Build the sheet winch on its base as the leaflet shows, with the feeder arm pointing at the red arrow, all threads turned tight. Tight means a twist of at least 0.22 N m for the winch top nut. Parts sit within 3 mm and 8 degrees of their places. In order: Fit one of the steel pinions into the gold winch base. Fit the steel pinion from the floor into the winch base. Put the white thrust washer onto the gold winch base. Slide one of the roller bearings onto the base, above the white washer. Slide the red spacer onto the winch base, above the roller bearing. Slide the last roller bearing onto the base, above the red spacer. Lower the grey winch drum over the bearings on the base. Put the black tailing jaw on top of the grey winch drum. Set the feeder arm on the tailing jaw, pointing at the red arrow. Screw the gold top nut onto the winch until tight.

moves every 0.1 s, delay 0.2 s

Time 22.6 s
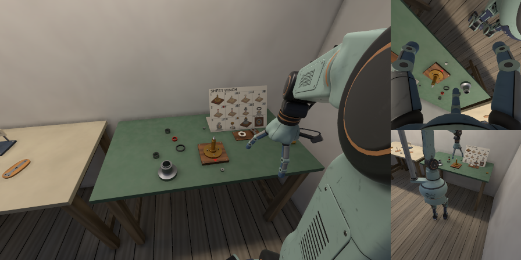C539 R567606347500600500413500450142t500418647i571541647m429541647e539511270 E470540

hold
B504499496
B514495485
B527490471
B540486458
B550482448
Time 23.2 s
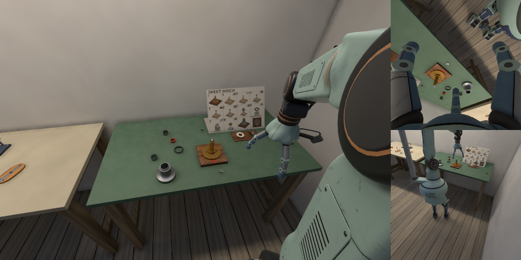C539 R567606347500600500413500450142t500418647i571541647m429541647e539511270 E470539

B555480441
B556479439
B554479441
B549482447
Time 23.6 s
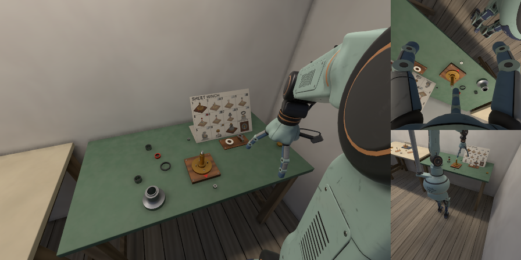C539 R567606346500600500413500450142t500418647i571541647m429541647e540511267 E470540

B539486457
B527490470
B514495485
hold
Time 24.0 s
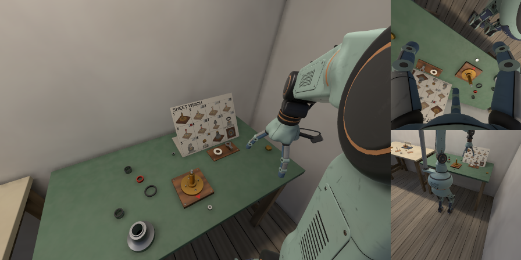C540 R567606346500600499413500450142t500418647i571541647m429541647e539511268 E470540

hold
hold
hold
hold
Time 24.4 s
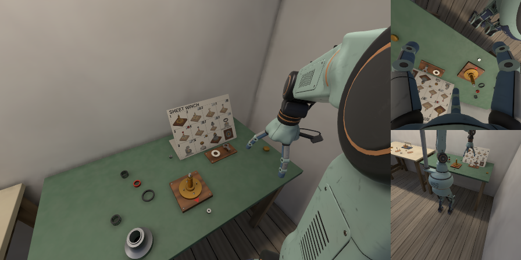C539 R567606347500600500413500450142t500418647i571541647m429541647e539511271 E470540

hold
hold
R498503499t500507500i494497500m506497500
R495506499500499500500t500512500i490494500m510494500
R493509498t500511500i490494500m510494500
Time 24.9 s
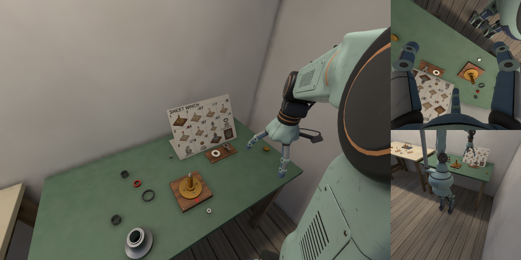C539 R567606347500600500413500450142t500418647i571541647m429541647e539511270 E470540

R491511497500499500500t500509499i491495499m509495499
R489513496500499501500t500506500i491495500m509495500
R488514496500498501500t500505500i490495500m510495500
R487516495499498501500t500505500i490494500m510494500
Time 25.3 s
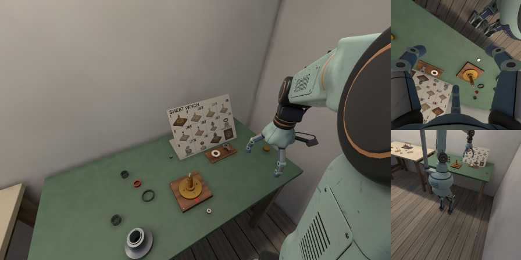C539 R564610346500600500414500449120t500432647i559534647m441534647e539511270 E470540

R486518495499498501500t500507500i490494500m510494500
R485518496500498501500t500508500i490494500m510494500
R485518495500498500500t500508500i490494500m510494500
R485518495500498500500t500508500i490494500m510494500
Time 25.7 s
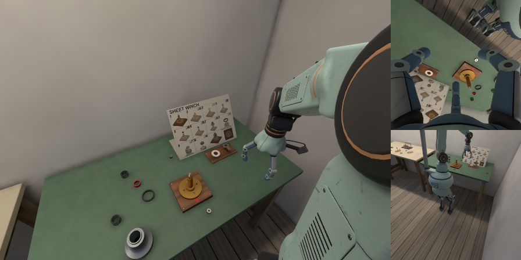C539 R559617344499600499415498447096t500439647i546527647m454527647e539512271 E470540

R486518496500498501500t500509500i490494500m510494500
R485518495499498501500t500508500i489494500m511494500
R485518495499498501500t500511500i489494500m511494500
R485518495500498501500t500512500i495497500m505497500
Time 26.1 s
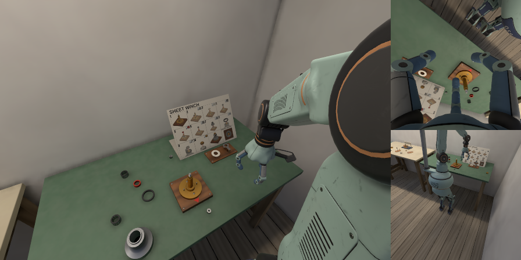C539 R552625342498600499417498444071t500450647i535520647m465520647e539512273 E470540

R485518495500498501500t500512500i495497500m505497500
R485518495t500513500
R486518496500498501500t500505499i493496498m507496498
R486518496500498501500t500517493i476486488m524486488
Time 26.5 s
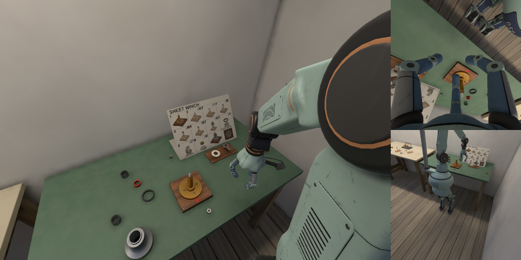C539 R545633340497600498419496442047t500464647i525515647m475515647e539512276 E470540

R486518495499498501500t500506498i493496497m507496497
R485518495499498501500t500516494i485491491m515491491
R485518495500498501500t500495504i513508506m487508506
R485518495500498501500t500493504
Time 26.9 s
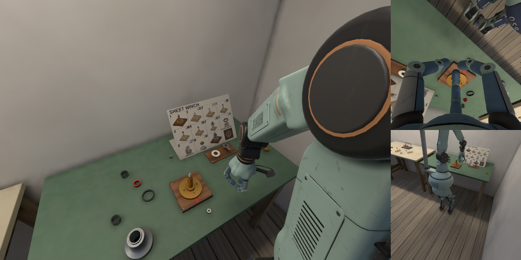C539 R539641337497600497421495439012t500479643i509505641m491505641e538513281 E470540

R485518495500498501500i514508506m486508506
R485518496500498501500
R485518495500498501500
R486518495500498501500
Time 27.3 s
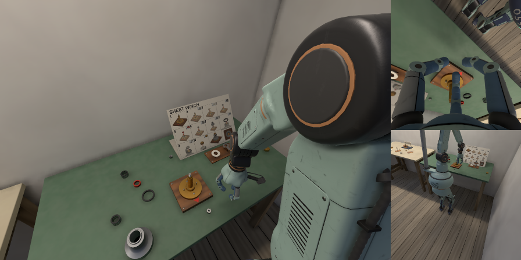C539 R532649335496600496423494437032t500475646i520512646m480512646e537515287 E470540

R486518495500498501500
R485518495499498501500
R485518495
R486518496500498500500
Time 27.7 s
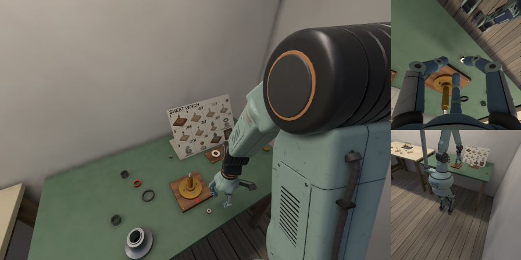C539 R526657333495600496424493435036t500474647i522513646m478513646e534518294 E470540

R486517496500498501500
R487515496500498501500
R489513496
R491511497500499501500
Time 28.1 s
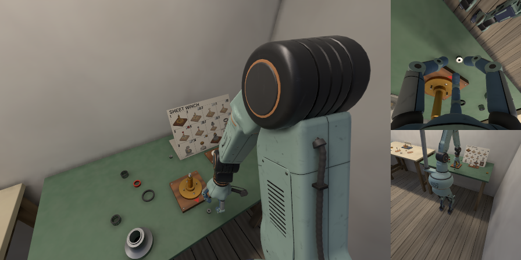C539 R520664331494600495426492433036t500474647i522513646m478513646e530522301 E470540

R492510497
R494507499500499500500
R496504499
R497502499
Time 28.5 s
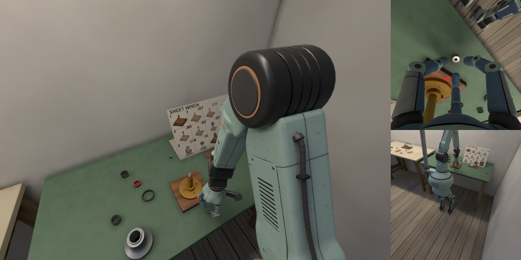C539 R515670330494600495428492431036t500474647i522513646m478513646e527525305 E470540

hold
R500500500
hold
hold
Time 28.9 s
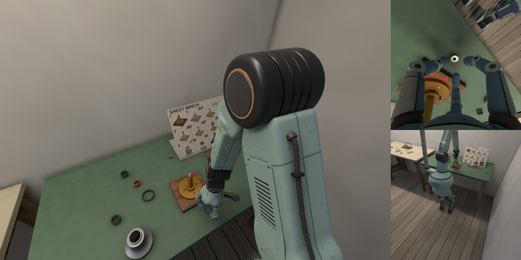C539 R514671329494600494428492431036t500474647i522513646m478513646e526526306 E470540

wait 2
R500511500
R501520500
R501520500499500501500
R500514500
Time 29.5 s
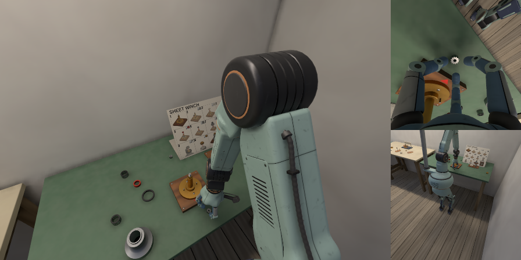C539 R514674330494600494428492431036t500474647i522513646m478513646e525527308 E470540

R500507500500500500500
hold
hold
Rt500504500i496498500m504498500
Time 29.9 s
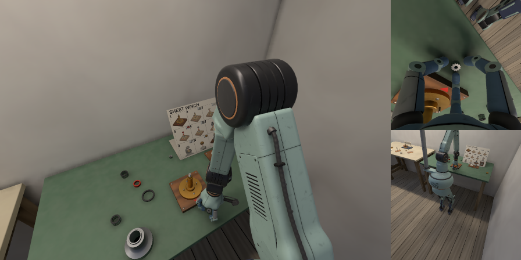C539 R514679330494600494428491431035t500475646i522513646m478513646e523531314 E470540

hold
Rt500504500i496498500m504498500
Rt500504500i496498500m504498500
Ri496498500m504498500
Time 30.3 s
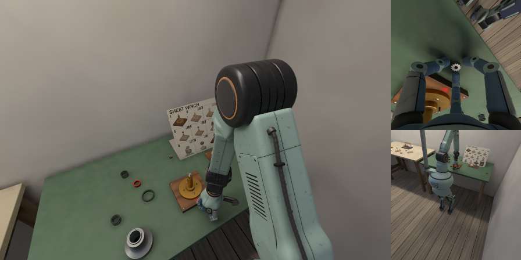C539 R514679330494600494428491431029t500478646i519511646m481511646e523531314 E470540

Rt500504500i496497500m504497500
Rt500504501i496497500m504497500
Rt500504501i496497500m504497500
Rt500499500i499500500m501500500
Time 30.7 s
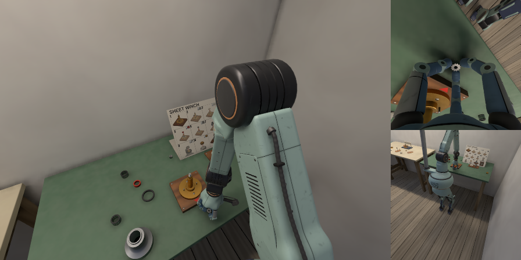C539 R514679330494600494428491431019t500483646i515509647m485509647e523531314 E470540

Rt500503498i495497497m505497497
Rt500505497i493496496m508496496
Rm507496496
R500498500
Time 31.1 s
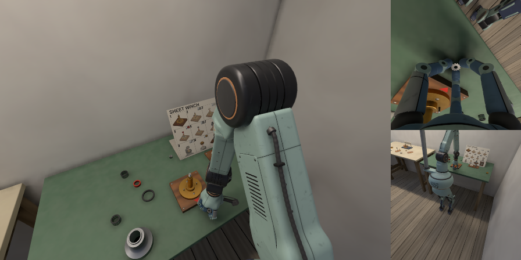C539 R514679329494600494428491431016t500484646i514508647m486508647e523531314 E470540

R500489501
R499478503m506497497
R495469510500502500500
R492464518500505500500
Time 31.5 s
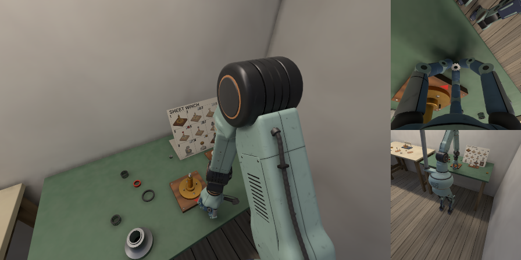C539 R514676330493600494428491431016t500484646i514508646m486508646e524530312 E470540

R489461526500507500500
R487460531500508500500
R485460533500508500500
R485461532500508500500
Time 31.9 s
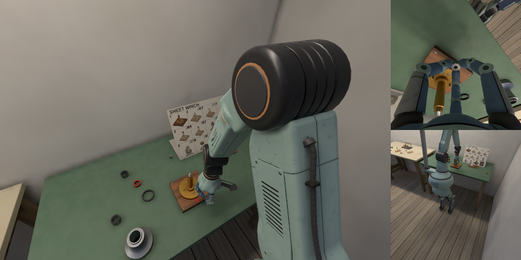C539 R510660339493600495423491437016t500484646i514508646m486508646e528522301 E470540

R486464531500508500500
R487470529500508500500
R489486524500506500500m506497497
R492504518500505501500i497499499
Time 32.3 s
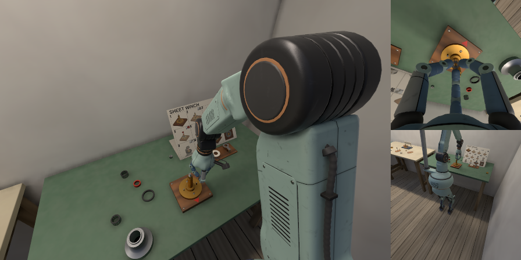C539 R504643352493600495416491447009t500487645i511506645m489506645e529520296 E470540

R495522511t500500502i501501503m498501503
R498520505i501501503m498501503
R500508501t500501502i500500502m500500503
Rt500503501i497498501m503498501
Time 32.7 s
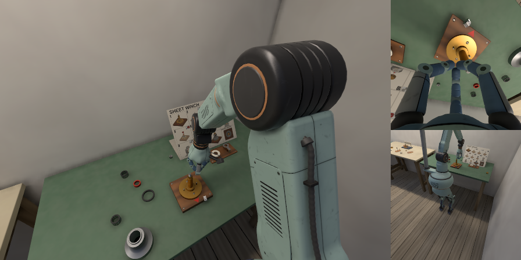C539 R501647359492600495413491452006t500488645i509505645m491505645e527523301 E470540

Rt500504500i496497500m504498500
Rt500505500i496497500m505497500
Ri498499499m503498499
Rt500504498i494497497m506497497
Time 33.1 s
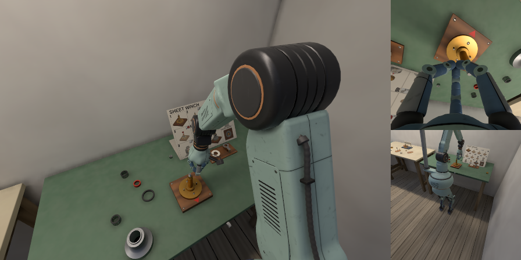C539 R501647359492600496413491452001t500491647i507504647m493504647e527523303 E470540

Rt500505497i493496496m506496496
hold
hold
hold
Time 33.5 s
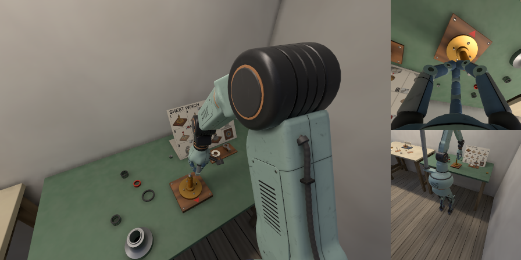C539 R501647359492600496413491452000t500493647i506504647m494504647e527523303 E470540

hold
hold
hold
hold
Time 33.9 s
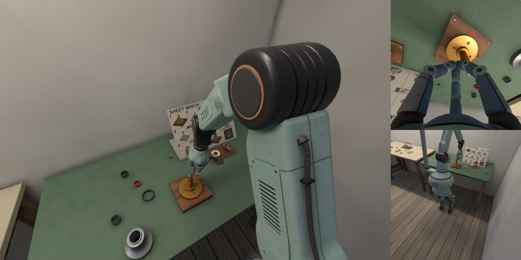C539 R501647359492600496413491452000t500493647i506504647m494504647e527523303 E470540

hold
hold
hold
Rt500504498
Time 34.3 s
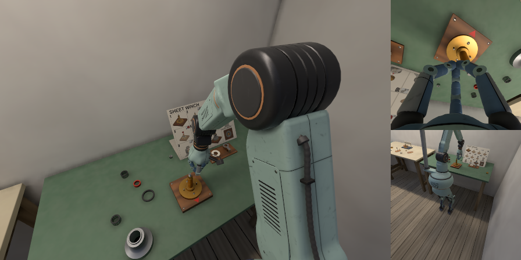C539 R501647359492600496413491452000t500493647i506504647m494504647e527523303 E470540

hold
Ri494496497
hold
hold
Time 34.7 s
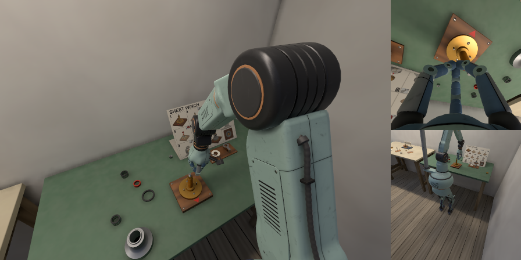C539 R501647359492600496413491452000t500492647i506504647m494504647e527523303 E470540

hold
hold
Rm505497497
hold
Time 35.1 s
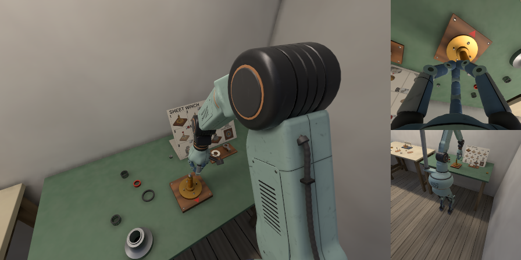C539 R501647359492600496413491452000t500492647i506503647m494503647e527523303 E470540

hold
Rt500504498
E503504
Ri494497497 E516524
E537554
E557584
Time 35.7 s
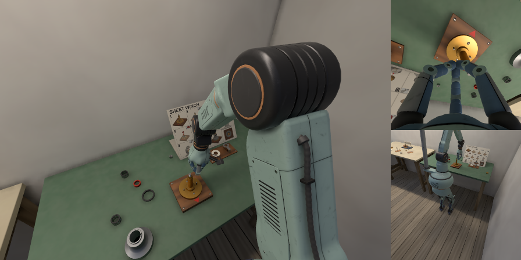C539 R502647359492600496413491452000t500492647i506503647m493504647e527523303 E470540

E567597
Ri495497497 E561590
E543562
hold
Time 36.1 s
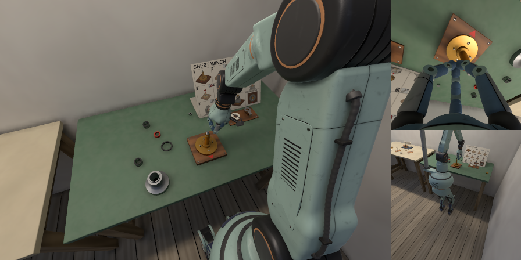C556 R527642359491600498405491470000t500492647i506503647m493504647e540518299 E481556

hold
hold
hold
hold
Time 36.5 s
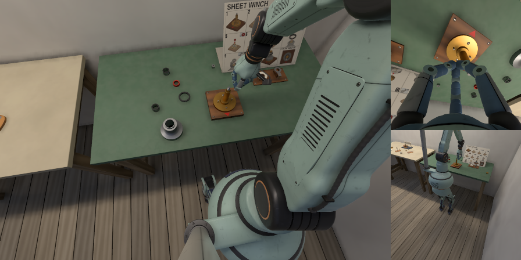C568 R544640357491600499402491484000t500492647i506503647m493504647e549516296 E490568

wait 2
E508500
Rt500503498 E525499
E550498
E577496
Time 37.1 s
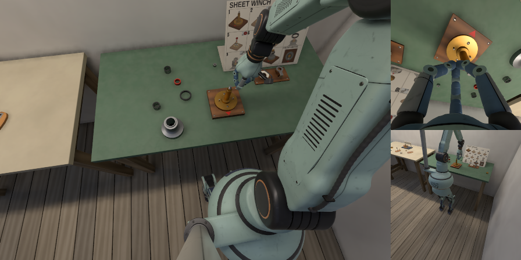C568 R547640356491600499401491486000t500492647i506503647m493504647e550516295 E491569

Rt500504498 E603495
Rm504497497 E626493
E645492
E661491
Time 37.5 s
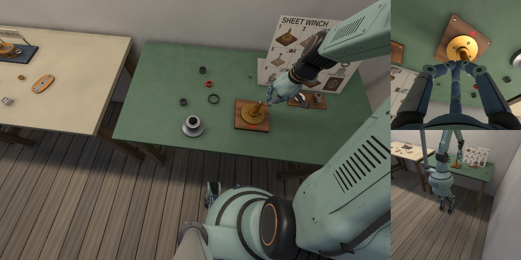C567 R583640334491600502402491519000t500492647i506503647m493503647e566516274 E510568

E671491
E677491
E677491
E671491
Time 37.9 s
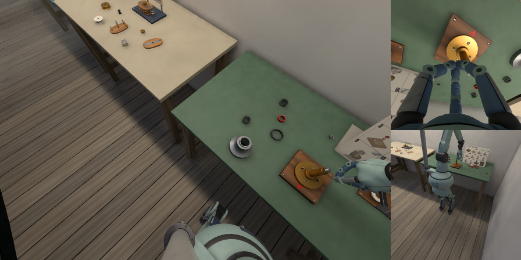C565 R625640257494600507437491577000t500492647i506503647m493503647e574516223 E550566

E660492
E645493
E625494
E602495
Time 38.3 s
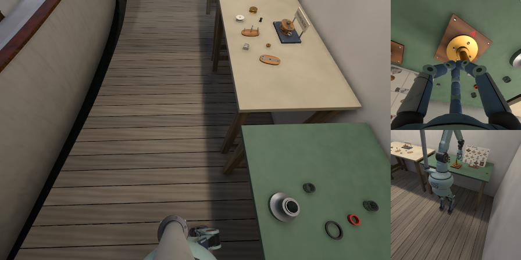C563 R606641167501600509505491599000t500492647i506503647m493503647e545517176 E592563

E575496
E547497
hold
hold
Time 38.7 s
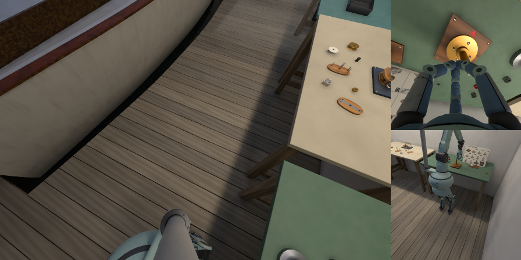C562 R567641129505600508547491588000t500492647i506503647m493503647e515517162 E617562

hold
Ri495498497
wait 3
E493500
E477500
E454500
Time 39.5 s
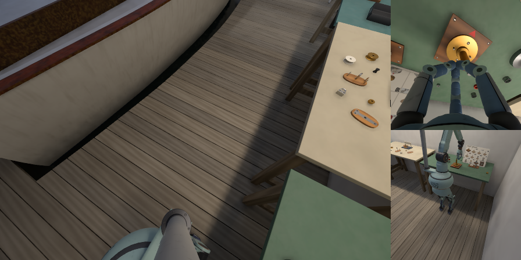C562 R561641125505600508551491585000t500492647i506503647m493503647e511517161 E620562

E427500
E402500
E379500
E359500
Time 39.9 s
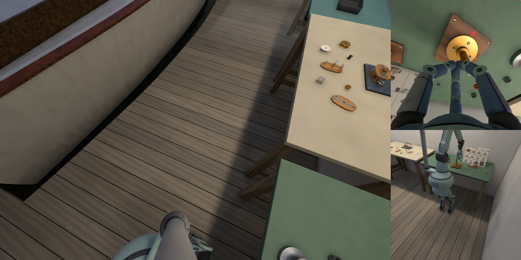C562 R578641136504600508537491592000t500492647i506503647m493503647e523517164 E611562

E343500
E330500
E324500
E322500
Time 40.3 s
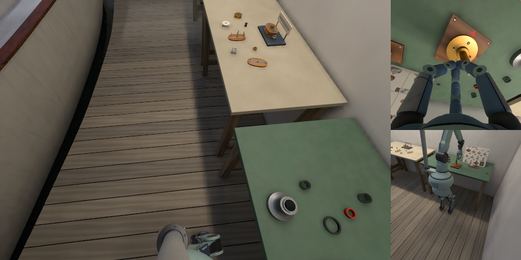C562 R619641195499600509481491598000t500492647i506503647m493503647e558517188 E578562

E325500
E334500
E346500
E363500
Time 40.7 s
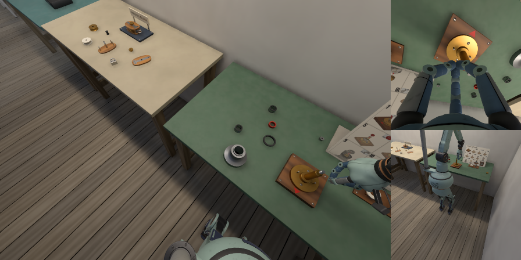C562 R615641290493600506419491557000t500492647i506503647m493503647e575517242 E534562

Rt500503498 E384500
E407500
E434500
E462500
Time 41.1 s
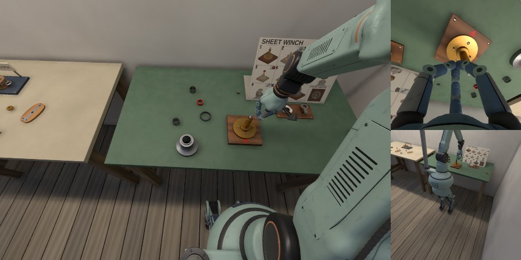C562 R562641347491600500400491499000t500492646i506503647m493503647e557517286 E498562

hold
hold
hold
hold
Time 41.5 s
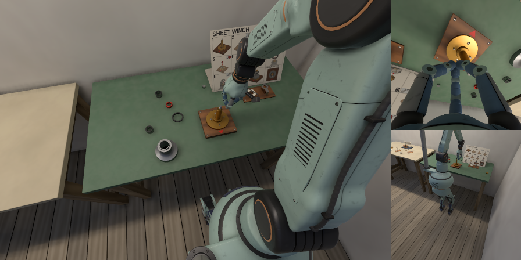C562 R535641358491600498403491477000t500492646i506503647m493503647e545517298 E485562

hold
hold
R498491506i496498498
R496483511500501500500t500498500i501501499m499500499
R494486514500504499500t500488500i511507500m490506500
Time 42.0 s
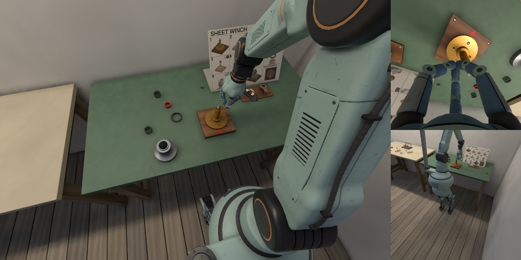C562 R534641359491600498403491476000t500492646i506503647m493503647e544517298 E485562

R493494515500507499500t500482500i517510500m484509500
R490501518500511499500m485509500
R488505521500514498500m491506500
R486508524501516498500t500498500
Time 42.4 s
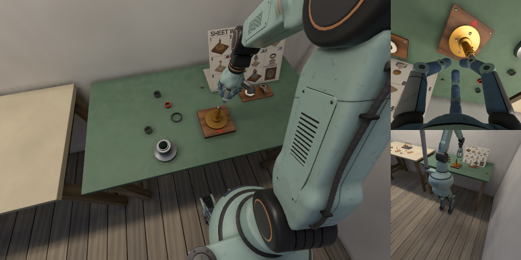C562 R531636365492600499402492484026t500477646i518510647m482509646e543517298 E485562

R485510526501517498500
R484511527501517497500
R484511527501518497500t500501500i499500500m501500500
R484510527501518498500
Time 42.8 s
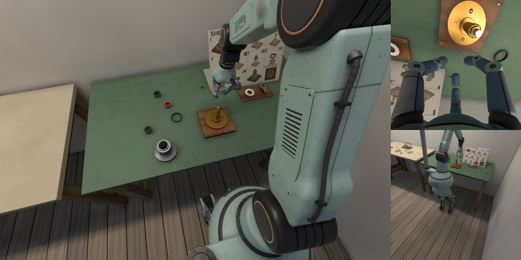C562 R525640376495600501400495508038t500473646i523513647m476513646e540523306 E485562

R485510527501518498500
R485510526501517497500
R485510526501517497500
R484510527502517498500
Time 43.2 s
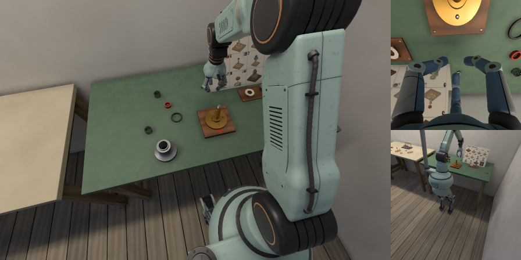C562 R519644388500600502406500534036t500474646i522513647m477513646e535531315 E485562

R485511527502517498500
R485512527501518498500
R487513525501517498500
R490514524501514498500
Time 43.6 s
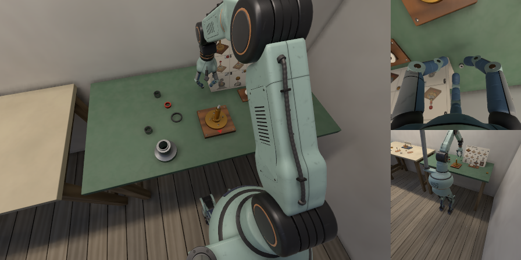C562 R512649399505600502418503557036t500474646i522513647m477513646e531542323 E485562

R493517523501511498500
R497521522
R500525521
R502523517
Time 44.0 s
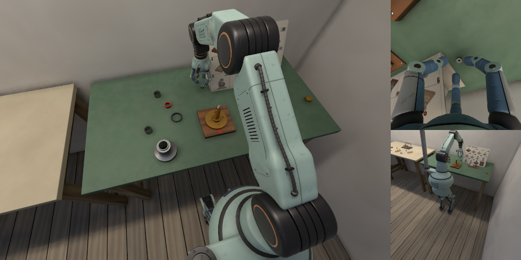C562 R508655410508600502431505572036t500474646i522513647m477513646e527555331 E485562

R503518512
R502509507
hold
R500500500
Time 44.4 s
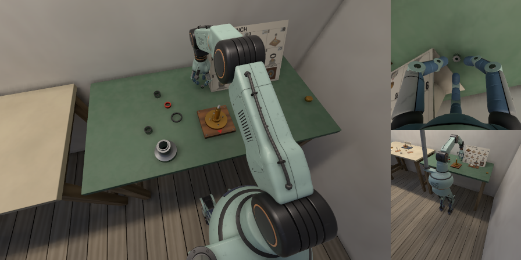C562 R509664416508600502431505572036t500474646i522513647m477513646e526568337 E485562

hold
hold
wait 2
R500507500
R500514500500501500500
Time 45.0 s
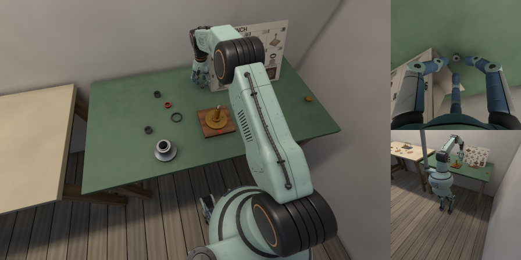C562 R509664416508600502431504572036t500474646i522513647m477513646e526569337 E485562

R500517500
R500516500
R500512500
R500508500
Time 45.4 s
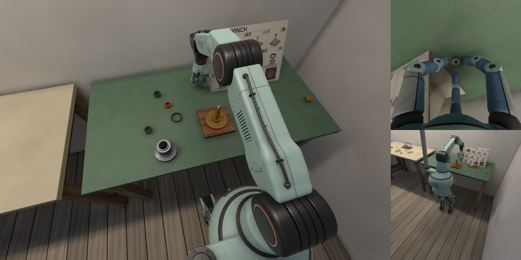C562 R509669416508600502431504572036t500474646i522513647m477513646e526572338 E485562

hold
hold
hold
Rt500504500i496497500m503498500
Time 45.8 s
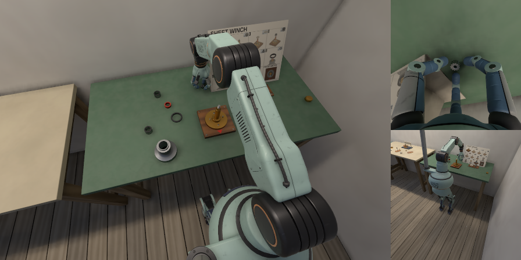C562 R509673416508600502431504572036t500474646i522513646m477513646e526574339 E485562

hold
Rt500504500m503498500
Rt500504500i496498500m503498500
Rt500504500i497498500m503498500
Rt500504500i497498500m504498500
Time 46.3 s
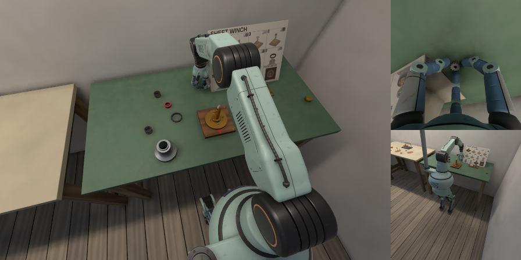C562 R509673416508600502431504572028t500478646i518511646m480511646e526574339 E485562

Rt500504500i497498500
Rt500504500i497498500m504498500
Rt500504500i497498500m504498500
Rt500501500i500499500m500499500
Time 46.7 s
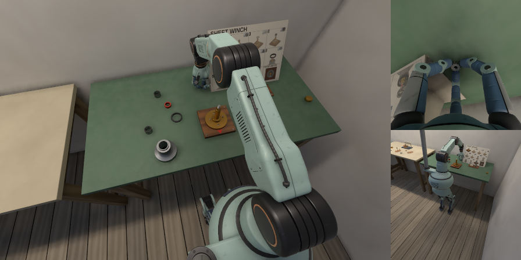C562 R509673416508600502431504572019t500483646i515509646m484509646e526574339 E485562

Rt500503498i496497498m504497498
Rt500505497i493496496m507496496
hold
Rt500506498m507496497
R500498500
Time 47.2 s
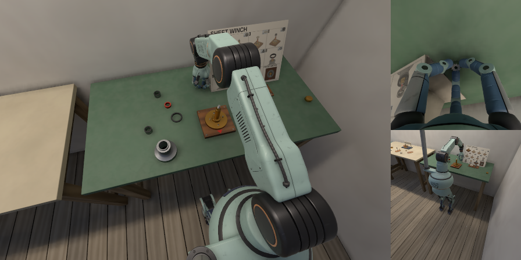C562 R509673416508600502431504572016t500485646i513508646m485509646e526574339 E485562

R500489500
R500478500
R500469499
R501466497
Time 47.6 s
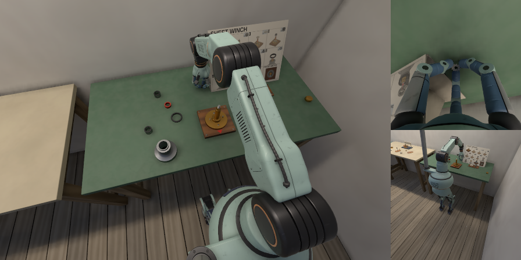C562 R509671416508600502431504572015t500485646i513508646m485509646e526573338 E485562

R501465494
R501467489
R502469478
R504470469
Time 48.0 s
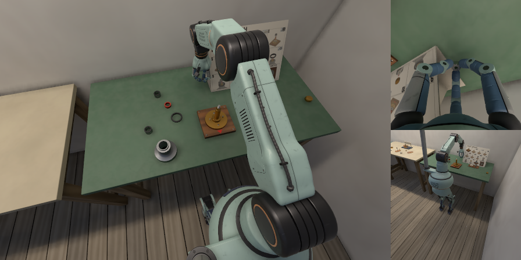C562 R510657415508600502431504572015t500485646i513508646m485509646e527563335 E485562

R505473459
R506478453
R506481450
R506482449
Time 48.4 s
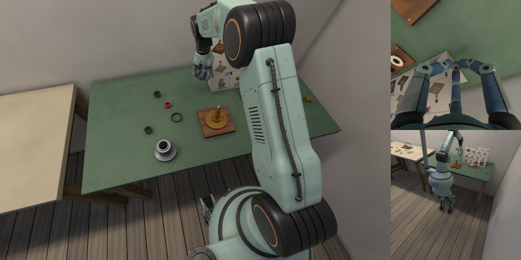C562 R511644402508600503431504572015t500485646i513508646m485509646e529544325 E485562

R506482449
R506482449
R506484450
R506488452499499500500
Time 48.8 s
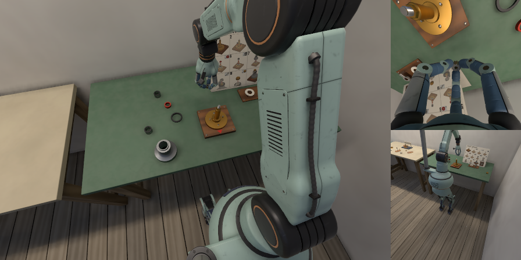C562 R514636380508600503431503572015t500485646i513508646m485509646e532526309 E485562

R505500460
R504514469499500500500
R502531482
R501543491
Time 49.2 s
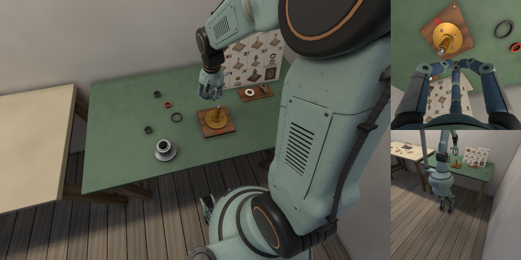C562 R516632360508600503430503572015t500485646i513508646m485509646e535516294 E485562

R500547497
R499544499
R500534499i494497498
R500523500
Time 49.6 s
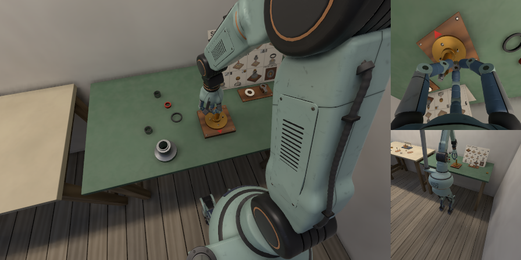C562 R517649355508600502431504572015t500485646i513508646m485509646e533520300 E485562

R500511500
R500503500
R500500500
hold
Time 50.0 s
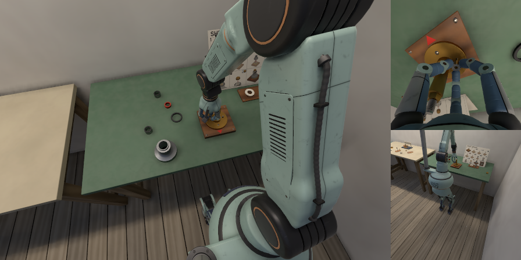C562 R517659355508600502431504572016t500486646i513508646m485509646e530525307 E485562

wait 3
R500503499500500501500
R501506499
R501507499499500501500
R500507500
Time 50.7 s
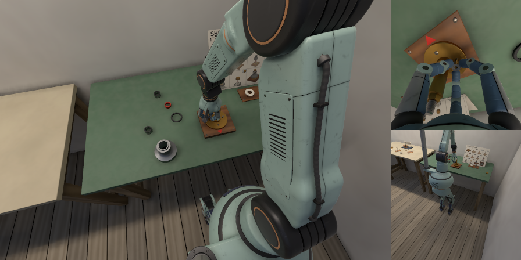C562 R517660355507600502431504572016t500486646i513508646m485509646e530525307 E485562

R500507500
R500507500
R500505500
hold
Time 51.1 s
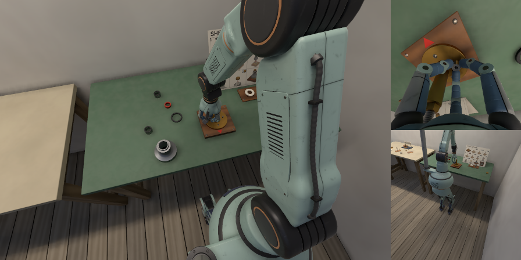C562 R517663354507600501431504572016t500486646i513508646m485509646e530527309 E485562

hold
R500499500t500504498i495498497m505496497
Rt500501499i498499499m502499499
R500499500t500499500i501500500m499501500
R500497500t500497500i503502500m497502500
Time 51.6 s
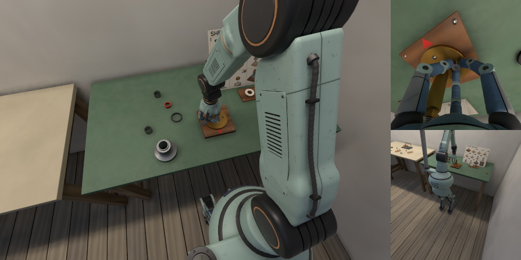C562 R517664354507600502431504572016t500486646i513508646m485509646e530528310 E485562

R500487500t500495500i505503500m496502500
R500474500t500491500i507504500m493504500
R500460500m496502500
R502452499
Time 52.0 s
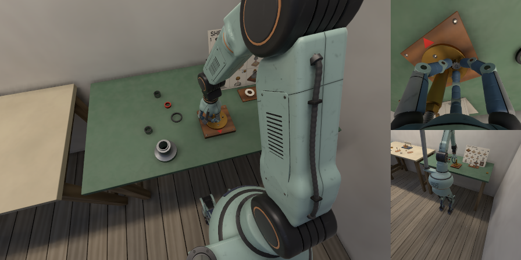C562 R517662354507600501431504572022t500482646i516510646m483511646e530526308 E485562

R508453497500501500500
R514459494500503500500
R517472493499508500500
R518484493499513501500
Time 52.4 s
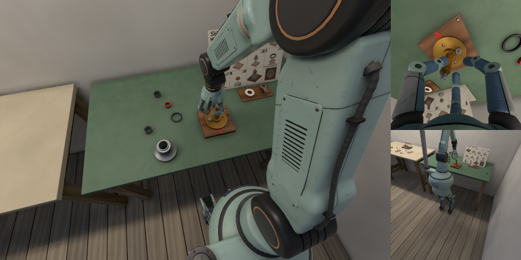C562 R518643354506600502431503572034t500475647i521513647m479513647e535517296 E485562

R522492492500517501500
R527494489500518501500
R531496488500518501500
R532498487499519501500
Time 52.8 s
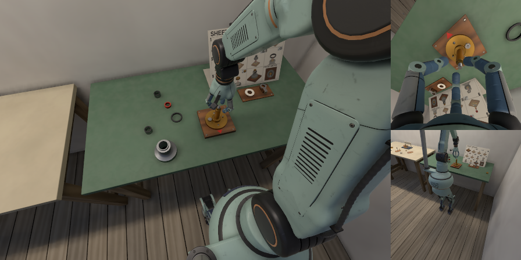C562 R527634350505600501445502583034t500475647i522513647m479513647e540512288 E485562

R532499487499519500500
R533499487500519500500
R533499487500518501500
R533499487500518501500
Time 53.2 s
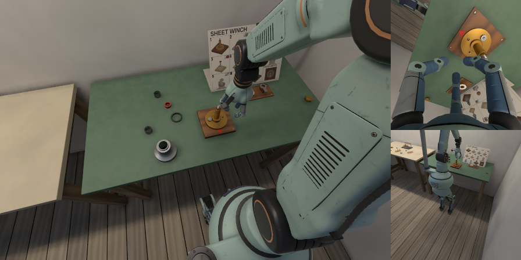C562 R540633345503600499470502595034t500475647i522513647m479513647e544510282 E485562

R532499487500519501500
R532499487499519500500
R533499487499518500500
R532498488500518501500
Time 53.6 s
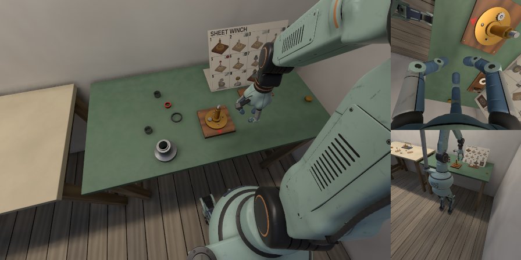C562 R554632339501600499498501600034t500475647i522513647m479513647e548508278 E485562

R532498487500519501500
R532499487500519500500
R533499487499518500500
R533499487499518501500
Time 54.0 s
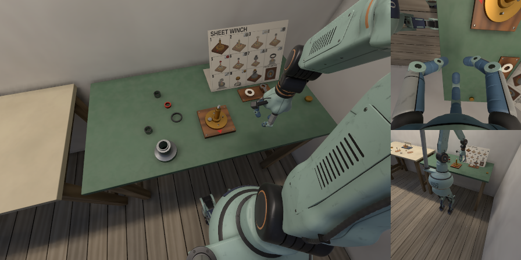C562 R569631334498600498526502597034t500475647i522513647m479513647e550508275 E485562

R533499487500518501500
R532499487500519500500
R532499487499519500500
R532499488499518501500
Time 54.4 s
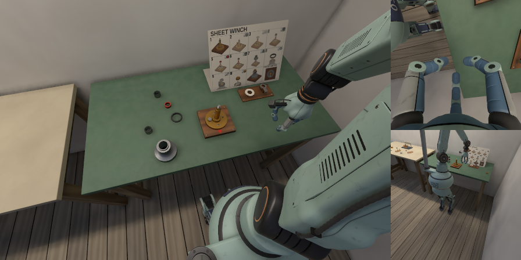C562 R583631328496600499551503586034t500475647i522513647m479513647e553508275 E485562

R533499487500519501500
R533499487500519500500
R533498487500518500500
R532499487499518501500
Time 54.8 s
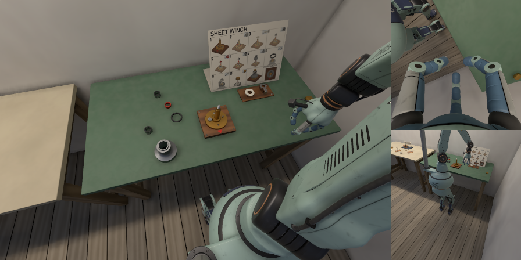C562 R597631322494600500573505568034t500475647i522513647m479513647e558508276 E485562

R532499487499519501500
R533499487500519500500
R533499487500518500500
R532499487500518501500
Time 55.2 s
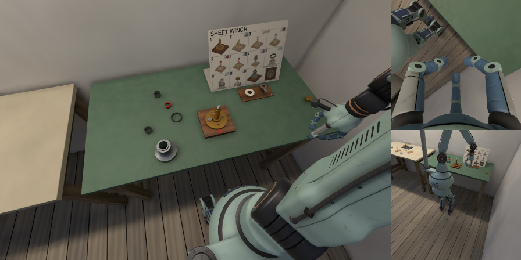C562 R611630316492600501589507545034t500475647i522513647m479513647e564509277 E485562

R532499487499518501500
R532498487499518500500
R531498488500518500500
R529499488500517501500
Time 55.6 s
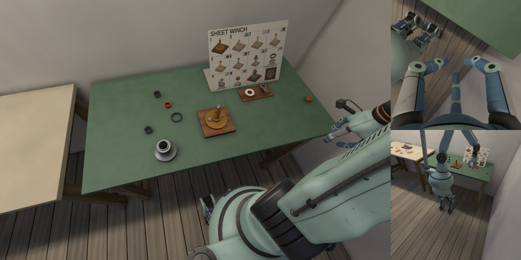C562 R626630311491600503598508519034t500475647i522513647m479513647e572511278 E485562

R523500491500513501500
R515500494500509500500
R507499497
hold
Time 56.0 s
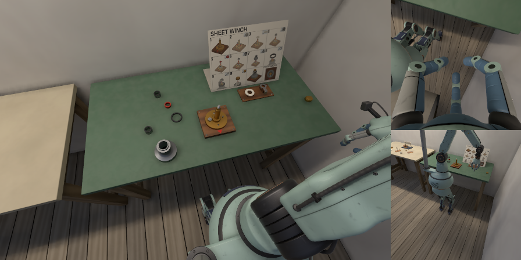C562 R638629306490599505599510494034t500475647i522513647m479513647e579513277 E485562

hold
hold
hold
hold
hold
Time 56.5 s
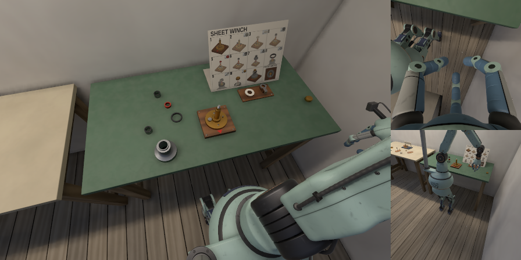C562 R640629305491599506599509491034t500475647i522513647m479513647e580513277 E485562

B500499498
B498497494
B496493487
B494489479
B493485472
B491482465
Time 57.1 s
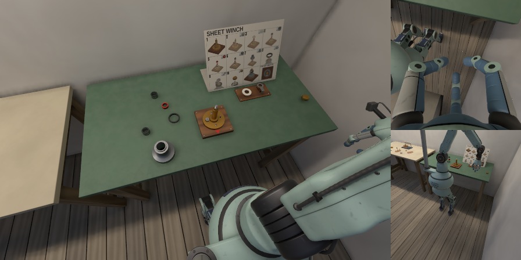C562 R640629305491599506599509491034t500475647i522513647m479513647e580513277 E485562

B489479459
B487477454
B486474448
B484471443
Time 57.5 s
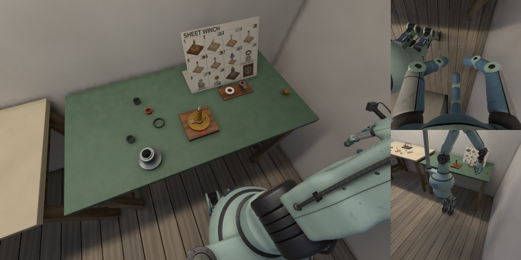C562 R640629305491599506599509491034t500475647i522513647m479513647e579513278 E485562

B483469439
B481467434
B480465431
B479464429
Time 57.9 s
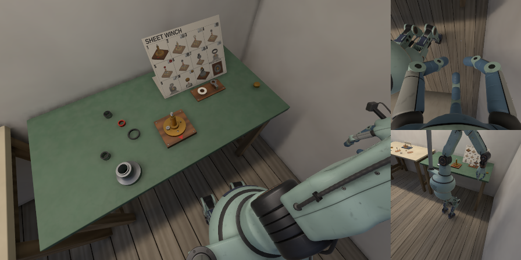C562 R640629305491599506599509491034t500475647i522513647m479513647e578513278 E485562

B479464428
B479463427
B479463426
B479463426
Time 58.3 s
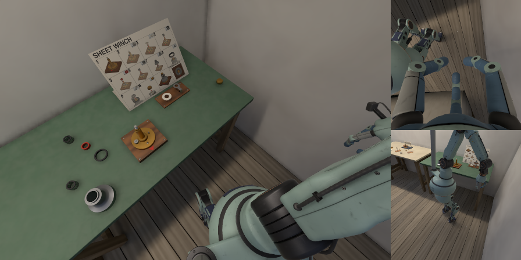C562 R640629305491599506599510491034t500475647i522513647m479513647e577513278 E485562

B479463426
B479464427
B480465430
B481467434
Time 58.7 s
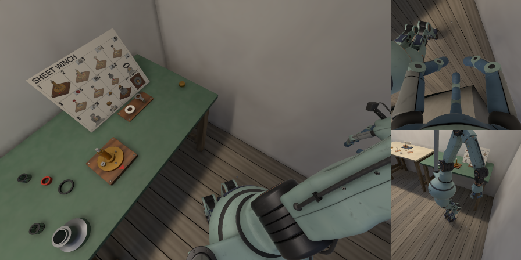C562 R640629305491599506599510491034t500475647i522513647m479513647e577513278 E485562

B482468437
R500500500 B483470441
B485473447
B487476452
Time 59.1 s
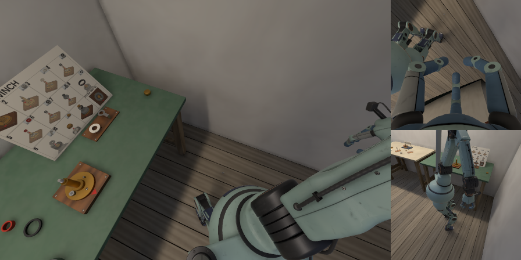C562 R640629305491599506599510491034t500475647i522513647m479513647e578513278 E485562

B489479458
B490482464
B492484469
B494488477
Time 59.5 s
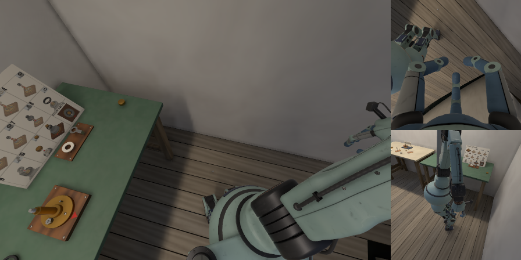C562 R640629305491599506599510491034t500475647i522513647m479513647e579513278 E485562

B496492484
B498496492
hold
hold
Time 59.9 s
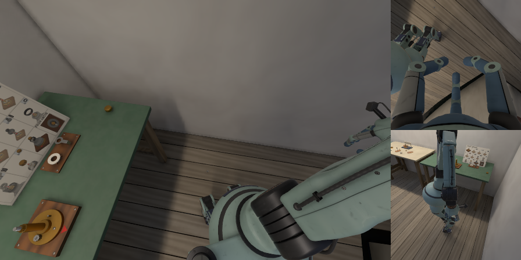C562 R640629305491599506599510491034t500475647i522513647m479513647e580513277 E485562

hold
R500502499
R500506499e500507500
R501511499e498514500
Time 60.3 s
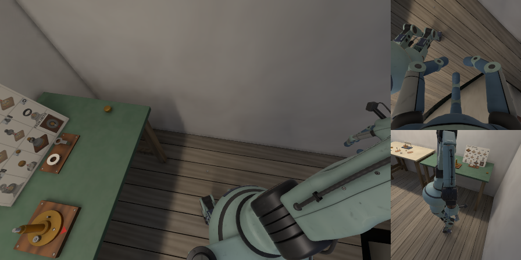C562 R640629305491599506599509491034t500475647i522513647m479513647e580513277 E485562

R500516499e497520501
R500518499e497521501
R500522500e499523501
R500526501e501524502
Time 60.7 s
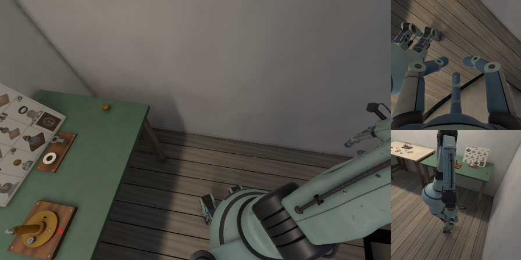C562 R640629304491599506599509491034t500475647i522513647m479513647e580513277 E485562

R500524501e501523502
R500521500e500521501
R500519500e499520501
R500518501e499520501
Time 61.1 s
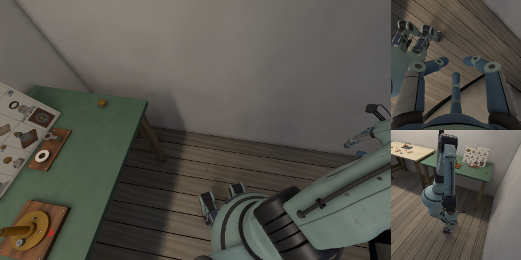C562 R640630304491599506599509491034t500475647i522513647m479513647e580513277 E485562

R500519501e499520501
R500521500e500521502
R500521500e500521502
R500521501e500520502
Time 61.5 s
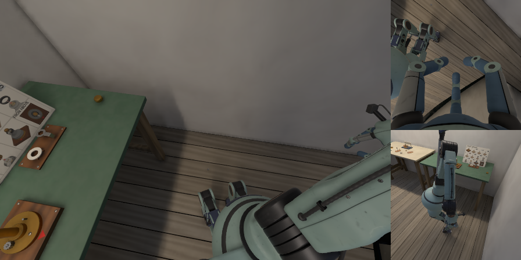C562 R640630304491599506599509491034t500475647i522513647m479513647e580513277 E485562

R500520501e499520503
R500521500e499521503
R500520500e498521503
R500521500e499521503
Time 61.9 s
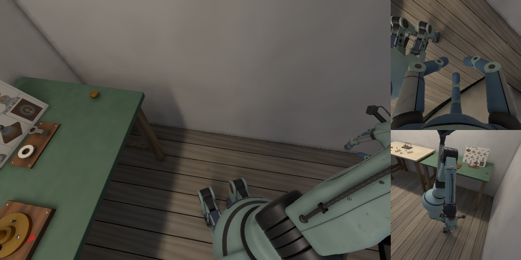C562 R640630303491599506599509491034t500475647i522513647m479513647e580514277 E485562

R500520501e498521504
R500521501e498522504
R500521500e497523504
R500522500e497523505
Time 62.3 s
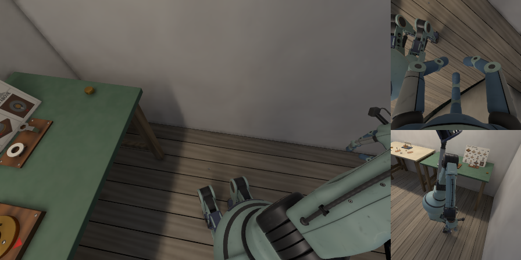C562 R641630301491599506599509491034t500475647i522513647m479513647e580514277 E485562

R499523500e498523505
R500520500e497522505
R500520500e497522505
R500520500e497522505
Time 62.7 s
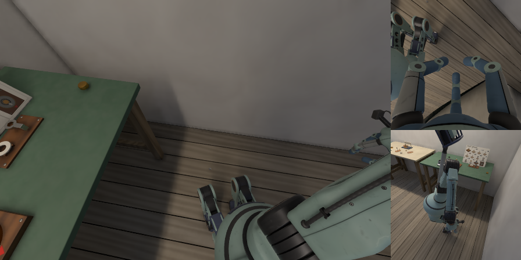C562 R641630298491599506599509491034t500475647i522513647m479513647e580514276 E485562

R500518500e497521505
R500518500e497521504
R500515500e496519503
R500511499e497514502
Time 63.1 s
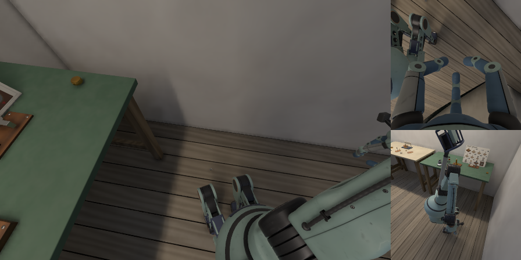C562 R642628295491599506599510491034t500475647i522513647m479513647e579513274 E485562

R500507499e499508501
hold
hold
R498509509499498500500t500498500i502501500m497501500
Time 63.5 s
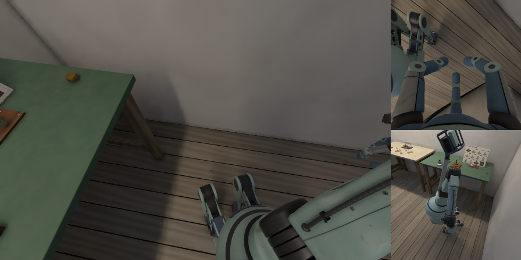C562 R643627293491599506599509491034t500475647i522513647m479513647e579514274 E485562

R496518520497496500500t500497500i503501500
R494527530496494501500
R492533537495492501500
R490537540495492500500
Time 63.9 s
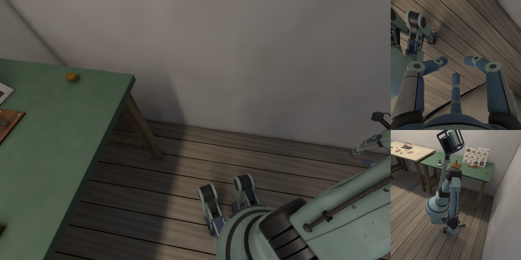C562 R642632299491600502599509495039t500473647i523514647m477514647e580516276 E485562

R487538540496492500500
R484538538496492500500
R482538536496491499500
R480538536497491499500
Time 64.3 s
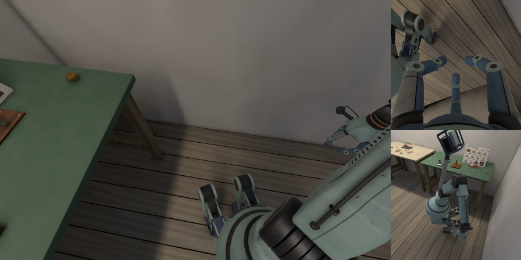C562 R637648315490599493599511506040t500472647i524514647m476514647e586524288 E485562

R478537534498492499500
R476538533498492499500
R474538531498492499500
R472539529499493499500
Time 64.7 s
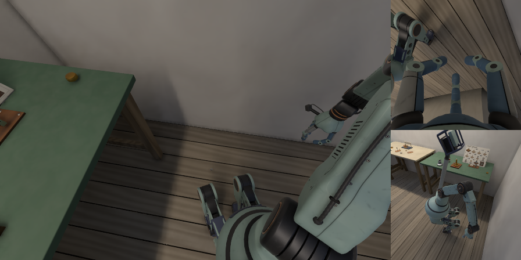C562 R627664330493599487598510518040t500472647i524514647m476514647e587535301 E485562

R471539527499493499500
R469539525499492499500
R468538523499492499500
R467539521500493499500
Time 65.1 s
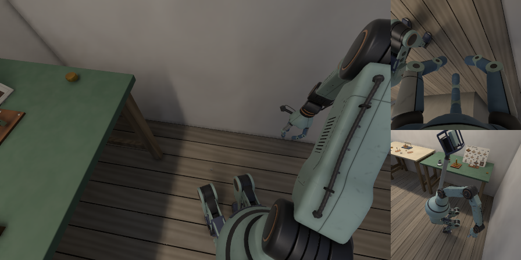C562 R615681342496598483595509529040t500472647i524514647m476514647e584547313 E485562

R466539519500493499500
R465539517500493500500
R463539515500493500500
R463540512501493499500
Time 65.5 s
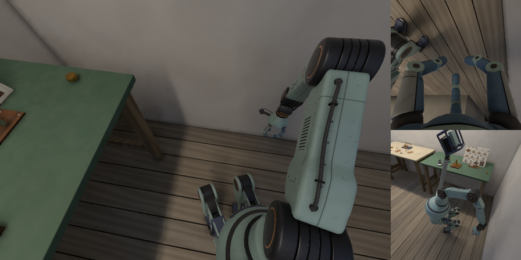C562 R601698351499598481592508539040t500472647i524514647m476514647e578561323 E485562

R463539510501493499500
R462540508501493500500
R462540505501493500500
R462540502501493500500
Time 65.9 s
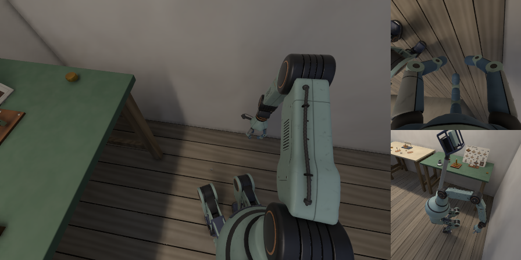C562 R585716356502598481587507549040t500472647i524514647m476514647e569575330 E485562

R462539500502493500500
R462541498502494501500
R463541496502494501500
R464541492501494500500
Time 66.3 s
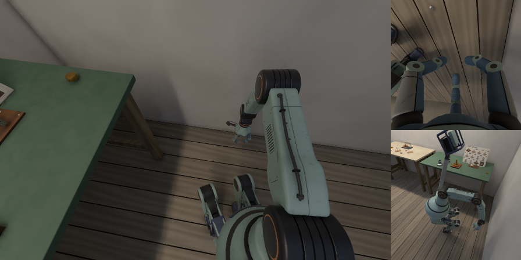C562 R568733357505598483581506558040t500472647i524514647m476514647e559589334 E485562

R464541489501494500500
R466541488502494501500
R467542485502494502500
R469543482502495502500
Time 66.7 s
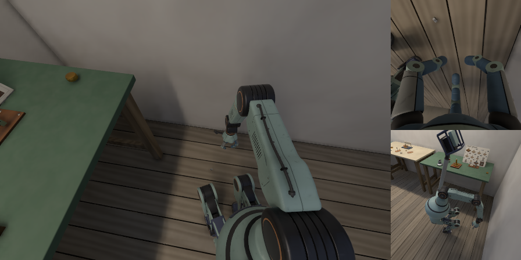C562 R552751353506599484576506565040t500472647i524514647m476514647e549605334 E485562

R471543479502495501500
R474543476502495501500
R477543474503496502500
R482541474503497502500
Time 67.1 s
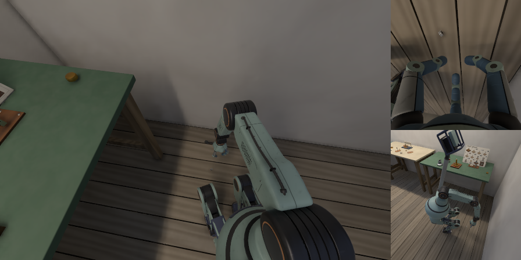C562 R539770345505599487570506571040t500472647i524514647m476514647e539621331 E485562

R487538474502497501500
R492534475502497501500
R494531475
R496526480501499501500
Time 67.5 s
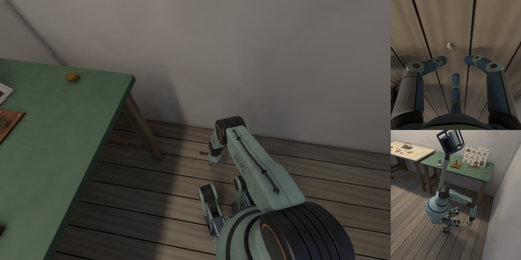C562 R532787334504599490566505575040t500472647i524514647m476514647e534638324 E485562

R498519485501499501500
R499510492
hold
hold
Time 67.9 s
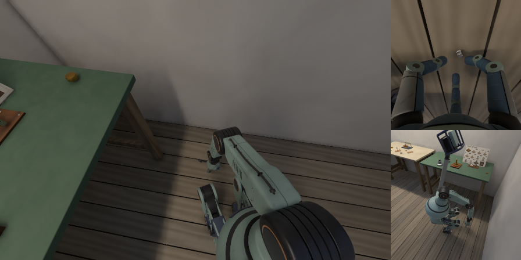C562 R531797326503600491565504576040t500472647i524514647m476514647e533648318 E485562

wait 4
R501509500
R503518501
R503521500
R502518500
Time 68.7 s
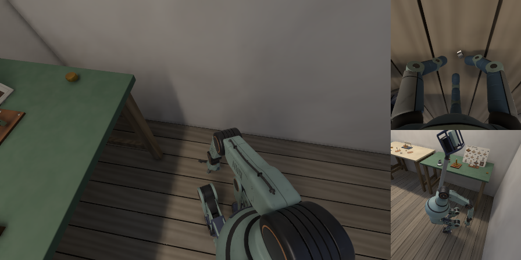C562 R531799326503600491565504576040t500472647i524514647m476514647e533650316 E485562

R501514499
R502510497
R502505495
R502501494
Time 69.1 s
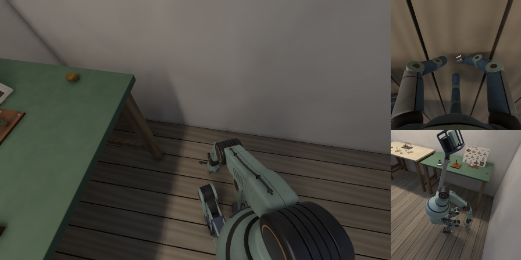C562 R531807326503600491565505576040t500472647i524514647m476514647e535660310 E485562

R502500493
R503499493
R502496495
R501493498
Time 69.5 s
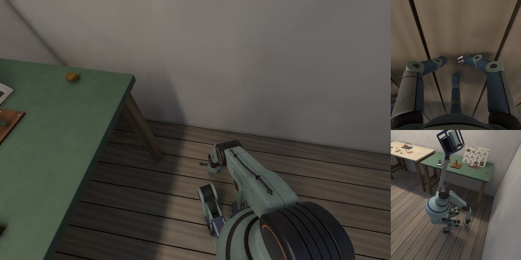C562 R532808323503600491565504576040t500472647i524514647m476514647e536661309 E485562

R498491504
R497491509
R497494508
hold
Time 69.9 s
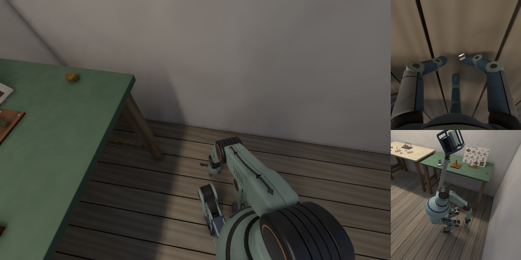C562 R533805322503600492565504576040t500472647i524514647m476514647e535657312 E485562

hold
hold
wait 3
R501508499
R501514498
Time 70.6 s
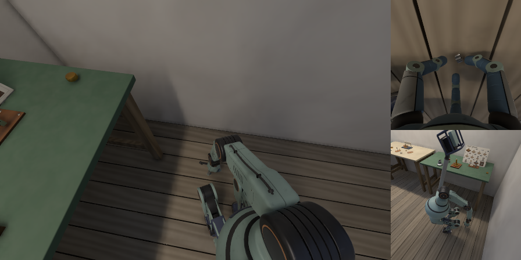C562 R532804324503600491565504576040t500472647i524514647m476514647e535656313 E485562

R501514498
R500510500
hold
R500501500
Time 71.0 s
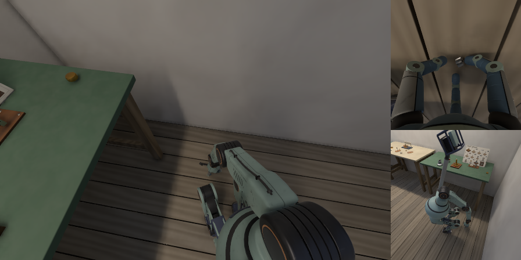C562 R532809324503600491565504576040t500472647i524514647m476514647e536661308 E485562

R501499499
R501497497
R501496495
R502496496
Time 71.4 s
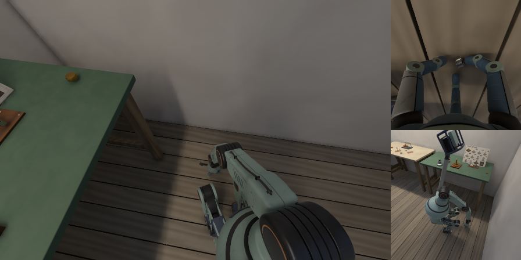C562 R532809324503600491565504576040t500472647i524514647m476514647e536663307 E485562

R502497495
R502496495
R501496496
R502497495
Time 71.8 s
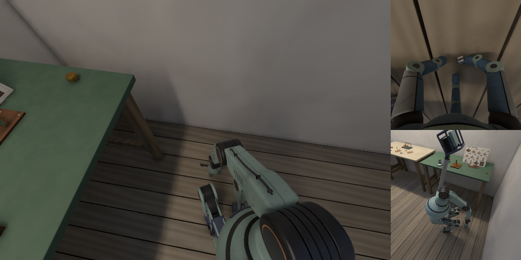C562 R533807322503600492565504576040t500472647i524514647m476514647e536660310 E485562

R502498494
R502498494
R502497495
R501496498
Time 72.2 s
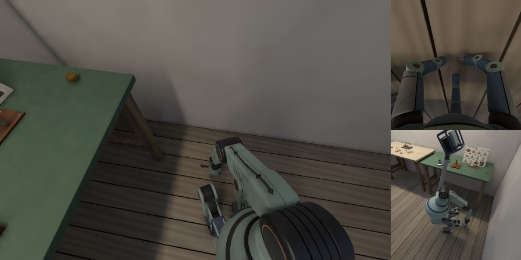C562 R534806319503600491565504576040t500472647i524514647m476514647e536658311 E485562

R499496503
R497496507
R497497509
R497499509
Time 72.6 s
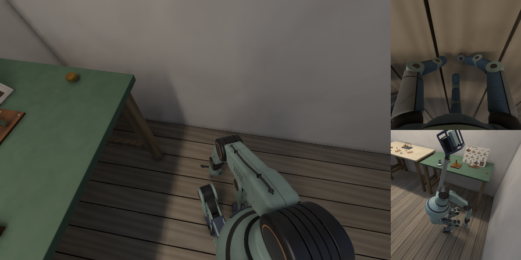C562 R534805319503600492565504576040t500472647i524514647m476514647e535656313 E485562

hold
hold
R500500500
hold
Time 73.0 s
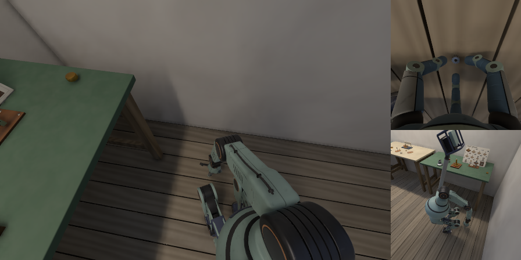C562 R533804322503600491565504576040t500472647i524514647m476514647e535656313 E485562

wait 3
R500508499
R501516498501500501500
R501517498
R500513500500500500500
R500507500
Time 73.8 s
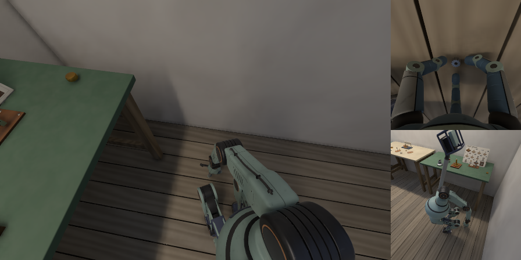C562 R533808322502600492565504576040t500472647i524514647m476514647e536659310 E485562

hold
hold
Rt500505500i497499501m504498500
hold
Rt500505500i497499501m504498500
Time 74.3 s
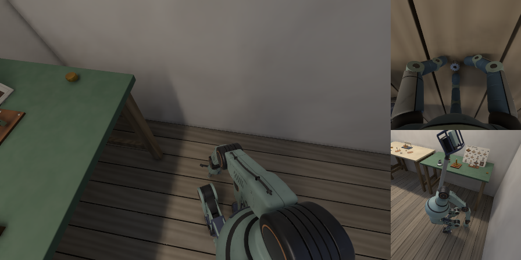C562 R533811322503600492565504576039t500472647i523513646m476514647e537663307 E485562

Rt500505500i496498500m504497500
Rt500505500m504497500
Rt500505500i496498500m504497500
Rt500505500m505498500
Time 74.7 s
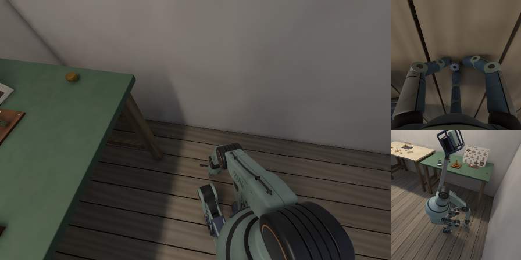C562 R533811322502600492565504576029t500478647i520512646m480511647e537663307 E485562

Rt500505500i497498501m505498500
R500501499t500505500i497498501m505497500
Rt500499500i497498501m500500499
Rt500502499i499499499m504498498
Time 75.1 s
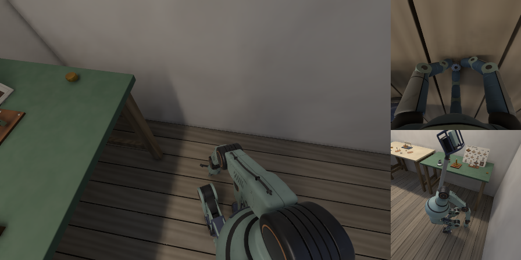C562 R533811322503600492565504576019t500484647i517510646m485509647e537664306 E485562

Rt500506497i495497497m508495496
Rt500507497
hold
R500495500
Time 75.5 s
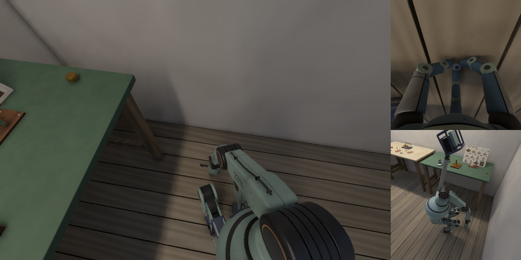C562 R533811322503600492565504576016t500486647i515509646m486508647e537664306 E485562

R500484502500501500500
R499473511500503500500i494497498
R498465523500507499500
R497461531500509499500
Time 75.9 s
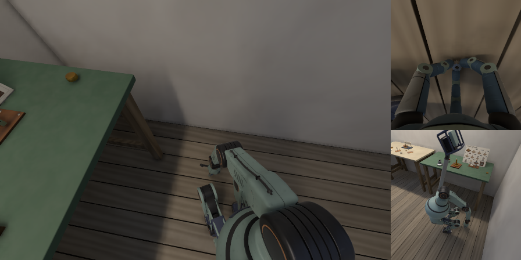C562 R533808322503600492566504575015t500486646i515508646m487508647e536660310 E485562

R497460534500509499500
R497459534500510499500
R497457533500511499500
R498457532501511500500
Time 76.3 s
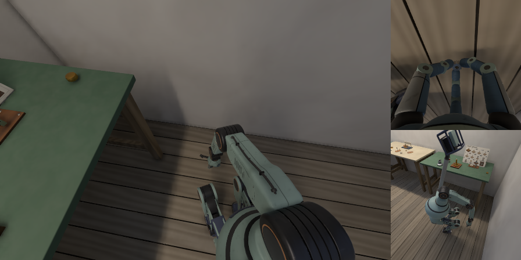C562 R532792334503600493574503567015t500486646i515508646m487508647e535644321 E485562

R498457530501511500500
R499455529500512499500
R500454528500513499500
R500453526500512499500
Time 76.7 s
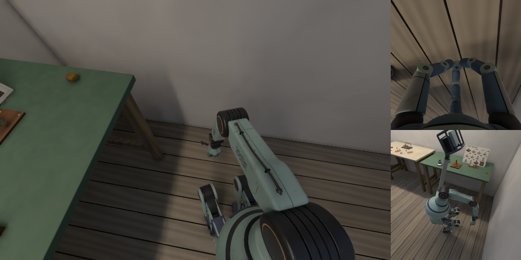C562 R531773348502600494584502554015t500486646i515508646m487508647e534627329 E485562

R500452523500512499500
R501451521500512500500
R502451519500512500500
R502450516500513500500t500505498i494497497m507497497
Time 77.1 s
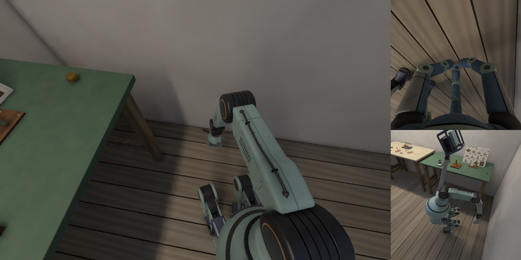C562 R531753359502600494593500538015t500486646i515508646m487508647e535608333 E485562

R502449514500513500500
R502448512500512500500
R503448510500512500500
R503448507500513500500
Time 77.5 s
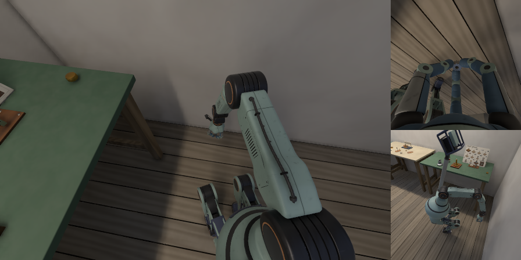C562 R532731367501600494598501519015t500486646i515508646m487508647e537589333 E485562

R503448504500513500500
R504447502500513500500
R504446500500513500500
R504447497500513500500
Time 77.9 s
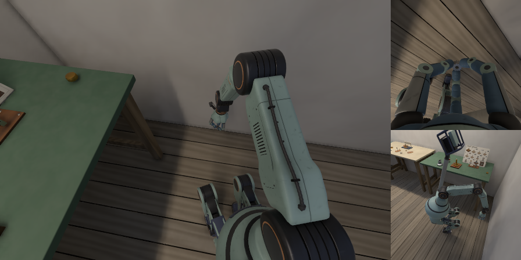C562 R533708370499600495600501500015t500486646i515508646m487508647e539570329 E485562

R504447494499513500500
R504449492499513500500
R504448490500513501500
R504449486500513501500
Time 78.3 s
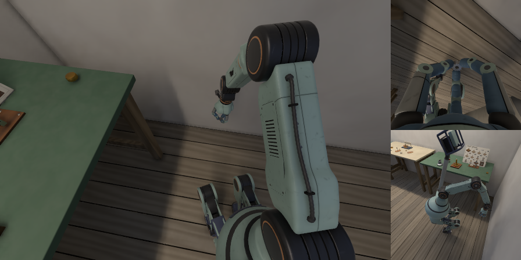C562 R535685369498600496598501481015t500487646i515508646m487508647e541551321 E485562

R504450483499513501500
R504451481499514501500
R504452478499514501500t500504498i493498496m507495496
R504454475499514501500
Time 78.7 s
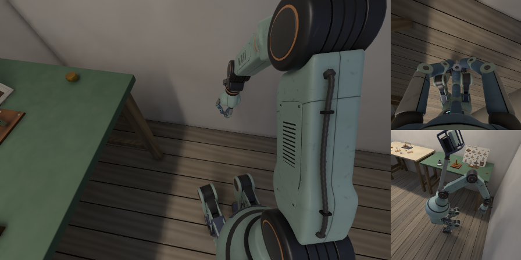C562 R536662363496600497592502462015t500487646i515508646m487508647e543533308 E485562

R503455473499514501500
R503458471499514501500
R503461470499513501500
R502467474499511501500
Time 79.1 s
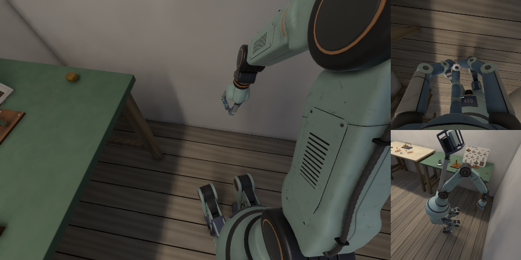C562 R538641353494600498582504443015t500486646i515509645m487508647e545519291 E485562

R501477480499508501500
R501487488499505500500
R501494496
hold
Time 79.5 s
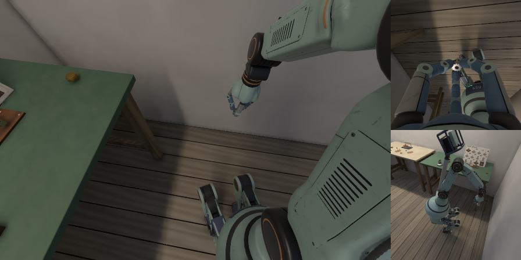C562 R539627341492600499571505430015t500486646i515509645m487508647e546510274 E485562

Ri494497498m507497497
hold
hold
R500499500
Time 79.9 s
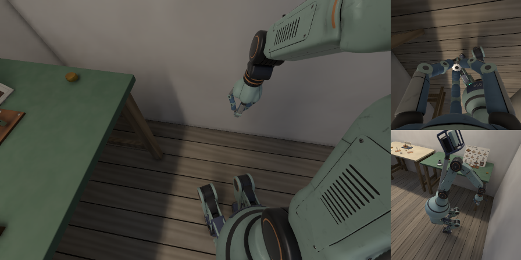C562 R539626340492600498570504429015t500486646i515509645m487508647e546510272 E485562

R500496500e500496500
R500492500e501492499
R500487500e501488499
R500482499e501484498
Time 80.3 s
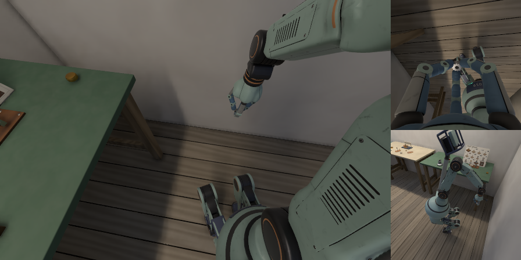C562 R539626340492600498570504429015t500486646i515509646m487508647e546510272 E485562

R500478499e502480497
R500474500e502478497
R500474500e502478497
R500477500e502479499
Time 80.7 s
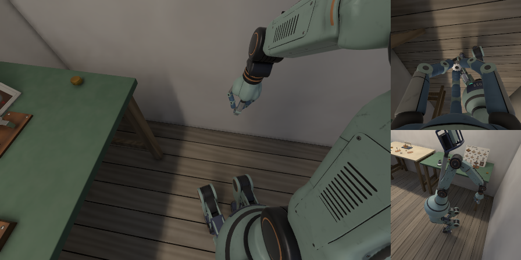C562 R539625342492600498570504429015t500486646i515509646m487508647e546510273 E485562

R500480500e502479500
R500480500e501479500
R500479500e501479500
R500481501e501480501
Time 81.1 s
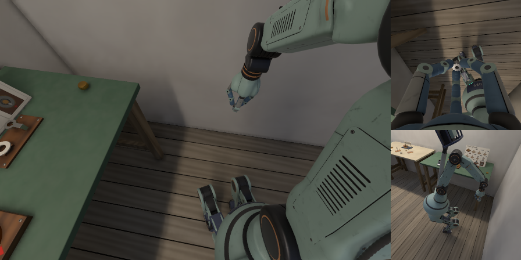C562 R538624345492600498570504429015t500486646i515509646m487508647e546510276 E485562

R500482501e501480501
R500481501e501480500
R500480500e501480500
R500479500e501480500
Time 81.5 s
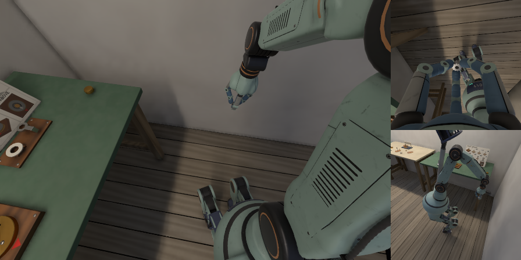C562 R537625348492600498570504429015t500486646i515509646m487508647e546511279 E485562

R499480500e501480500
R499482500e501481501
R500481501e501480500
R501479501e501480500
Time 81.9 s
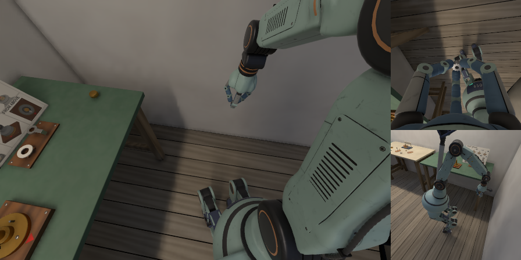C562 R536625350492600498570504429015t500486646i515509646m487508647e545511281 E485562

R500478500e501480499
R500481500e500481500
R500482500e500481501
R500480501e500480500
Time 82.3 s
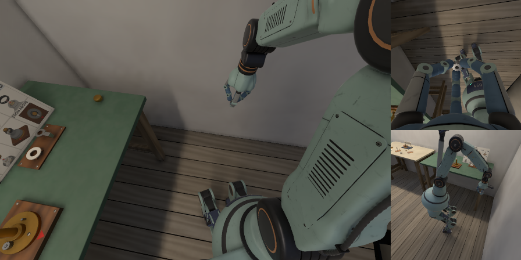C562 R536625351492600498570504429015t500486646i515509646m487508647e545511282 E485562

R500479501e500479500
R500479500e500478500
R500480500e500478501
R500480501e500478501
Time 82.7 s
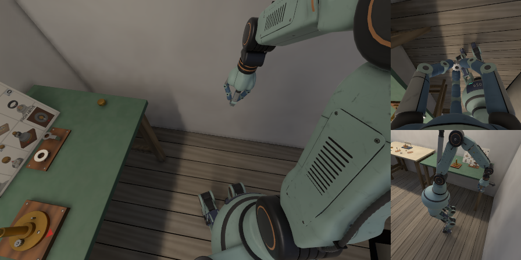C562 R536625352492600498570504429015t500486646i515509646m487508647e545511282 E485562

R500482500e500478502
R500485500e500478505
R500490499e500481506
R500496499e500490504
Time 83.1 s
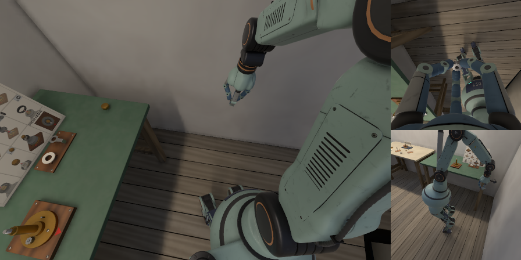C562 R536625353492600498570504429015t500486646i515509646m487508647e545511283 E485562

hold
hold
hold
hold
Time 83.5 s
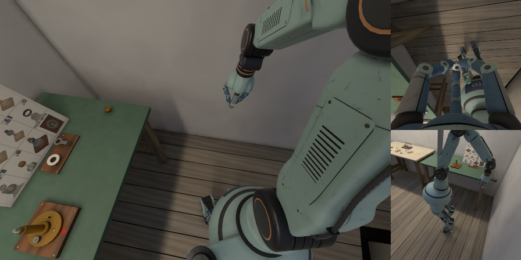C562 R536629352492600498570504429015t500486646i515509646m487508647e545511285 E485562

hold
hold
B501502504
B503506510
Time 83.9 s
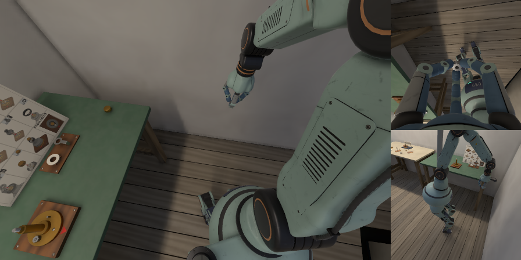C562 R536628352492600498570504429015t500486646i515509646m487508647e545511285 E485562

B506510516
B507514522
B509517527
B510519532
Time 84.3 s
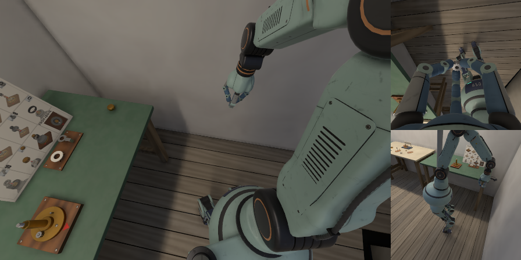C562 R536628352492600498570504429015t500486646i515509646m487508647e545511285 E485562

B512522537
B513526542
B514528545
B515530549
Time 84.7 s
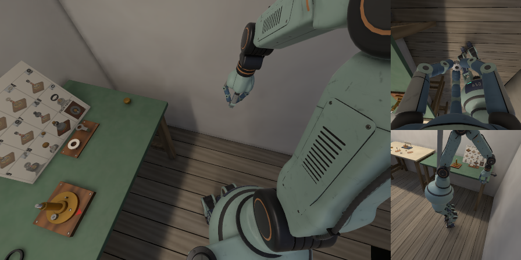C562 R536628352492600498570504429015t500486646i515509646m487508647e545511285 E485562

B516532553
B517535557
B518537560
B519538561
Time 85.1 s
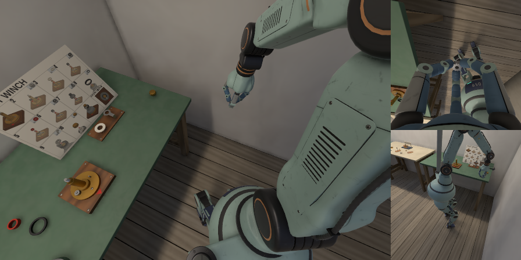C562 R536628352492600498570504429015t500486646i515509646m487508647e545511285 E485562

Ri492497497 B519539563
R500500500500500501500 B519539564
B519540565
B520540565
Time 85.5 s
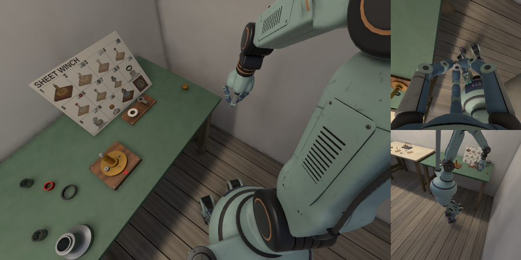C562 R536628352492600498570504429015t500486646i515509646m487508647e545511285 E485562

B520540565
B519540565
B519539563
B519538561
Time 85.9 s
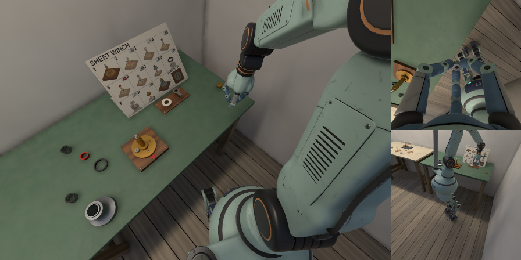C562 R536628352492600498570504429015t500486646i515509646m487508647e545511285 E485562

B518537559
B517535557
B516533555
B515531551
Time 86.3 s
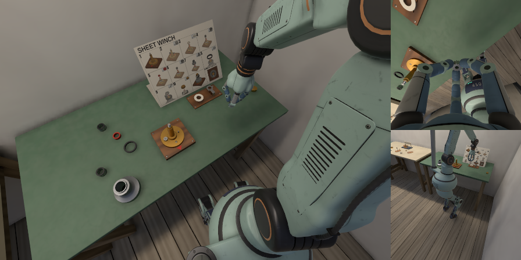C562 R536628352492600498570504429015t500486646i515509646m487508647e545511285 E485562

B515529547
B513526542
B512523538
B510520533
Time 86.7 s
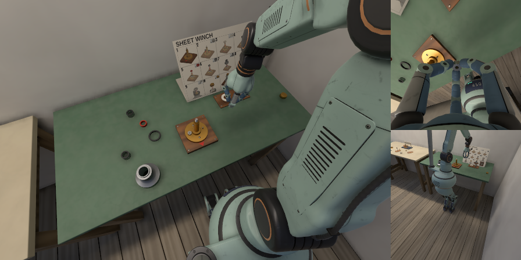C562 R536628352492600498570504429015t500486646i515509646m487508647e545511285 E485562

B509517528
B507514522
B506510517
B504506511
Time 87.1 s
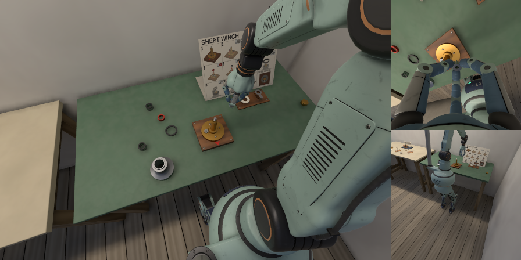C562 R536628352492600498570504429015t500486646i515509646m487508647e545511285 E485562

B502503506
hold
hold
hold
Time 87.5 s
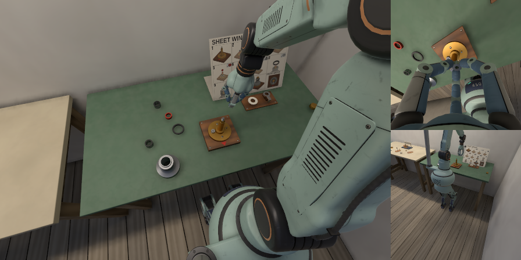C562 R536628352492600498570504429015t500486646i515509646m487508647e545511285 E485562

hold
R500501499
R501506490500499500500
R501512482500498500500
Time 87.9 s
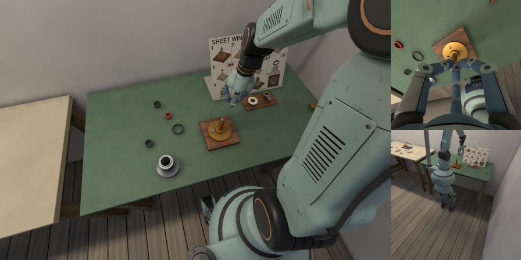C562 R536628352491600498570505429015t500486646i515509646m487508647e545511285 E485562

R501518480500498500500
R501525481500498500500
R501536489
R500544496
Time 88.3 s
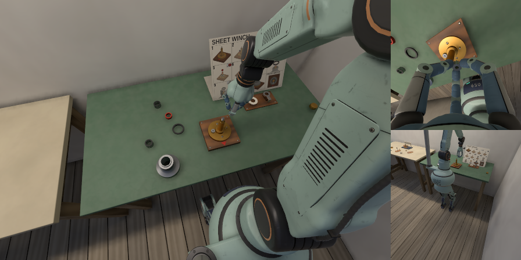C562 R536634345491600498572505430015t500486646i515509646m487508647e545510284 E485562

R500544500
R500539500
R500529500
R500520500
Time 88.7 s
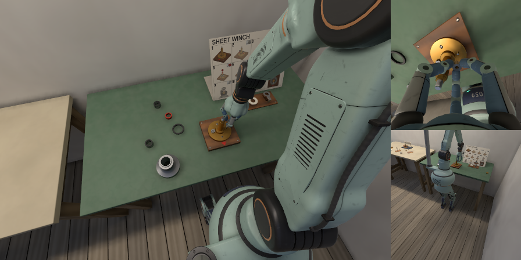C562 R536652343492600497572504431015t500486646i515509646m487508647e544516295 E485562

R500510500
hold
hold
hold
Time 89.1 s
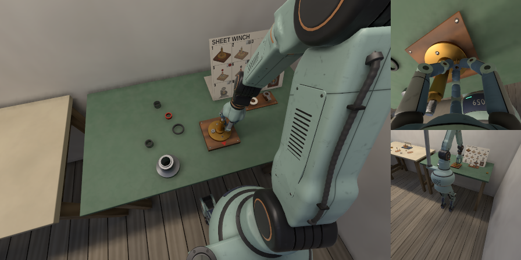C562 R536660343492600498572504431015t500486646i515509646m487508647e544520303 E485562

hold
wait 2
R500501500500500499500
R499502500500500498500
R499504500500500498500
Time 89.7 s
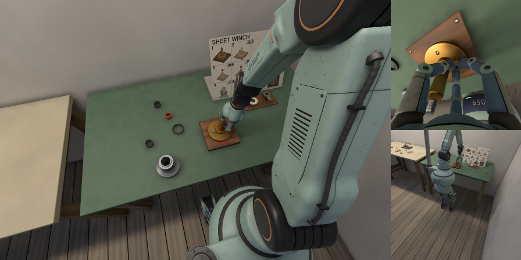C562 R536660343492600498572504431015t500486646i515509646m487508647e544520303 E485562

R499505500500500498500
R500505500
R500505500
R500506499
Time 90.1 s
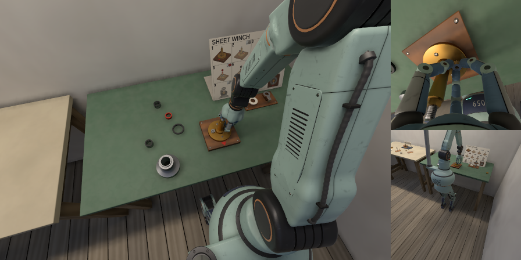C562 R536661343495600498572502431015t500486646i515509646m487508647e543521304 E485562

R500506500
R500504500
Rt500503499i494497497m506496497
Ri495498498m505497498
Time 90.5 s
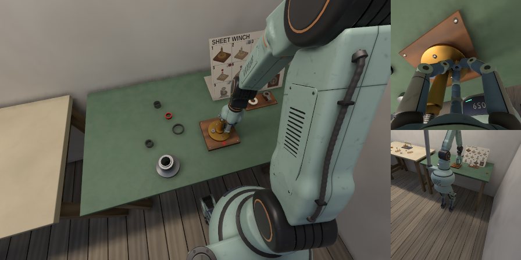C562 R536664343495600498572502431015t500486646i515509646m487508647e542523306 E485562

Rt500502499
Rt500502499i496499498m504497498
Rt500501499i499499499m501499499
R500499500t500499500i501500500m499500500
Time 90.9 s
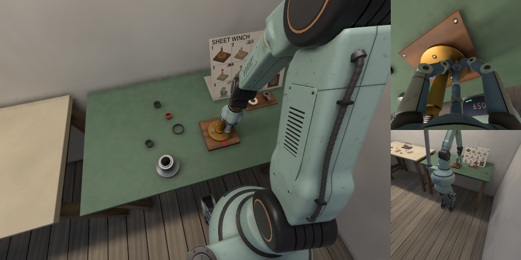C562 R536664343495600498572502431016t500486646i515509646m487509647e542523306 E485562

Rt500497500i503502500m497502500
R500496500t500495500i504503500m496502500
R499486500t500481500i514508500m485508499
R500475500t500473500i520512501m479511500
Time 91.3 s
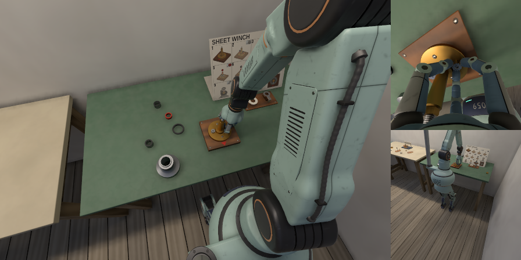C562 R536664343495600498572502431020t500484646i517510646m485510647e543523306 E485562

R500462500t500480500i515509501
R501454501t500491500i508505500
R504461503499498500500
R506474507499497500500
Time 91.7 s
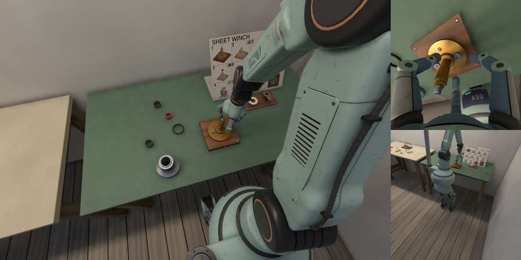C562 R536651343495600498572503431065t500459647i535520647m466520647e543517298 E485562

R506487507500494500500
R504495505500491500500
R503499504500490500500
R504500505500489500500
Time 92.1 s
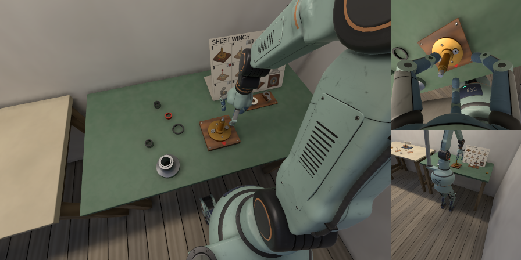C562 R538640345495600497577502436068t500458647i536521647m464521647e545513289 E485562

R505500506500488500500
R505501506500487500500
R507502507501485500500
R508503509501483500500
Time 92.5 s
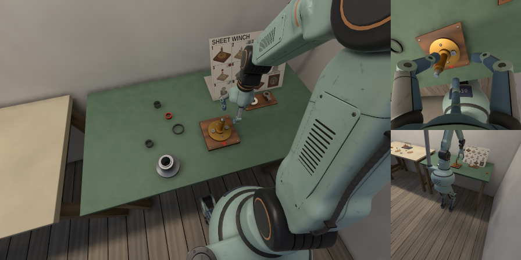C562 R540640348495600497587503450068t500458647i536521647m464521647e545513291 E485562

R510505511501482500500
R510506511501482500500
R510506511501481500500
R510506511501481500500
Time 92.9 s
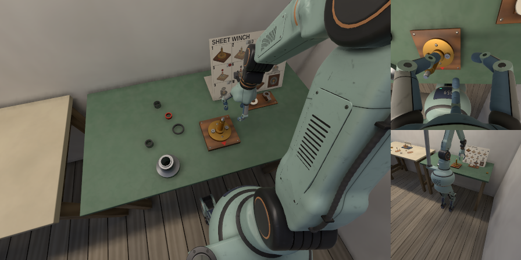C562 R544642352496600497596503474068t500458647i536521647m464521647e546515294 E485562

R510507511501481500500
R510506512501481500500
R511506511500482500500
R511506511501482500500
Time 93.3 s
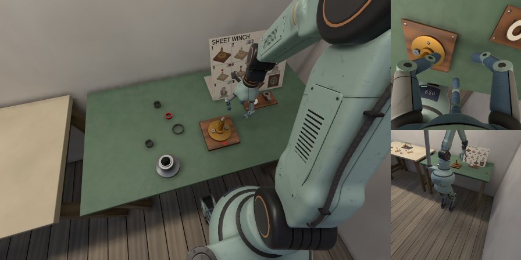C562 R548645357496600497600504503068t500458647i536521647m464521647e548518299 E485562

R510507511501481500500
R510506512501481500500
R510506511501481500500
R510506511501481500500
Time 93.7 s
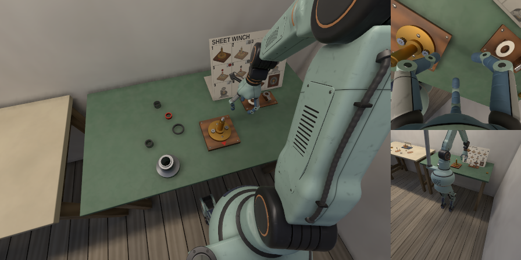C562 R553648361497600496595504530068t500458647i536521647m464521647e549521304 E485562

R510507511501482500500
R510506512501482500500
R510506511501481500500
R510506511501481500500
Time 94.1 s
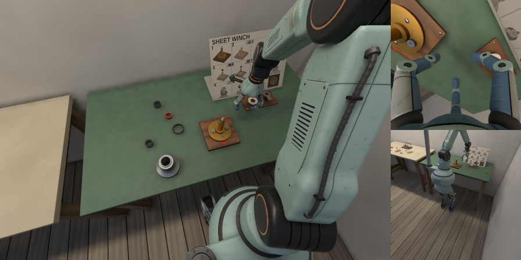C562 R557650366498600497583504556068t500458647i536521647m464521647e551524308 E485562

R510506511500482500500
R510506511501481500500
R510507511501481500500
R510506511501482499500
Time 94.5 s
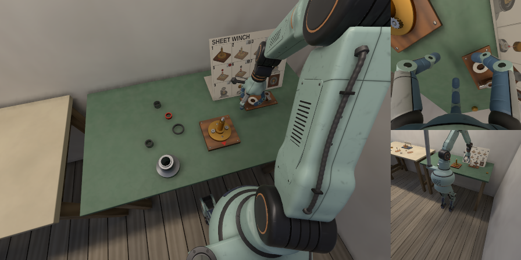C562 R562653371498600497564503577068t500458647i536521647m464521647e553527312 E485562

R510506511501482499500
R511506511501481500500
R511506511501481500500
R510506511501481500500
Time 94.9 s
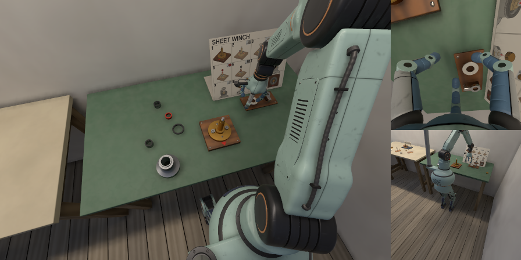C562 R566656376499600498540502592068t500458647i536521647m464521647e555531316 E485562

R510506511500481500500
R510507512500481500500
R510507512501482500500
R510506511501482500500
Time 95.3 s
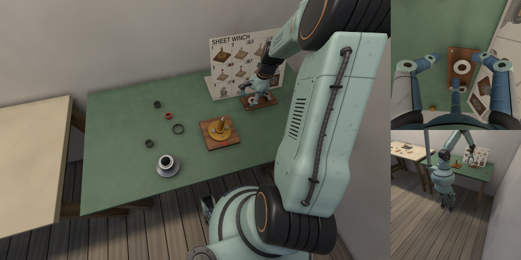C562 R571658381499600498512502599068t500458647i536521647m464521647e558535320 E485562

R510506510501482500500
R509506510501483500500
R507504508501487500500
R505503505501491500500
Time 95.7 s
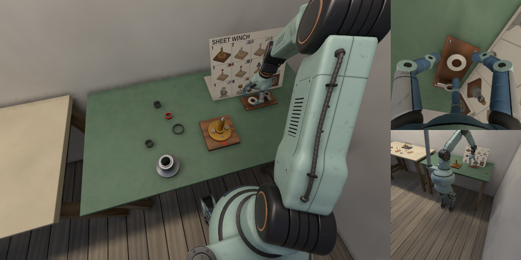C562 R575661386499600500484500599068t500458647i536521647m464521647e560539323 E485562

R503501503
R501500501500499500500
R500500500
hold
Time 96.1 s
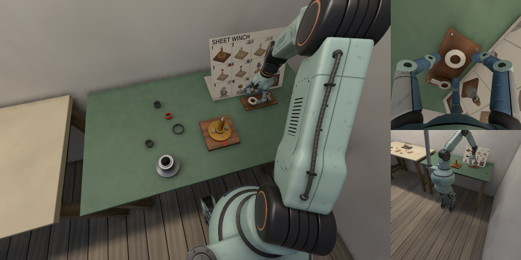C562 R577662388499600500473499596068t500458647i536521647m464521647e562541325 E485562

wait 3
R500507500
R501514501
R501517501
R501516501
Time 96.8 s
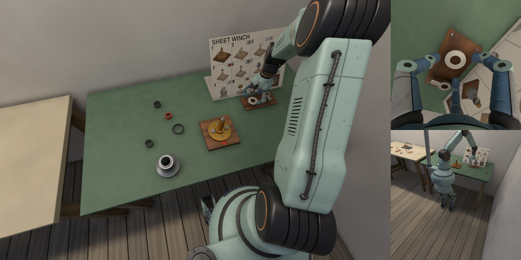C562 R577664388499600500474500596068t500458647i536521647m464521647e562542325 E485562

R500512500
R500508500
hold
hold
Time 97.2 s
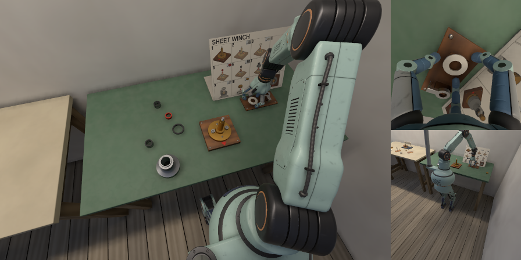C562 R577670388499600500474500596068t500458647i536521647m464521647e563546328 E485562

hold
Rt500505500i496497500m505497500
hold
Rt500505500i496498500m505497500
Rt500505500i495498500m505497500
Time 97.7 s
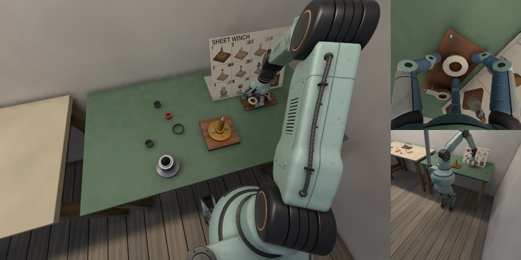C562 R577671388499600500474500596064t500460647i535520647m466520647e563546328 E485562

Rt500506500i495498500m505497500
Rt500506500i496497500m505497500
Rt500506500i496497500m505497500
Rt500502499i499499499m502499499
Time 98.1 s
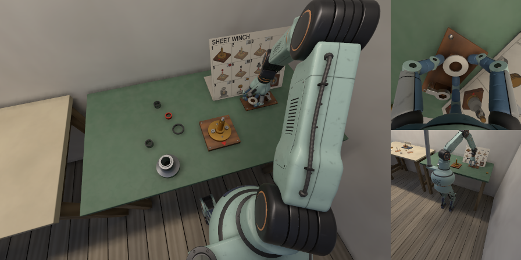C562 R577671388499600500474500596051t500467647i529517647m471517647e563546328 E485562

Rt500505498i494497498m506496497
Rt500507497i490495497m510494496
Ri491495497
Rm509495497
R499494499
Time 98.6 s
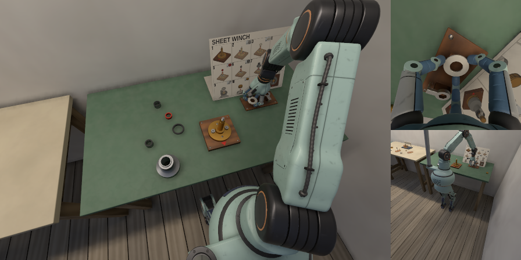C562 R577671388499600500474500596048t500469646i528517646m473516646e563546328 E485562

R499483499
R495474496
R490469490
R481470481
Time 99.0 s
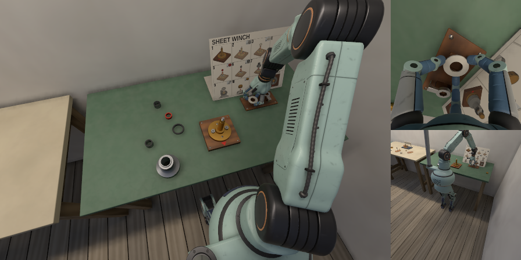C562 R577668388499600500474500596047t500469646i528517646m473516646e562544327 E485562

R471474472
R465479466
R463480464
R463480464
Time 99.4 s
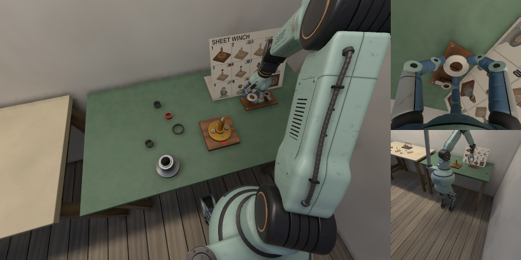C562 R569655380499600501474499596047t500469646i528517646m473516646e557532317 E485562

R464481465
R463481464
R463480464
R463480465
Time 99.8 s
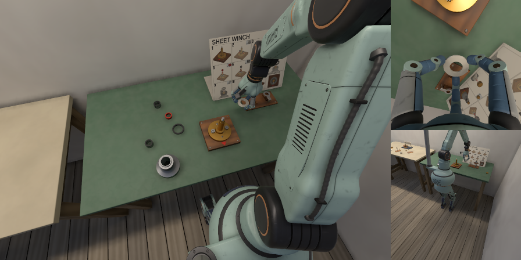C562 R553647365500600501474499596047t500469646i528517646m473516646e549521304 E485562

R464481465
R467483468
R472486473
R480496482
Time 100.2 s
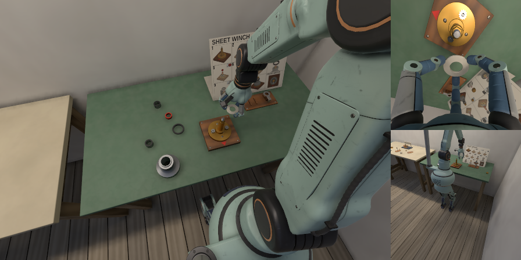C562 R537638349500600501474499596047t500469646i528517646m473516646e544512289 E485562

R490509491
R496518497
R498519500
R500514500
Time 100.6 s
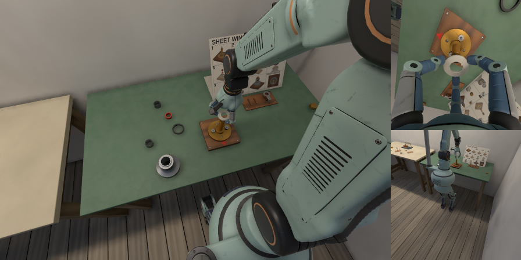C562 R529636341500600500474500596047t500469646i528517646m473516646e542510282 E485562

R500507500
R500502500
hold
hold
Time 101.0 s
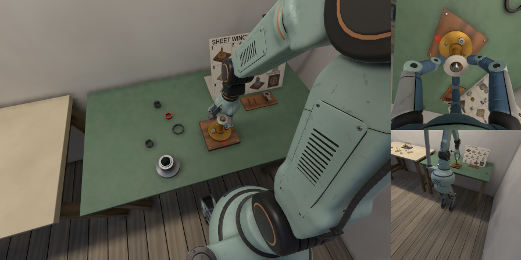C562 R528642341499600500474500596047t500469646i528517646m473516646e541512287 E485562

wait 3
R500504500
R500508500
R500508500
R500507500
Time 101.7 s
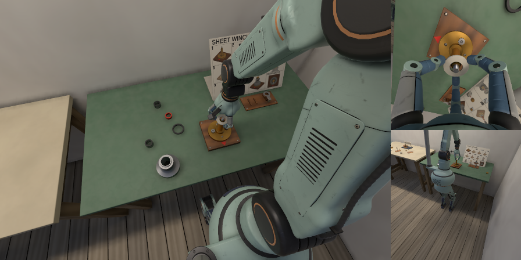C562 R528644341499600500474500596047t500469646i528517646m473516646e541512287 E485562

R500509500
R500513500
R500519500
R501525501t500506499i494494499
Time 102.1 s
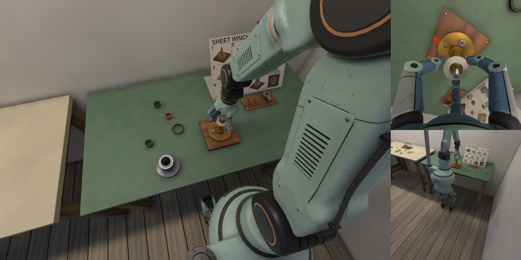C562 R528647340499600500474500596041t500470646i526516645m478513645e540513290 E485562

R501527501t500504500i495496499m502499500
R500525500t500503500i496498500m502498500
R500516500t500497502i503502502m495502503
Rt500501502i500500503m499500503
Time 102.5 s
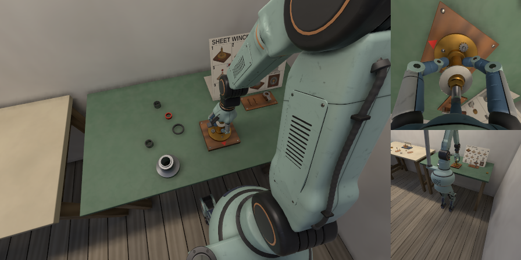C562 R528658341499600500474500596029t500476645i520511644m482511644e538518298 E485562

Rm496503502
R500500500t500504500i497498500
Rt500505500i495497500
Rt500505500i495497500
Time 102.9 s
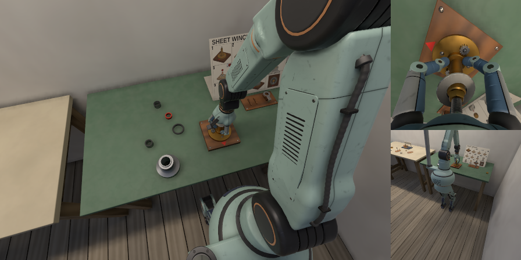C562 R528661341499600500474500596031t500477647i520511647m479512646e538520302 E485562

Rt500505500i496498500
Rt500501500i499500500
R500499500t500499500
R500497500i501500500
R500494500t500497500i503501500m498501500
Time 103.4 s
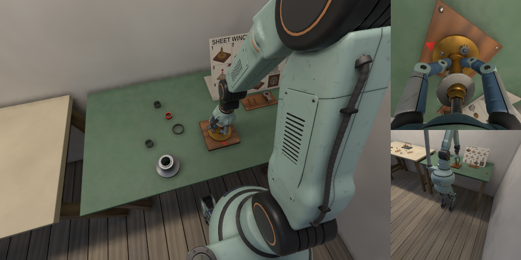C562 R528661341499600500474500596027t500482647i516510647m477513647e538520302 E485562

R500491500t500495499i504502499m496502500
R500488500t500494499i505503499m499501500
R500485500m502499500
R500487500
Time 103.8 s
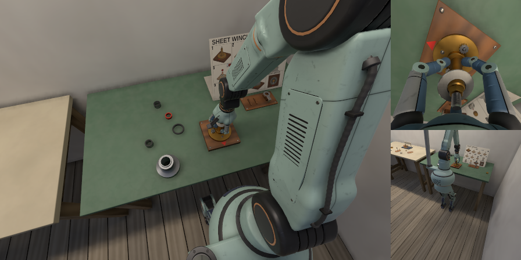C562 R528658341499600500474500596032t500478647i519511647m476514647e538519300 E485562

R500491500
R500495501
R500496501
R500496500
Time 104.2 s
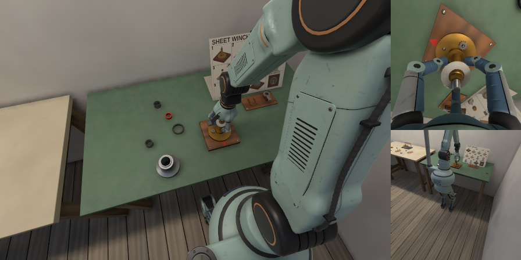C562 R528653341499600500474500596037t500474646i522513646m477513647e539516296 E485562

R500496500
R500496500
R500496500
R500497500
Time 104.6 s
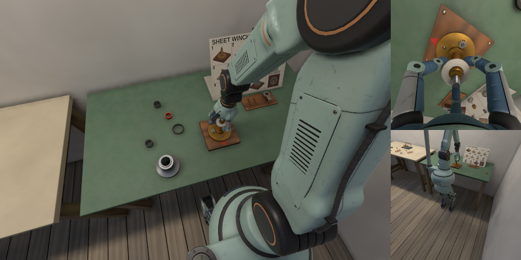C562 R528651341499600500474500596036t500474646i523513646m478513646e540515294 E485562

hold
hold
hold
hold
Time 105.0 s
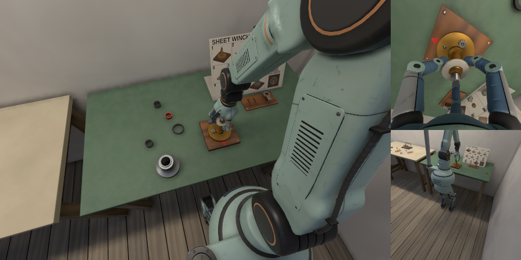C562 R528650341499600500474500596037t500474646i523513646m478513647e540515293 E485562

R500503500
R500505500
R500508500
R500510500
R500511500
R500512500
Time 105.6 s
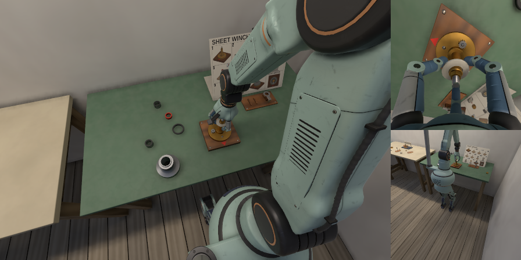C562 R528652341499600500474500596037t500474646i523513646m478513647e539516295 E485562

R500513500
R500513500
R500511500
R500508500
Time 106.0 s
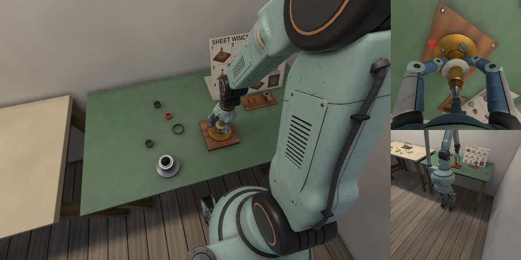C562 R528657341499600500474500596037t500474646i523513646m478513647e538518299 E485562

R500505500
hold
hold
hold
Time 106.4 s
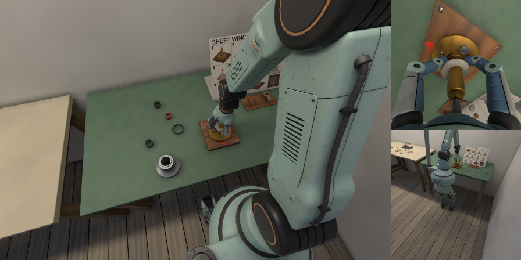C562 R528661341499600500474500596037t500474646i523513646m478513647e538521302 E485562

hold
Rt500488500i510506500m490506500
hold
hold
Rm496502500
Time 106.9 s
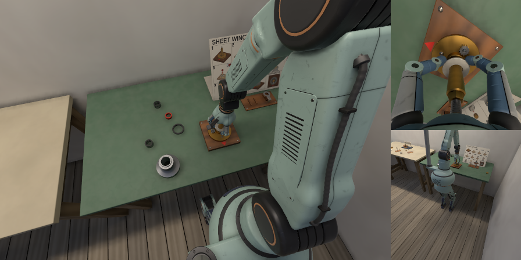C562 R528661341499600500474500596048t500467646i527516647m473516647e538521302 E485562

hold
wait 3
R500501500
hold
hold
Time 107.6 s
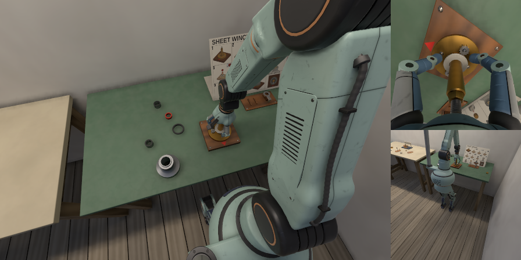C562 R528661341499600500474500596060t500462646i533519647m467519647e538521302 E485562

hold
R500501500
hold
R500500500
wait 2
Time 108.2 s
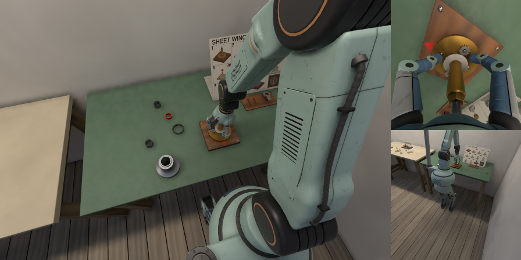C562 R528662341499600500474500596060t500462646i533519647m467519647e538521303 E485562

hold
R500489500
R500476500
R500464499
R499458500
R494462503
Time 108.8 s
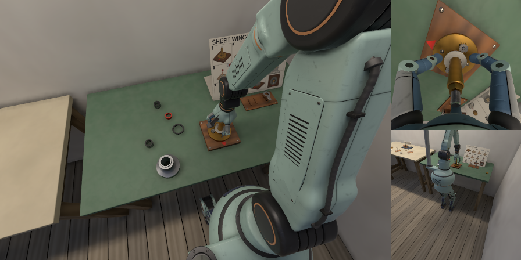C562 R528657341499600500474500596060t500462646i533519647m467519647e539518298 E485562

R487472507
R477487512
R469499517
R462509521
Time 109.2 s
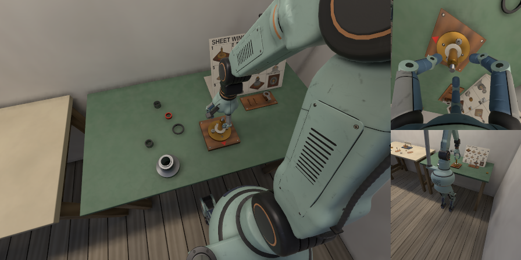C562 R525641342499600500474499596060t500462646i533519647m467519647e540512287 E485562

R457513523
R455515523
R455515523
R456515523
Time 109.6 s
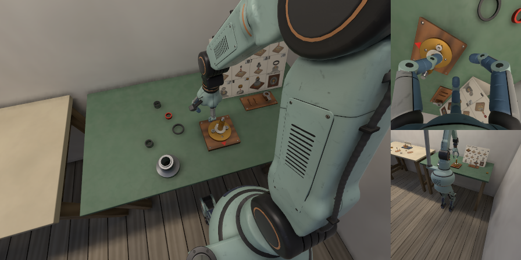C562 R510643350500600500474500596060t500462646i533519647m467519647e533517295 E485562

R455515523
R455515523
R456515524
R456515524
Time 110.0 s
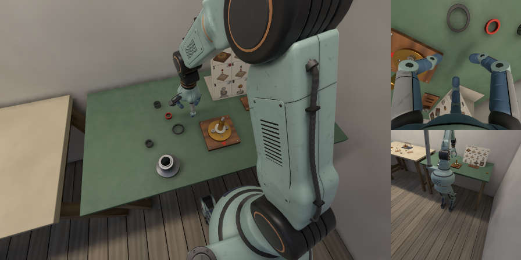C562 R490650360500600500474500596060t500462646i533519647m467519647e523527306 E485562

R455514523500500500500
R456514523
R456515523
R458514522
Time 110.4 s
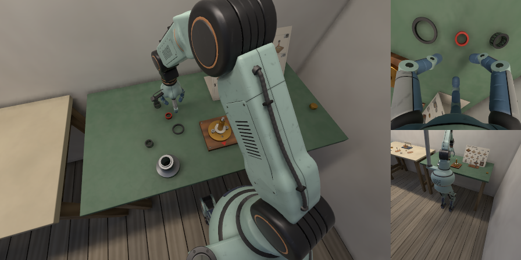C562 R471656370500600499474501596060t500462646i533519647m467519647e511540314 E485562

R462513520
R470510515
R479507511
R490503506
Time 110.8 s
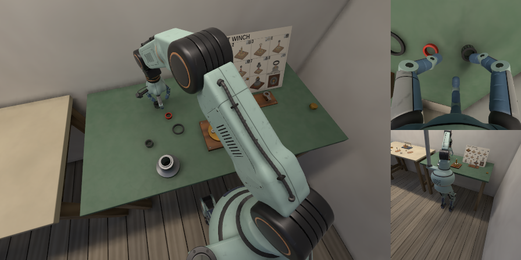C562 R453662380501600499474501596060t500462646i533519647m467519647e501558320 E485562

hold
hold
hold
hold
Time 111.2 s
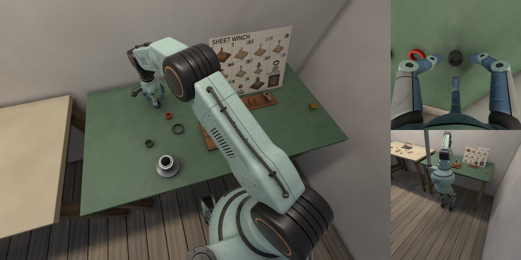C562 R447664383500600499474501596060t500462646i533519647m467519647e498565322 E485562

R500500500
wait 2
R500507500
R500514500
R500517500
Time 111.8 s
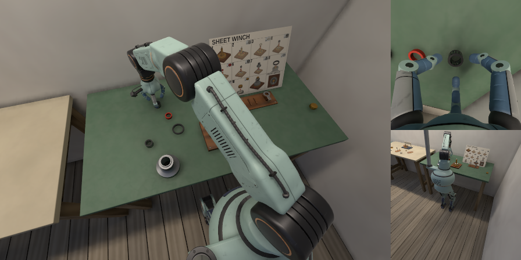C562 R447664383500600500474500596060t500462646i533519647m467519647e498564322 E485562

R500515500
R500512500
R500508500
R500504500
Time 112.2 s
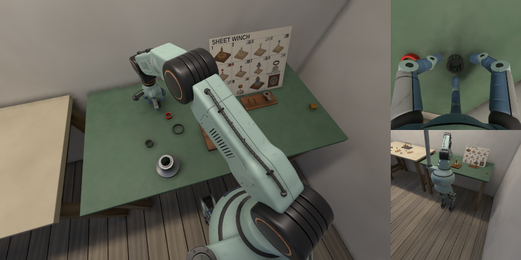C562 R447671383500600499474501596060t500462646i533519647m467519647e497568323 E485562

hold
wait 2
Rt500504500i496498500m504497500
hold
Rt500504500i496497500m504497500
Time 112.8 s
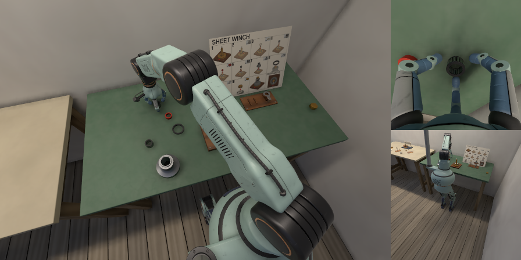C562 R447672383500600500474500596060t500462646i533519647m467519647e497569323 E485562

Rt500504500i496497500m504498500
Rt500504500i496498500m504498500
Rt500504500i496498500m504498500
Rt500504500i496498500m504498500
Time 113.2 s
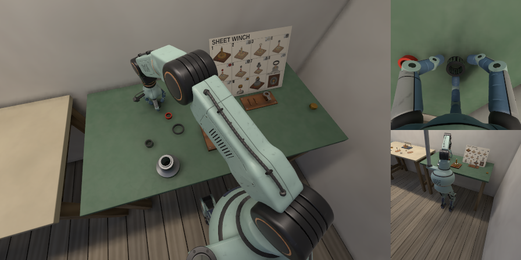C562 R447672383500600500474500596049t500467646i528516647m472516647e497569323 E485562

Rt500504500i496498500m504498500
Rt500504500i496498500m504498500
Rt500504500i496498500m504498500
Rt500504500i496497500m504497500
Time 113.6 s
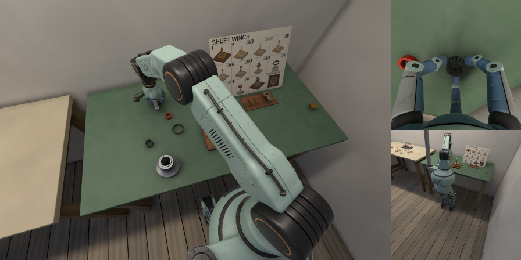C562 R447672383500600500474500596039t500472646i523514647m477513647e497569323 E485562

Rt500501500i498499499m502499499
Rt500503498i494497497m506497497
R500500500t500507497i490494495m510494495
Rt500508497i489494495m511494495
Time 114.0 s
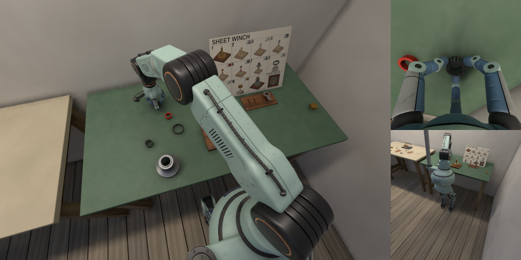C562 R447672383500600500474500596034t500475647i521512647m479512647e497569323 E485562

hold
R503495499
R507486496
R516480491
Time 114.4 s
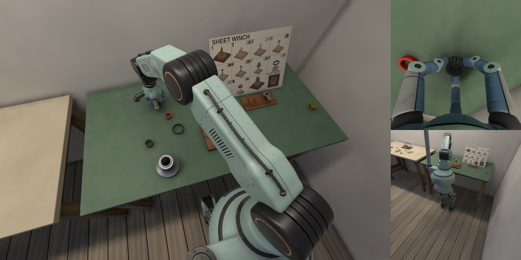C562 R448672382500600499474500596032t500475646i520512646m479511646e497569323 E485562

R529480485
R539480481
R542480479
R542479477
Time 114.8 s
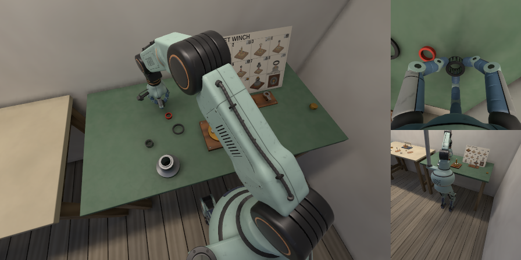C562 R457664378500600500474500596032t500475646i520512646m479511646e501557320 E485562

R543480477
R543480478
R543480478
R543479478
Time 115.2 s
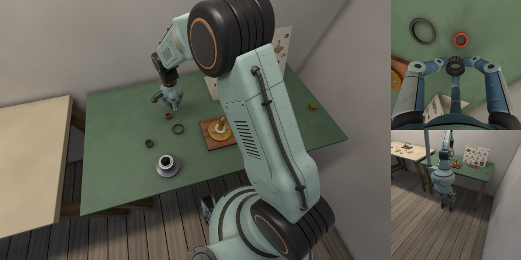C562 R475655368499600500474500596032t500475646i520512646m479511646e512539314 E485562

R542480478
R542480478
R542480479
R543480479
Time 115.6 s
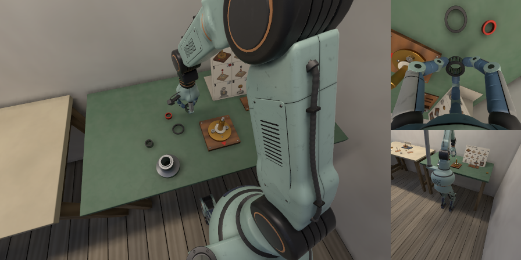C562 R494647358499600500474500596032t500475646i520512646m479511646e524525304 E485562

R542480478i491494496
R542480478
R542480479
R537483481
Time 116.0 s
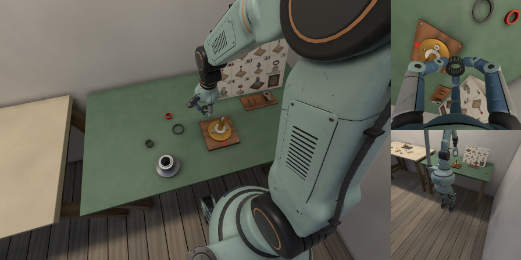C562 R512638349499600500474500596032t500475646i520512646m479511646e535515292 E485562

R529488485
R519498491
R509511496
R503518499
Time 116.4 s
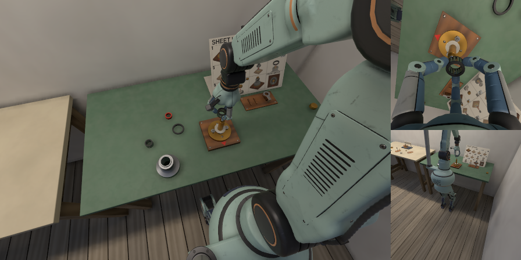C562 R527632342499600500474500596032t500475646i520512646m480511646e542509281 E485562

R501519500
R500513500
R500506500
hold
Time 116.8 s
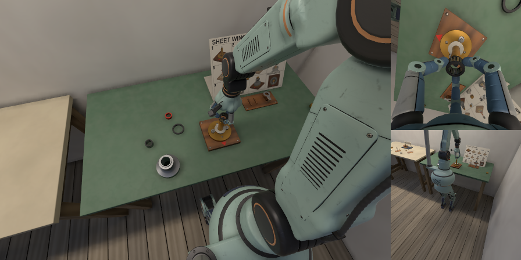C562 R528639341500600499474500596032t500475646i520512646m480511646e542511284 E485562

hold
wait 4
R500504501
R499508501499500500500
R499508500
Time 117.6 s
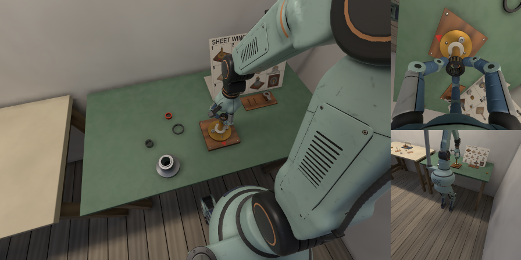C562 R528640341500600500474500596032t500475646i520512646m480511646e541511285 E485562

R500507500
R500509500
R500512500
R500519500
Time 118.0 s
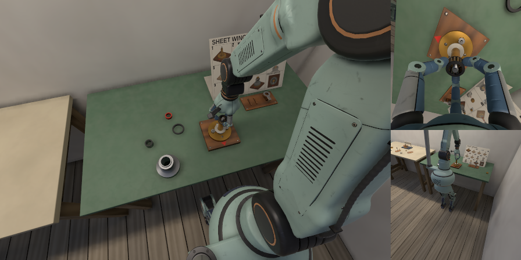C562 R528643341500600499474501596032t500475646i520512646m480511646e541512288 E485562

R500524500
R500526500
R500525499
R500519499
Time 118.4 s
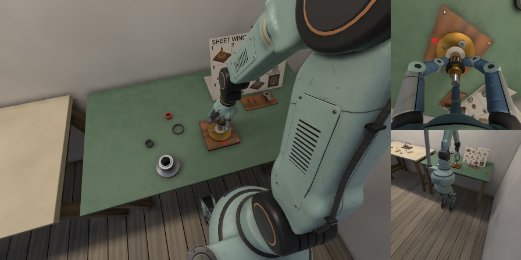C562 R528652341500600498474501596032t500475646i520512646m480511646e539516294 E485562

R500511500
R500505500
hold
hold
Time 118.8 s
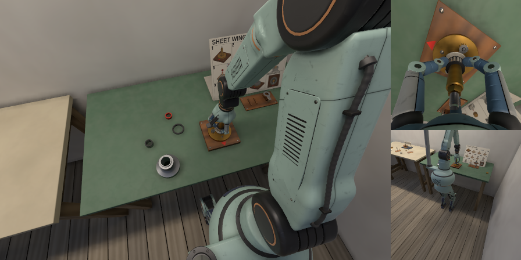C562 R528659341500600499474501596032t500475646i520512646m480511646e538520301 E485562

hold
R500499500t500504498i495497498m505497498
Rt500501500i499500500m501500500
R500498500t500498500i502501500m498501500
R500497500t500496500i504502500m497502500
R500488500t500491500i509505500m491505500
R500477500
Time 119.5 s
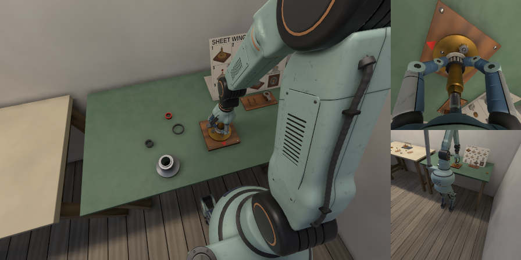C562 R528659341500600499474501596035t500474646i521512646m478512647e538520301 E485562

R500466500
R498461501
R492468503
R485479506
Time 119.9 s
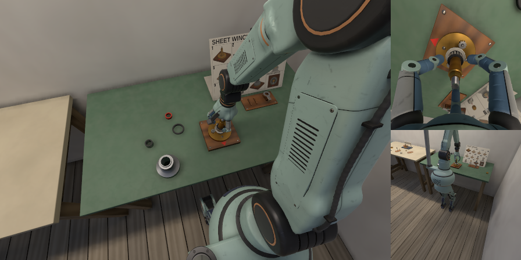C562 R528650341500600499474501596053t500466646i530517646m470517647e540515293 E485562

R474495510
R465508513
R459516516
R457518517
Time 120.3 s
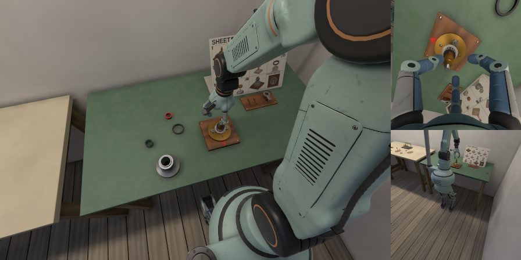C562 R521640344500600499474501596054t500465646i530517646m469517647e539513289 E485562

R455519517501500500500
R454520517
R455520517
R455519517
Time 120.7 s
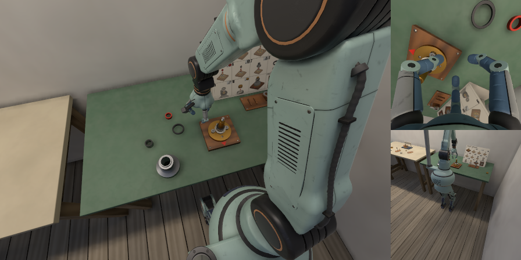C562 R503648350501600499474502596054t500465646i530517646m469517647e529520299 E485562

R455519518
R456519517501500501500
R457519516
R460517515
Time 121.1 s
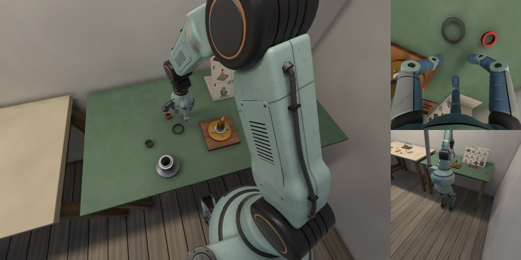C562 R483656358501600499474501596054t500465646i530517646m469517647e517531308 E485562

R470513512
R480509508
R490504504
R497501501
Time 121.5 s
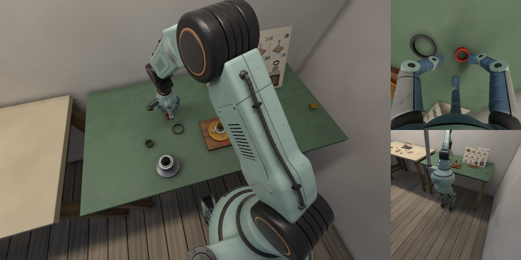C562 R467663364501600499474501596054t500465646i530517646m469517647e508542314 E485562

hold
hold
hold
hold
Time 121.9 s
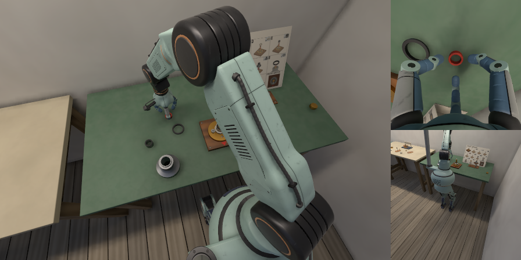C562 R464665365500600500474500596054t500465646i530517646m469517647e506545314 E485562

hold
R500507500
R500514500
R500516501
R500515501
R500512500
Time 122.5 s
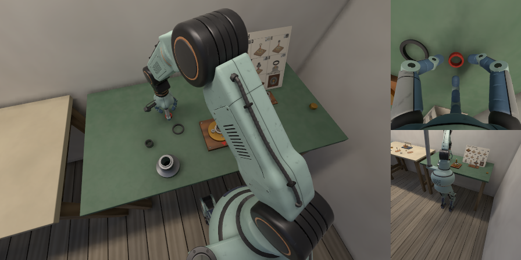C562 R464667365500600500474501596054t500465646i530517646m469517647e505546315 E485562

R500508500
hold
hold
hold
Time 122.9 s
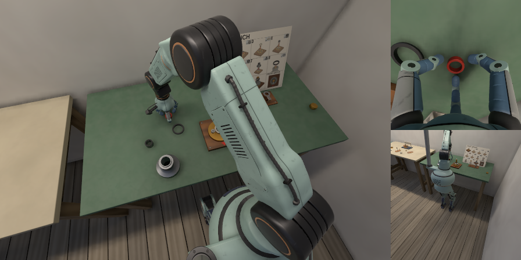C562 R464673365500600500474500596054t500465646i530517646m469517647e504549317 E485562

Rt500504500i496498500m504498500
hold
Rt500504500i496498500m504498500
Rt500504500i496498500m504498500
Rt500504500i496498500m504498500
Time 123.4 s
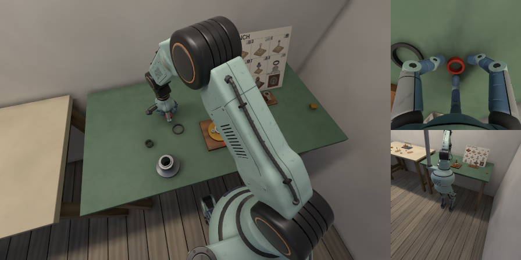C562 R464673365500600500474500596048t500468646i528516646m472516647e504549317 E485562

Rt500504500i496498500m504498500
Rt500504500i496498500m504498500
Rt500504500i496498500m504498500
Rt500504500i496498500m504498500
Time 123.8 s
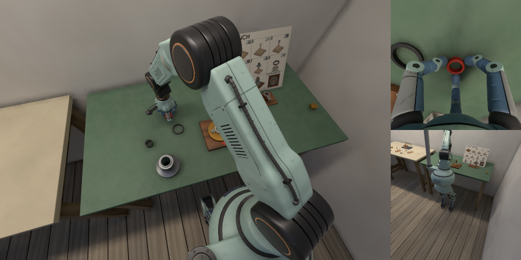C562 R464673365500600500474500596038t500473646i523514646m476514647e504549317 E485562

Rt500501500i499499500m501499500
Rt500503499i495497498m505497498
Rt500506497i491494495m510494495
Rt500507497
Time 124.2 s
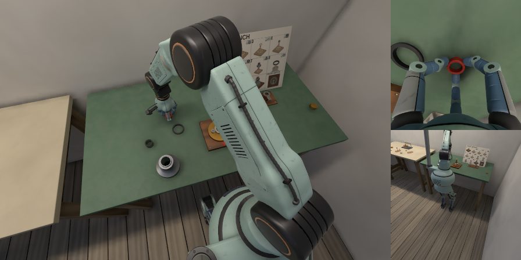C562 R464673365500600500474500596034t500476647i521513647m478512647e504549317 E485562

hold
R503495499i492495497m509496497
R507486497
R517478493
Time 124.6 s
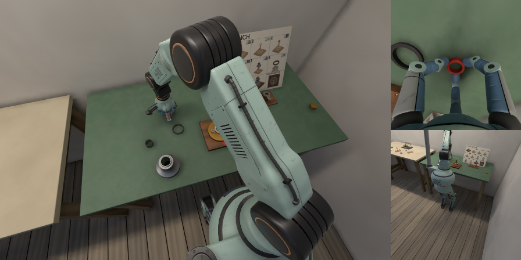C562 R464673365500600500474500596031t500476646i520512646m479511646e504549317 E485562

R530475488
R540474485
R543474484500500500500
R543474483
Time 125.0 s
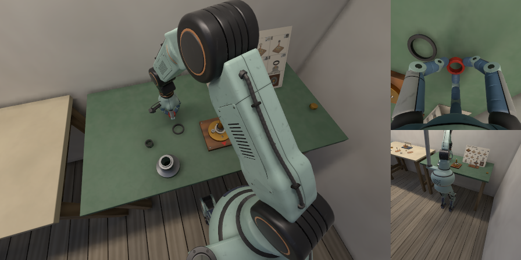C562 R472665362500600500474500596031t500476646i520512646m480511646e510540313 E485562

R544474483
R545474483
R544474484
R544474484
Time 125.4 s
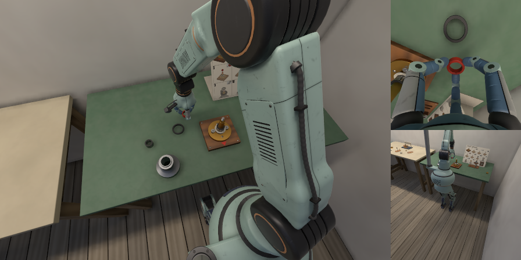C562 R490653355499600501474499596031t500476646i520512646m480511646e522526305 E485562

R543475483
R543475483
R542475484
R538478486
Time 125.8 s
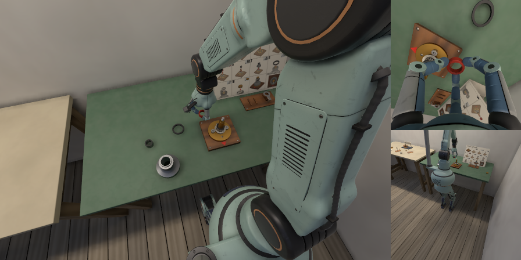C562 R509642348499600501474499596031t500476646i520512646m480511646e534516293 E485562

R530484489
R520495493
R510508497
R504517499
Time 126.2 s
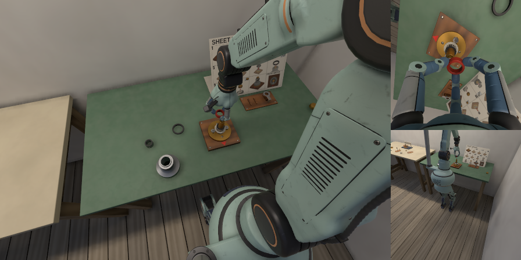C562 R525633342499600501474499596031t500476646i520512646m480511646e542510281 E485562

R501519500
R500513500500500499500
R500506500
hold
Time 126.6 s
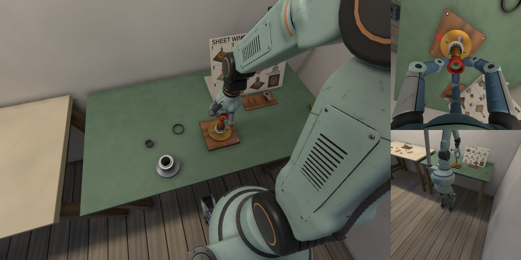C562 R528639341500600500474500596031t500476646i520512646m480511646e542511284 E485562

hold
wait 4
R499504500
R499509500
R500509500
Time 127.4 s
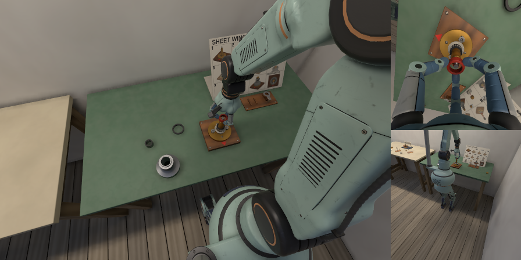C562 R528640341501600500474500596031t500476646i520512646m480511646e541511285 E485562

R500508500
R500510499
R500513499
R500519500
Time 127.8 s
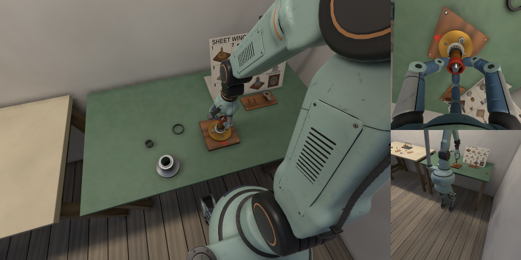C562 R528644341501600500474500596031t500476646i520512646m480511646e541512288 E485562

R500522500
R500519500
R500512500
R500505500500500500500
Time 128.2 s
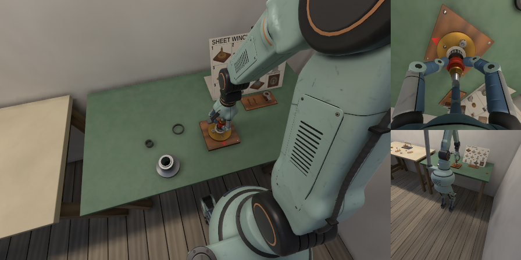C562 R528651341501600500474500596031t500476646i520512646m480512646e539516294 E485562

hold
hold
Rt500503499i496497499m505498498
R500499500t500499500i499500500m501500500
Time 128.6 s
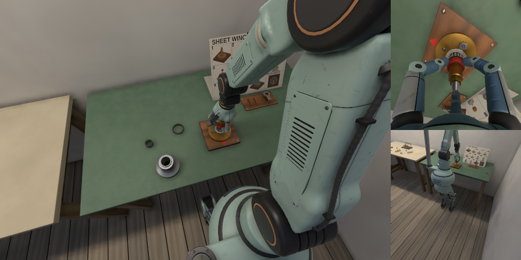C562 R528655341501600500474500596031t500476646i520512646m480512646e538517297 E485562

Rt500498500i502501500m498501500
R500497500t500496500i503502500m496502500
R500487500t500490500i509505500m490506500
R500476500
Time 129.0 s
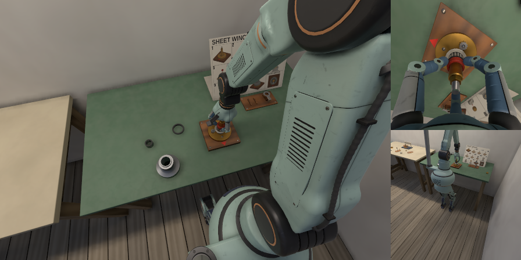C562 R528654341501600500474500596035t500474646i522513647m478513647e539517297 E485562

R498466500m494503500
R494463499m498501500
R485471497
R475483495
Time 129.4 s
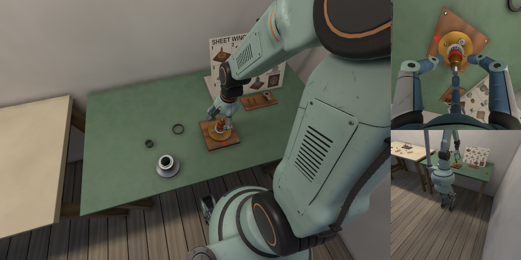C562 R527643341501600500474500596054t500465646i530517647m469517647e540513289 E485562

R464498494
R455510492
R450515491
R449516491
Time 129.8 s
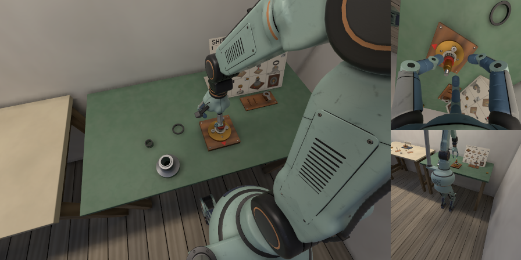C562 R515637338501600500474500596055t500465646i530518647m469517647e539511283 E485562

R449516491
R450516491
R450516491
R450517491500500502500
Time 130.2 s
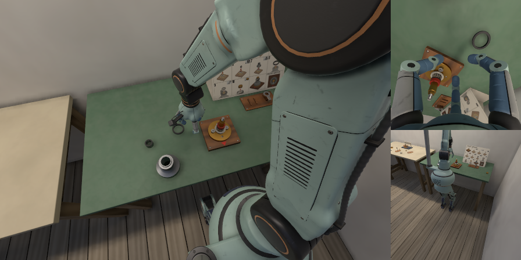C562 R493644334502600500474501596055t500465646i530518647m469517647e529515289 E485562

R449517491
R449516491
R450516491
R450516491
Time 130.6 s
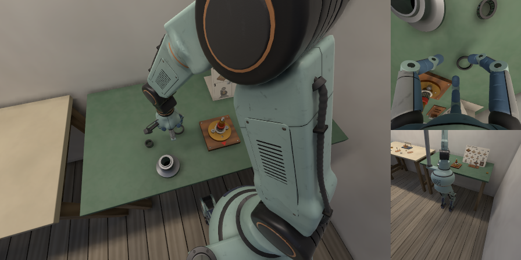C562 R471651330501600500474500596055t500465646i530518647m469517647e516521293 E485562

R453516492
R458516492
R472517495
R485516498
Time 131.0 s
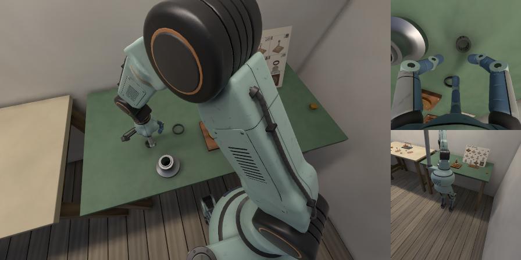C562 R450658326501600500474500596055t500465646i530518647m469517647e502530295 E485562

R495510499
hold
hold
R500500500
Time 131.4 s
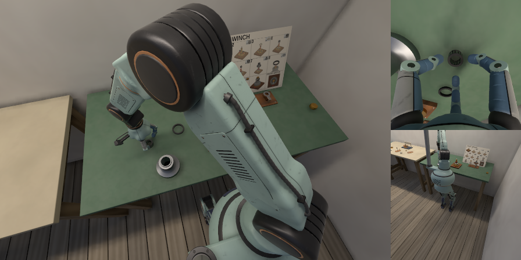C562 R444664325500600500474500596055t500465646i530518647m469517647e495536296 E485562

hold
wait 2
R500507500
R500514500
R500516500
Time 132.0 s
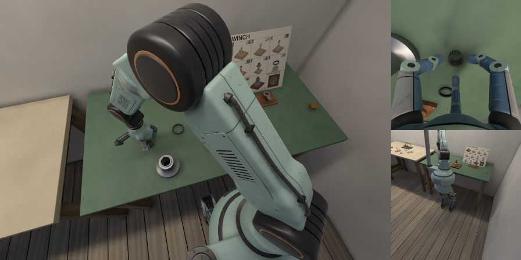C562 R444664325500600500474500596055t500465646i530518647m469517647e495536296 E485562

R500515500
R500512500
R500508500
hold
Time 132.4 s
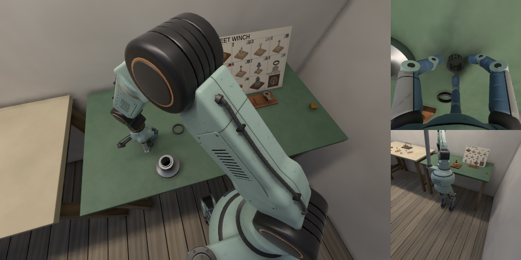C562 R444670325500600500474500596055t500465646i530518647m469517647e493540298 E485562

hold
hold
Rt500504500i496497500m505498500
hold
Rt500504500i496498500m505497500
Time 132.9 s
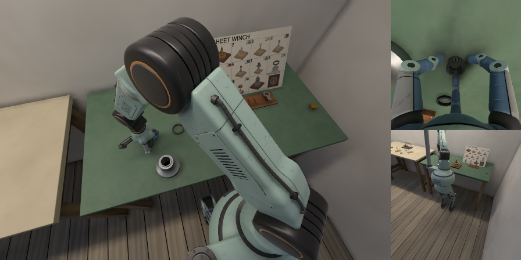C562 R444672325500600500474500596055t500465646i530518647m469517647e492541299 E485562

Rt500504500i495498500m505497500
Rt500504500i495498500m505497500
Rt500504500i496497500m505497500
Rt500504500i496497500m505497500
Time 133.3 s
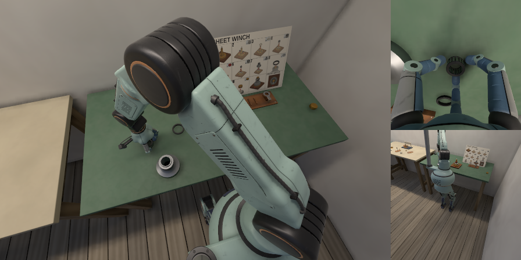C562 R444672325500600500474500596043t500470646i526515647m475515647e492541298 E485562

Rt500504501i496497500m505497500
Rt500501501i499500500m501499500
Rt500502499i495498498m505497498
Rt500506497i491495496m509495495
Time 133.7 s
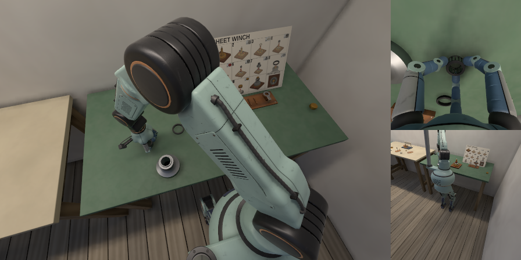C562 R444672325500600500474500596034t500474647i521512647m480512648e492541298 E485562

Rt500509496i488493494m512493494
Ri489494495
Rt500508497
R503495501
R509486502
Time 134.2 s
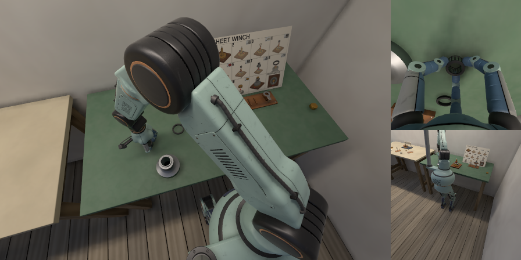C562 R444672325500600500474500596031t500475646i520511646m481511646e492541298 E485562

R520479504
R534477506
R544478508
R548478509
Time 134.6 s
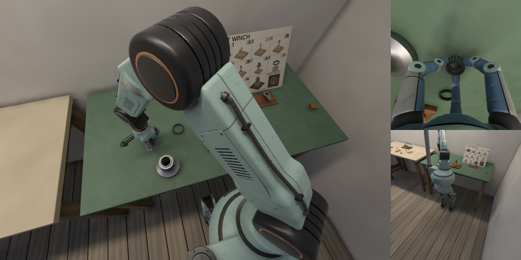C562 R448667326500600500474500596031t500475646i520511646m481511646e496537298 E485562

R549478509
R549478509
R550477509
R549477509
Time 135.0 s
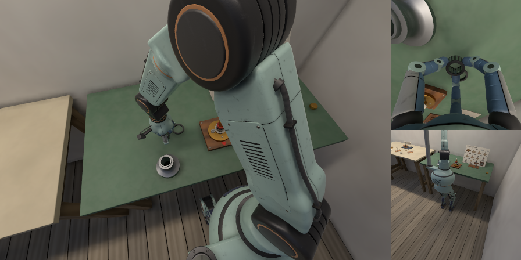C562 R468657330499600500474500596031t500475646i520511646m481511646e511526296 E485562

R548478509
R549479509
R549478509
R548478510
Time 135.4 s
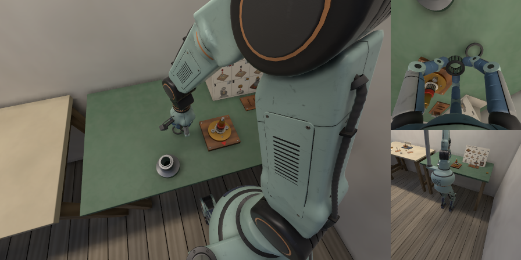C562 R490647334499600500474500596031t500475646i520511646m481511646e525517291 E485562

R548478510
R549478509
R544480508
R536485507
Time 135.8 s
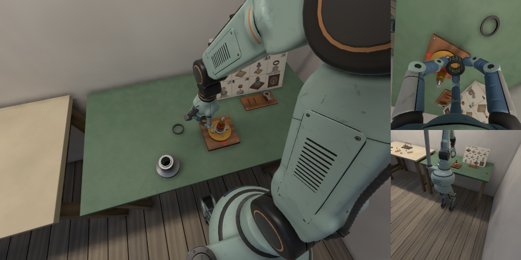C562 R511638338499600500474500596031t500475646i520511646m481511646e537511284 E485562

R524496506
R513509503
R505517501
R501519501
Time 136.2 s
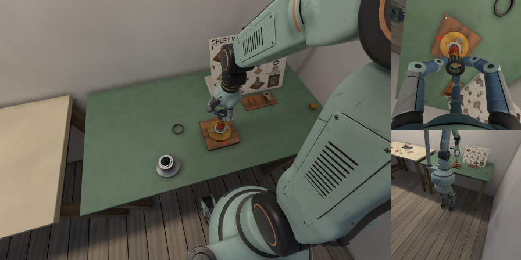C562 R527632341499600500474500596031t500475646i520511646m481511646e542509279 E485562

R500514500
R500506500
R500501500
hold
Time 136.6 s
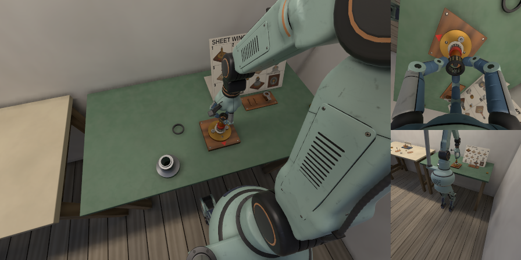C562 R528639341500600500474500596031t500475646i520511646m481511646e542511285 E485562

hold
hold
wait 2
R500505500
R500509501
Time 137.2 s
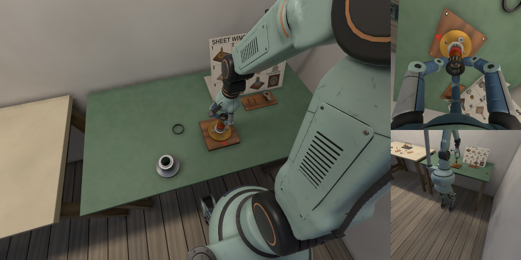C562 R528639341500600500474500596031t500475646i520511646m481511646e541511285 E485562

R500509501
R500509500
R500513500
R500517500i490494496m510494496
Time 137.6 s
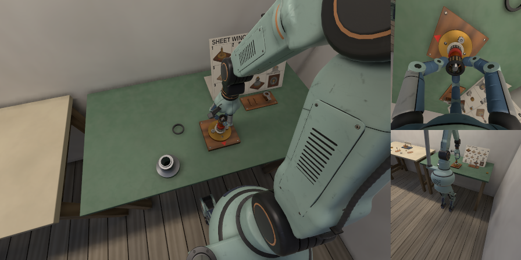C562 R528643341500600500474500596031t500475646i520511646m481511646e541512287 E485562

R500516500
R500512500
hold
R500502500
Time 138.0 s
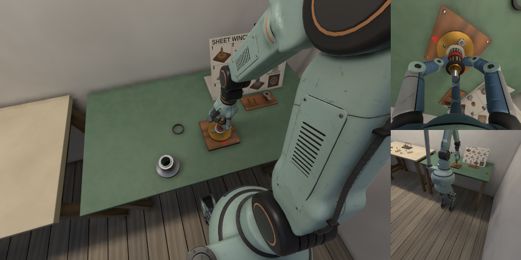C562 R528649341500600500474500596031t500475646i520511646m481511647e540514292 E485562

hold
hold
R500499500t500506497i492496497m508495497
Rt500502499i497498499m503498499
R500499500t500499500i501500500m499501500
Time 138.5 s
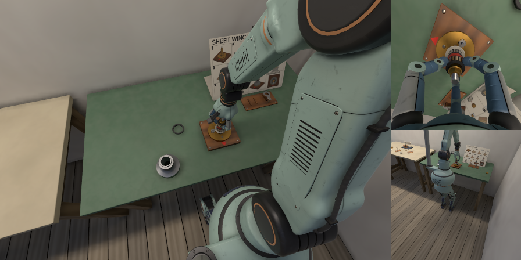C562 R528650341500600500474500596031t500475646i521511646m481511647e539515294 E485562

R500496500t500497500i503502500m497502500
R500486500t500495500i504503500m496503500
R499475499t500484500i514509499m485509499
R496466497t500482500i518510500m481511500
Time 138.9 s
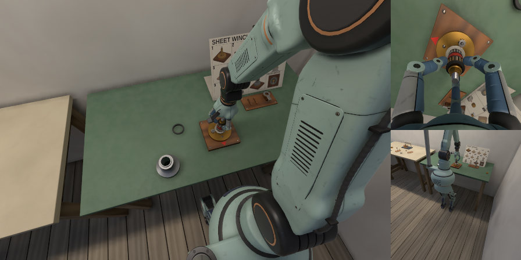C562 R528650341500600500474500596035t500473646i522512647m479512647e540515293 E485562

R492464494i514508500m485508500
R482474487t500494500
R472488480
R464502474
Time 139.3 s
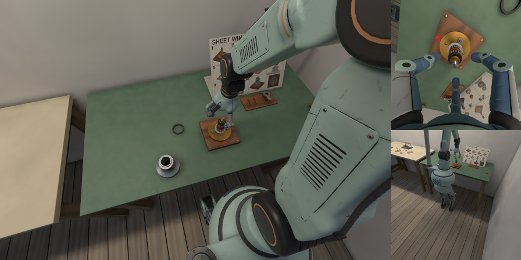C562 R526636340500600500474500596073t500455646i538522647m462522647e542510282 E485562

R459512471
R456516470
R456516469
R456516468
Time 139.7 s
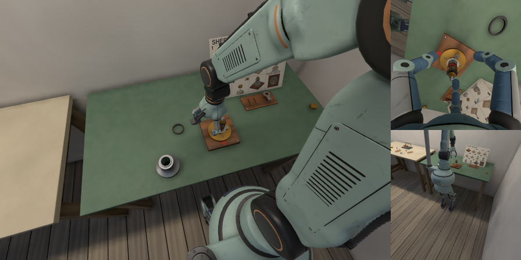C562 R512635329501600500474500596077t500453646i540523646m460523647e539509277 E485562

R457516468
R456516469
R456516469
R458516470
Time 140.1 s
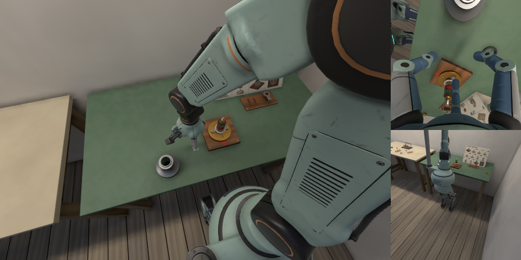C562 R493642316501600500474500596077t500453646i540523646m459523647e531510279 E485562

R460515472
R468511478
R479508485
R489504493
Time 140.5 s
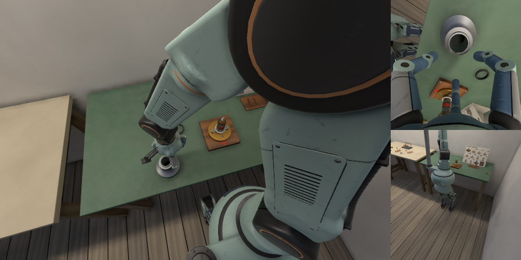C562 R475649303501600500474500596077t500453646i540523646m459523647e519514280 E485562

R497502498
hold
hold
hold
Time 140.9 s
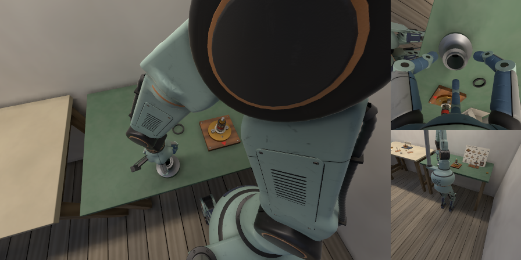C562 R469651299500600500474500596077t500453646i540523646m459523647e514516280 E485562

hold
hold
R500509500
R500517500
R500521500
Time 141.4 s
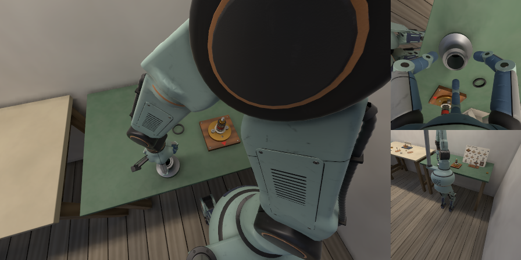C562 R469651299500600500474500596077t500453646i540523646m459523647e515516280 E485562

R500521500
R501517499
R500510500
R500504500
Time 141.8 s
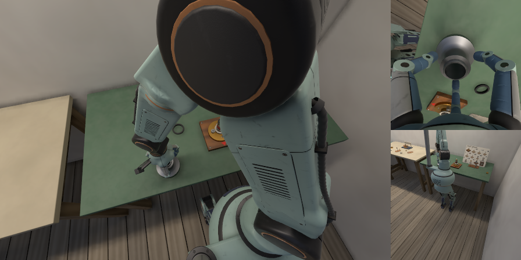C562 R469660299500600500474500596077t500453646i540523646m459523647e509520284 E485562

hold
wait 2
Rt500505500i496498500m505498500
hold
Rt500505500i496498500m505498500
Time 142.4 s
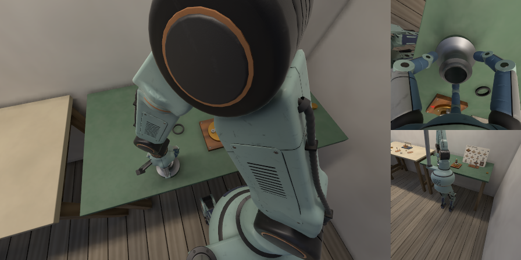C562 R469662299500600500474500596077t500453646i540523646m459523647e507522285 E485562

Rt500505500i496498500m504497500
Rt500505500i496498500m505497500
Rt500505500i496498500m505497500
Rt500505500i496498500m505497500
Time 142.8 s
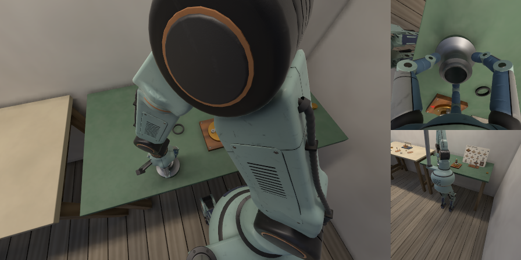C562 R469662299500600500474500596066t500459647i536521647m465521647e507522285 E485562

Rt500505500i496497500m505497500
Rt500505500i496497500m505497500
Rt500505500i496498500m505497500
Rt500499500i496498500m501499500
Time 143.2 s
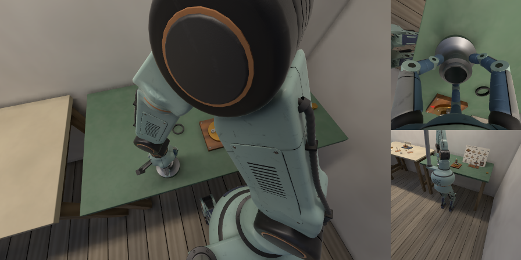C562 R469662299500600500474500596054t500466647i531518647m471517647e507522285 E485562

Rt500499500i496498500
Rt500506498i494497498m508495497
Rt500516495i484491493m519489492
Rt500523491i475486487m528484486
Rt500523491i473485486m529484485
R500500500m528484485
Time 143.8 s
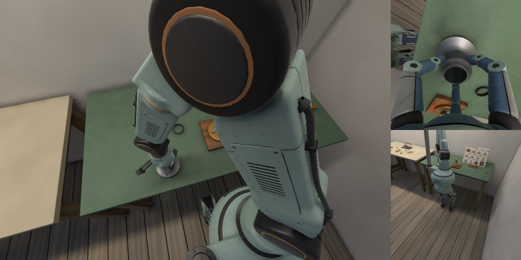C562 R469662299500600500474500596046t500469646i527516646m473515647e507522285 E485562

hold
R500494500
R501484501
R504474503
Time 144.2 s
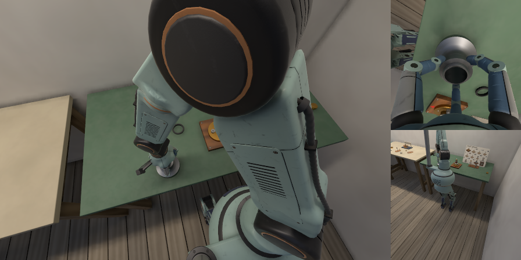C562 R469662299500600500474500596045t500470646i527516646m474515647e507522285 E485562

R510469506
R518469513
R528472521
R535475525
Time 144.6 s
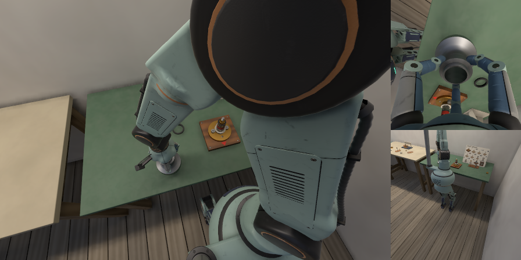C562 R472651301500600500474500596045t500470646i527516646m474515647e515516281 E485562

R538476527
R538477527
R539477528
R539477528
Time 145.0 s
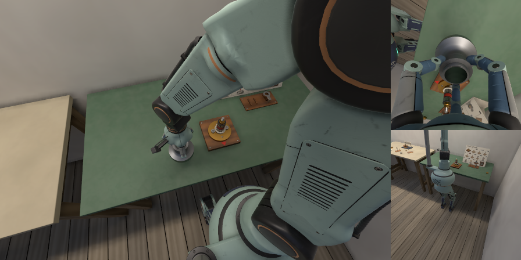C562 R487640312499600499474500596045t500470646i527516646m474515647e529510278 E485562

R539477528
R538478528
R539477529
R539477529
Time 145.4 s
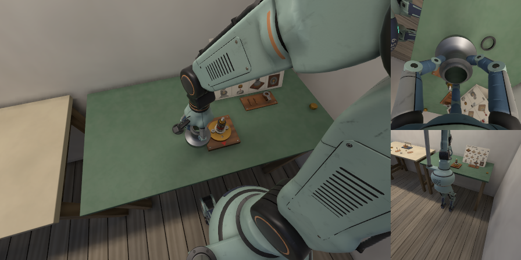C562 R504630323499600499474500596045t500470646i527516646m474515646e540507273 E485562

R538477528
R535480525
R529485521
R521496516
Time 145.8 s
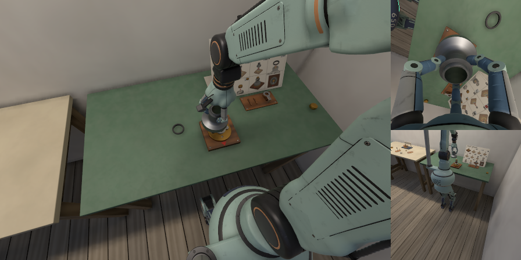C562 R520621335499600499474500596045t500470646i527516646m474515646e544506269 E485562

R512511510
R505520504
R501522501
R500521500
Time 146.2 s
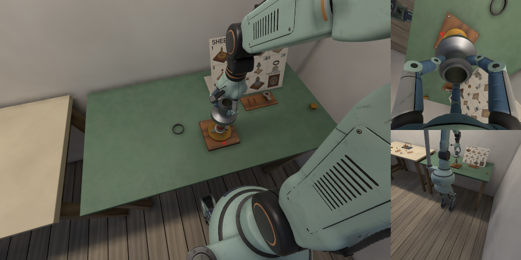C562 R528622341499600499474500596045t500470646i527516646m474515646e544507272 E485562

R500521500
R500520500
R500518500
R500512500
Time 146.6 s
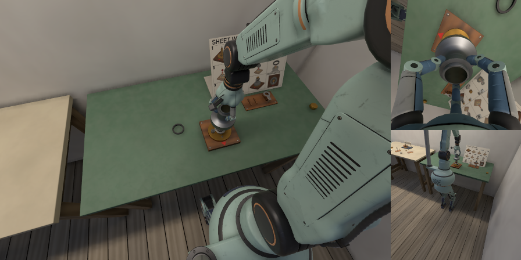C562 R528631341500600500474500596045t500470646i527516646m474515646e543509278 E485562

R500505499
hold
hold
R500499500
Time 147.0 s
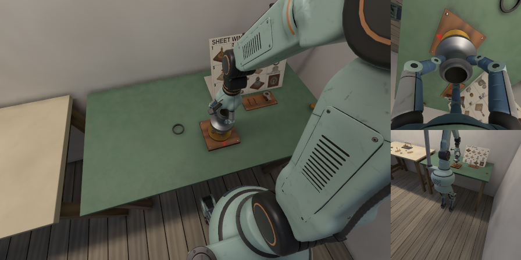C562 R528636341500600500474500596045t500470646i527516646m474515646e542510282 E485562

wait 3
R500503500
R500507500
R500508500
R500508500
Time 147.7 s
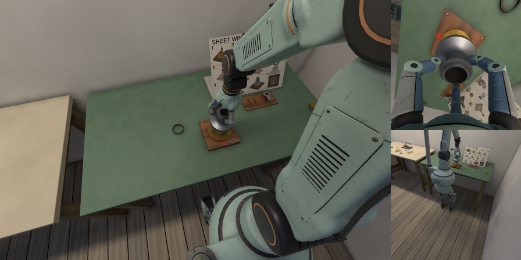C562 R528636341500600500474500596045t500470646i527516646m474515646e542510283 E485562

R500513499
R500519500
R500524500
R500527500
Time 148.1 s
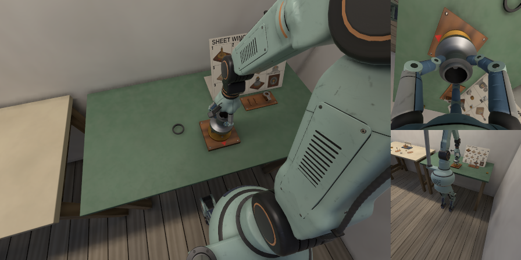C562 R528641341500600500474500596045t500470646i527516646m474515646e541512286 E485562

R500522500
R500514499i474484487m528485486
R500507499
R500502500
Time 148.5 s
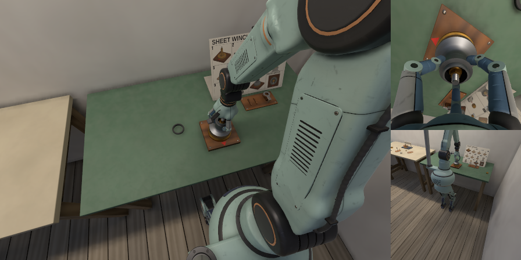C562 R528651341500600500474500596045t500470646i527516646m474515646e539516294 E485562

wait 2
Rt500517494i479488491m521488490
Rt500506499i493496498m507496498
R500499500t500499500i501500500m499500500
R500498500t500497500i502502500m497502500
R500498500t500495500i504502500m496502500
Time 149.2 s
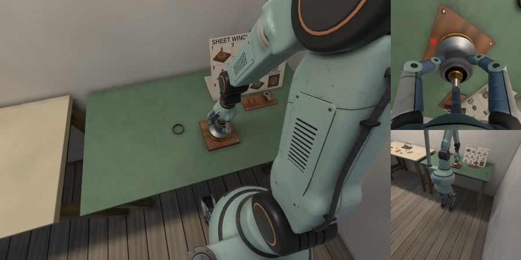C562 R528653341500600500474500596047t500468647i528516646m474516647e539516296 E485562

R500496500t500484500i513508500m485508500
R500487500t500487500i511507500m487507500
R500476500i507505500m491504500
R497468500
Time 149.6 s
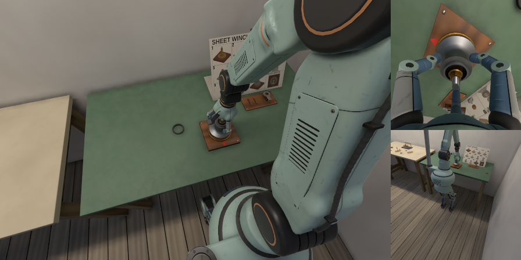C562 R528651341500600500474500596068t500457647i536521647m465521647e539516295 E485562

R493467500
R485479501
R475495503
R465512504
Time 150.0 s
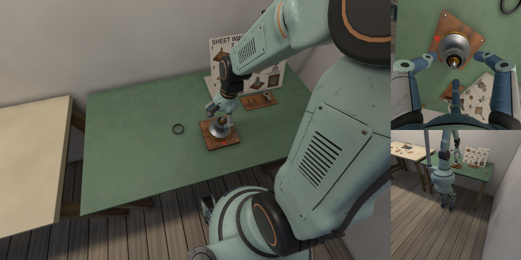C562 R526638341500600500474500596078t500453647i540524647m460523647e541511285 E485562

R458523505
R455528504
R454528505
R454529505
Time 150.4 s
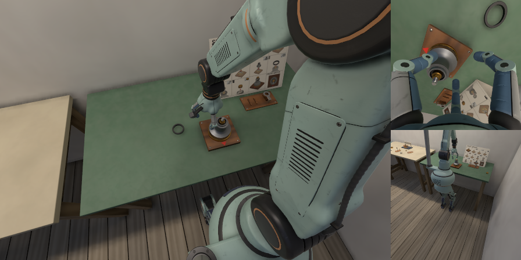C562 R510644343501600500474501596078t500453647i540524647m459523647e535514290 E485562

R454529505
R454528504
R457526504
R467520503
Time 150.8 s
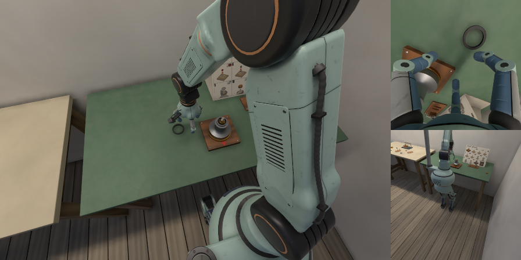C562 R490657345501600499474501596078t500453647i540524647m459523647e523523301 E485562

R478514502
R490506501
R497502500
R500500500
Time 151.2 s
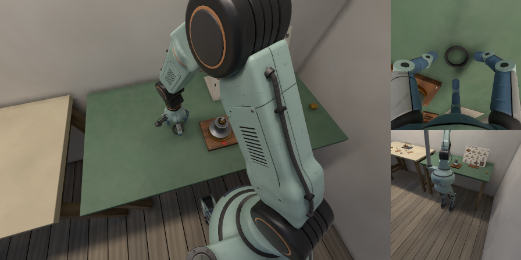C562 R478665346501600500474501596078t500453647i540524647m459523647e513532306 E485562

hold
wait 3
R501507500
R501514501
R500517501
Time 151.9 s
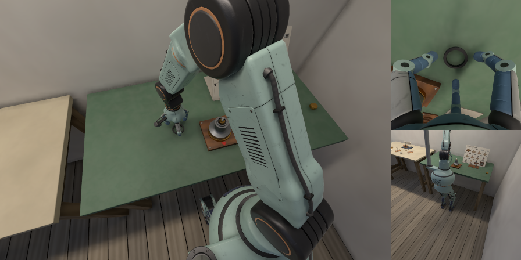C562 R477665346500600500474500596078t500453647i540524647m459523647e512532306 E485562

R500515501
R500512500
R500507500
R500504500
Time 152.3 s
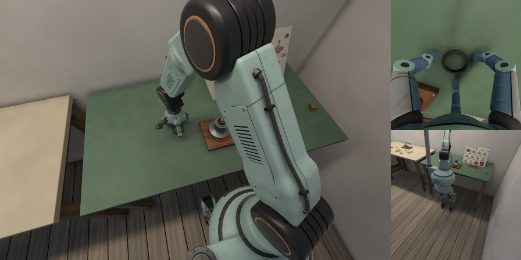C562 R478671346500600500474500596078t500453647i540524647m459523647e510536309 E485562

hold
hold
Rt500505500i496497500m504498500
hold
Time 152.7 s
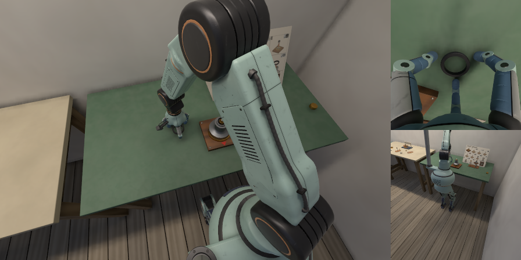C562 R477673346500600500474500597078t500453647i540524647m460523647e509537310 E485562

Rt500505500
Rt500505500i496498500m505498500
Rt500505500i496498500
Rt500505500i496498500m505498500
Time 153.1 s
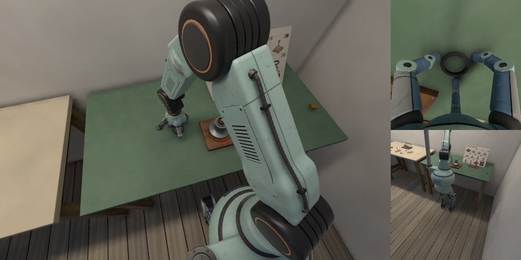C562 R477673346500600500474500597071t500458647i538522647m461522647e509537310 E485562

Rt500505500i496498500m504497500
Rt500505500i496498500m504497500
Rt500505500i496498500m504497500
Rt500505500i499500500m505497500
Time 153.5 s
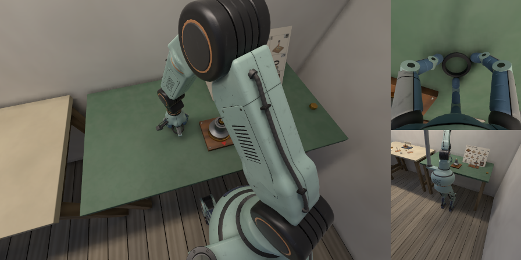C562 R477673346500600500474500596063t500464647i535520647m464521647e509537310 E485562

Rt500506500i501500500
Rt500501500i499499500m501500500
Rt500504499i494496499m505497499
Rt500507497i489493497m509494497
Ri490494498
hold
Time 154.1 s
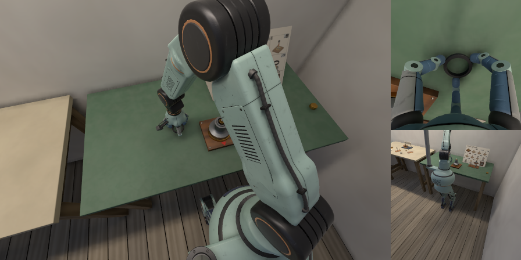C562 R477673346500600500474500596057t500468647i533519647m466520647e509537310 E485562

R501495499
R502485499
R508475499
R518470498
R529469497
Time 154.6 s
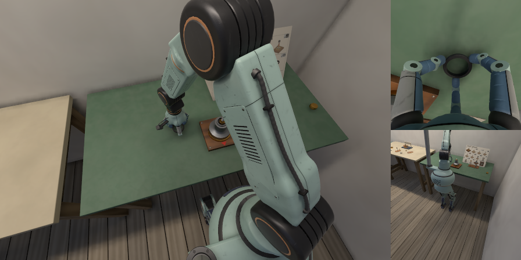C562 R478670346500600500474500596055t500469646i532519647m467519646e511535309 E485562

R537468496
R541468496
R541469496
R541469496
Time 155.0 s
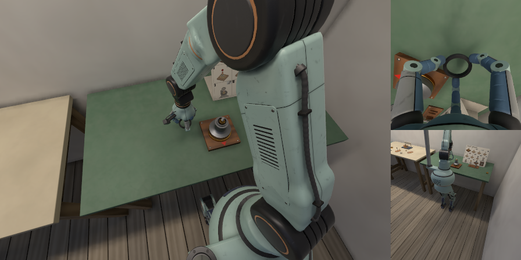C562 R489657345499600500474500596055t500469646i532519647m467519646e521525302 E485562

R541469496
R541469496
R541469496
R538472496500500499500
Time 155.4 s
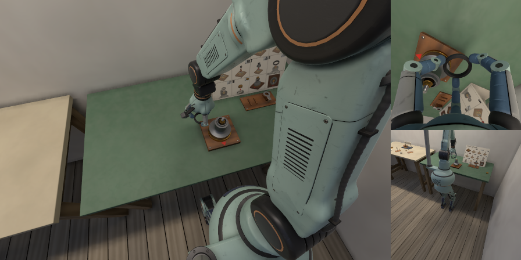C562 R507643343499600500474500596055t500469646i532519647m467519646e533515291 E485562

R532477497
R524487498
R516502499
R508514499
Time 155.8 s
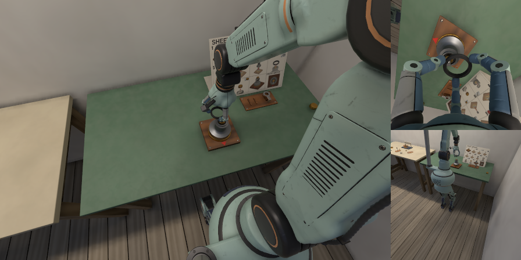C562 R523631341499600500474499596055t500469646i532519647m467519646e542509279 E485562

R503521500
R501522500
R500520500
R500513501
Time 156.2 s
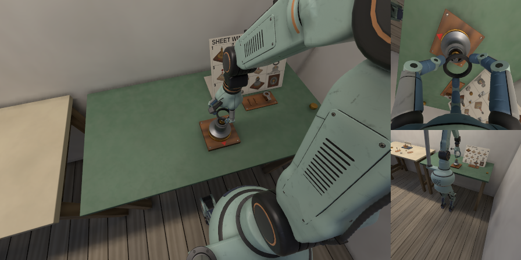C562 R528635341500600500474500596055t500469646i532519647m467519646e542510281 E485562

R500506500
hold
hold
hold
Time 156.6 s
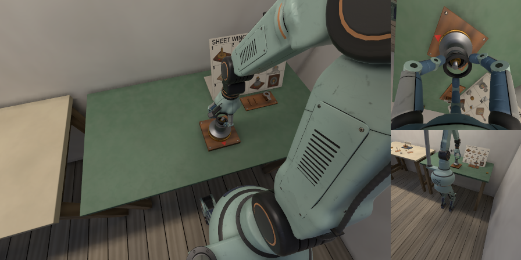C562 R528641341500600500474500596055t500469646i532519647m467519646e541512286 E485562

hold
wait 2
R499501498
R499503496500499501500
R500506496
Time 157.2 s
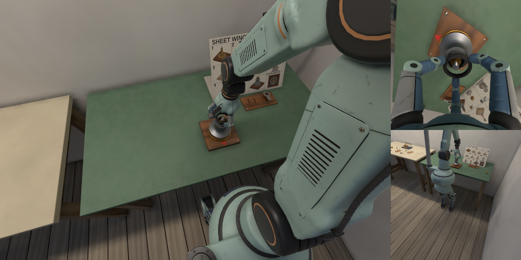C562 R528641341500600500474500596055t500469646i532519647m467519646e541512286 E485562

R500508498
R500507500i491496497m508495498
R500506501
R500505500
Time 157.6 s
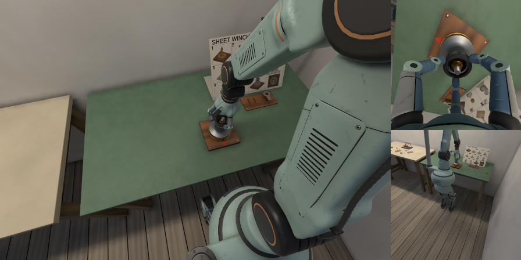C562 R528644340499600500473500596055t500469646i532519647m467519646e541512287 E485562

R500505500
hold
R500501500
hold
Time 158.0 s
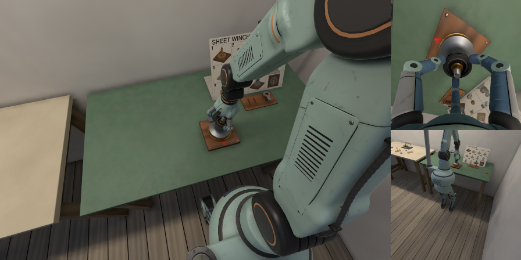C562 R528646340499600500473500596055t500469646i532519646m466519646e540513289 E485562

hold
Rt500503499i496497499m504498499
R500499500t500500501i499500500m501500500
Rt500498500i502501500m498501500
R500497500t500496500i503502500m497502500
R500490500t500490499i506504500m494504500
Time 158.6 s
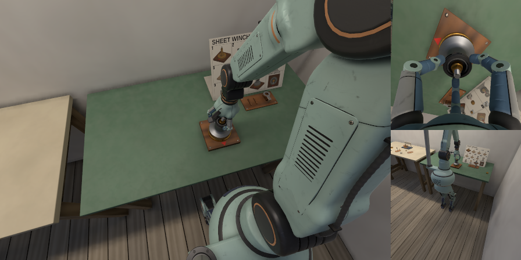C562 R528646340499600500473500596057t500468647i532520646m466519646e540513289 E485562

R500482500t500491500i505502500m496503500
R500480500i502500500m500501500
R500484500m502499500
R500491500
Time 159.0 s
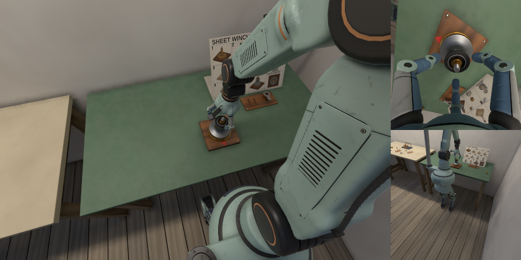C562 R528641340499600500473499596071t500458646i538522646m461522646e541511286 E485562

R500497500
hold
hold
R509503507500497500500t500505500i496498500m504498500
R519506515500492500500
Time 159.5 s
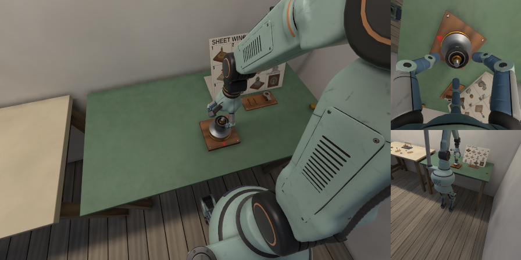C562 R528637340499600500473500596070t500457647i537522646m463522646e542510282 E485562

R528508524500488500500t500505500i496498500m504498500
R535510530500485500500t500504500i496498500m504497500
R539512533500483499500t500501500i499500500m500499500
R540512533501482499500t500504499i495497499m505497499
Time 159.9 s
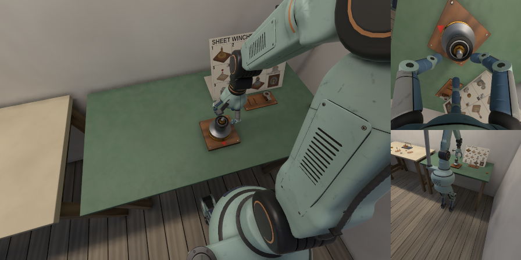C562 R535639346499600500463500593062t500462647i534520646m466520646e543512287 E485562

R540512533501482499500t500501500i498499500m502499500
R541513534501482499500t500503499i497498499m504498499
R540513534501483499500t500499501i500500501m500500501
R540512533500483499500
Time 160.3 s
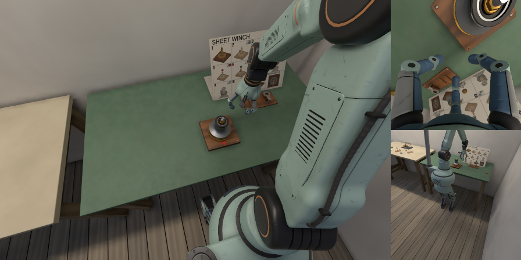C562 R552644360499600500440500580054t500466646i530518646m470517646e549518300 E485562

R541512534500482499500
R541512534501482499500
R540512533501482499500
R539512533501482500500
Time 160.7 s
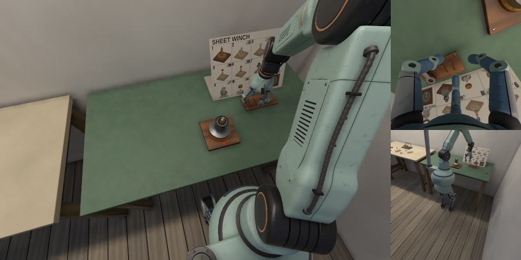C562 R570650374499600499421500561054t500465647i530518647m470517647e557528312 E485562

R538512532501483500500
R536511530501485499500
R527508523501488499500
R518506515501492499500
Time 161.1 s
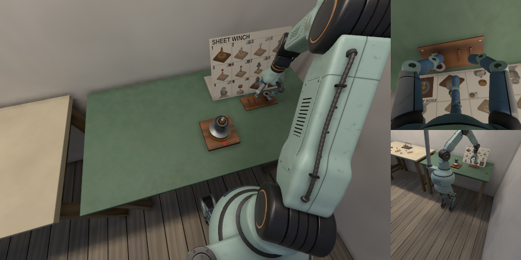C562 R587655388499600500408499538055t500465647i530518647m470517647e566540322 E485562

R509503508501496499500
hold
R500499500500500500500
hold
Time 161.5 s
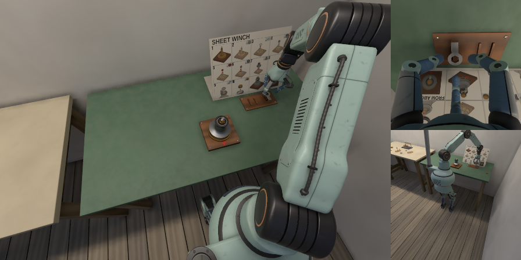C562 R596658396500600500403500526055t500465647i530518647m470517647e571547327 E485562

R500500500
hold
hold
R500507500
R500514500
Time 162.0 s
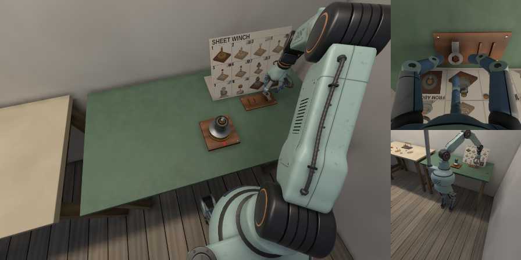C562 R596658396500600500403500526055t500465647i530518647m470517647e571547327 E485562

R500517500500499500500
R500515500
R500512500
R500508500
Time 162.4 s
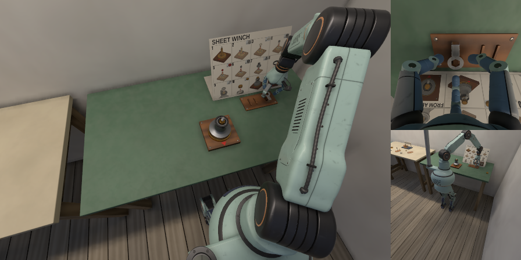C562 R596663396500600500403500525055t500465647i530518647m470517647e572550328 E485562

R500504500
hold
hold
hold
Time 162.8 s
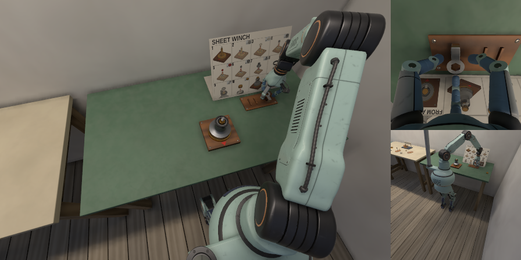C562 R596666396500600500403500525055t500465647i530518647m470517647e572552329 E485562

Rt500507500i495497500m505497500
hold
Rt500507500i495497500m505497500
Rt500507500i495497500m505497500
Rt500506500i495497500m505497500
Rt500507500i495497500m505497500
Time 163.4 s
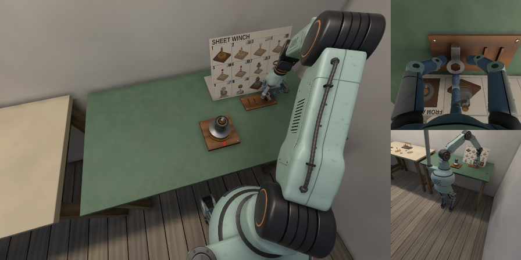C562 R596666396500600500403500525043t500472647i526515647m474515647e572552329 E485562

Rt500502500i499499500m505497500
Rt500504498i496497498m504498498
Rt500506497i491495496m508496496
Rt500509496i488493495m510495495
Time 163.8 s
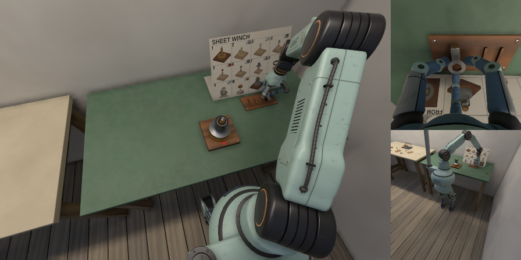C562 R596666396500600500403500525033t500477648i523513647m478512648e572552330 E485562

hold
Rt500505498i493497498m505496498
R497495498
R493486494
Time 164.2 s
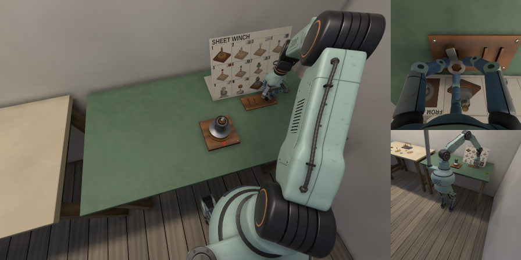C562 R596666396500600500403500525029t500479646i521511646m481512646e572552330 E485562

R483480487i493497497
R472480477
R464481470i492497497m507495497
R460481468t500506497i492496496
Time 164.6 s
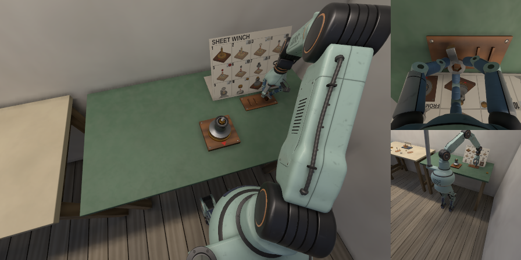C562 R592662393500600500403500525030t500479646i521512647m480512646e569546327 E485562

R460481467t500507497i491495496m509494496
R460482467
R459482467
R459481467
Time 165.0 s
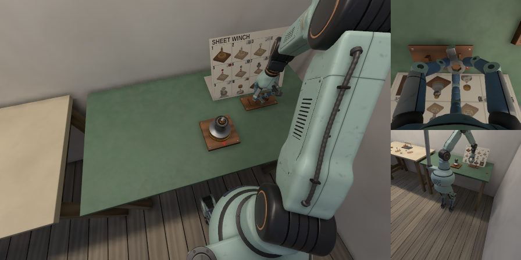C562 R576653380500600501403500525029t500479646i520512646m480512646e560532316 E485562

R459481467
R460482467
R459482467
R459481467
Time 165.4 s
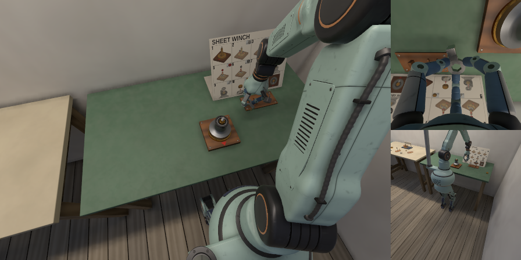C562 R558645365501600501403500525029t500479646i520512646m480511646e551521304 E485562

R460481468
R461482469
R465486472
R472491478
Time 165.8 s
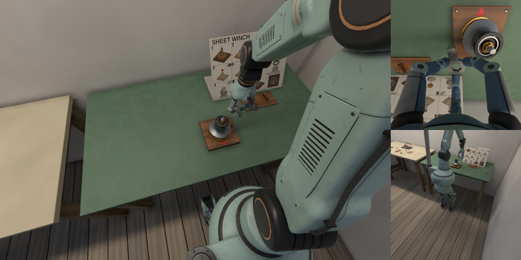C562 R541637351501600501403500525029t500479646i520512646m480511646e545513289 E485562

R482500486
R492510494
R498513499
R500507501
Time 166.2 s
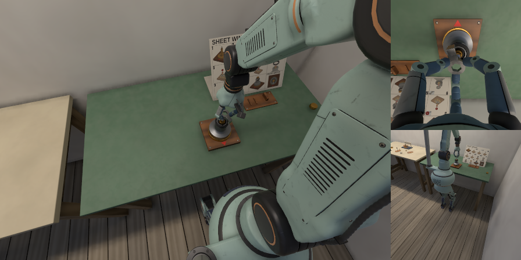C562 R529634341501600501403500525029t500479646i520512646m480511646e543509281 E485562

hold
hold
R500500500
hold
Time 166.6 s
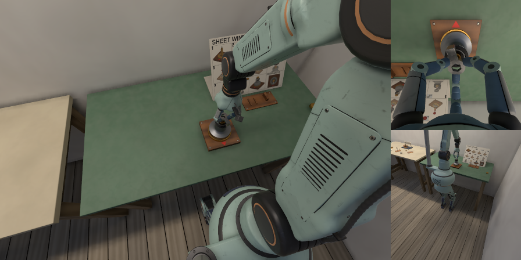C562 R528637341500600500403500525029t500479646i520512646m480511646e542510283 E485562

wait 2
R500500500500502500500
R500500500500505500500i491496496
R500500500500506500500
R500499499500505500500
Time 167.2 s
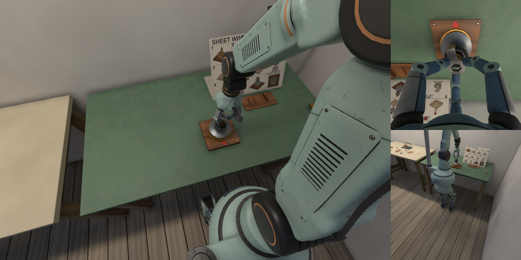C562 R528637341500600500404500527029t500479646i520512646m480511646e542510283 E485562

R500499499500505500500
R501500500500505500500
R501500500500505500500
R500500500500506500500
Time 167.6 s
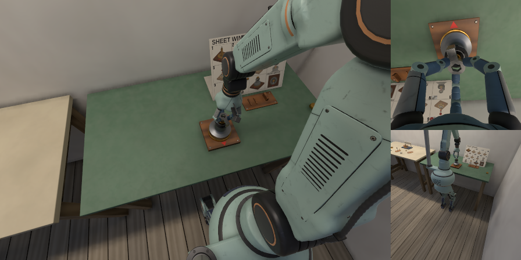C562 R528637341500600500406500535029t500479646i520512646m480511646e542510283 E485562

R500500500499506500500
R500500500499505500500
R500500500500505500500
R500500499500505499500
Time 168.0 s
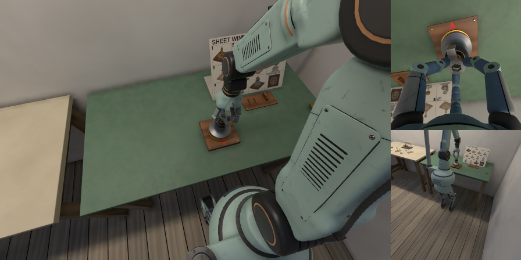C562 R528637341500600499410500543029t500479646i520512646m480511646e542510283 E485562

R500499499500505499500
R500499500500504500500
hold
R500500500500501500500
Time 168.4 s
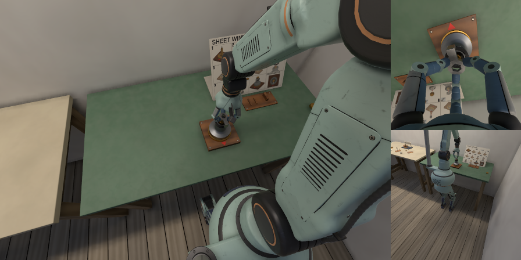C562 R528637341501600499413501549029t500479646i520512646m480511646e542510283 E485562

R500500500
hold
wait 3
R500504500
R500508500
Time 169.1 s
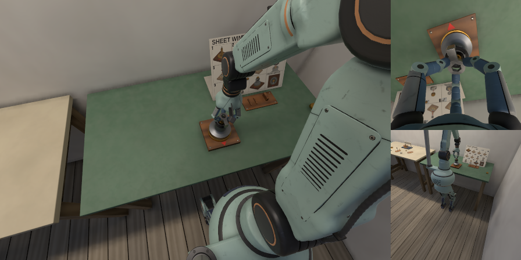C562 R528637341501600499414501551029t500479646i520512646m480511646e542510283 E485562

R500510500
R500510500
R500509500
R500507500
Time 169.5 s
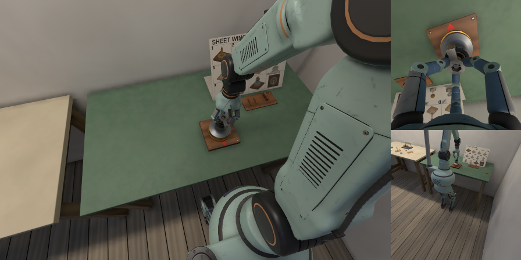C562 R528640341501600499414501551029t500479646i520512646m480511646e541511285 E485562

R500504500500499500500
R500502500500498500500
R500501500500497500500
Rt500506498i491497496m509493495
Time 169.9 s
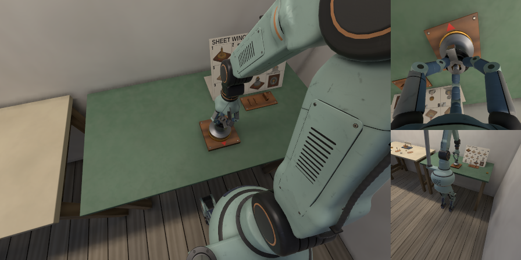C562 R528643341501600499414501550029t500479646i520512646m480511646e541512288 E485562

R500501500500498500500
R500501500500497500500
hold
R500501500500498500500
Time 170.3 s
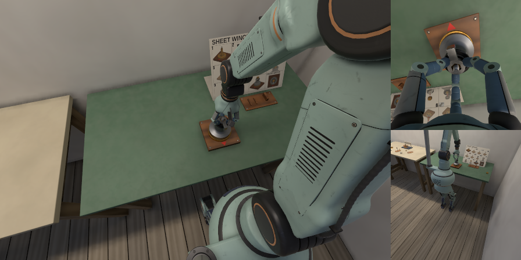C562 R528644341501600499412501547029t500478646i519512646m480511646e541513288 E485562

Rt500507497i492496497m508495496
hold
hold
Ri493495497
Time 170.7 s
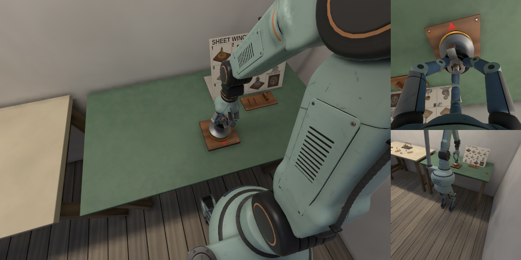C562 R528644341501600499410501544029t500478646i519512646m480511646e541513289 E485562

R500500500t500503499i496497499m504497499
Rt500499500i499500500m500499500
R500499500t500498500i501501500m498501500
Rt500496500i503502500m496502500
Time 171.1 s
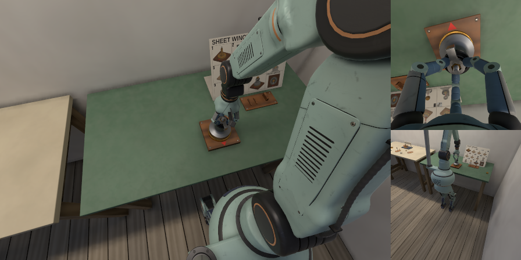C562 R528644341501600499410501544029t500478646i520512646m480511646e541513289 E485562

R501492500t500489500i510505500m491506500
R501482500t500488500i510505500m491506500
R506477501500499500500
R515481504500497500500i503501500m497502500
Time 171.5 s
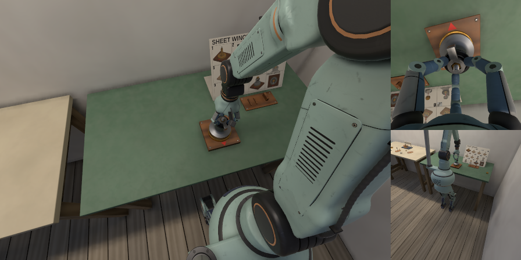C562 R529643341501600499410501544040t500472647i524515646m476513646e541512287 E485562

R527491509500496500500
R538501512499494500500
R546508514499492499500
R550510516500492499500
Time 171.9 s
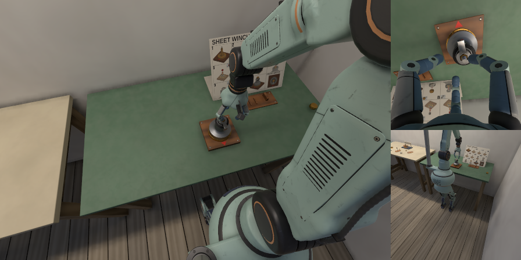C562 R535635343500600500409501541055t500464647i531518646m469517646e544510283 E485562

R552511516501492500500
R553511516501492500500
R553511515500491499500
R553511516500491499500
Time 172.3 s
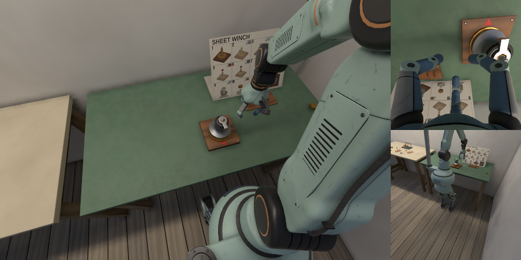C562 R556639349500600499405500530055t500464647i531518646m469517646e549513290 E485562

R553511516501492499500
R553511516501492499500
R552511516500491499500
R552511516500491499500
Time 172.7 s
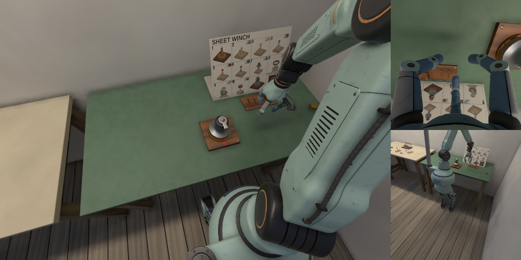C562 R579644356500600499402500518055t500464647i531518646m469517646e558518299 E485562

R552511516500492499500
R552510516501492499500
R552511516501492499500
R552511516501492499500
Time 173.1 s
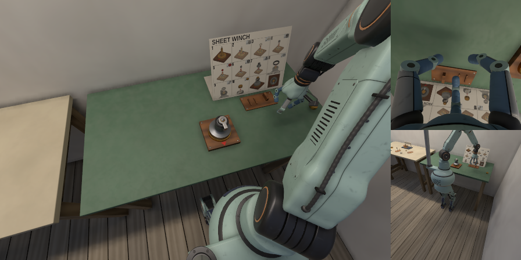C562 R602648362500600499400500505055t500464647i531518646m469517646e570526307 E485562

R552511516500492500500
R551510516500492500500
R552510516501491499500
R552511516501491499500
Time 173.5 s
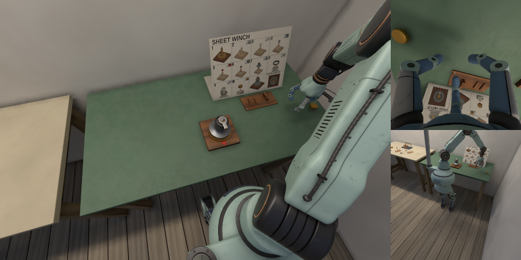C562 R624653369500600499400499492055t500464647i531518646m469517646e584537314 E485562

R550511515500492499500
R547511514500493500500
R537512512501494500500
R523515507501496499500
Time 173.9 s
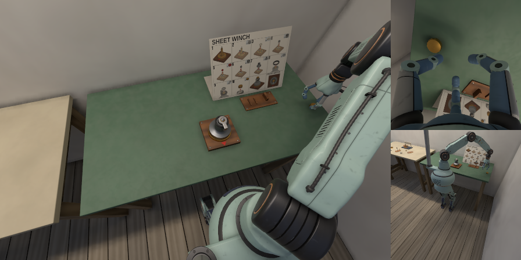C562 R647657376500600499402500480055t500464647i531518646m469517646e597553318 E485562

R510513504
hold
R501501500
hold
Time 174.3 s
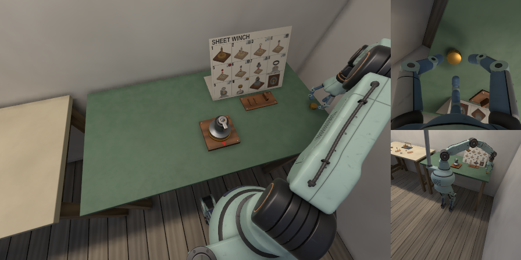C562 R658663379500600500404500473055t500464647i531518646m469517646e604565320 E485562

R500500500
hold
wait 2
R501507500
R501514501
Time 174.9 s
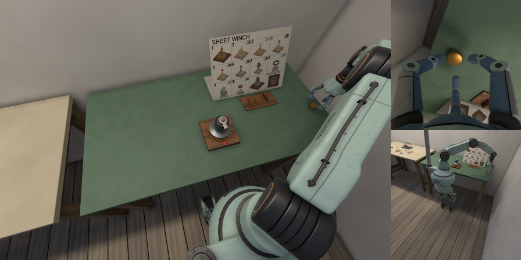C562 R658663379500600500404500474055t500464647i531518646m469517646e604565320 E485562

R501517501
R501516500
R500512500
R500508500
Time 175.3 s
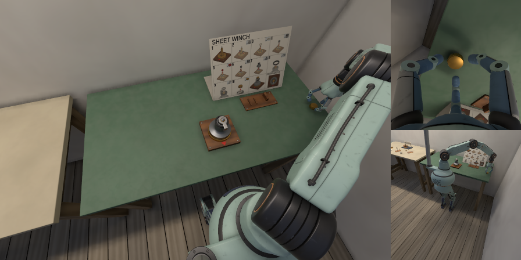C562 R658668379500600500404500474055t500464647i531518646m469517646e605569321 E485562

hold
R500501500
hold
hold
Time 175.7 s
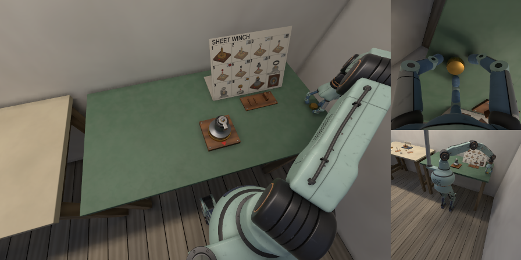C562 R658672379500600500404500474055t500464647i531518646m469517646e606571321 E485562

Rt500505500i496498500m503498500
hold
Rt500505500i496498500m503498500
Rt500505500i496498500m503498500
Rt500505500i497498500m503499500
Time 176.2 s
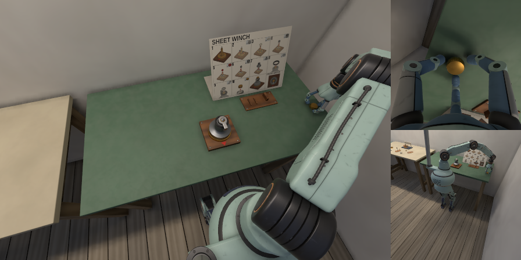C562 R658672379500600500404500474048t500468647i527516646m472516646e606571321 E485562

Rt500505500i497498500m503499500
Rt500505500i497498500m503499500
Rt500505500i497498500m503498500
Rt500499500i497498501m503498501
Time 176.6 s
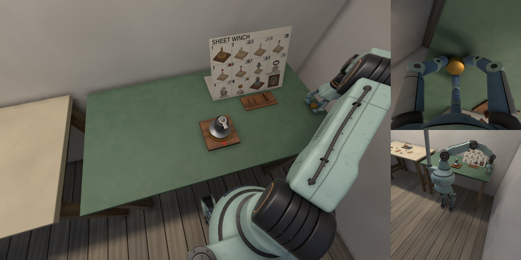C562 R658672379500600500404500474039t500474647i524514646m475515646e605571321 E485562

Ri501500500m503498501
Rt500503499i498499499m501499499
Rt500508498i494496497m505497497
Rt500509498i492495497m506497497
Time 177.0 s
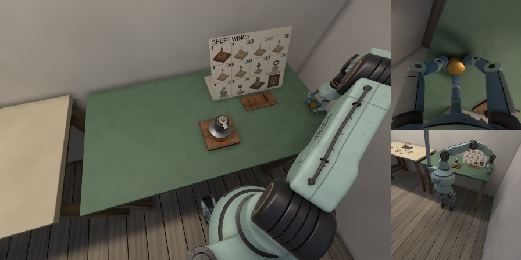C562 R658672379500600500404500474036t500474647i523513647m477513647e606571321 E485562

Rt500507498
R499498500t500506498m506496498
R494491498500499500500i492495497
R486483496500497500500
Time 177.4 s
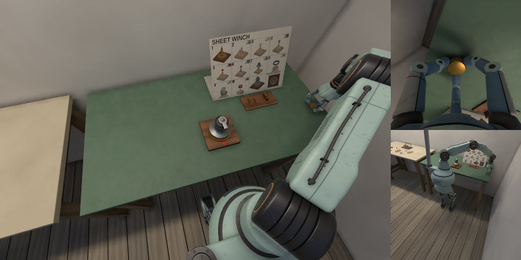C562 R658672379500600500404500474033t500478647i522513646m478513646e606571321 E485562

R472482491500493500500i491495496m507495497
R459483488500490500500t500507497m508495497
R451484486500489500500t500508497i490494496m509495496
R449484485499489501500m510495496
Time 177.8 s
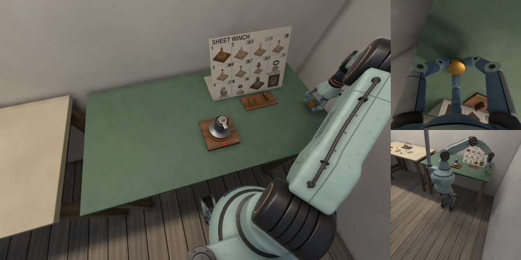C562 R649666377500600500406501466033t500478647i521513646m478513646e601561320 E485562

R449485484499488501500
R449485484500488501500
R449484485500488500500
R450484485499488500500
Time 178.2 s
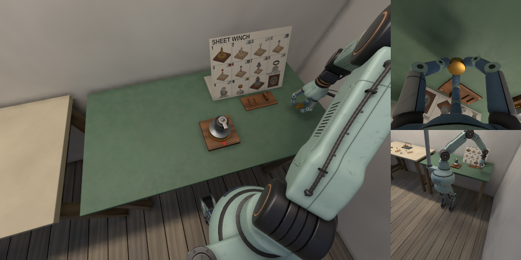C562 R628659370500600501413501451033t500478646i521513646m478513646e588543316 E485562

R450485485499488501500
R450485485499489501500
R449485485499489501500
R448484485500488501500
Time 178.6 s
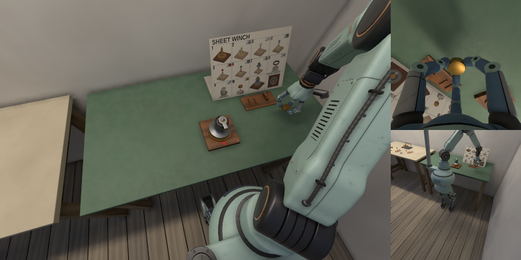C562 R606653364500600501423501436032t500478646i521513646m478513646e575530310 E485562

R450485485500488501500
R449485485499488500500
R449485485499488500500
R449484485500488501500
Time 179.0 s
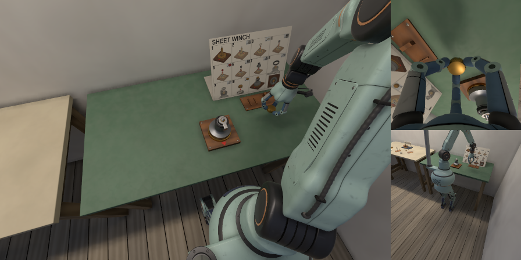C562 R583646357500600501436501424032t500478646i521513646m478513646e562521302 E485562

R449484485500488501500
R449485485499488501500t500509496i489494495
R450485486499489501500
R450485486500489501500
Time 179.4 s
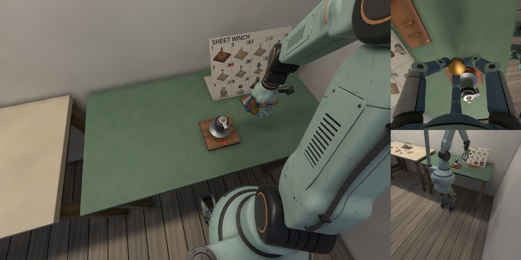C562 R561639350501600501451501413032t500478646i521513646m478513646e552514292 E485562

R450484485500488501500
R452485486499489501500
R460490489499491501500
R470496493499493501500
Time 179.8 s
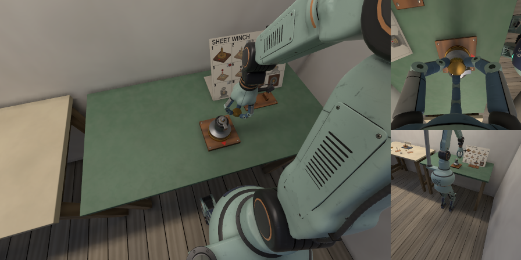C562 R539633344501600501467501406032t500478646i521513646m478513646e545510282 E485562

R483506497500496501500
R494513499
R499510500
hold
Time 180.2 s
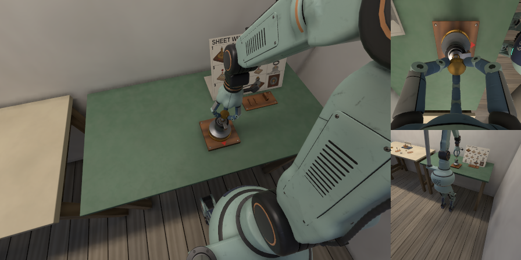C562 R529633341500600500475500403032t500478646i521513646m478513646e543509279 E485562

R500500500
hold
hold
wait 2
R501502500
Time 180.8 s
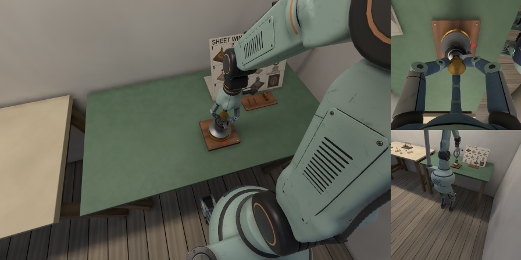C562 R528635341500600500475500403032t500478646i521513646m478513646e542510281 E485562

R501505501
R500506501m509496497
R500506501
R500506500
R500507500
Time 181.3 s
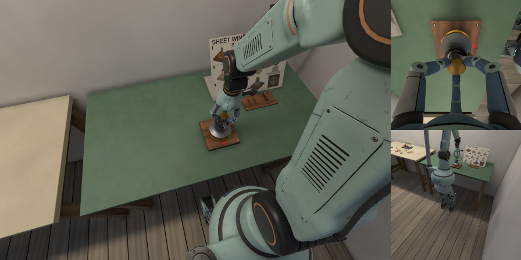C562 R529637341500600500474500403032t500478646i521513646m478514646e542510283 E485562

hold
Ri488495495m510495496
R500501499
hold
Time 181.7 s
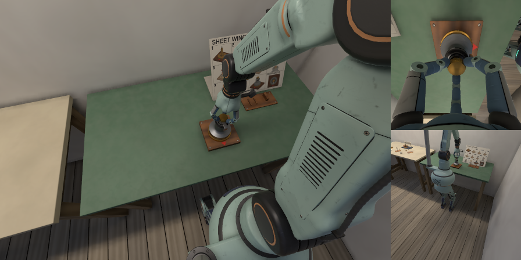C562 R529639341500600500475500403032t500478646i521513646m478514646e542511285 E485562

R500500499500502500500i488494495
R500500499500513500500t500509496m511495496
R500501499500527500500
R500501499500540500500i487494495
R500501499500548500500
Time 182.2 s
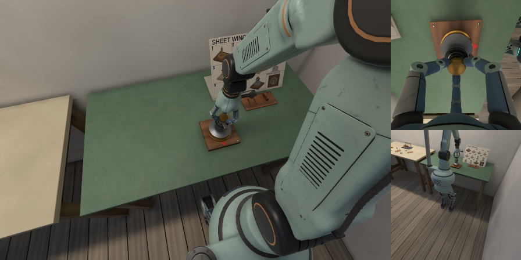C562 R529639341500600500467500406032t500478646i521513646m479514646e542511284 E485562

R500501500500551501500
R499500500500552501500
R499500500500552500500
R499501500500552500500
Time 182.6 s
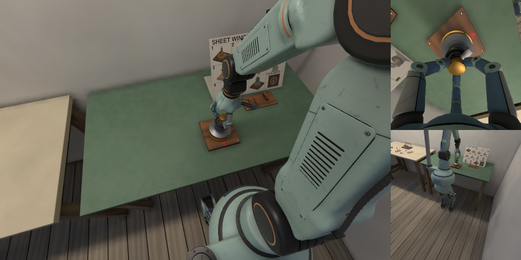C562 R529639341500600501416500446032t500478646i521513646m479514646e542511284 E485562

R499501501500552501500
R499500501500552501500
R499501501500553500500
R499501502500552500500
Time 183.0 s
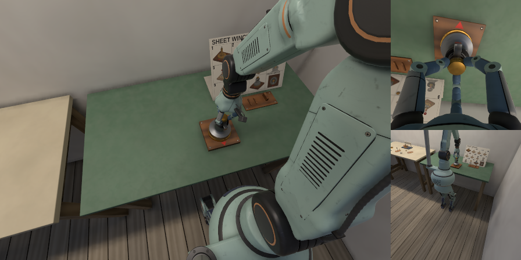C562 R529639341500600501402500520032t500478646i521513646m479514646e542511285 E485562

R499500502500551501500i486496494m509494496
R500501502500552501500
R500501502500553500500
R500500502500553500500
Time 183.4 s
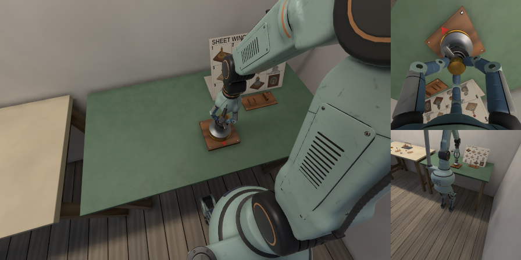C562 R529639341500600500444500583032t500478646i521513646m479514646e542511285 E485562

R500500502501552500500
R501500502501552500500
R501500502500552501500
R501501502500552501500
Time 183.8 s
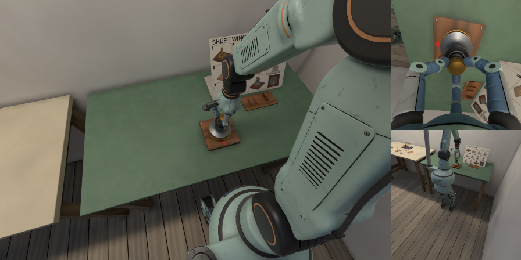C562 R528639341500600500519500598032t500478646i521513646m479513646e542511285 E485562

R501501502500552500500
R502500502501552500500
R502500502501552500500
R502500501500552500500
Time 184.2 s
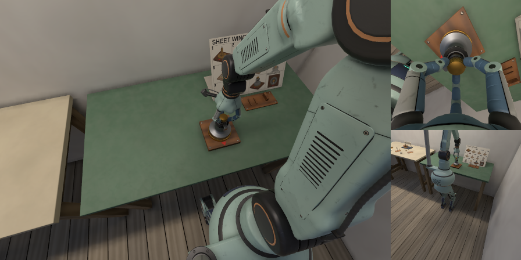C562 R528639341500600500582500557032t500477646i521513646m479513646e542511285 E485562

R502501501500553500500
R502501501500553500500
R501500500500552500500t500511496i488496496
R501500500500550500500
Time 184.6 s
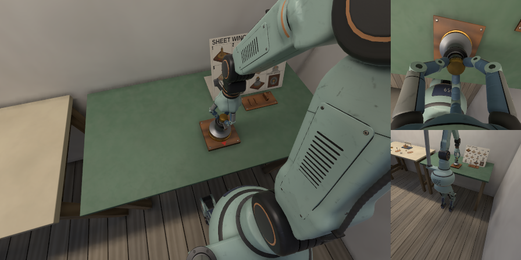C562 R528640341500600500598500482032t500477646i520513645m479512646e542511285 E485562

R502500500500544500500
R502501500500535500500
R501501500500520500500
hold
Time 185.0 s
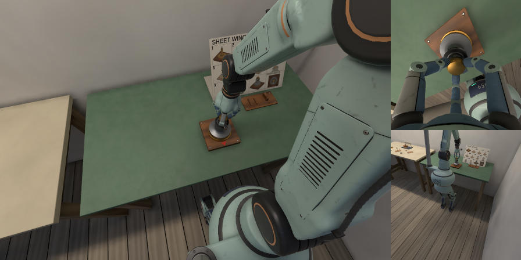C562 R528639341499600500562500422032t500477646i520513646m478513646e542511285 E485562

hold
R500500500500500500500
Ri489494496m511496497
hold
hold
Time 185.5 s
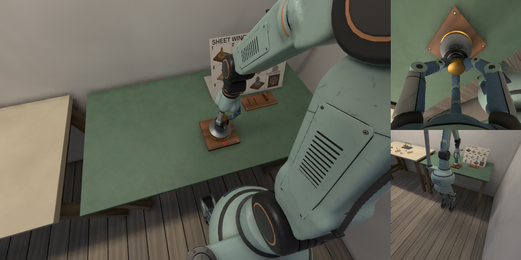C562 R528639341499600500547500412032t500478646i520514646m478513646e542511285 E485562

R501500499500498500500t499509497i490494496m509496497
R501501499500494500500t500504499i496497499m504498499
R501501499500483500500t500499500i501500500m500501500
R501501499500471499500t500498500i503502500m498502500
R501501499501460499500t500497500i504502500m497503500
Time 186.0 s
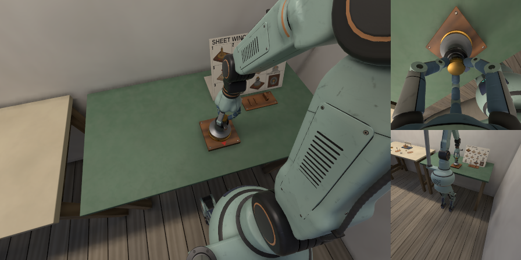C562 R528639341499600500553500415033t500477647i520514646m477513646e542511285 E485562

R500500500500451500500t500498499
R500500500500447500500i501501500m500501500
R500500500500447500500
R500500500500447500500
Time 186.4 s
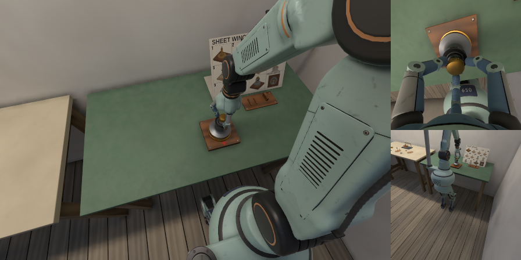C562 R529640341500600500593500463041t500473646i524516646m475515647e542511285 E485562

R500500500500447500500
R500500500500446500500
R500499500500446500500
R500499500500446500500t500499500i501499500m499499500
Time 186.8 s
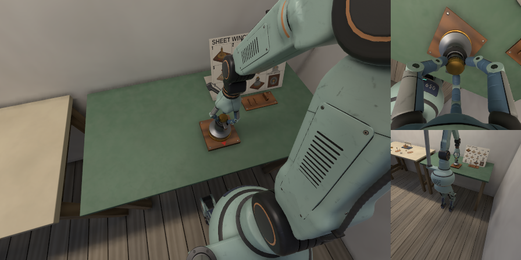C562 R529640341500600500592500540041t500473646i523516646m475515647e542511285 E485562

R500500500501447500500
R500500500501447500500t500499500
R500500499500447499500t500499500i501500500
R500500499500447499500i501500500
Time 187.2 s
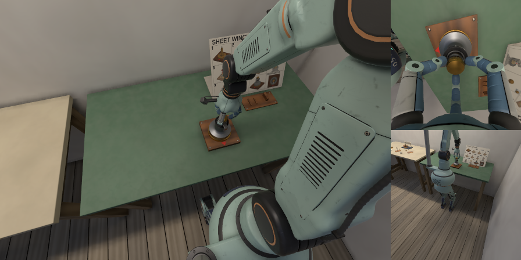C562 R528639341499600501534499594042t500472646i524515646m475515647e542511285 E485562

R500500500500447500500
R500500500500447500500
R500500500500446499500
R500500500500447499500
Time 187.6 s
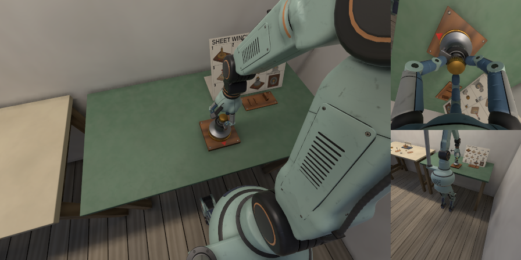C562 R529639341499600501457499590043t500471646i525515646m475514647e542511284 E485562

R500500500500447500500t500499501
R500500500500447500500
R500500500500446499500i501499500
R500500500500446499500
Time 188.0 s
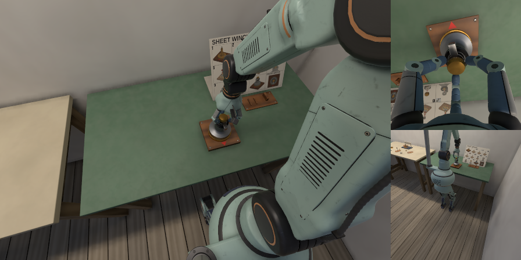C562 R529639341499600500405499532043t500470647i525515646m475514647e542511284 E485562

R500500500500446500500
R500500500500447500500
R500500500501447500500
R500500500501447500500
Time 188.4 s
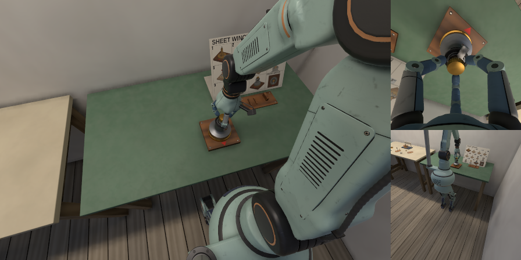C562 R529639341500600500411500454043t500470647i526514646m475514647e542511285 E485562

R500500499500448500500
R500500499500455499500
R500500500500465500500
R500500500500480500500
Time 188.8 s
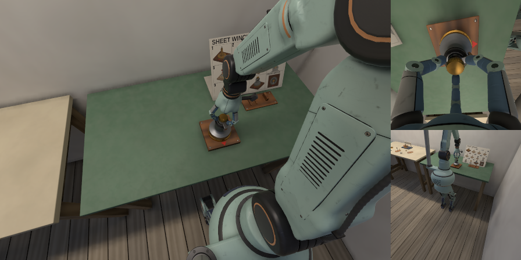C562 R529639341499600500469500405043t500470647i526514646m475514647e542511284 E485562

R500500500
hold
hold
R500500500500500500500t500506500i496498500m504498500
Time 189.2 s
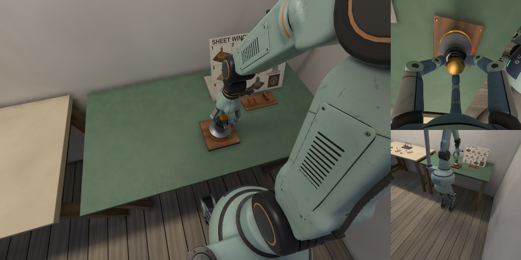C562 R528639341500600500493500400043t500470647i526514646m475514647e542511284 E485562

hold
Rt500506500i496498500m504498500
Rt500501499i496498500m504498500
Rt500500499i496498500m501500500
Rt500502499i500501500m501499499
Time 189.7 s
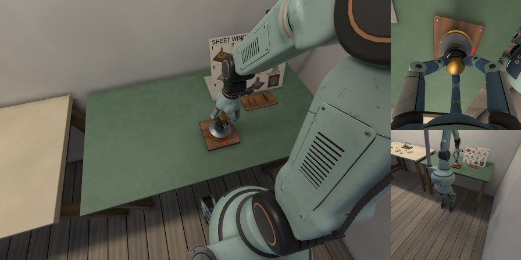C562 R528639341500600500493500400035t500474647i522512646m478513647e542511284 E485562

Rt500507498i496498498m505497497
Rt500510497i492495496m510494496
R500500500500507500500
R500500499500520500500
R500500499500534500500
R500500500500546500500i492496497m508494497
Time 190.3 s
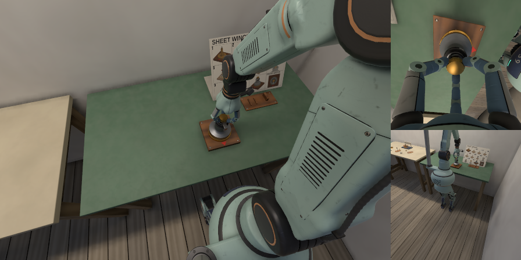C562 R528639341500600500489500401033t500476647i521511646m479513646e542511284 E485562

R501500500500552500500t500509497i491496496m509493496
R501500499500553501500t500510496i489495495m510492495
R500500499500553501500t500511496i488493495m512491494
R500500500499555500500i489493495
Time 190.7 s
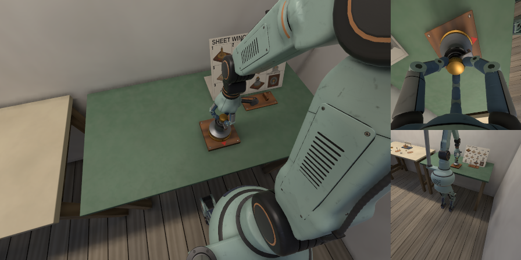C562 R528639341500600501433500426032t500476647i520512646m479513646e542511284 E485562

R500500500499555500500
R500500500500553500500
R501499500500554500500
R501499500500554501500
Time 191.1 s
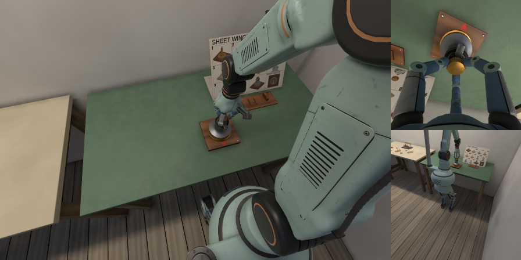C562 R528640341500600500400500497032t500476647i520512646m479513646e542511285 E485562

R501500500500554501500
R501500499500554500500
R500500499500554500500
R500500500500554501500
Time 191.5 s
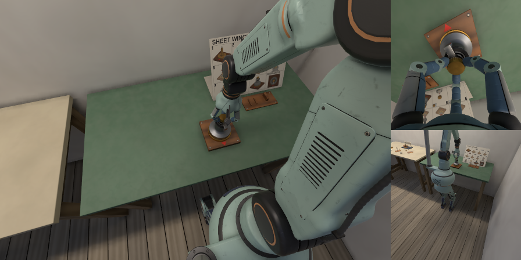C562 R528640341499600500428499570032t500477646i521512646m480513646e542511285 E485562

R501499500500555501500
R501500500500554500500
R500500500500554500500
R501499499500553501500i487493494
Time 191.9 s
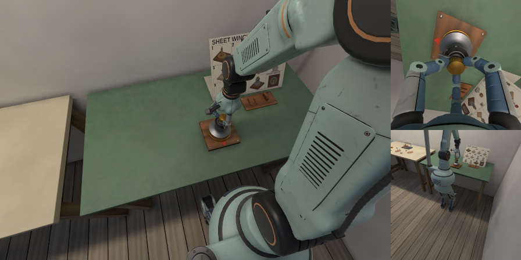C562 R528640341499600501501499600032t500477646i521512646m480513646e542511284 E485562

R501500499500554501500
R501500499499554500500t500510496i487494494m510490494
R500499499499554500500
R500500499500554500500
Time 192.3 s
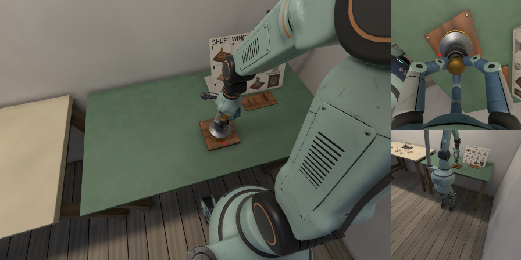C562 R528640341499600501573500569032t500476647i521511646m480513646e542511284 E485562

R501500499500554500500
R501499499500554500500
R500499499500554500500
R500500499500554500500
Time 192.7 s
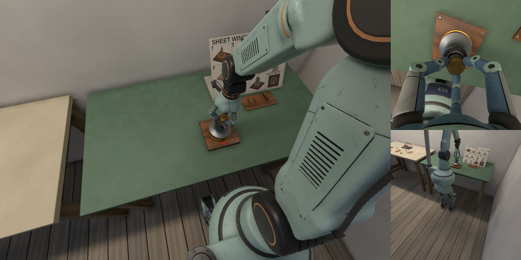C562 R528640341499600500600501495032t500476647i521511646m480512646e542511285 E485562

R500500499500549500500
R500499499500541500500
R500499499500528500500
Ri487495495m510491495
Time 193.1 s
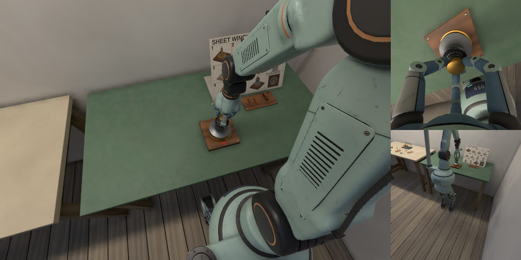C562 R528640341500600501567501426032t500476647i521511646m480512646e542511285 E485562

R500499500500503500500
hold
Rt500509497i490495496m509492496
Rt500508497i492496497m507493497
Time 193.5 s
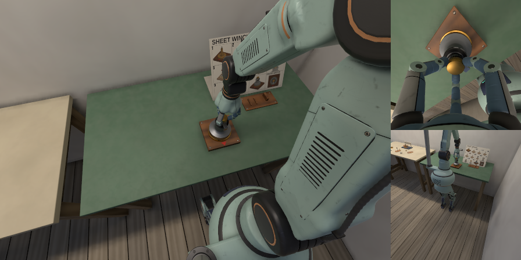C562 R528640341500600501547501412032t500476647i520512646m479512646e542511284 E485562

Rt500506498i494497498m505495498
R500500499499498500500t500502499i498499499m502498499
R500500499500494500500t500499500i501500500m499500500
R500500500500483500500t500497500i502502500m498502500
R500500500500472500500t500496500i504502500m497503500
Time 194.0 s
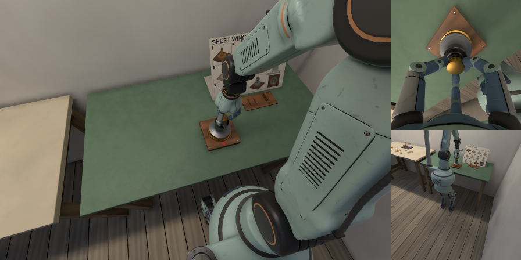C562 R528640341500600500548500412033t500475647i521512646m479512647e542511285 E485562

R500500500500460500500
R500500500500451499500i502501500m498501500
R500500500500447499500
R500500500500446500500i501501500
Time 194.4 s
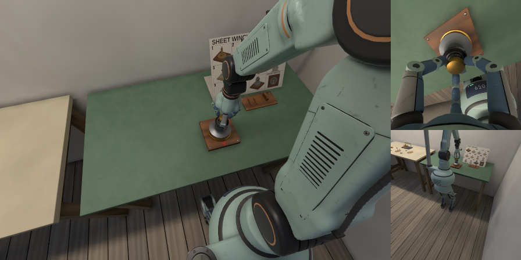C562 R528640341499600500578501438041t500471647i524514646m476514647e542511285 E485562

R500500500500447500500
R500500500500447500500
R500500500500447500500m499501500
R500500500500447500500
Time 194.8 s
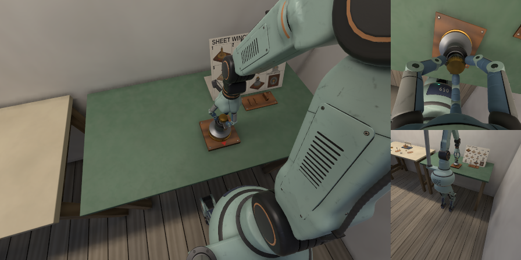C562 R528640341500600500599500512043t500470647i525515646m475514647e542511285 E485562

R500500500500446500500
R500500500500446500500
R500500500500447500500
R500500500500446500500
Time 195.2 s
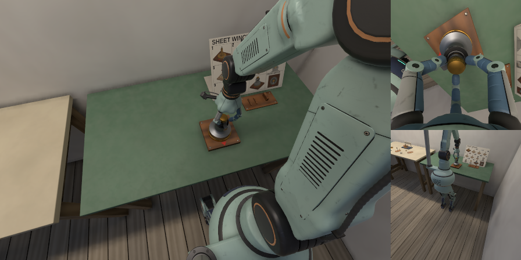C562 R528640341500600500560500580044t500470647i526515646m474515647e542511285 E485562

R500500500500447499500
R500500500501447499500
R500500500500446500500
R500500500500447500500
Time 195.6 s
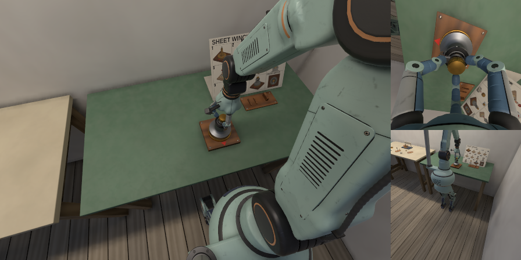C562 R528640341500600500485500599044t500470647i526515646m474515647e542511285 E485562

R500500500500447500500
R500500500500446499500
R500500500500446499500
R500500500500447500500
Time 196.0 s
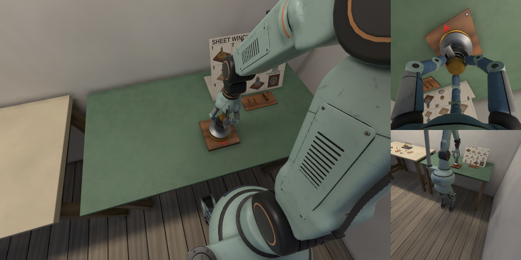C562 R528640341499600500419499558044t500470647i526515646m474515647e542511285 E485562

R500500500500447500500
R500500500500446500500
R500500500501446500500
R500500500501446500500
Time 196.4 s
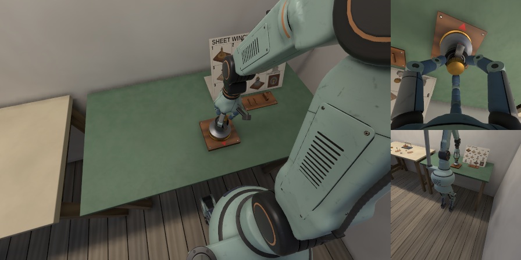C562 R528640341499600500402499482044t500470647i526515646m474515647e542511285 E485562

R500500500500447499500
R500500500500447499500
R500500500500455500500
R500500500500465500500
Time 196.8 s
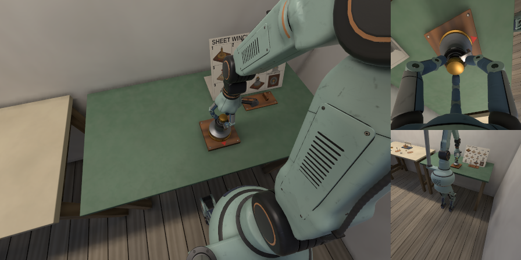C562 R528640341499600500445500416044t500470647i526515646m474515647e542511285 E485562

R500500500500481500500
R500500500500493500500
hold
hold
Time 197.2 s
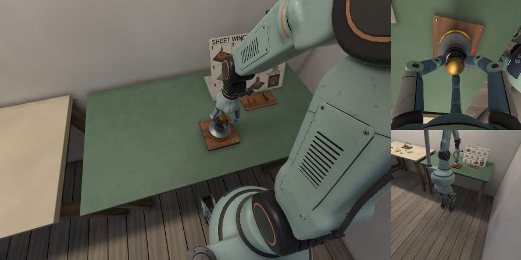C562 R528640341499600500494500400044t500470647i526515646m474515647e542511285 E485562

Rt500506499i496498500m504497500
hold
Rt500506500i496498500m504497500
Rt500499500i496498500m505498500
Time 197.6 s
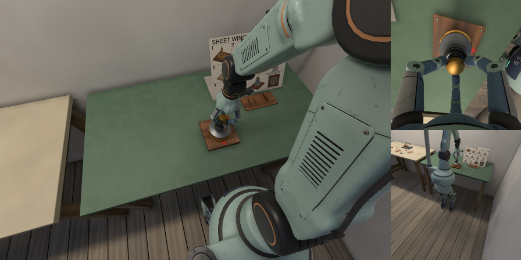C562 R528640341499600500495500400039t500473647i524514646m476514647e542511285 E485562

Rt500499500i496498500m502499500
Rt500502499i500499500
Rt500507498i496498498m505497497
Rt500510497i492496496m510495496
R500500500500503500500
R500499500500514500500i493495497
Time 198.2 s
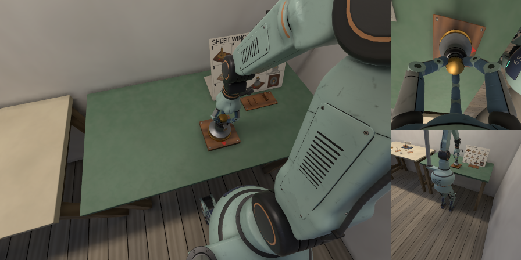C562 R528640341499600500495500400034t500474647i521512646m478512647e542511285 E485562

R500500499500527500500m508494496
R500500499500540500500i492496497
R500500500500549500500
R501500500500553500500t500509497i491496496m509493496
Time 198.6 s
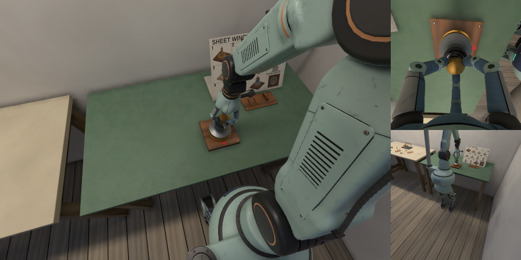C562 R528640341499600500474500403033t500475647i521511646m479513647e542511285 E485562

R501499500500555500500t500510496i490494495m511492495
R500500500500555500500t500510496i489493495m512491494
R500500500500555501500
R501499499500554501500
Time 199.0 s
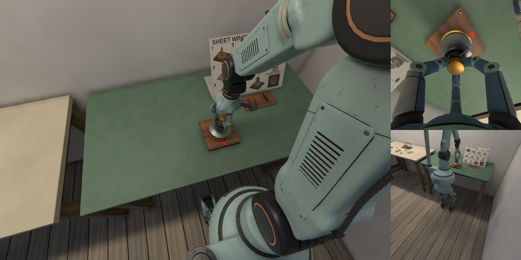C562 R529640341500600501415500448032t500476647i520512646m479513647e542511285 E485562

R501499499499554500500
R500500500499554500500
R501500500500554500500
R501499499500554500500
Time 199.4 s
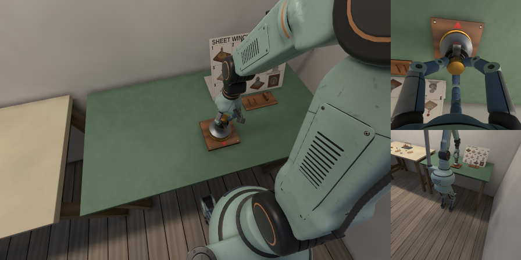C562 R528640341500600500404500526032t500476646i520512646m479513646e542511285 E485562

R501499499500554501500
R501500500500554501500
R501499499500555500500
R501499499500554500500i487493494
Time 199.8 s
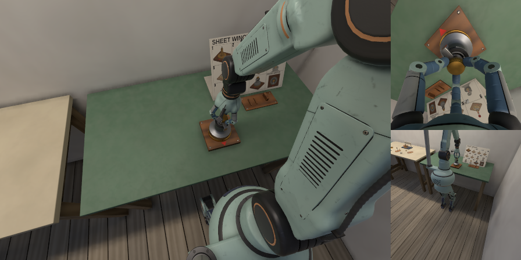C562 R528640341500600500452500588032t500477646i520512646m479513646e542511285 E485562

R501500499500554500500
R501499499500554500500
R501499499500554501500
R501500499500554501500
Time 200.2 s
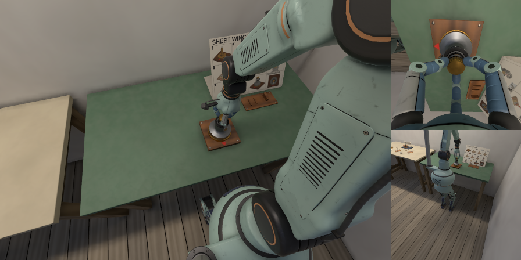C562 R528640341500600501531500595032t500476646i521512646m480513646e542511285 E485562

R501500499499554500500
R500499499499554500500i486494494m510490495
R500499499500554500500
R500500499500554500500
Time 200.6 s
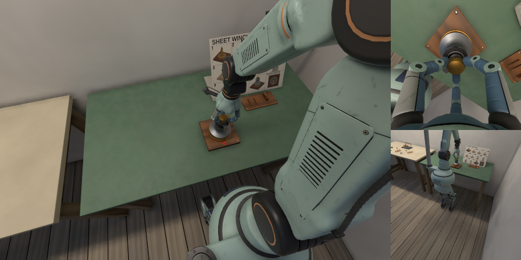C562 R528640341499600500590500544032t500476646i521512646m480512646e542511285 E485562

R500500499500555500500
R500499499500554500500
R500499499500553500500
R500500499500545500500
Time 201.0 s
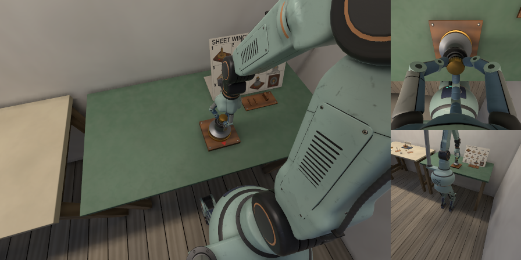C562 R528640341500600500594501465032t500476646i520512646m479512646e541511285 E485562

R500500499500535500500
R500499499500520500500
hold
hold
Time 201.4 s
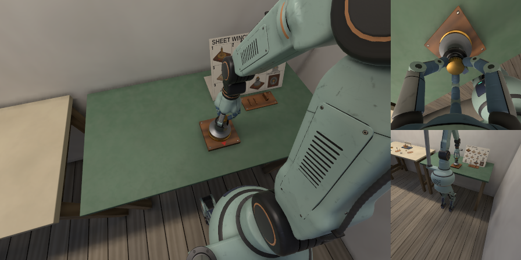C562 R528640341500600501552501414032t500475647i520512646m479511646e541511285 E485562

hold
R500499500500498500500t500505499i494497498m506496498
R500499500500494500500t500501500i499500500m501500500
R500500499500484500500t500498500i502501500m498501500
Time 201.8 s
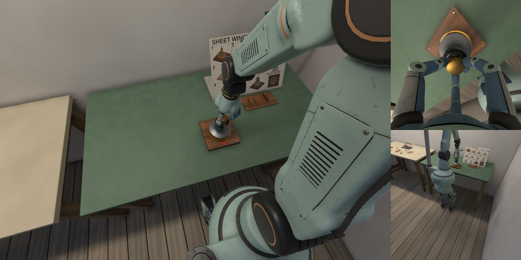C562 R528640341500600501546501411032t500475647i520512646m479511646e541511285 E485562

R500500499500472500500t500496500i504502500m497502500
R500500500500459500500
R500500500500451500500m498502500
R500500500500447500500i502501500m498501500
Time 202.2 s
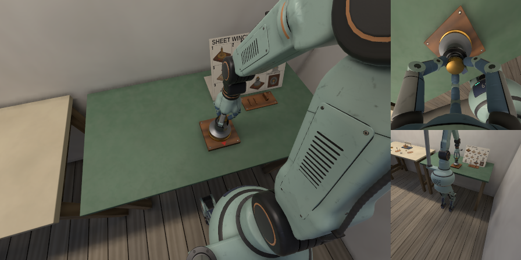C562 R529640340500600501566501425037t500472647i522513646m477512647e542511285 E485562

R500500500500446500500m499501500
R500500500500446500500t500500499m499501500
R500500500500446499500i501500500
R500500500500446499500
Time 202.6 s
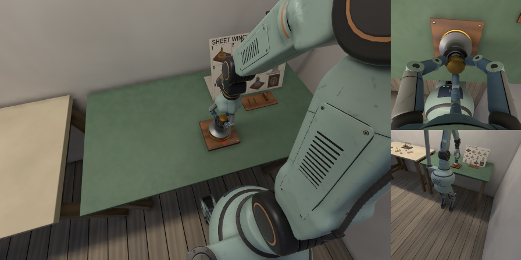C562 R528640340499600500600501491042t500471647i525515646m475514647e542511285 E485562

R500500500500446500500
R500500500500447500500
R500500500500447500500
R500500500500446500500
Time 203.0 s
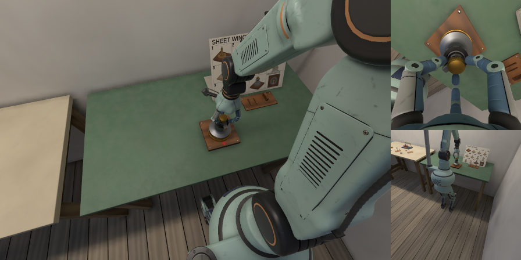C562 R528640340500600500575500566043t500471646i525515646m474514647e542511285 E485562

R500500501500447500500
R500500500500446500500
R500500500500446500500
R500500500500446499500
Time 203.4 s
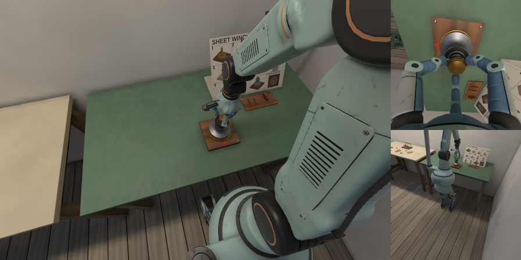C562 R528640341500600500505500600043t500471646i525515646m474514647e542511285 E485562

R500500500500448499500
R500500500500455500500
R500500500500465500500
R500500500500480500500
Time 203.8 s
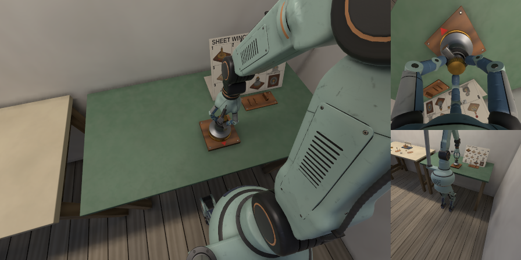C562 R528640341500600500432500574043t500471646i525515646m474514647e541511285 E485562

R500500500500493500500
hold
hold
Rt500504500i496498500m505498500
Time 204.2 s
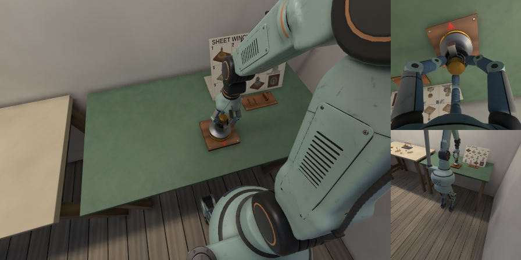C562 R528640341500600500412500547043t500471646i525515646m474514647e542511285 E485562

hold
Rt500504500i496498500m505497500
Rt500504500i496497500m501499499
Rt500504500i500499500m500500499
Rt500499500i499499499m502499499
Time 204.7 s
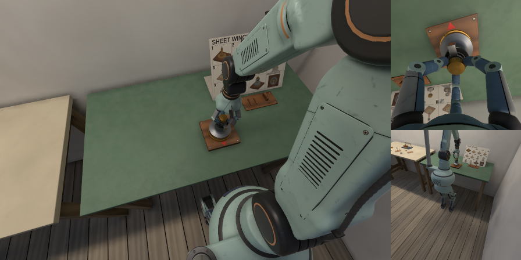C562 R529640341500600500412500547035t500475646i522513647m477513647e542511285 E485562

Rt500507497i489494495m513493495
Rt500516493i478488489m523487489
R500500500500502500500t500522489i472484483m529483482
R500499500500514500500t500515493i479488489m522488489
R500499500500527500500t500514494i480489490m520488490
R500500500500540500500i480490490
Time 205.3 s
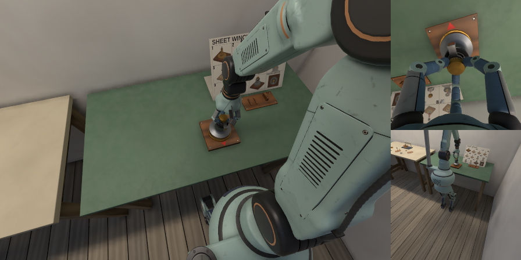C562 R529640341500600500412500548031t500478646i520512646m479512646e542511285 E485562

R500500500500549500500i479490489m520487489
R500499500500552500500t500516493i477489488m522487488
R500499500500550501500t500518491i475487486m524485486
R501500500500540501500t500520490i473486484m527484484
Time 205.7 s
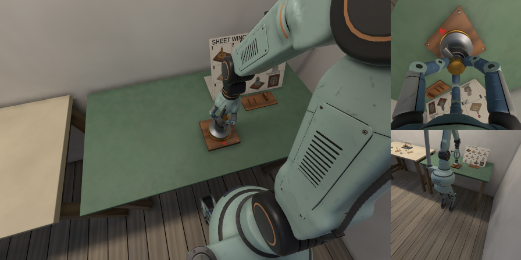C562 R528640341500600500451500587031t500477646i521511646m479512646e541511285 E485562

R501499500500530500500i472486483m527484483
R500499500500525500500
R500499500500523500500m526483484
R501499500500523500500
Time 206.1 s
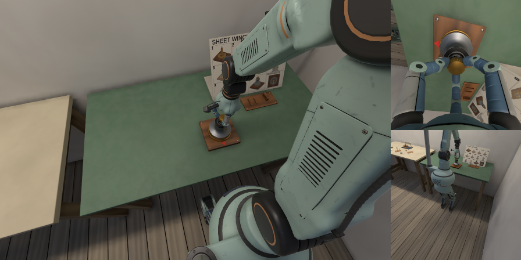C562 R528640341500600500510500600031t500478646i521511646m480512646e542511285 E485562

R501499500500523500500
R501499500500523500500
R501499500500523500500
R501499499500523500500
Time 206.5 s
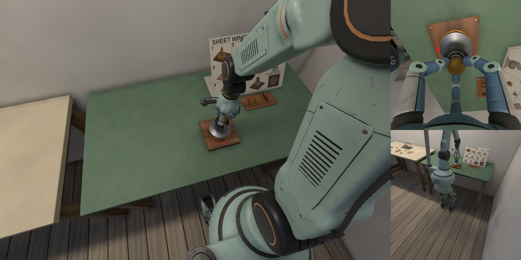C562 R528640341500600500544500590031t500477646i521511646m480512646e542511285 E485562

R501499499500523500500
R501499500500523500500
R501499500500523500500
R501499499500523500500
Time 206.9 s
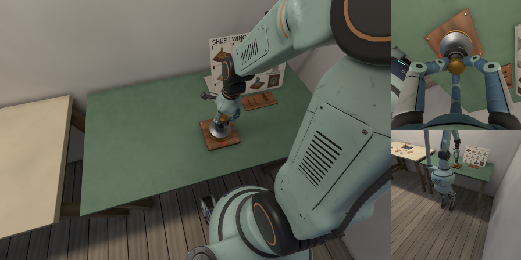C562 R528640341500600500572500570031t500477646i521511646m480512646e542511285 E485562

R501499500500523500500t500521489i470489483m525483484
R501499500500524500500i469490483m523482484
R500499500500523500500
R501499500500517500500i468492483m522480485
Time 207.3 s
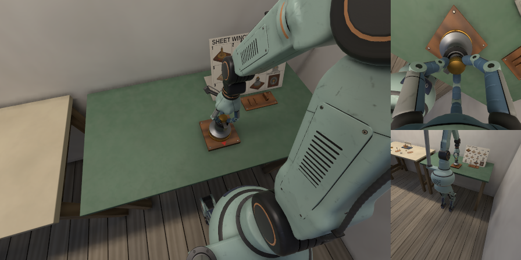C562 R528640341500600500591500542031t500477646i523509646m482513646e542511285 E485562

R501499500500512500500i467493483m521478485
R501499500500509500500
R500500500500497500500i466495483m520476485
hold
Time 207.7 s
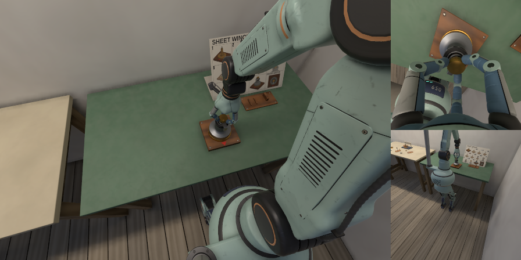C562 R528640340500600500598500517031t500477646i523508646m483515646e542511285 E485562

hold
Rt501521490i467494483m521476484
hold
Rt500512495i480495492m514487492
R501499499t500501500i498500500m501499500
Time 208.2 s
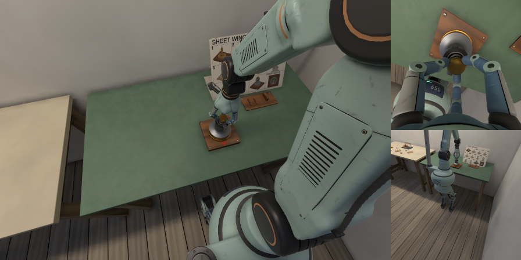C562 R528640341500600500598500521031t500477646i522509646m481514646e541511285 E485562

Rt500498500i501501500m498501500
R500499500t500497500i503502500m496502500
R500494500t500491500i506506500m490504500
R500484500t500477500i518514499m480509500
R500473500t500475500i520515500m477511500
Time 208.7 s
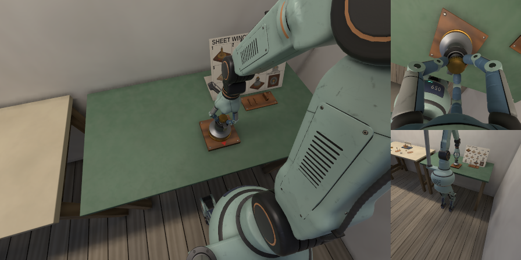C562 R528640340500600500598500520038t500474646i526510647m479516647e541511285 E485562

R500464500t500483500m483508500
R500463500i507505500
R500472500
R500483501
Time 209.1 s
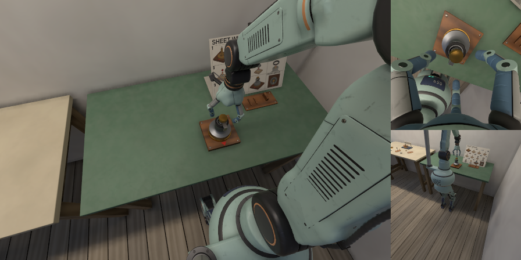C562 R528627340500600500598500520087t500448646i545525647m456526647e543508277 E485562

R500492501
hold
R500500500
hold
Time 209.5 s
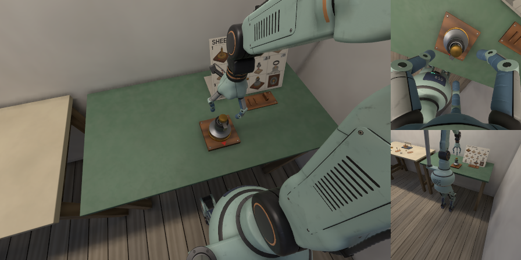C562 R528620341500600500598500520090t500447647i546526647m454527647e545507271 E485562

hold
hold
hold
hold
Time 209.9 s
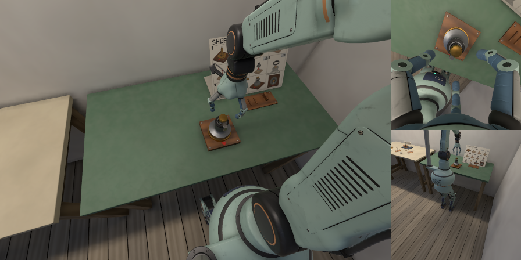C562 R528621341500600500598500520090t500447647i546526647m454527647e545507271 E485562

hold
hold
hold
hold
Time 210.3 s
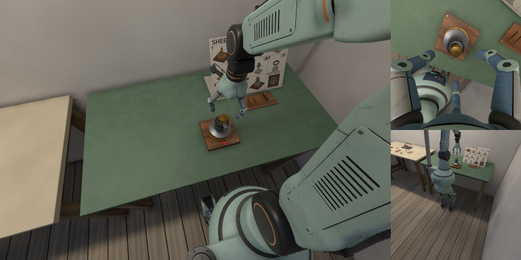C562 R528621341500600500598500520090t500447647i546526647m454527647e545507271 E485562

done
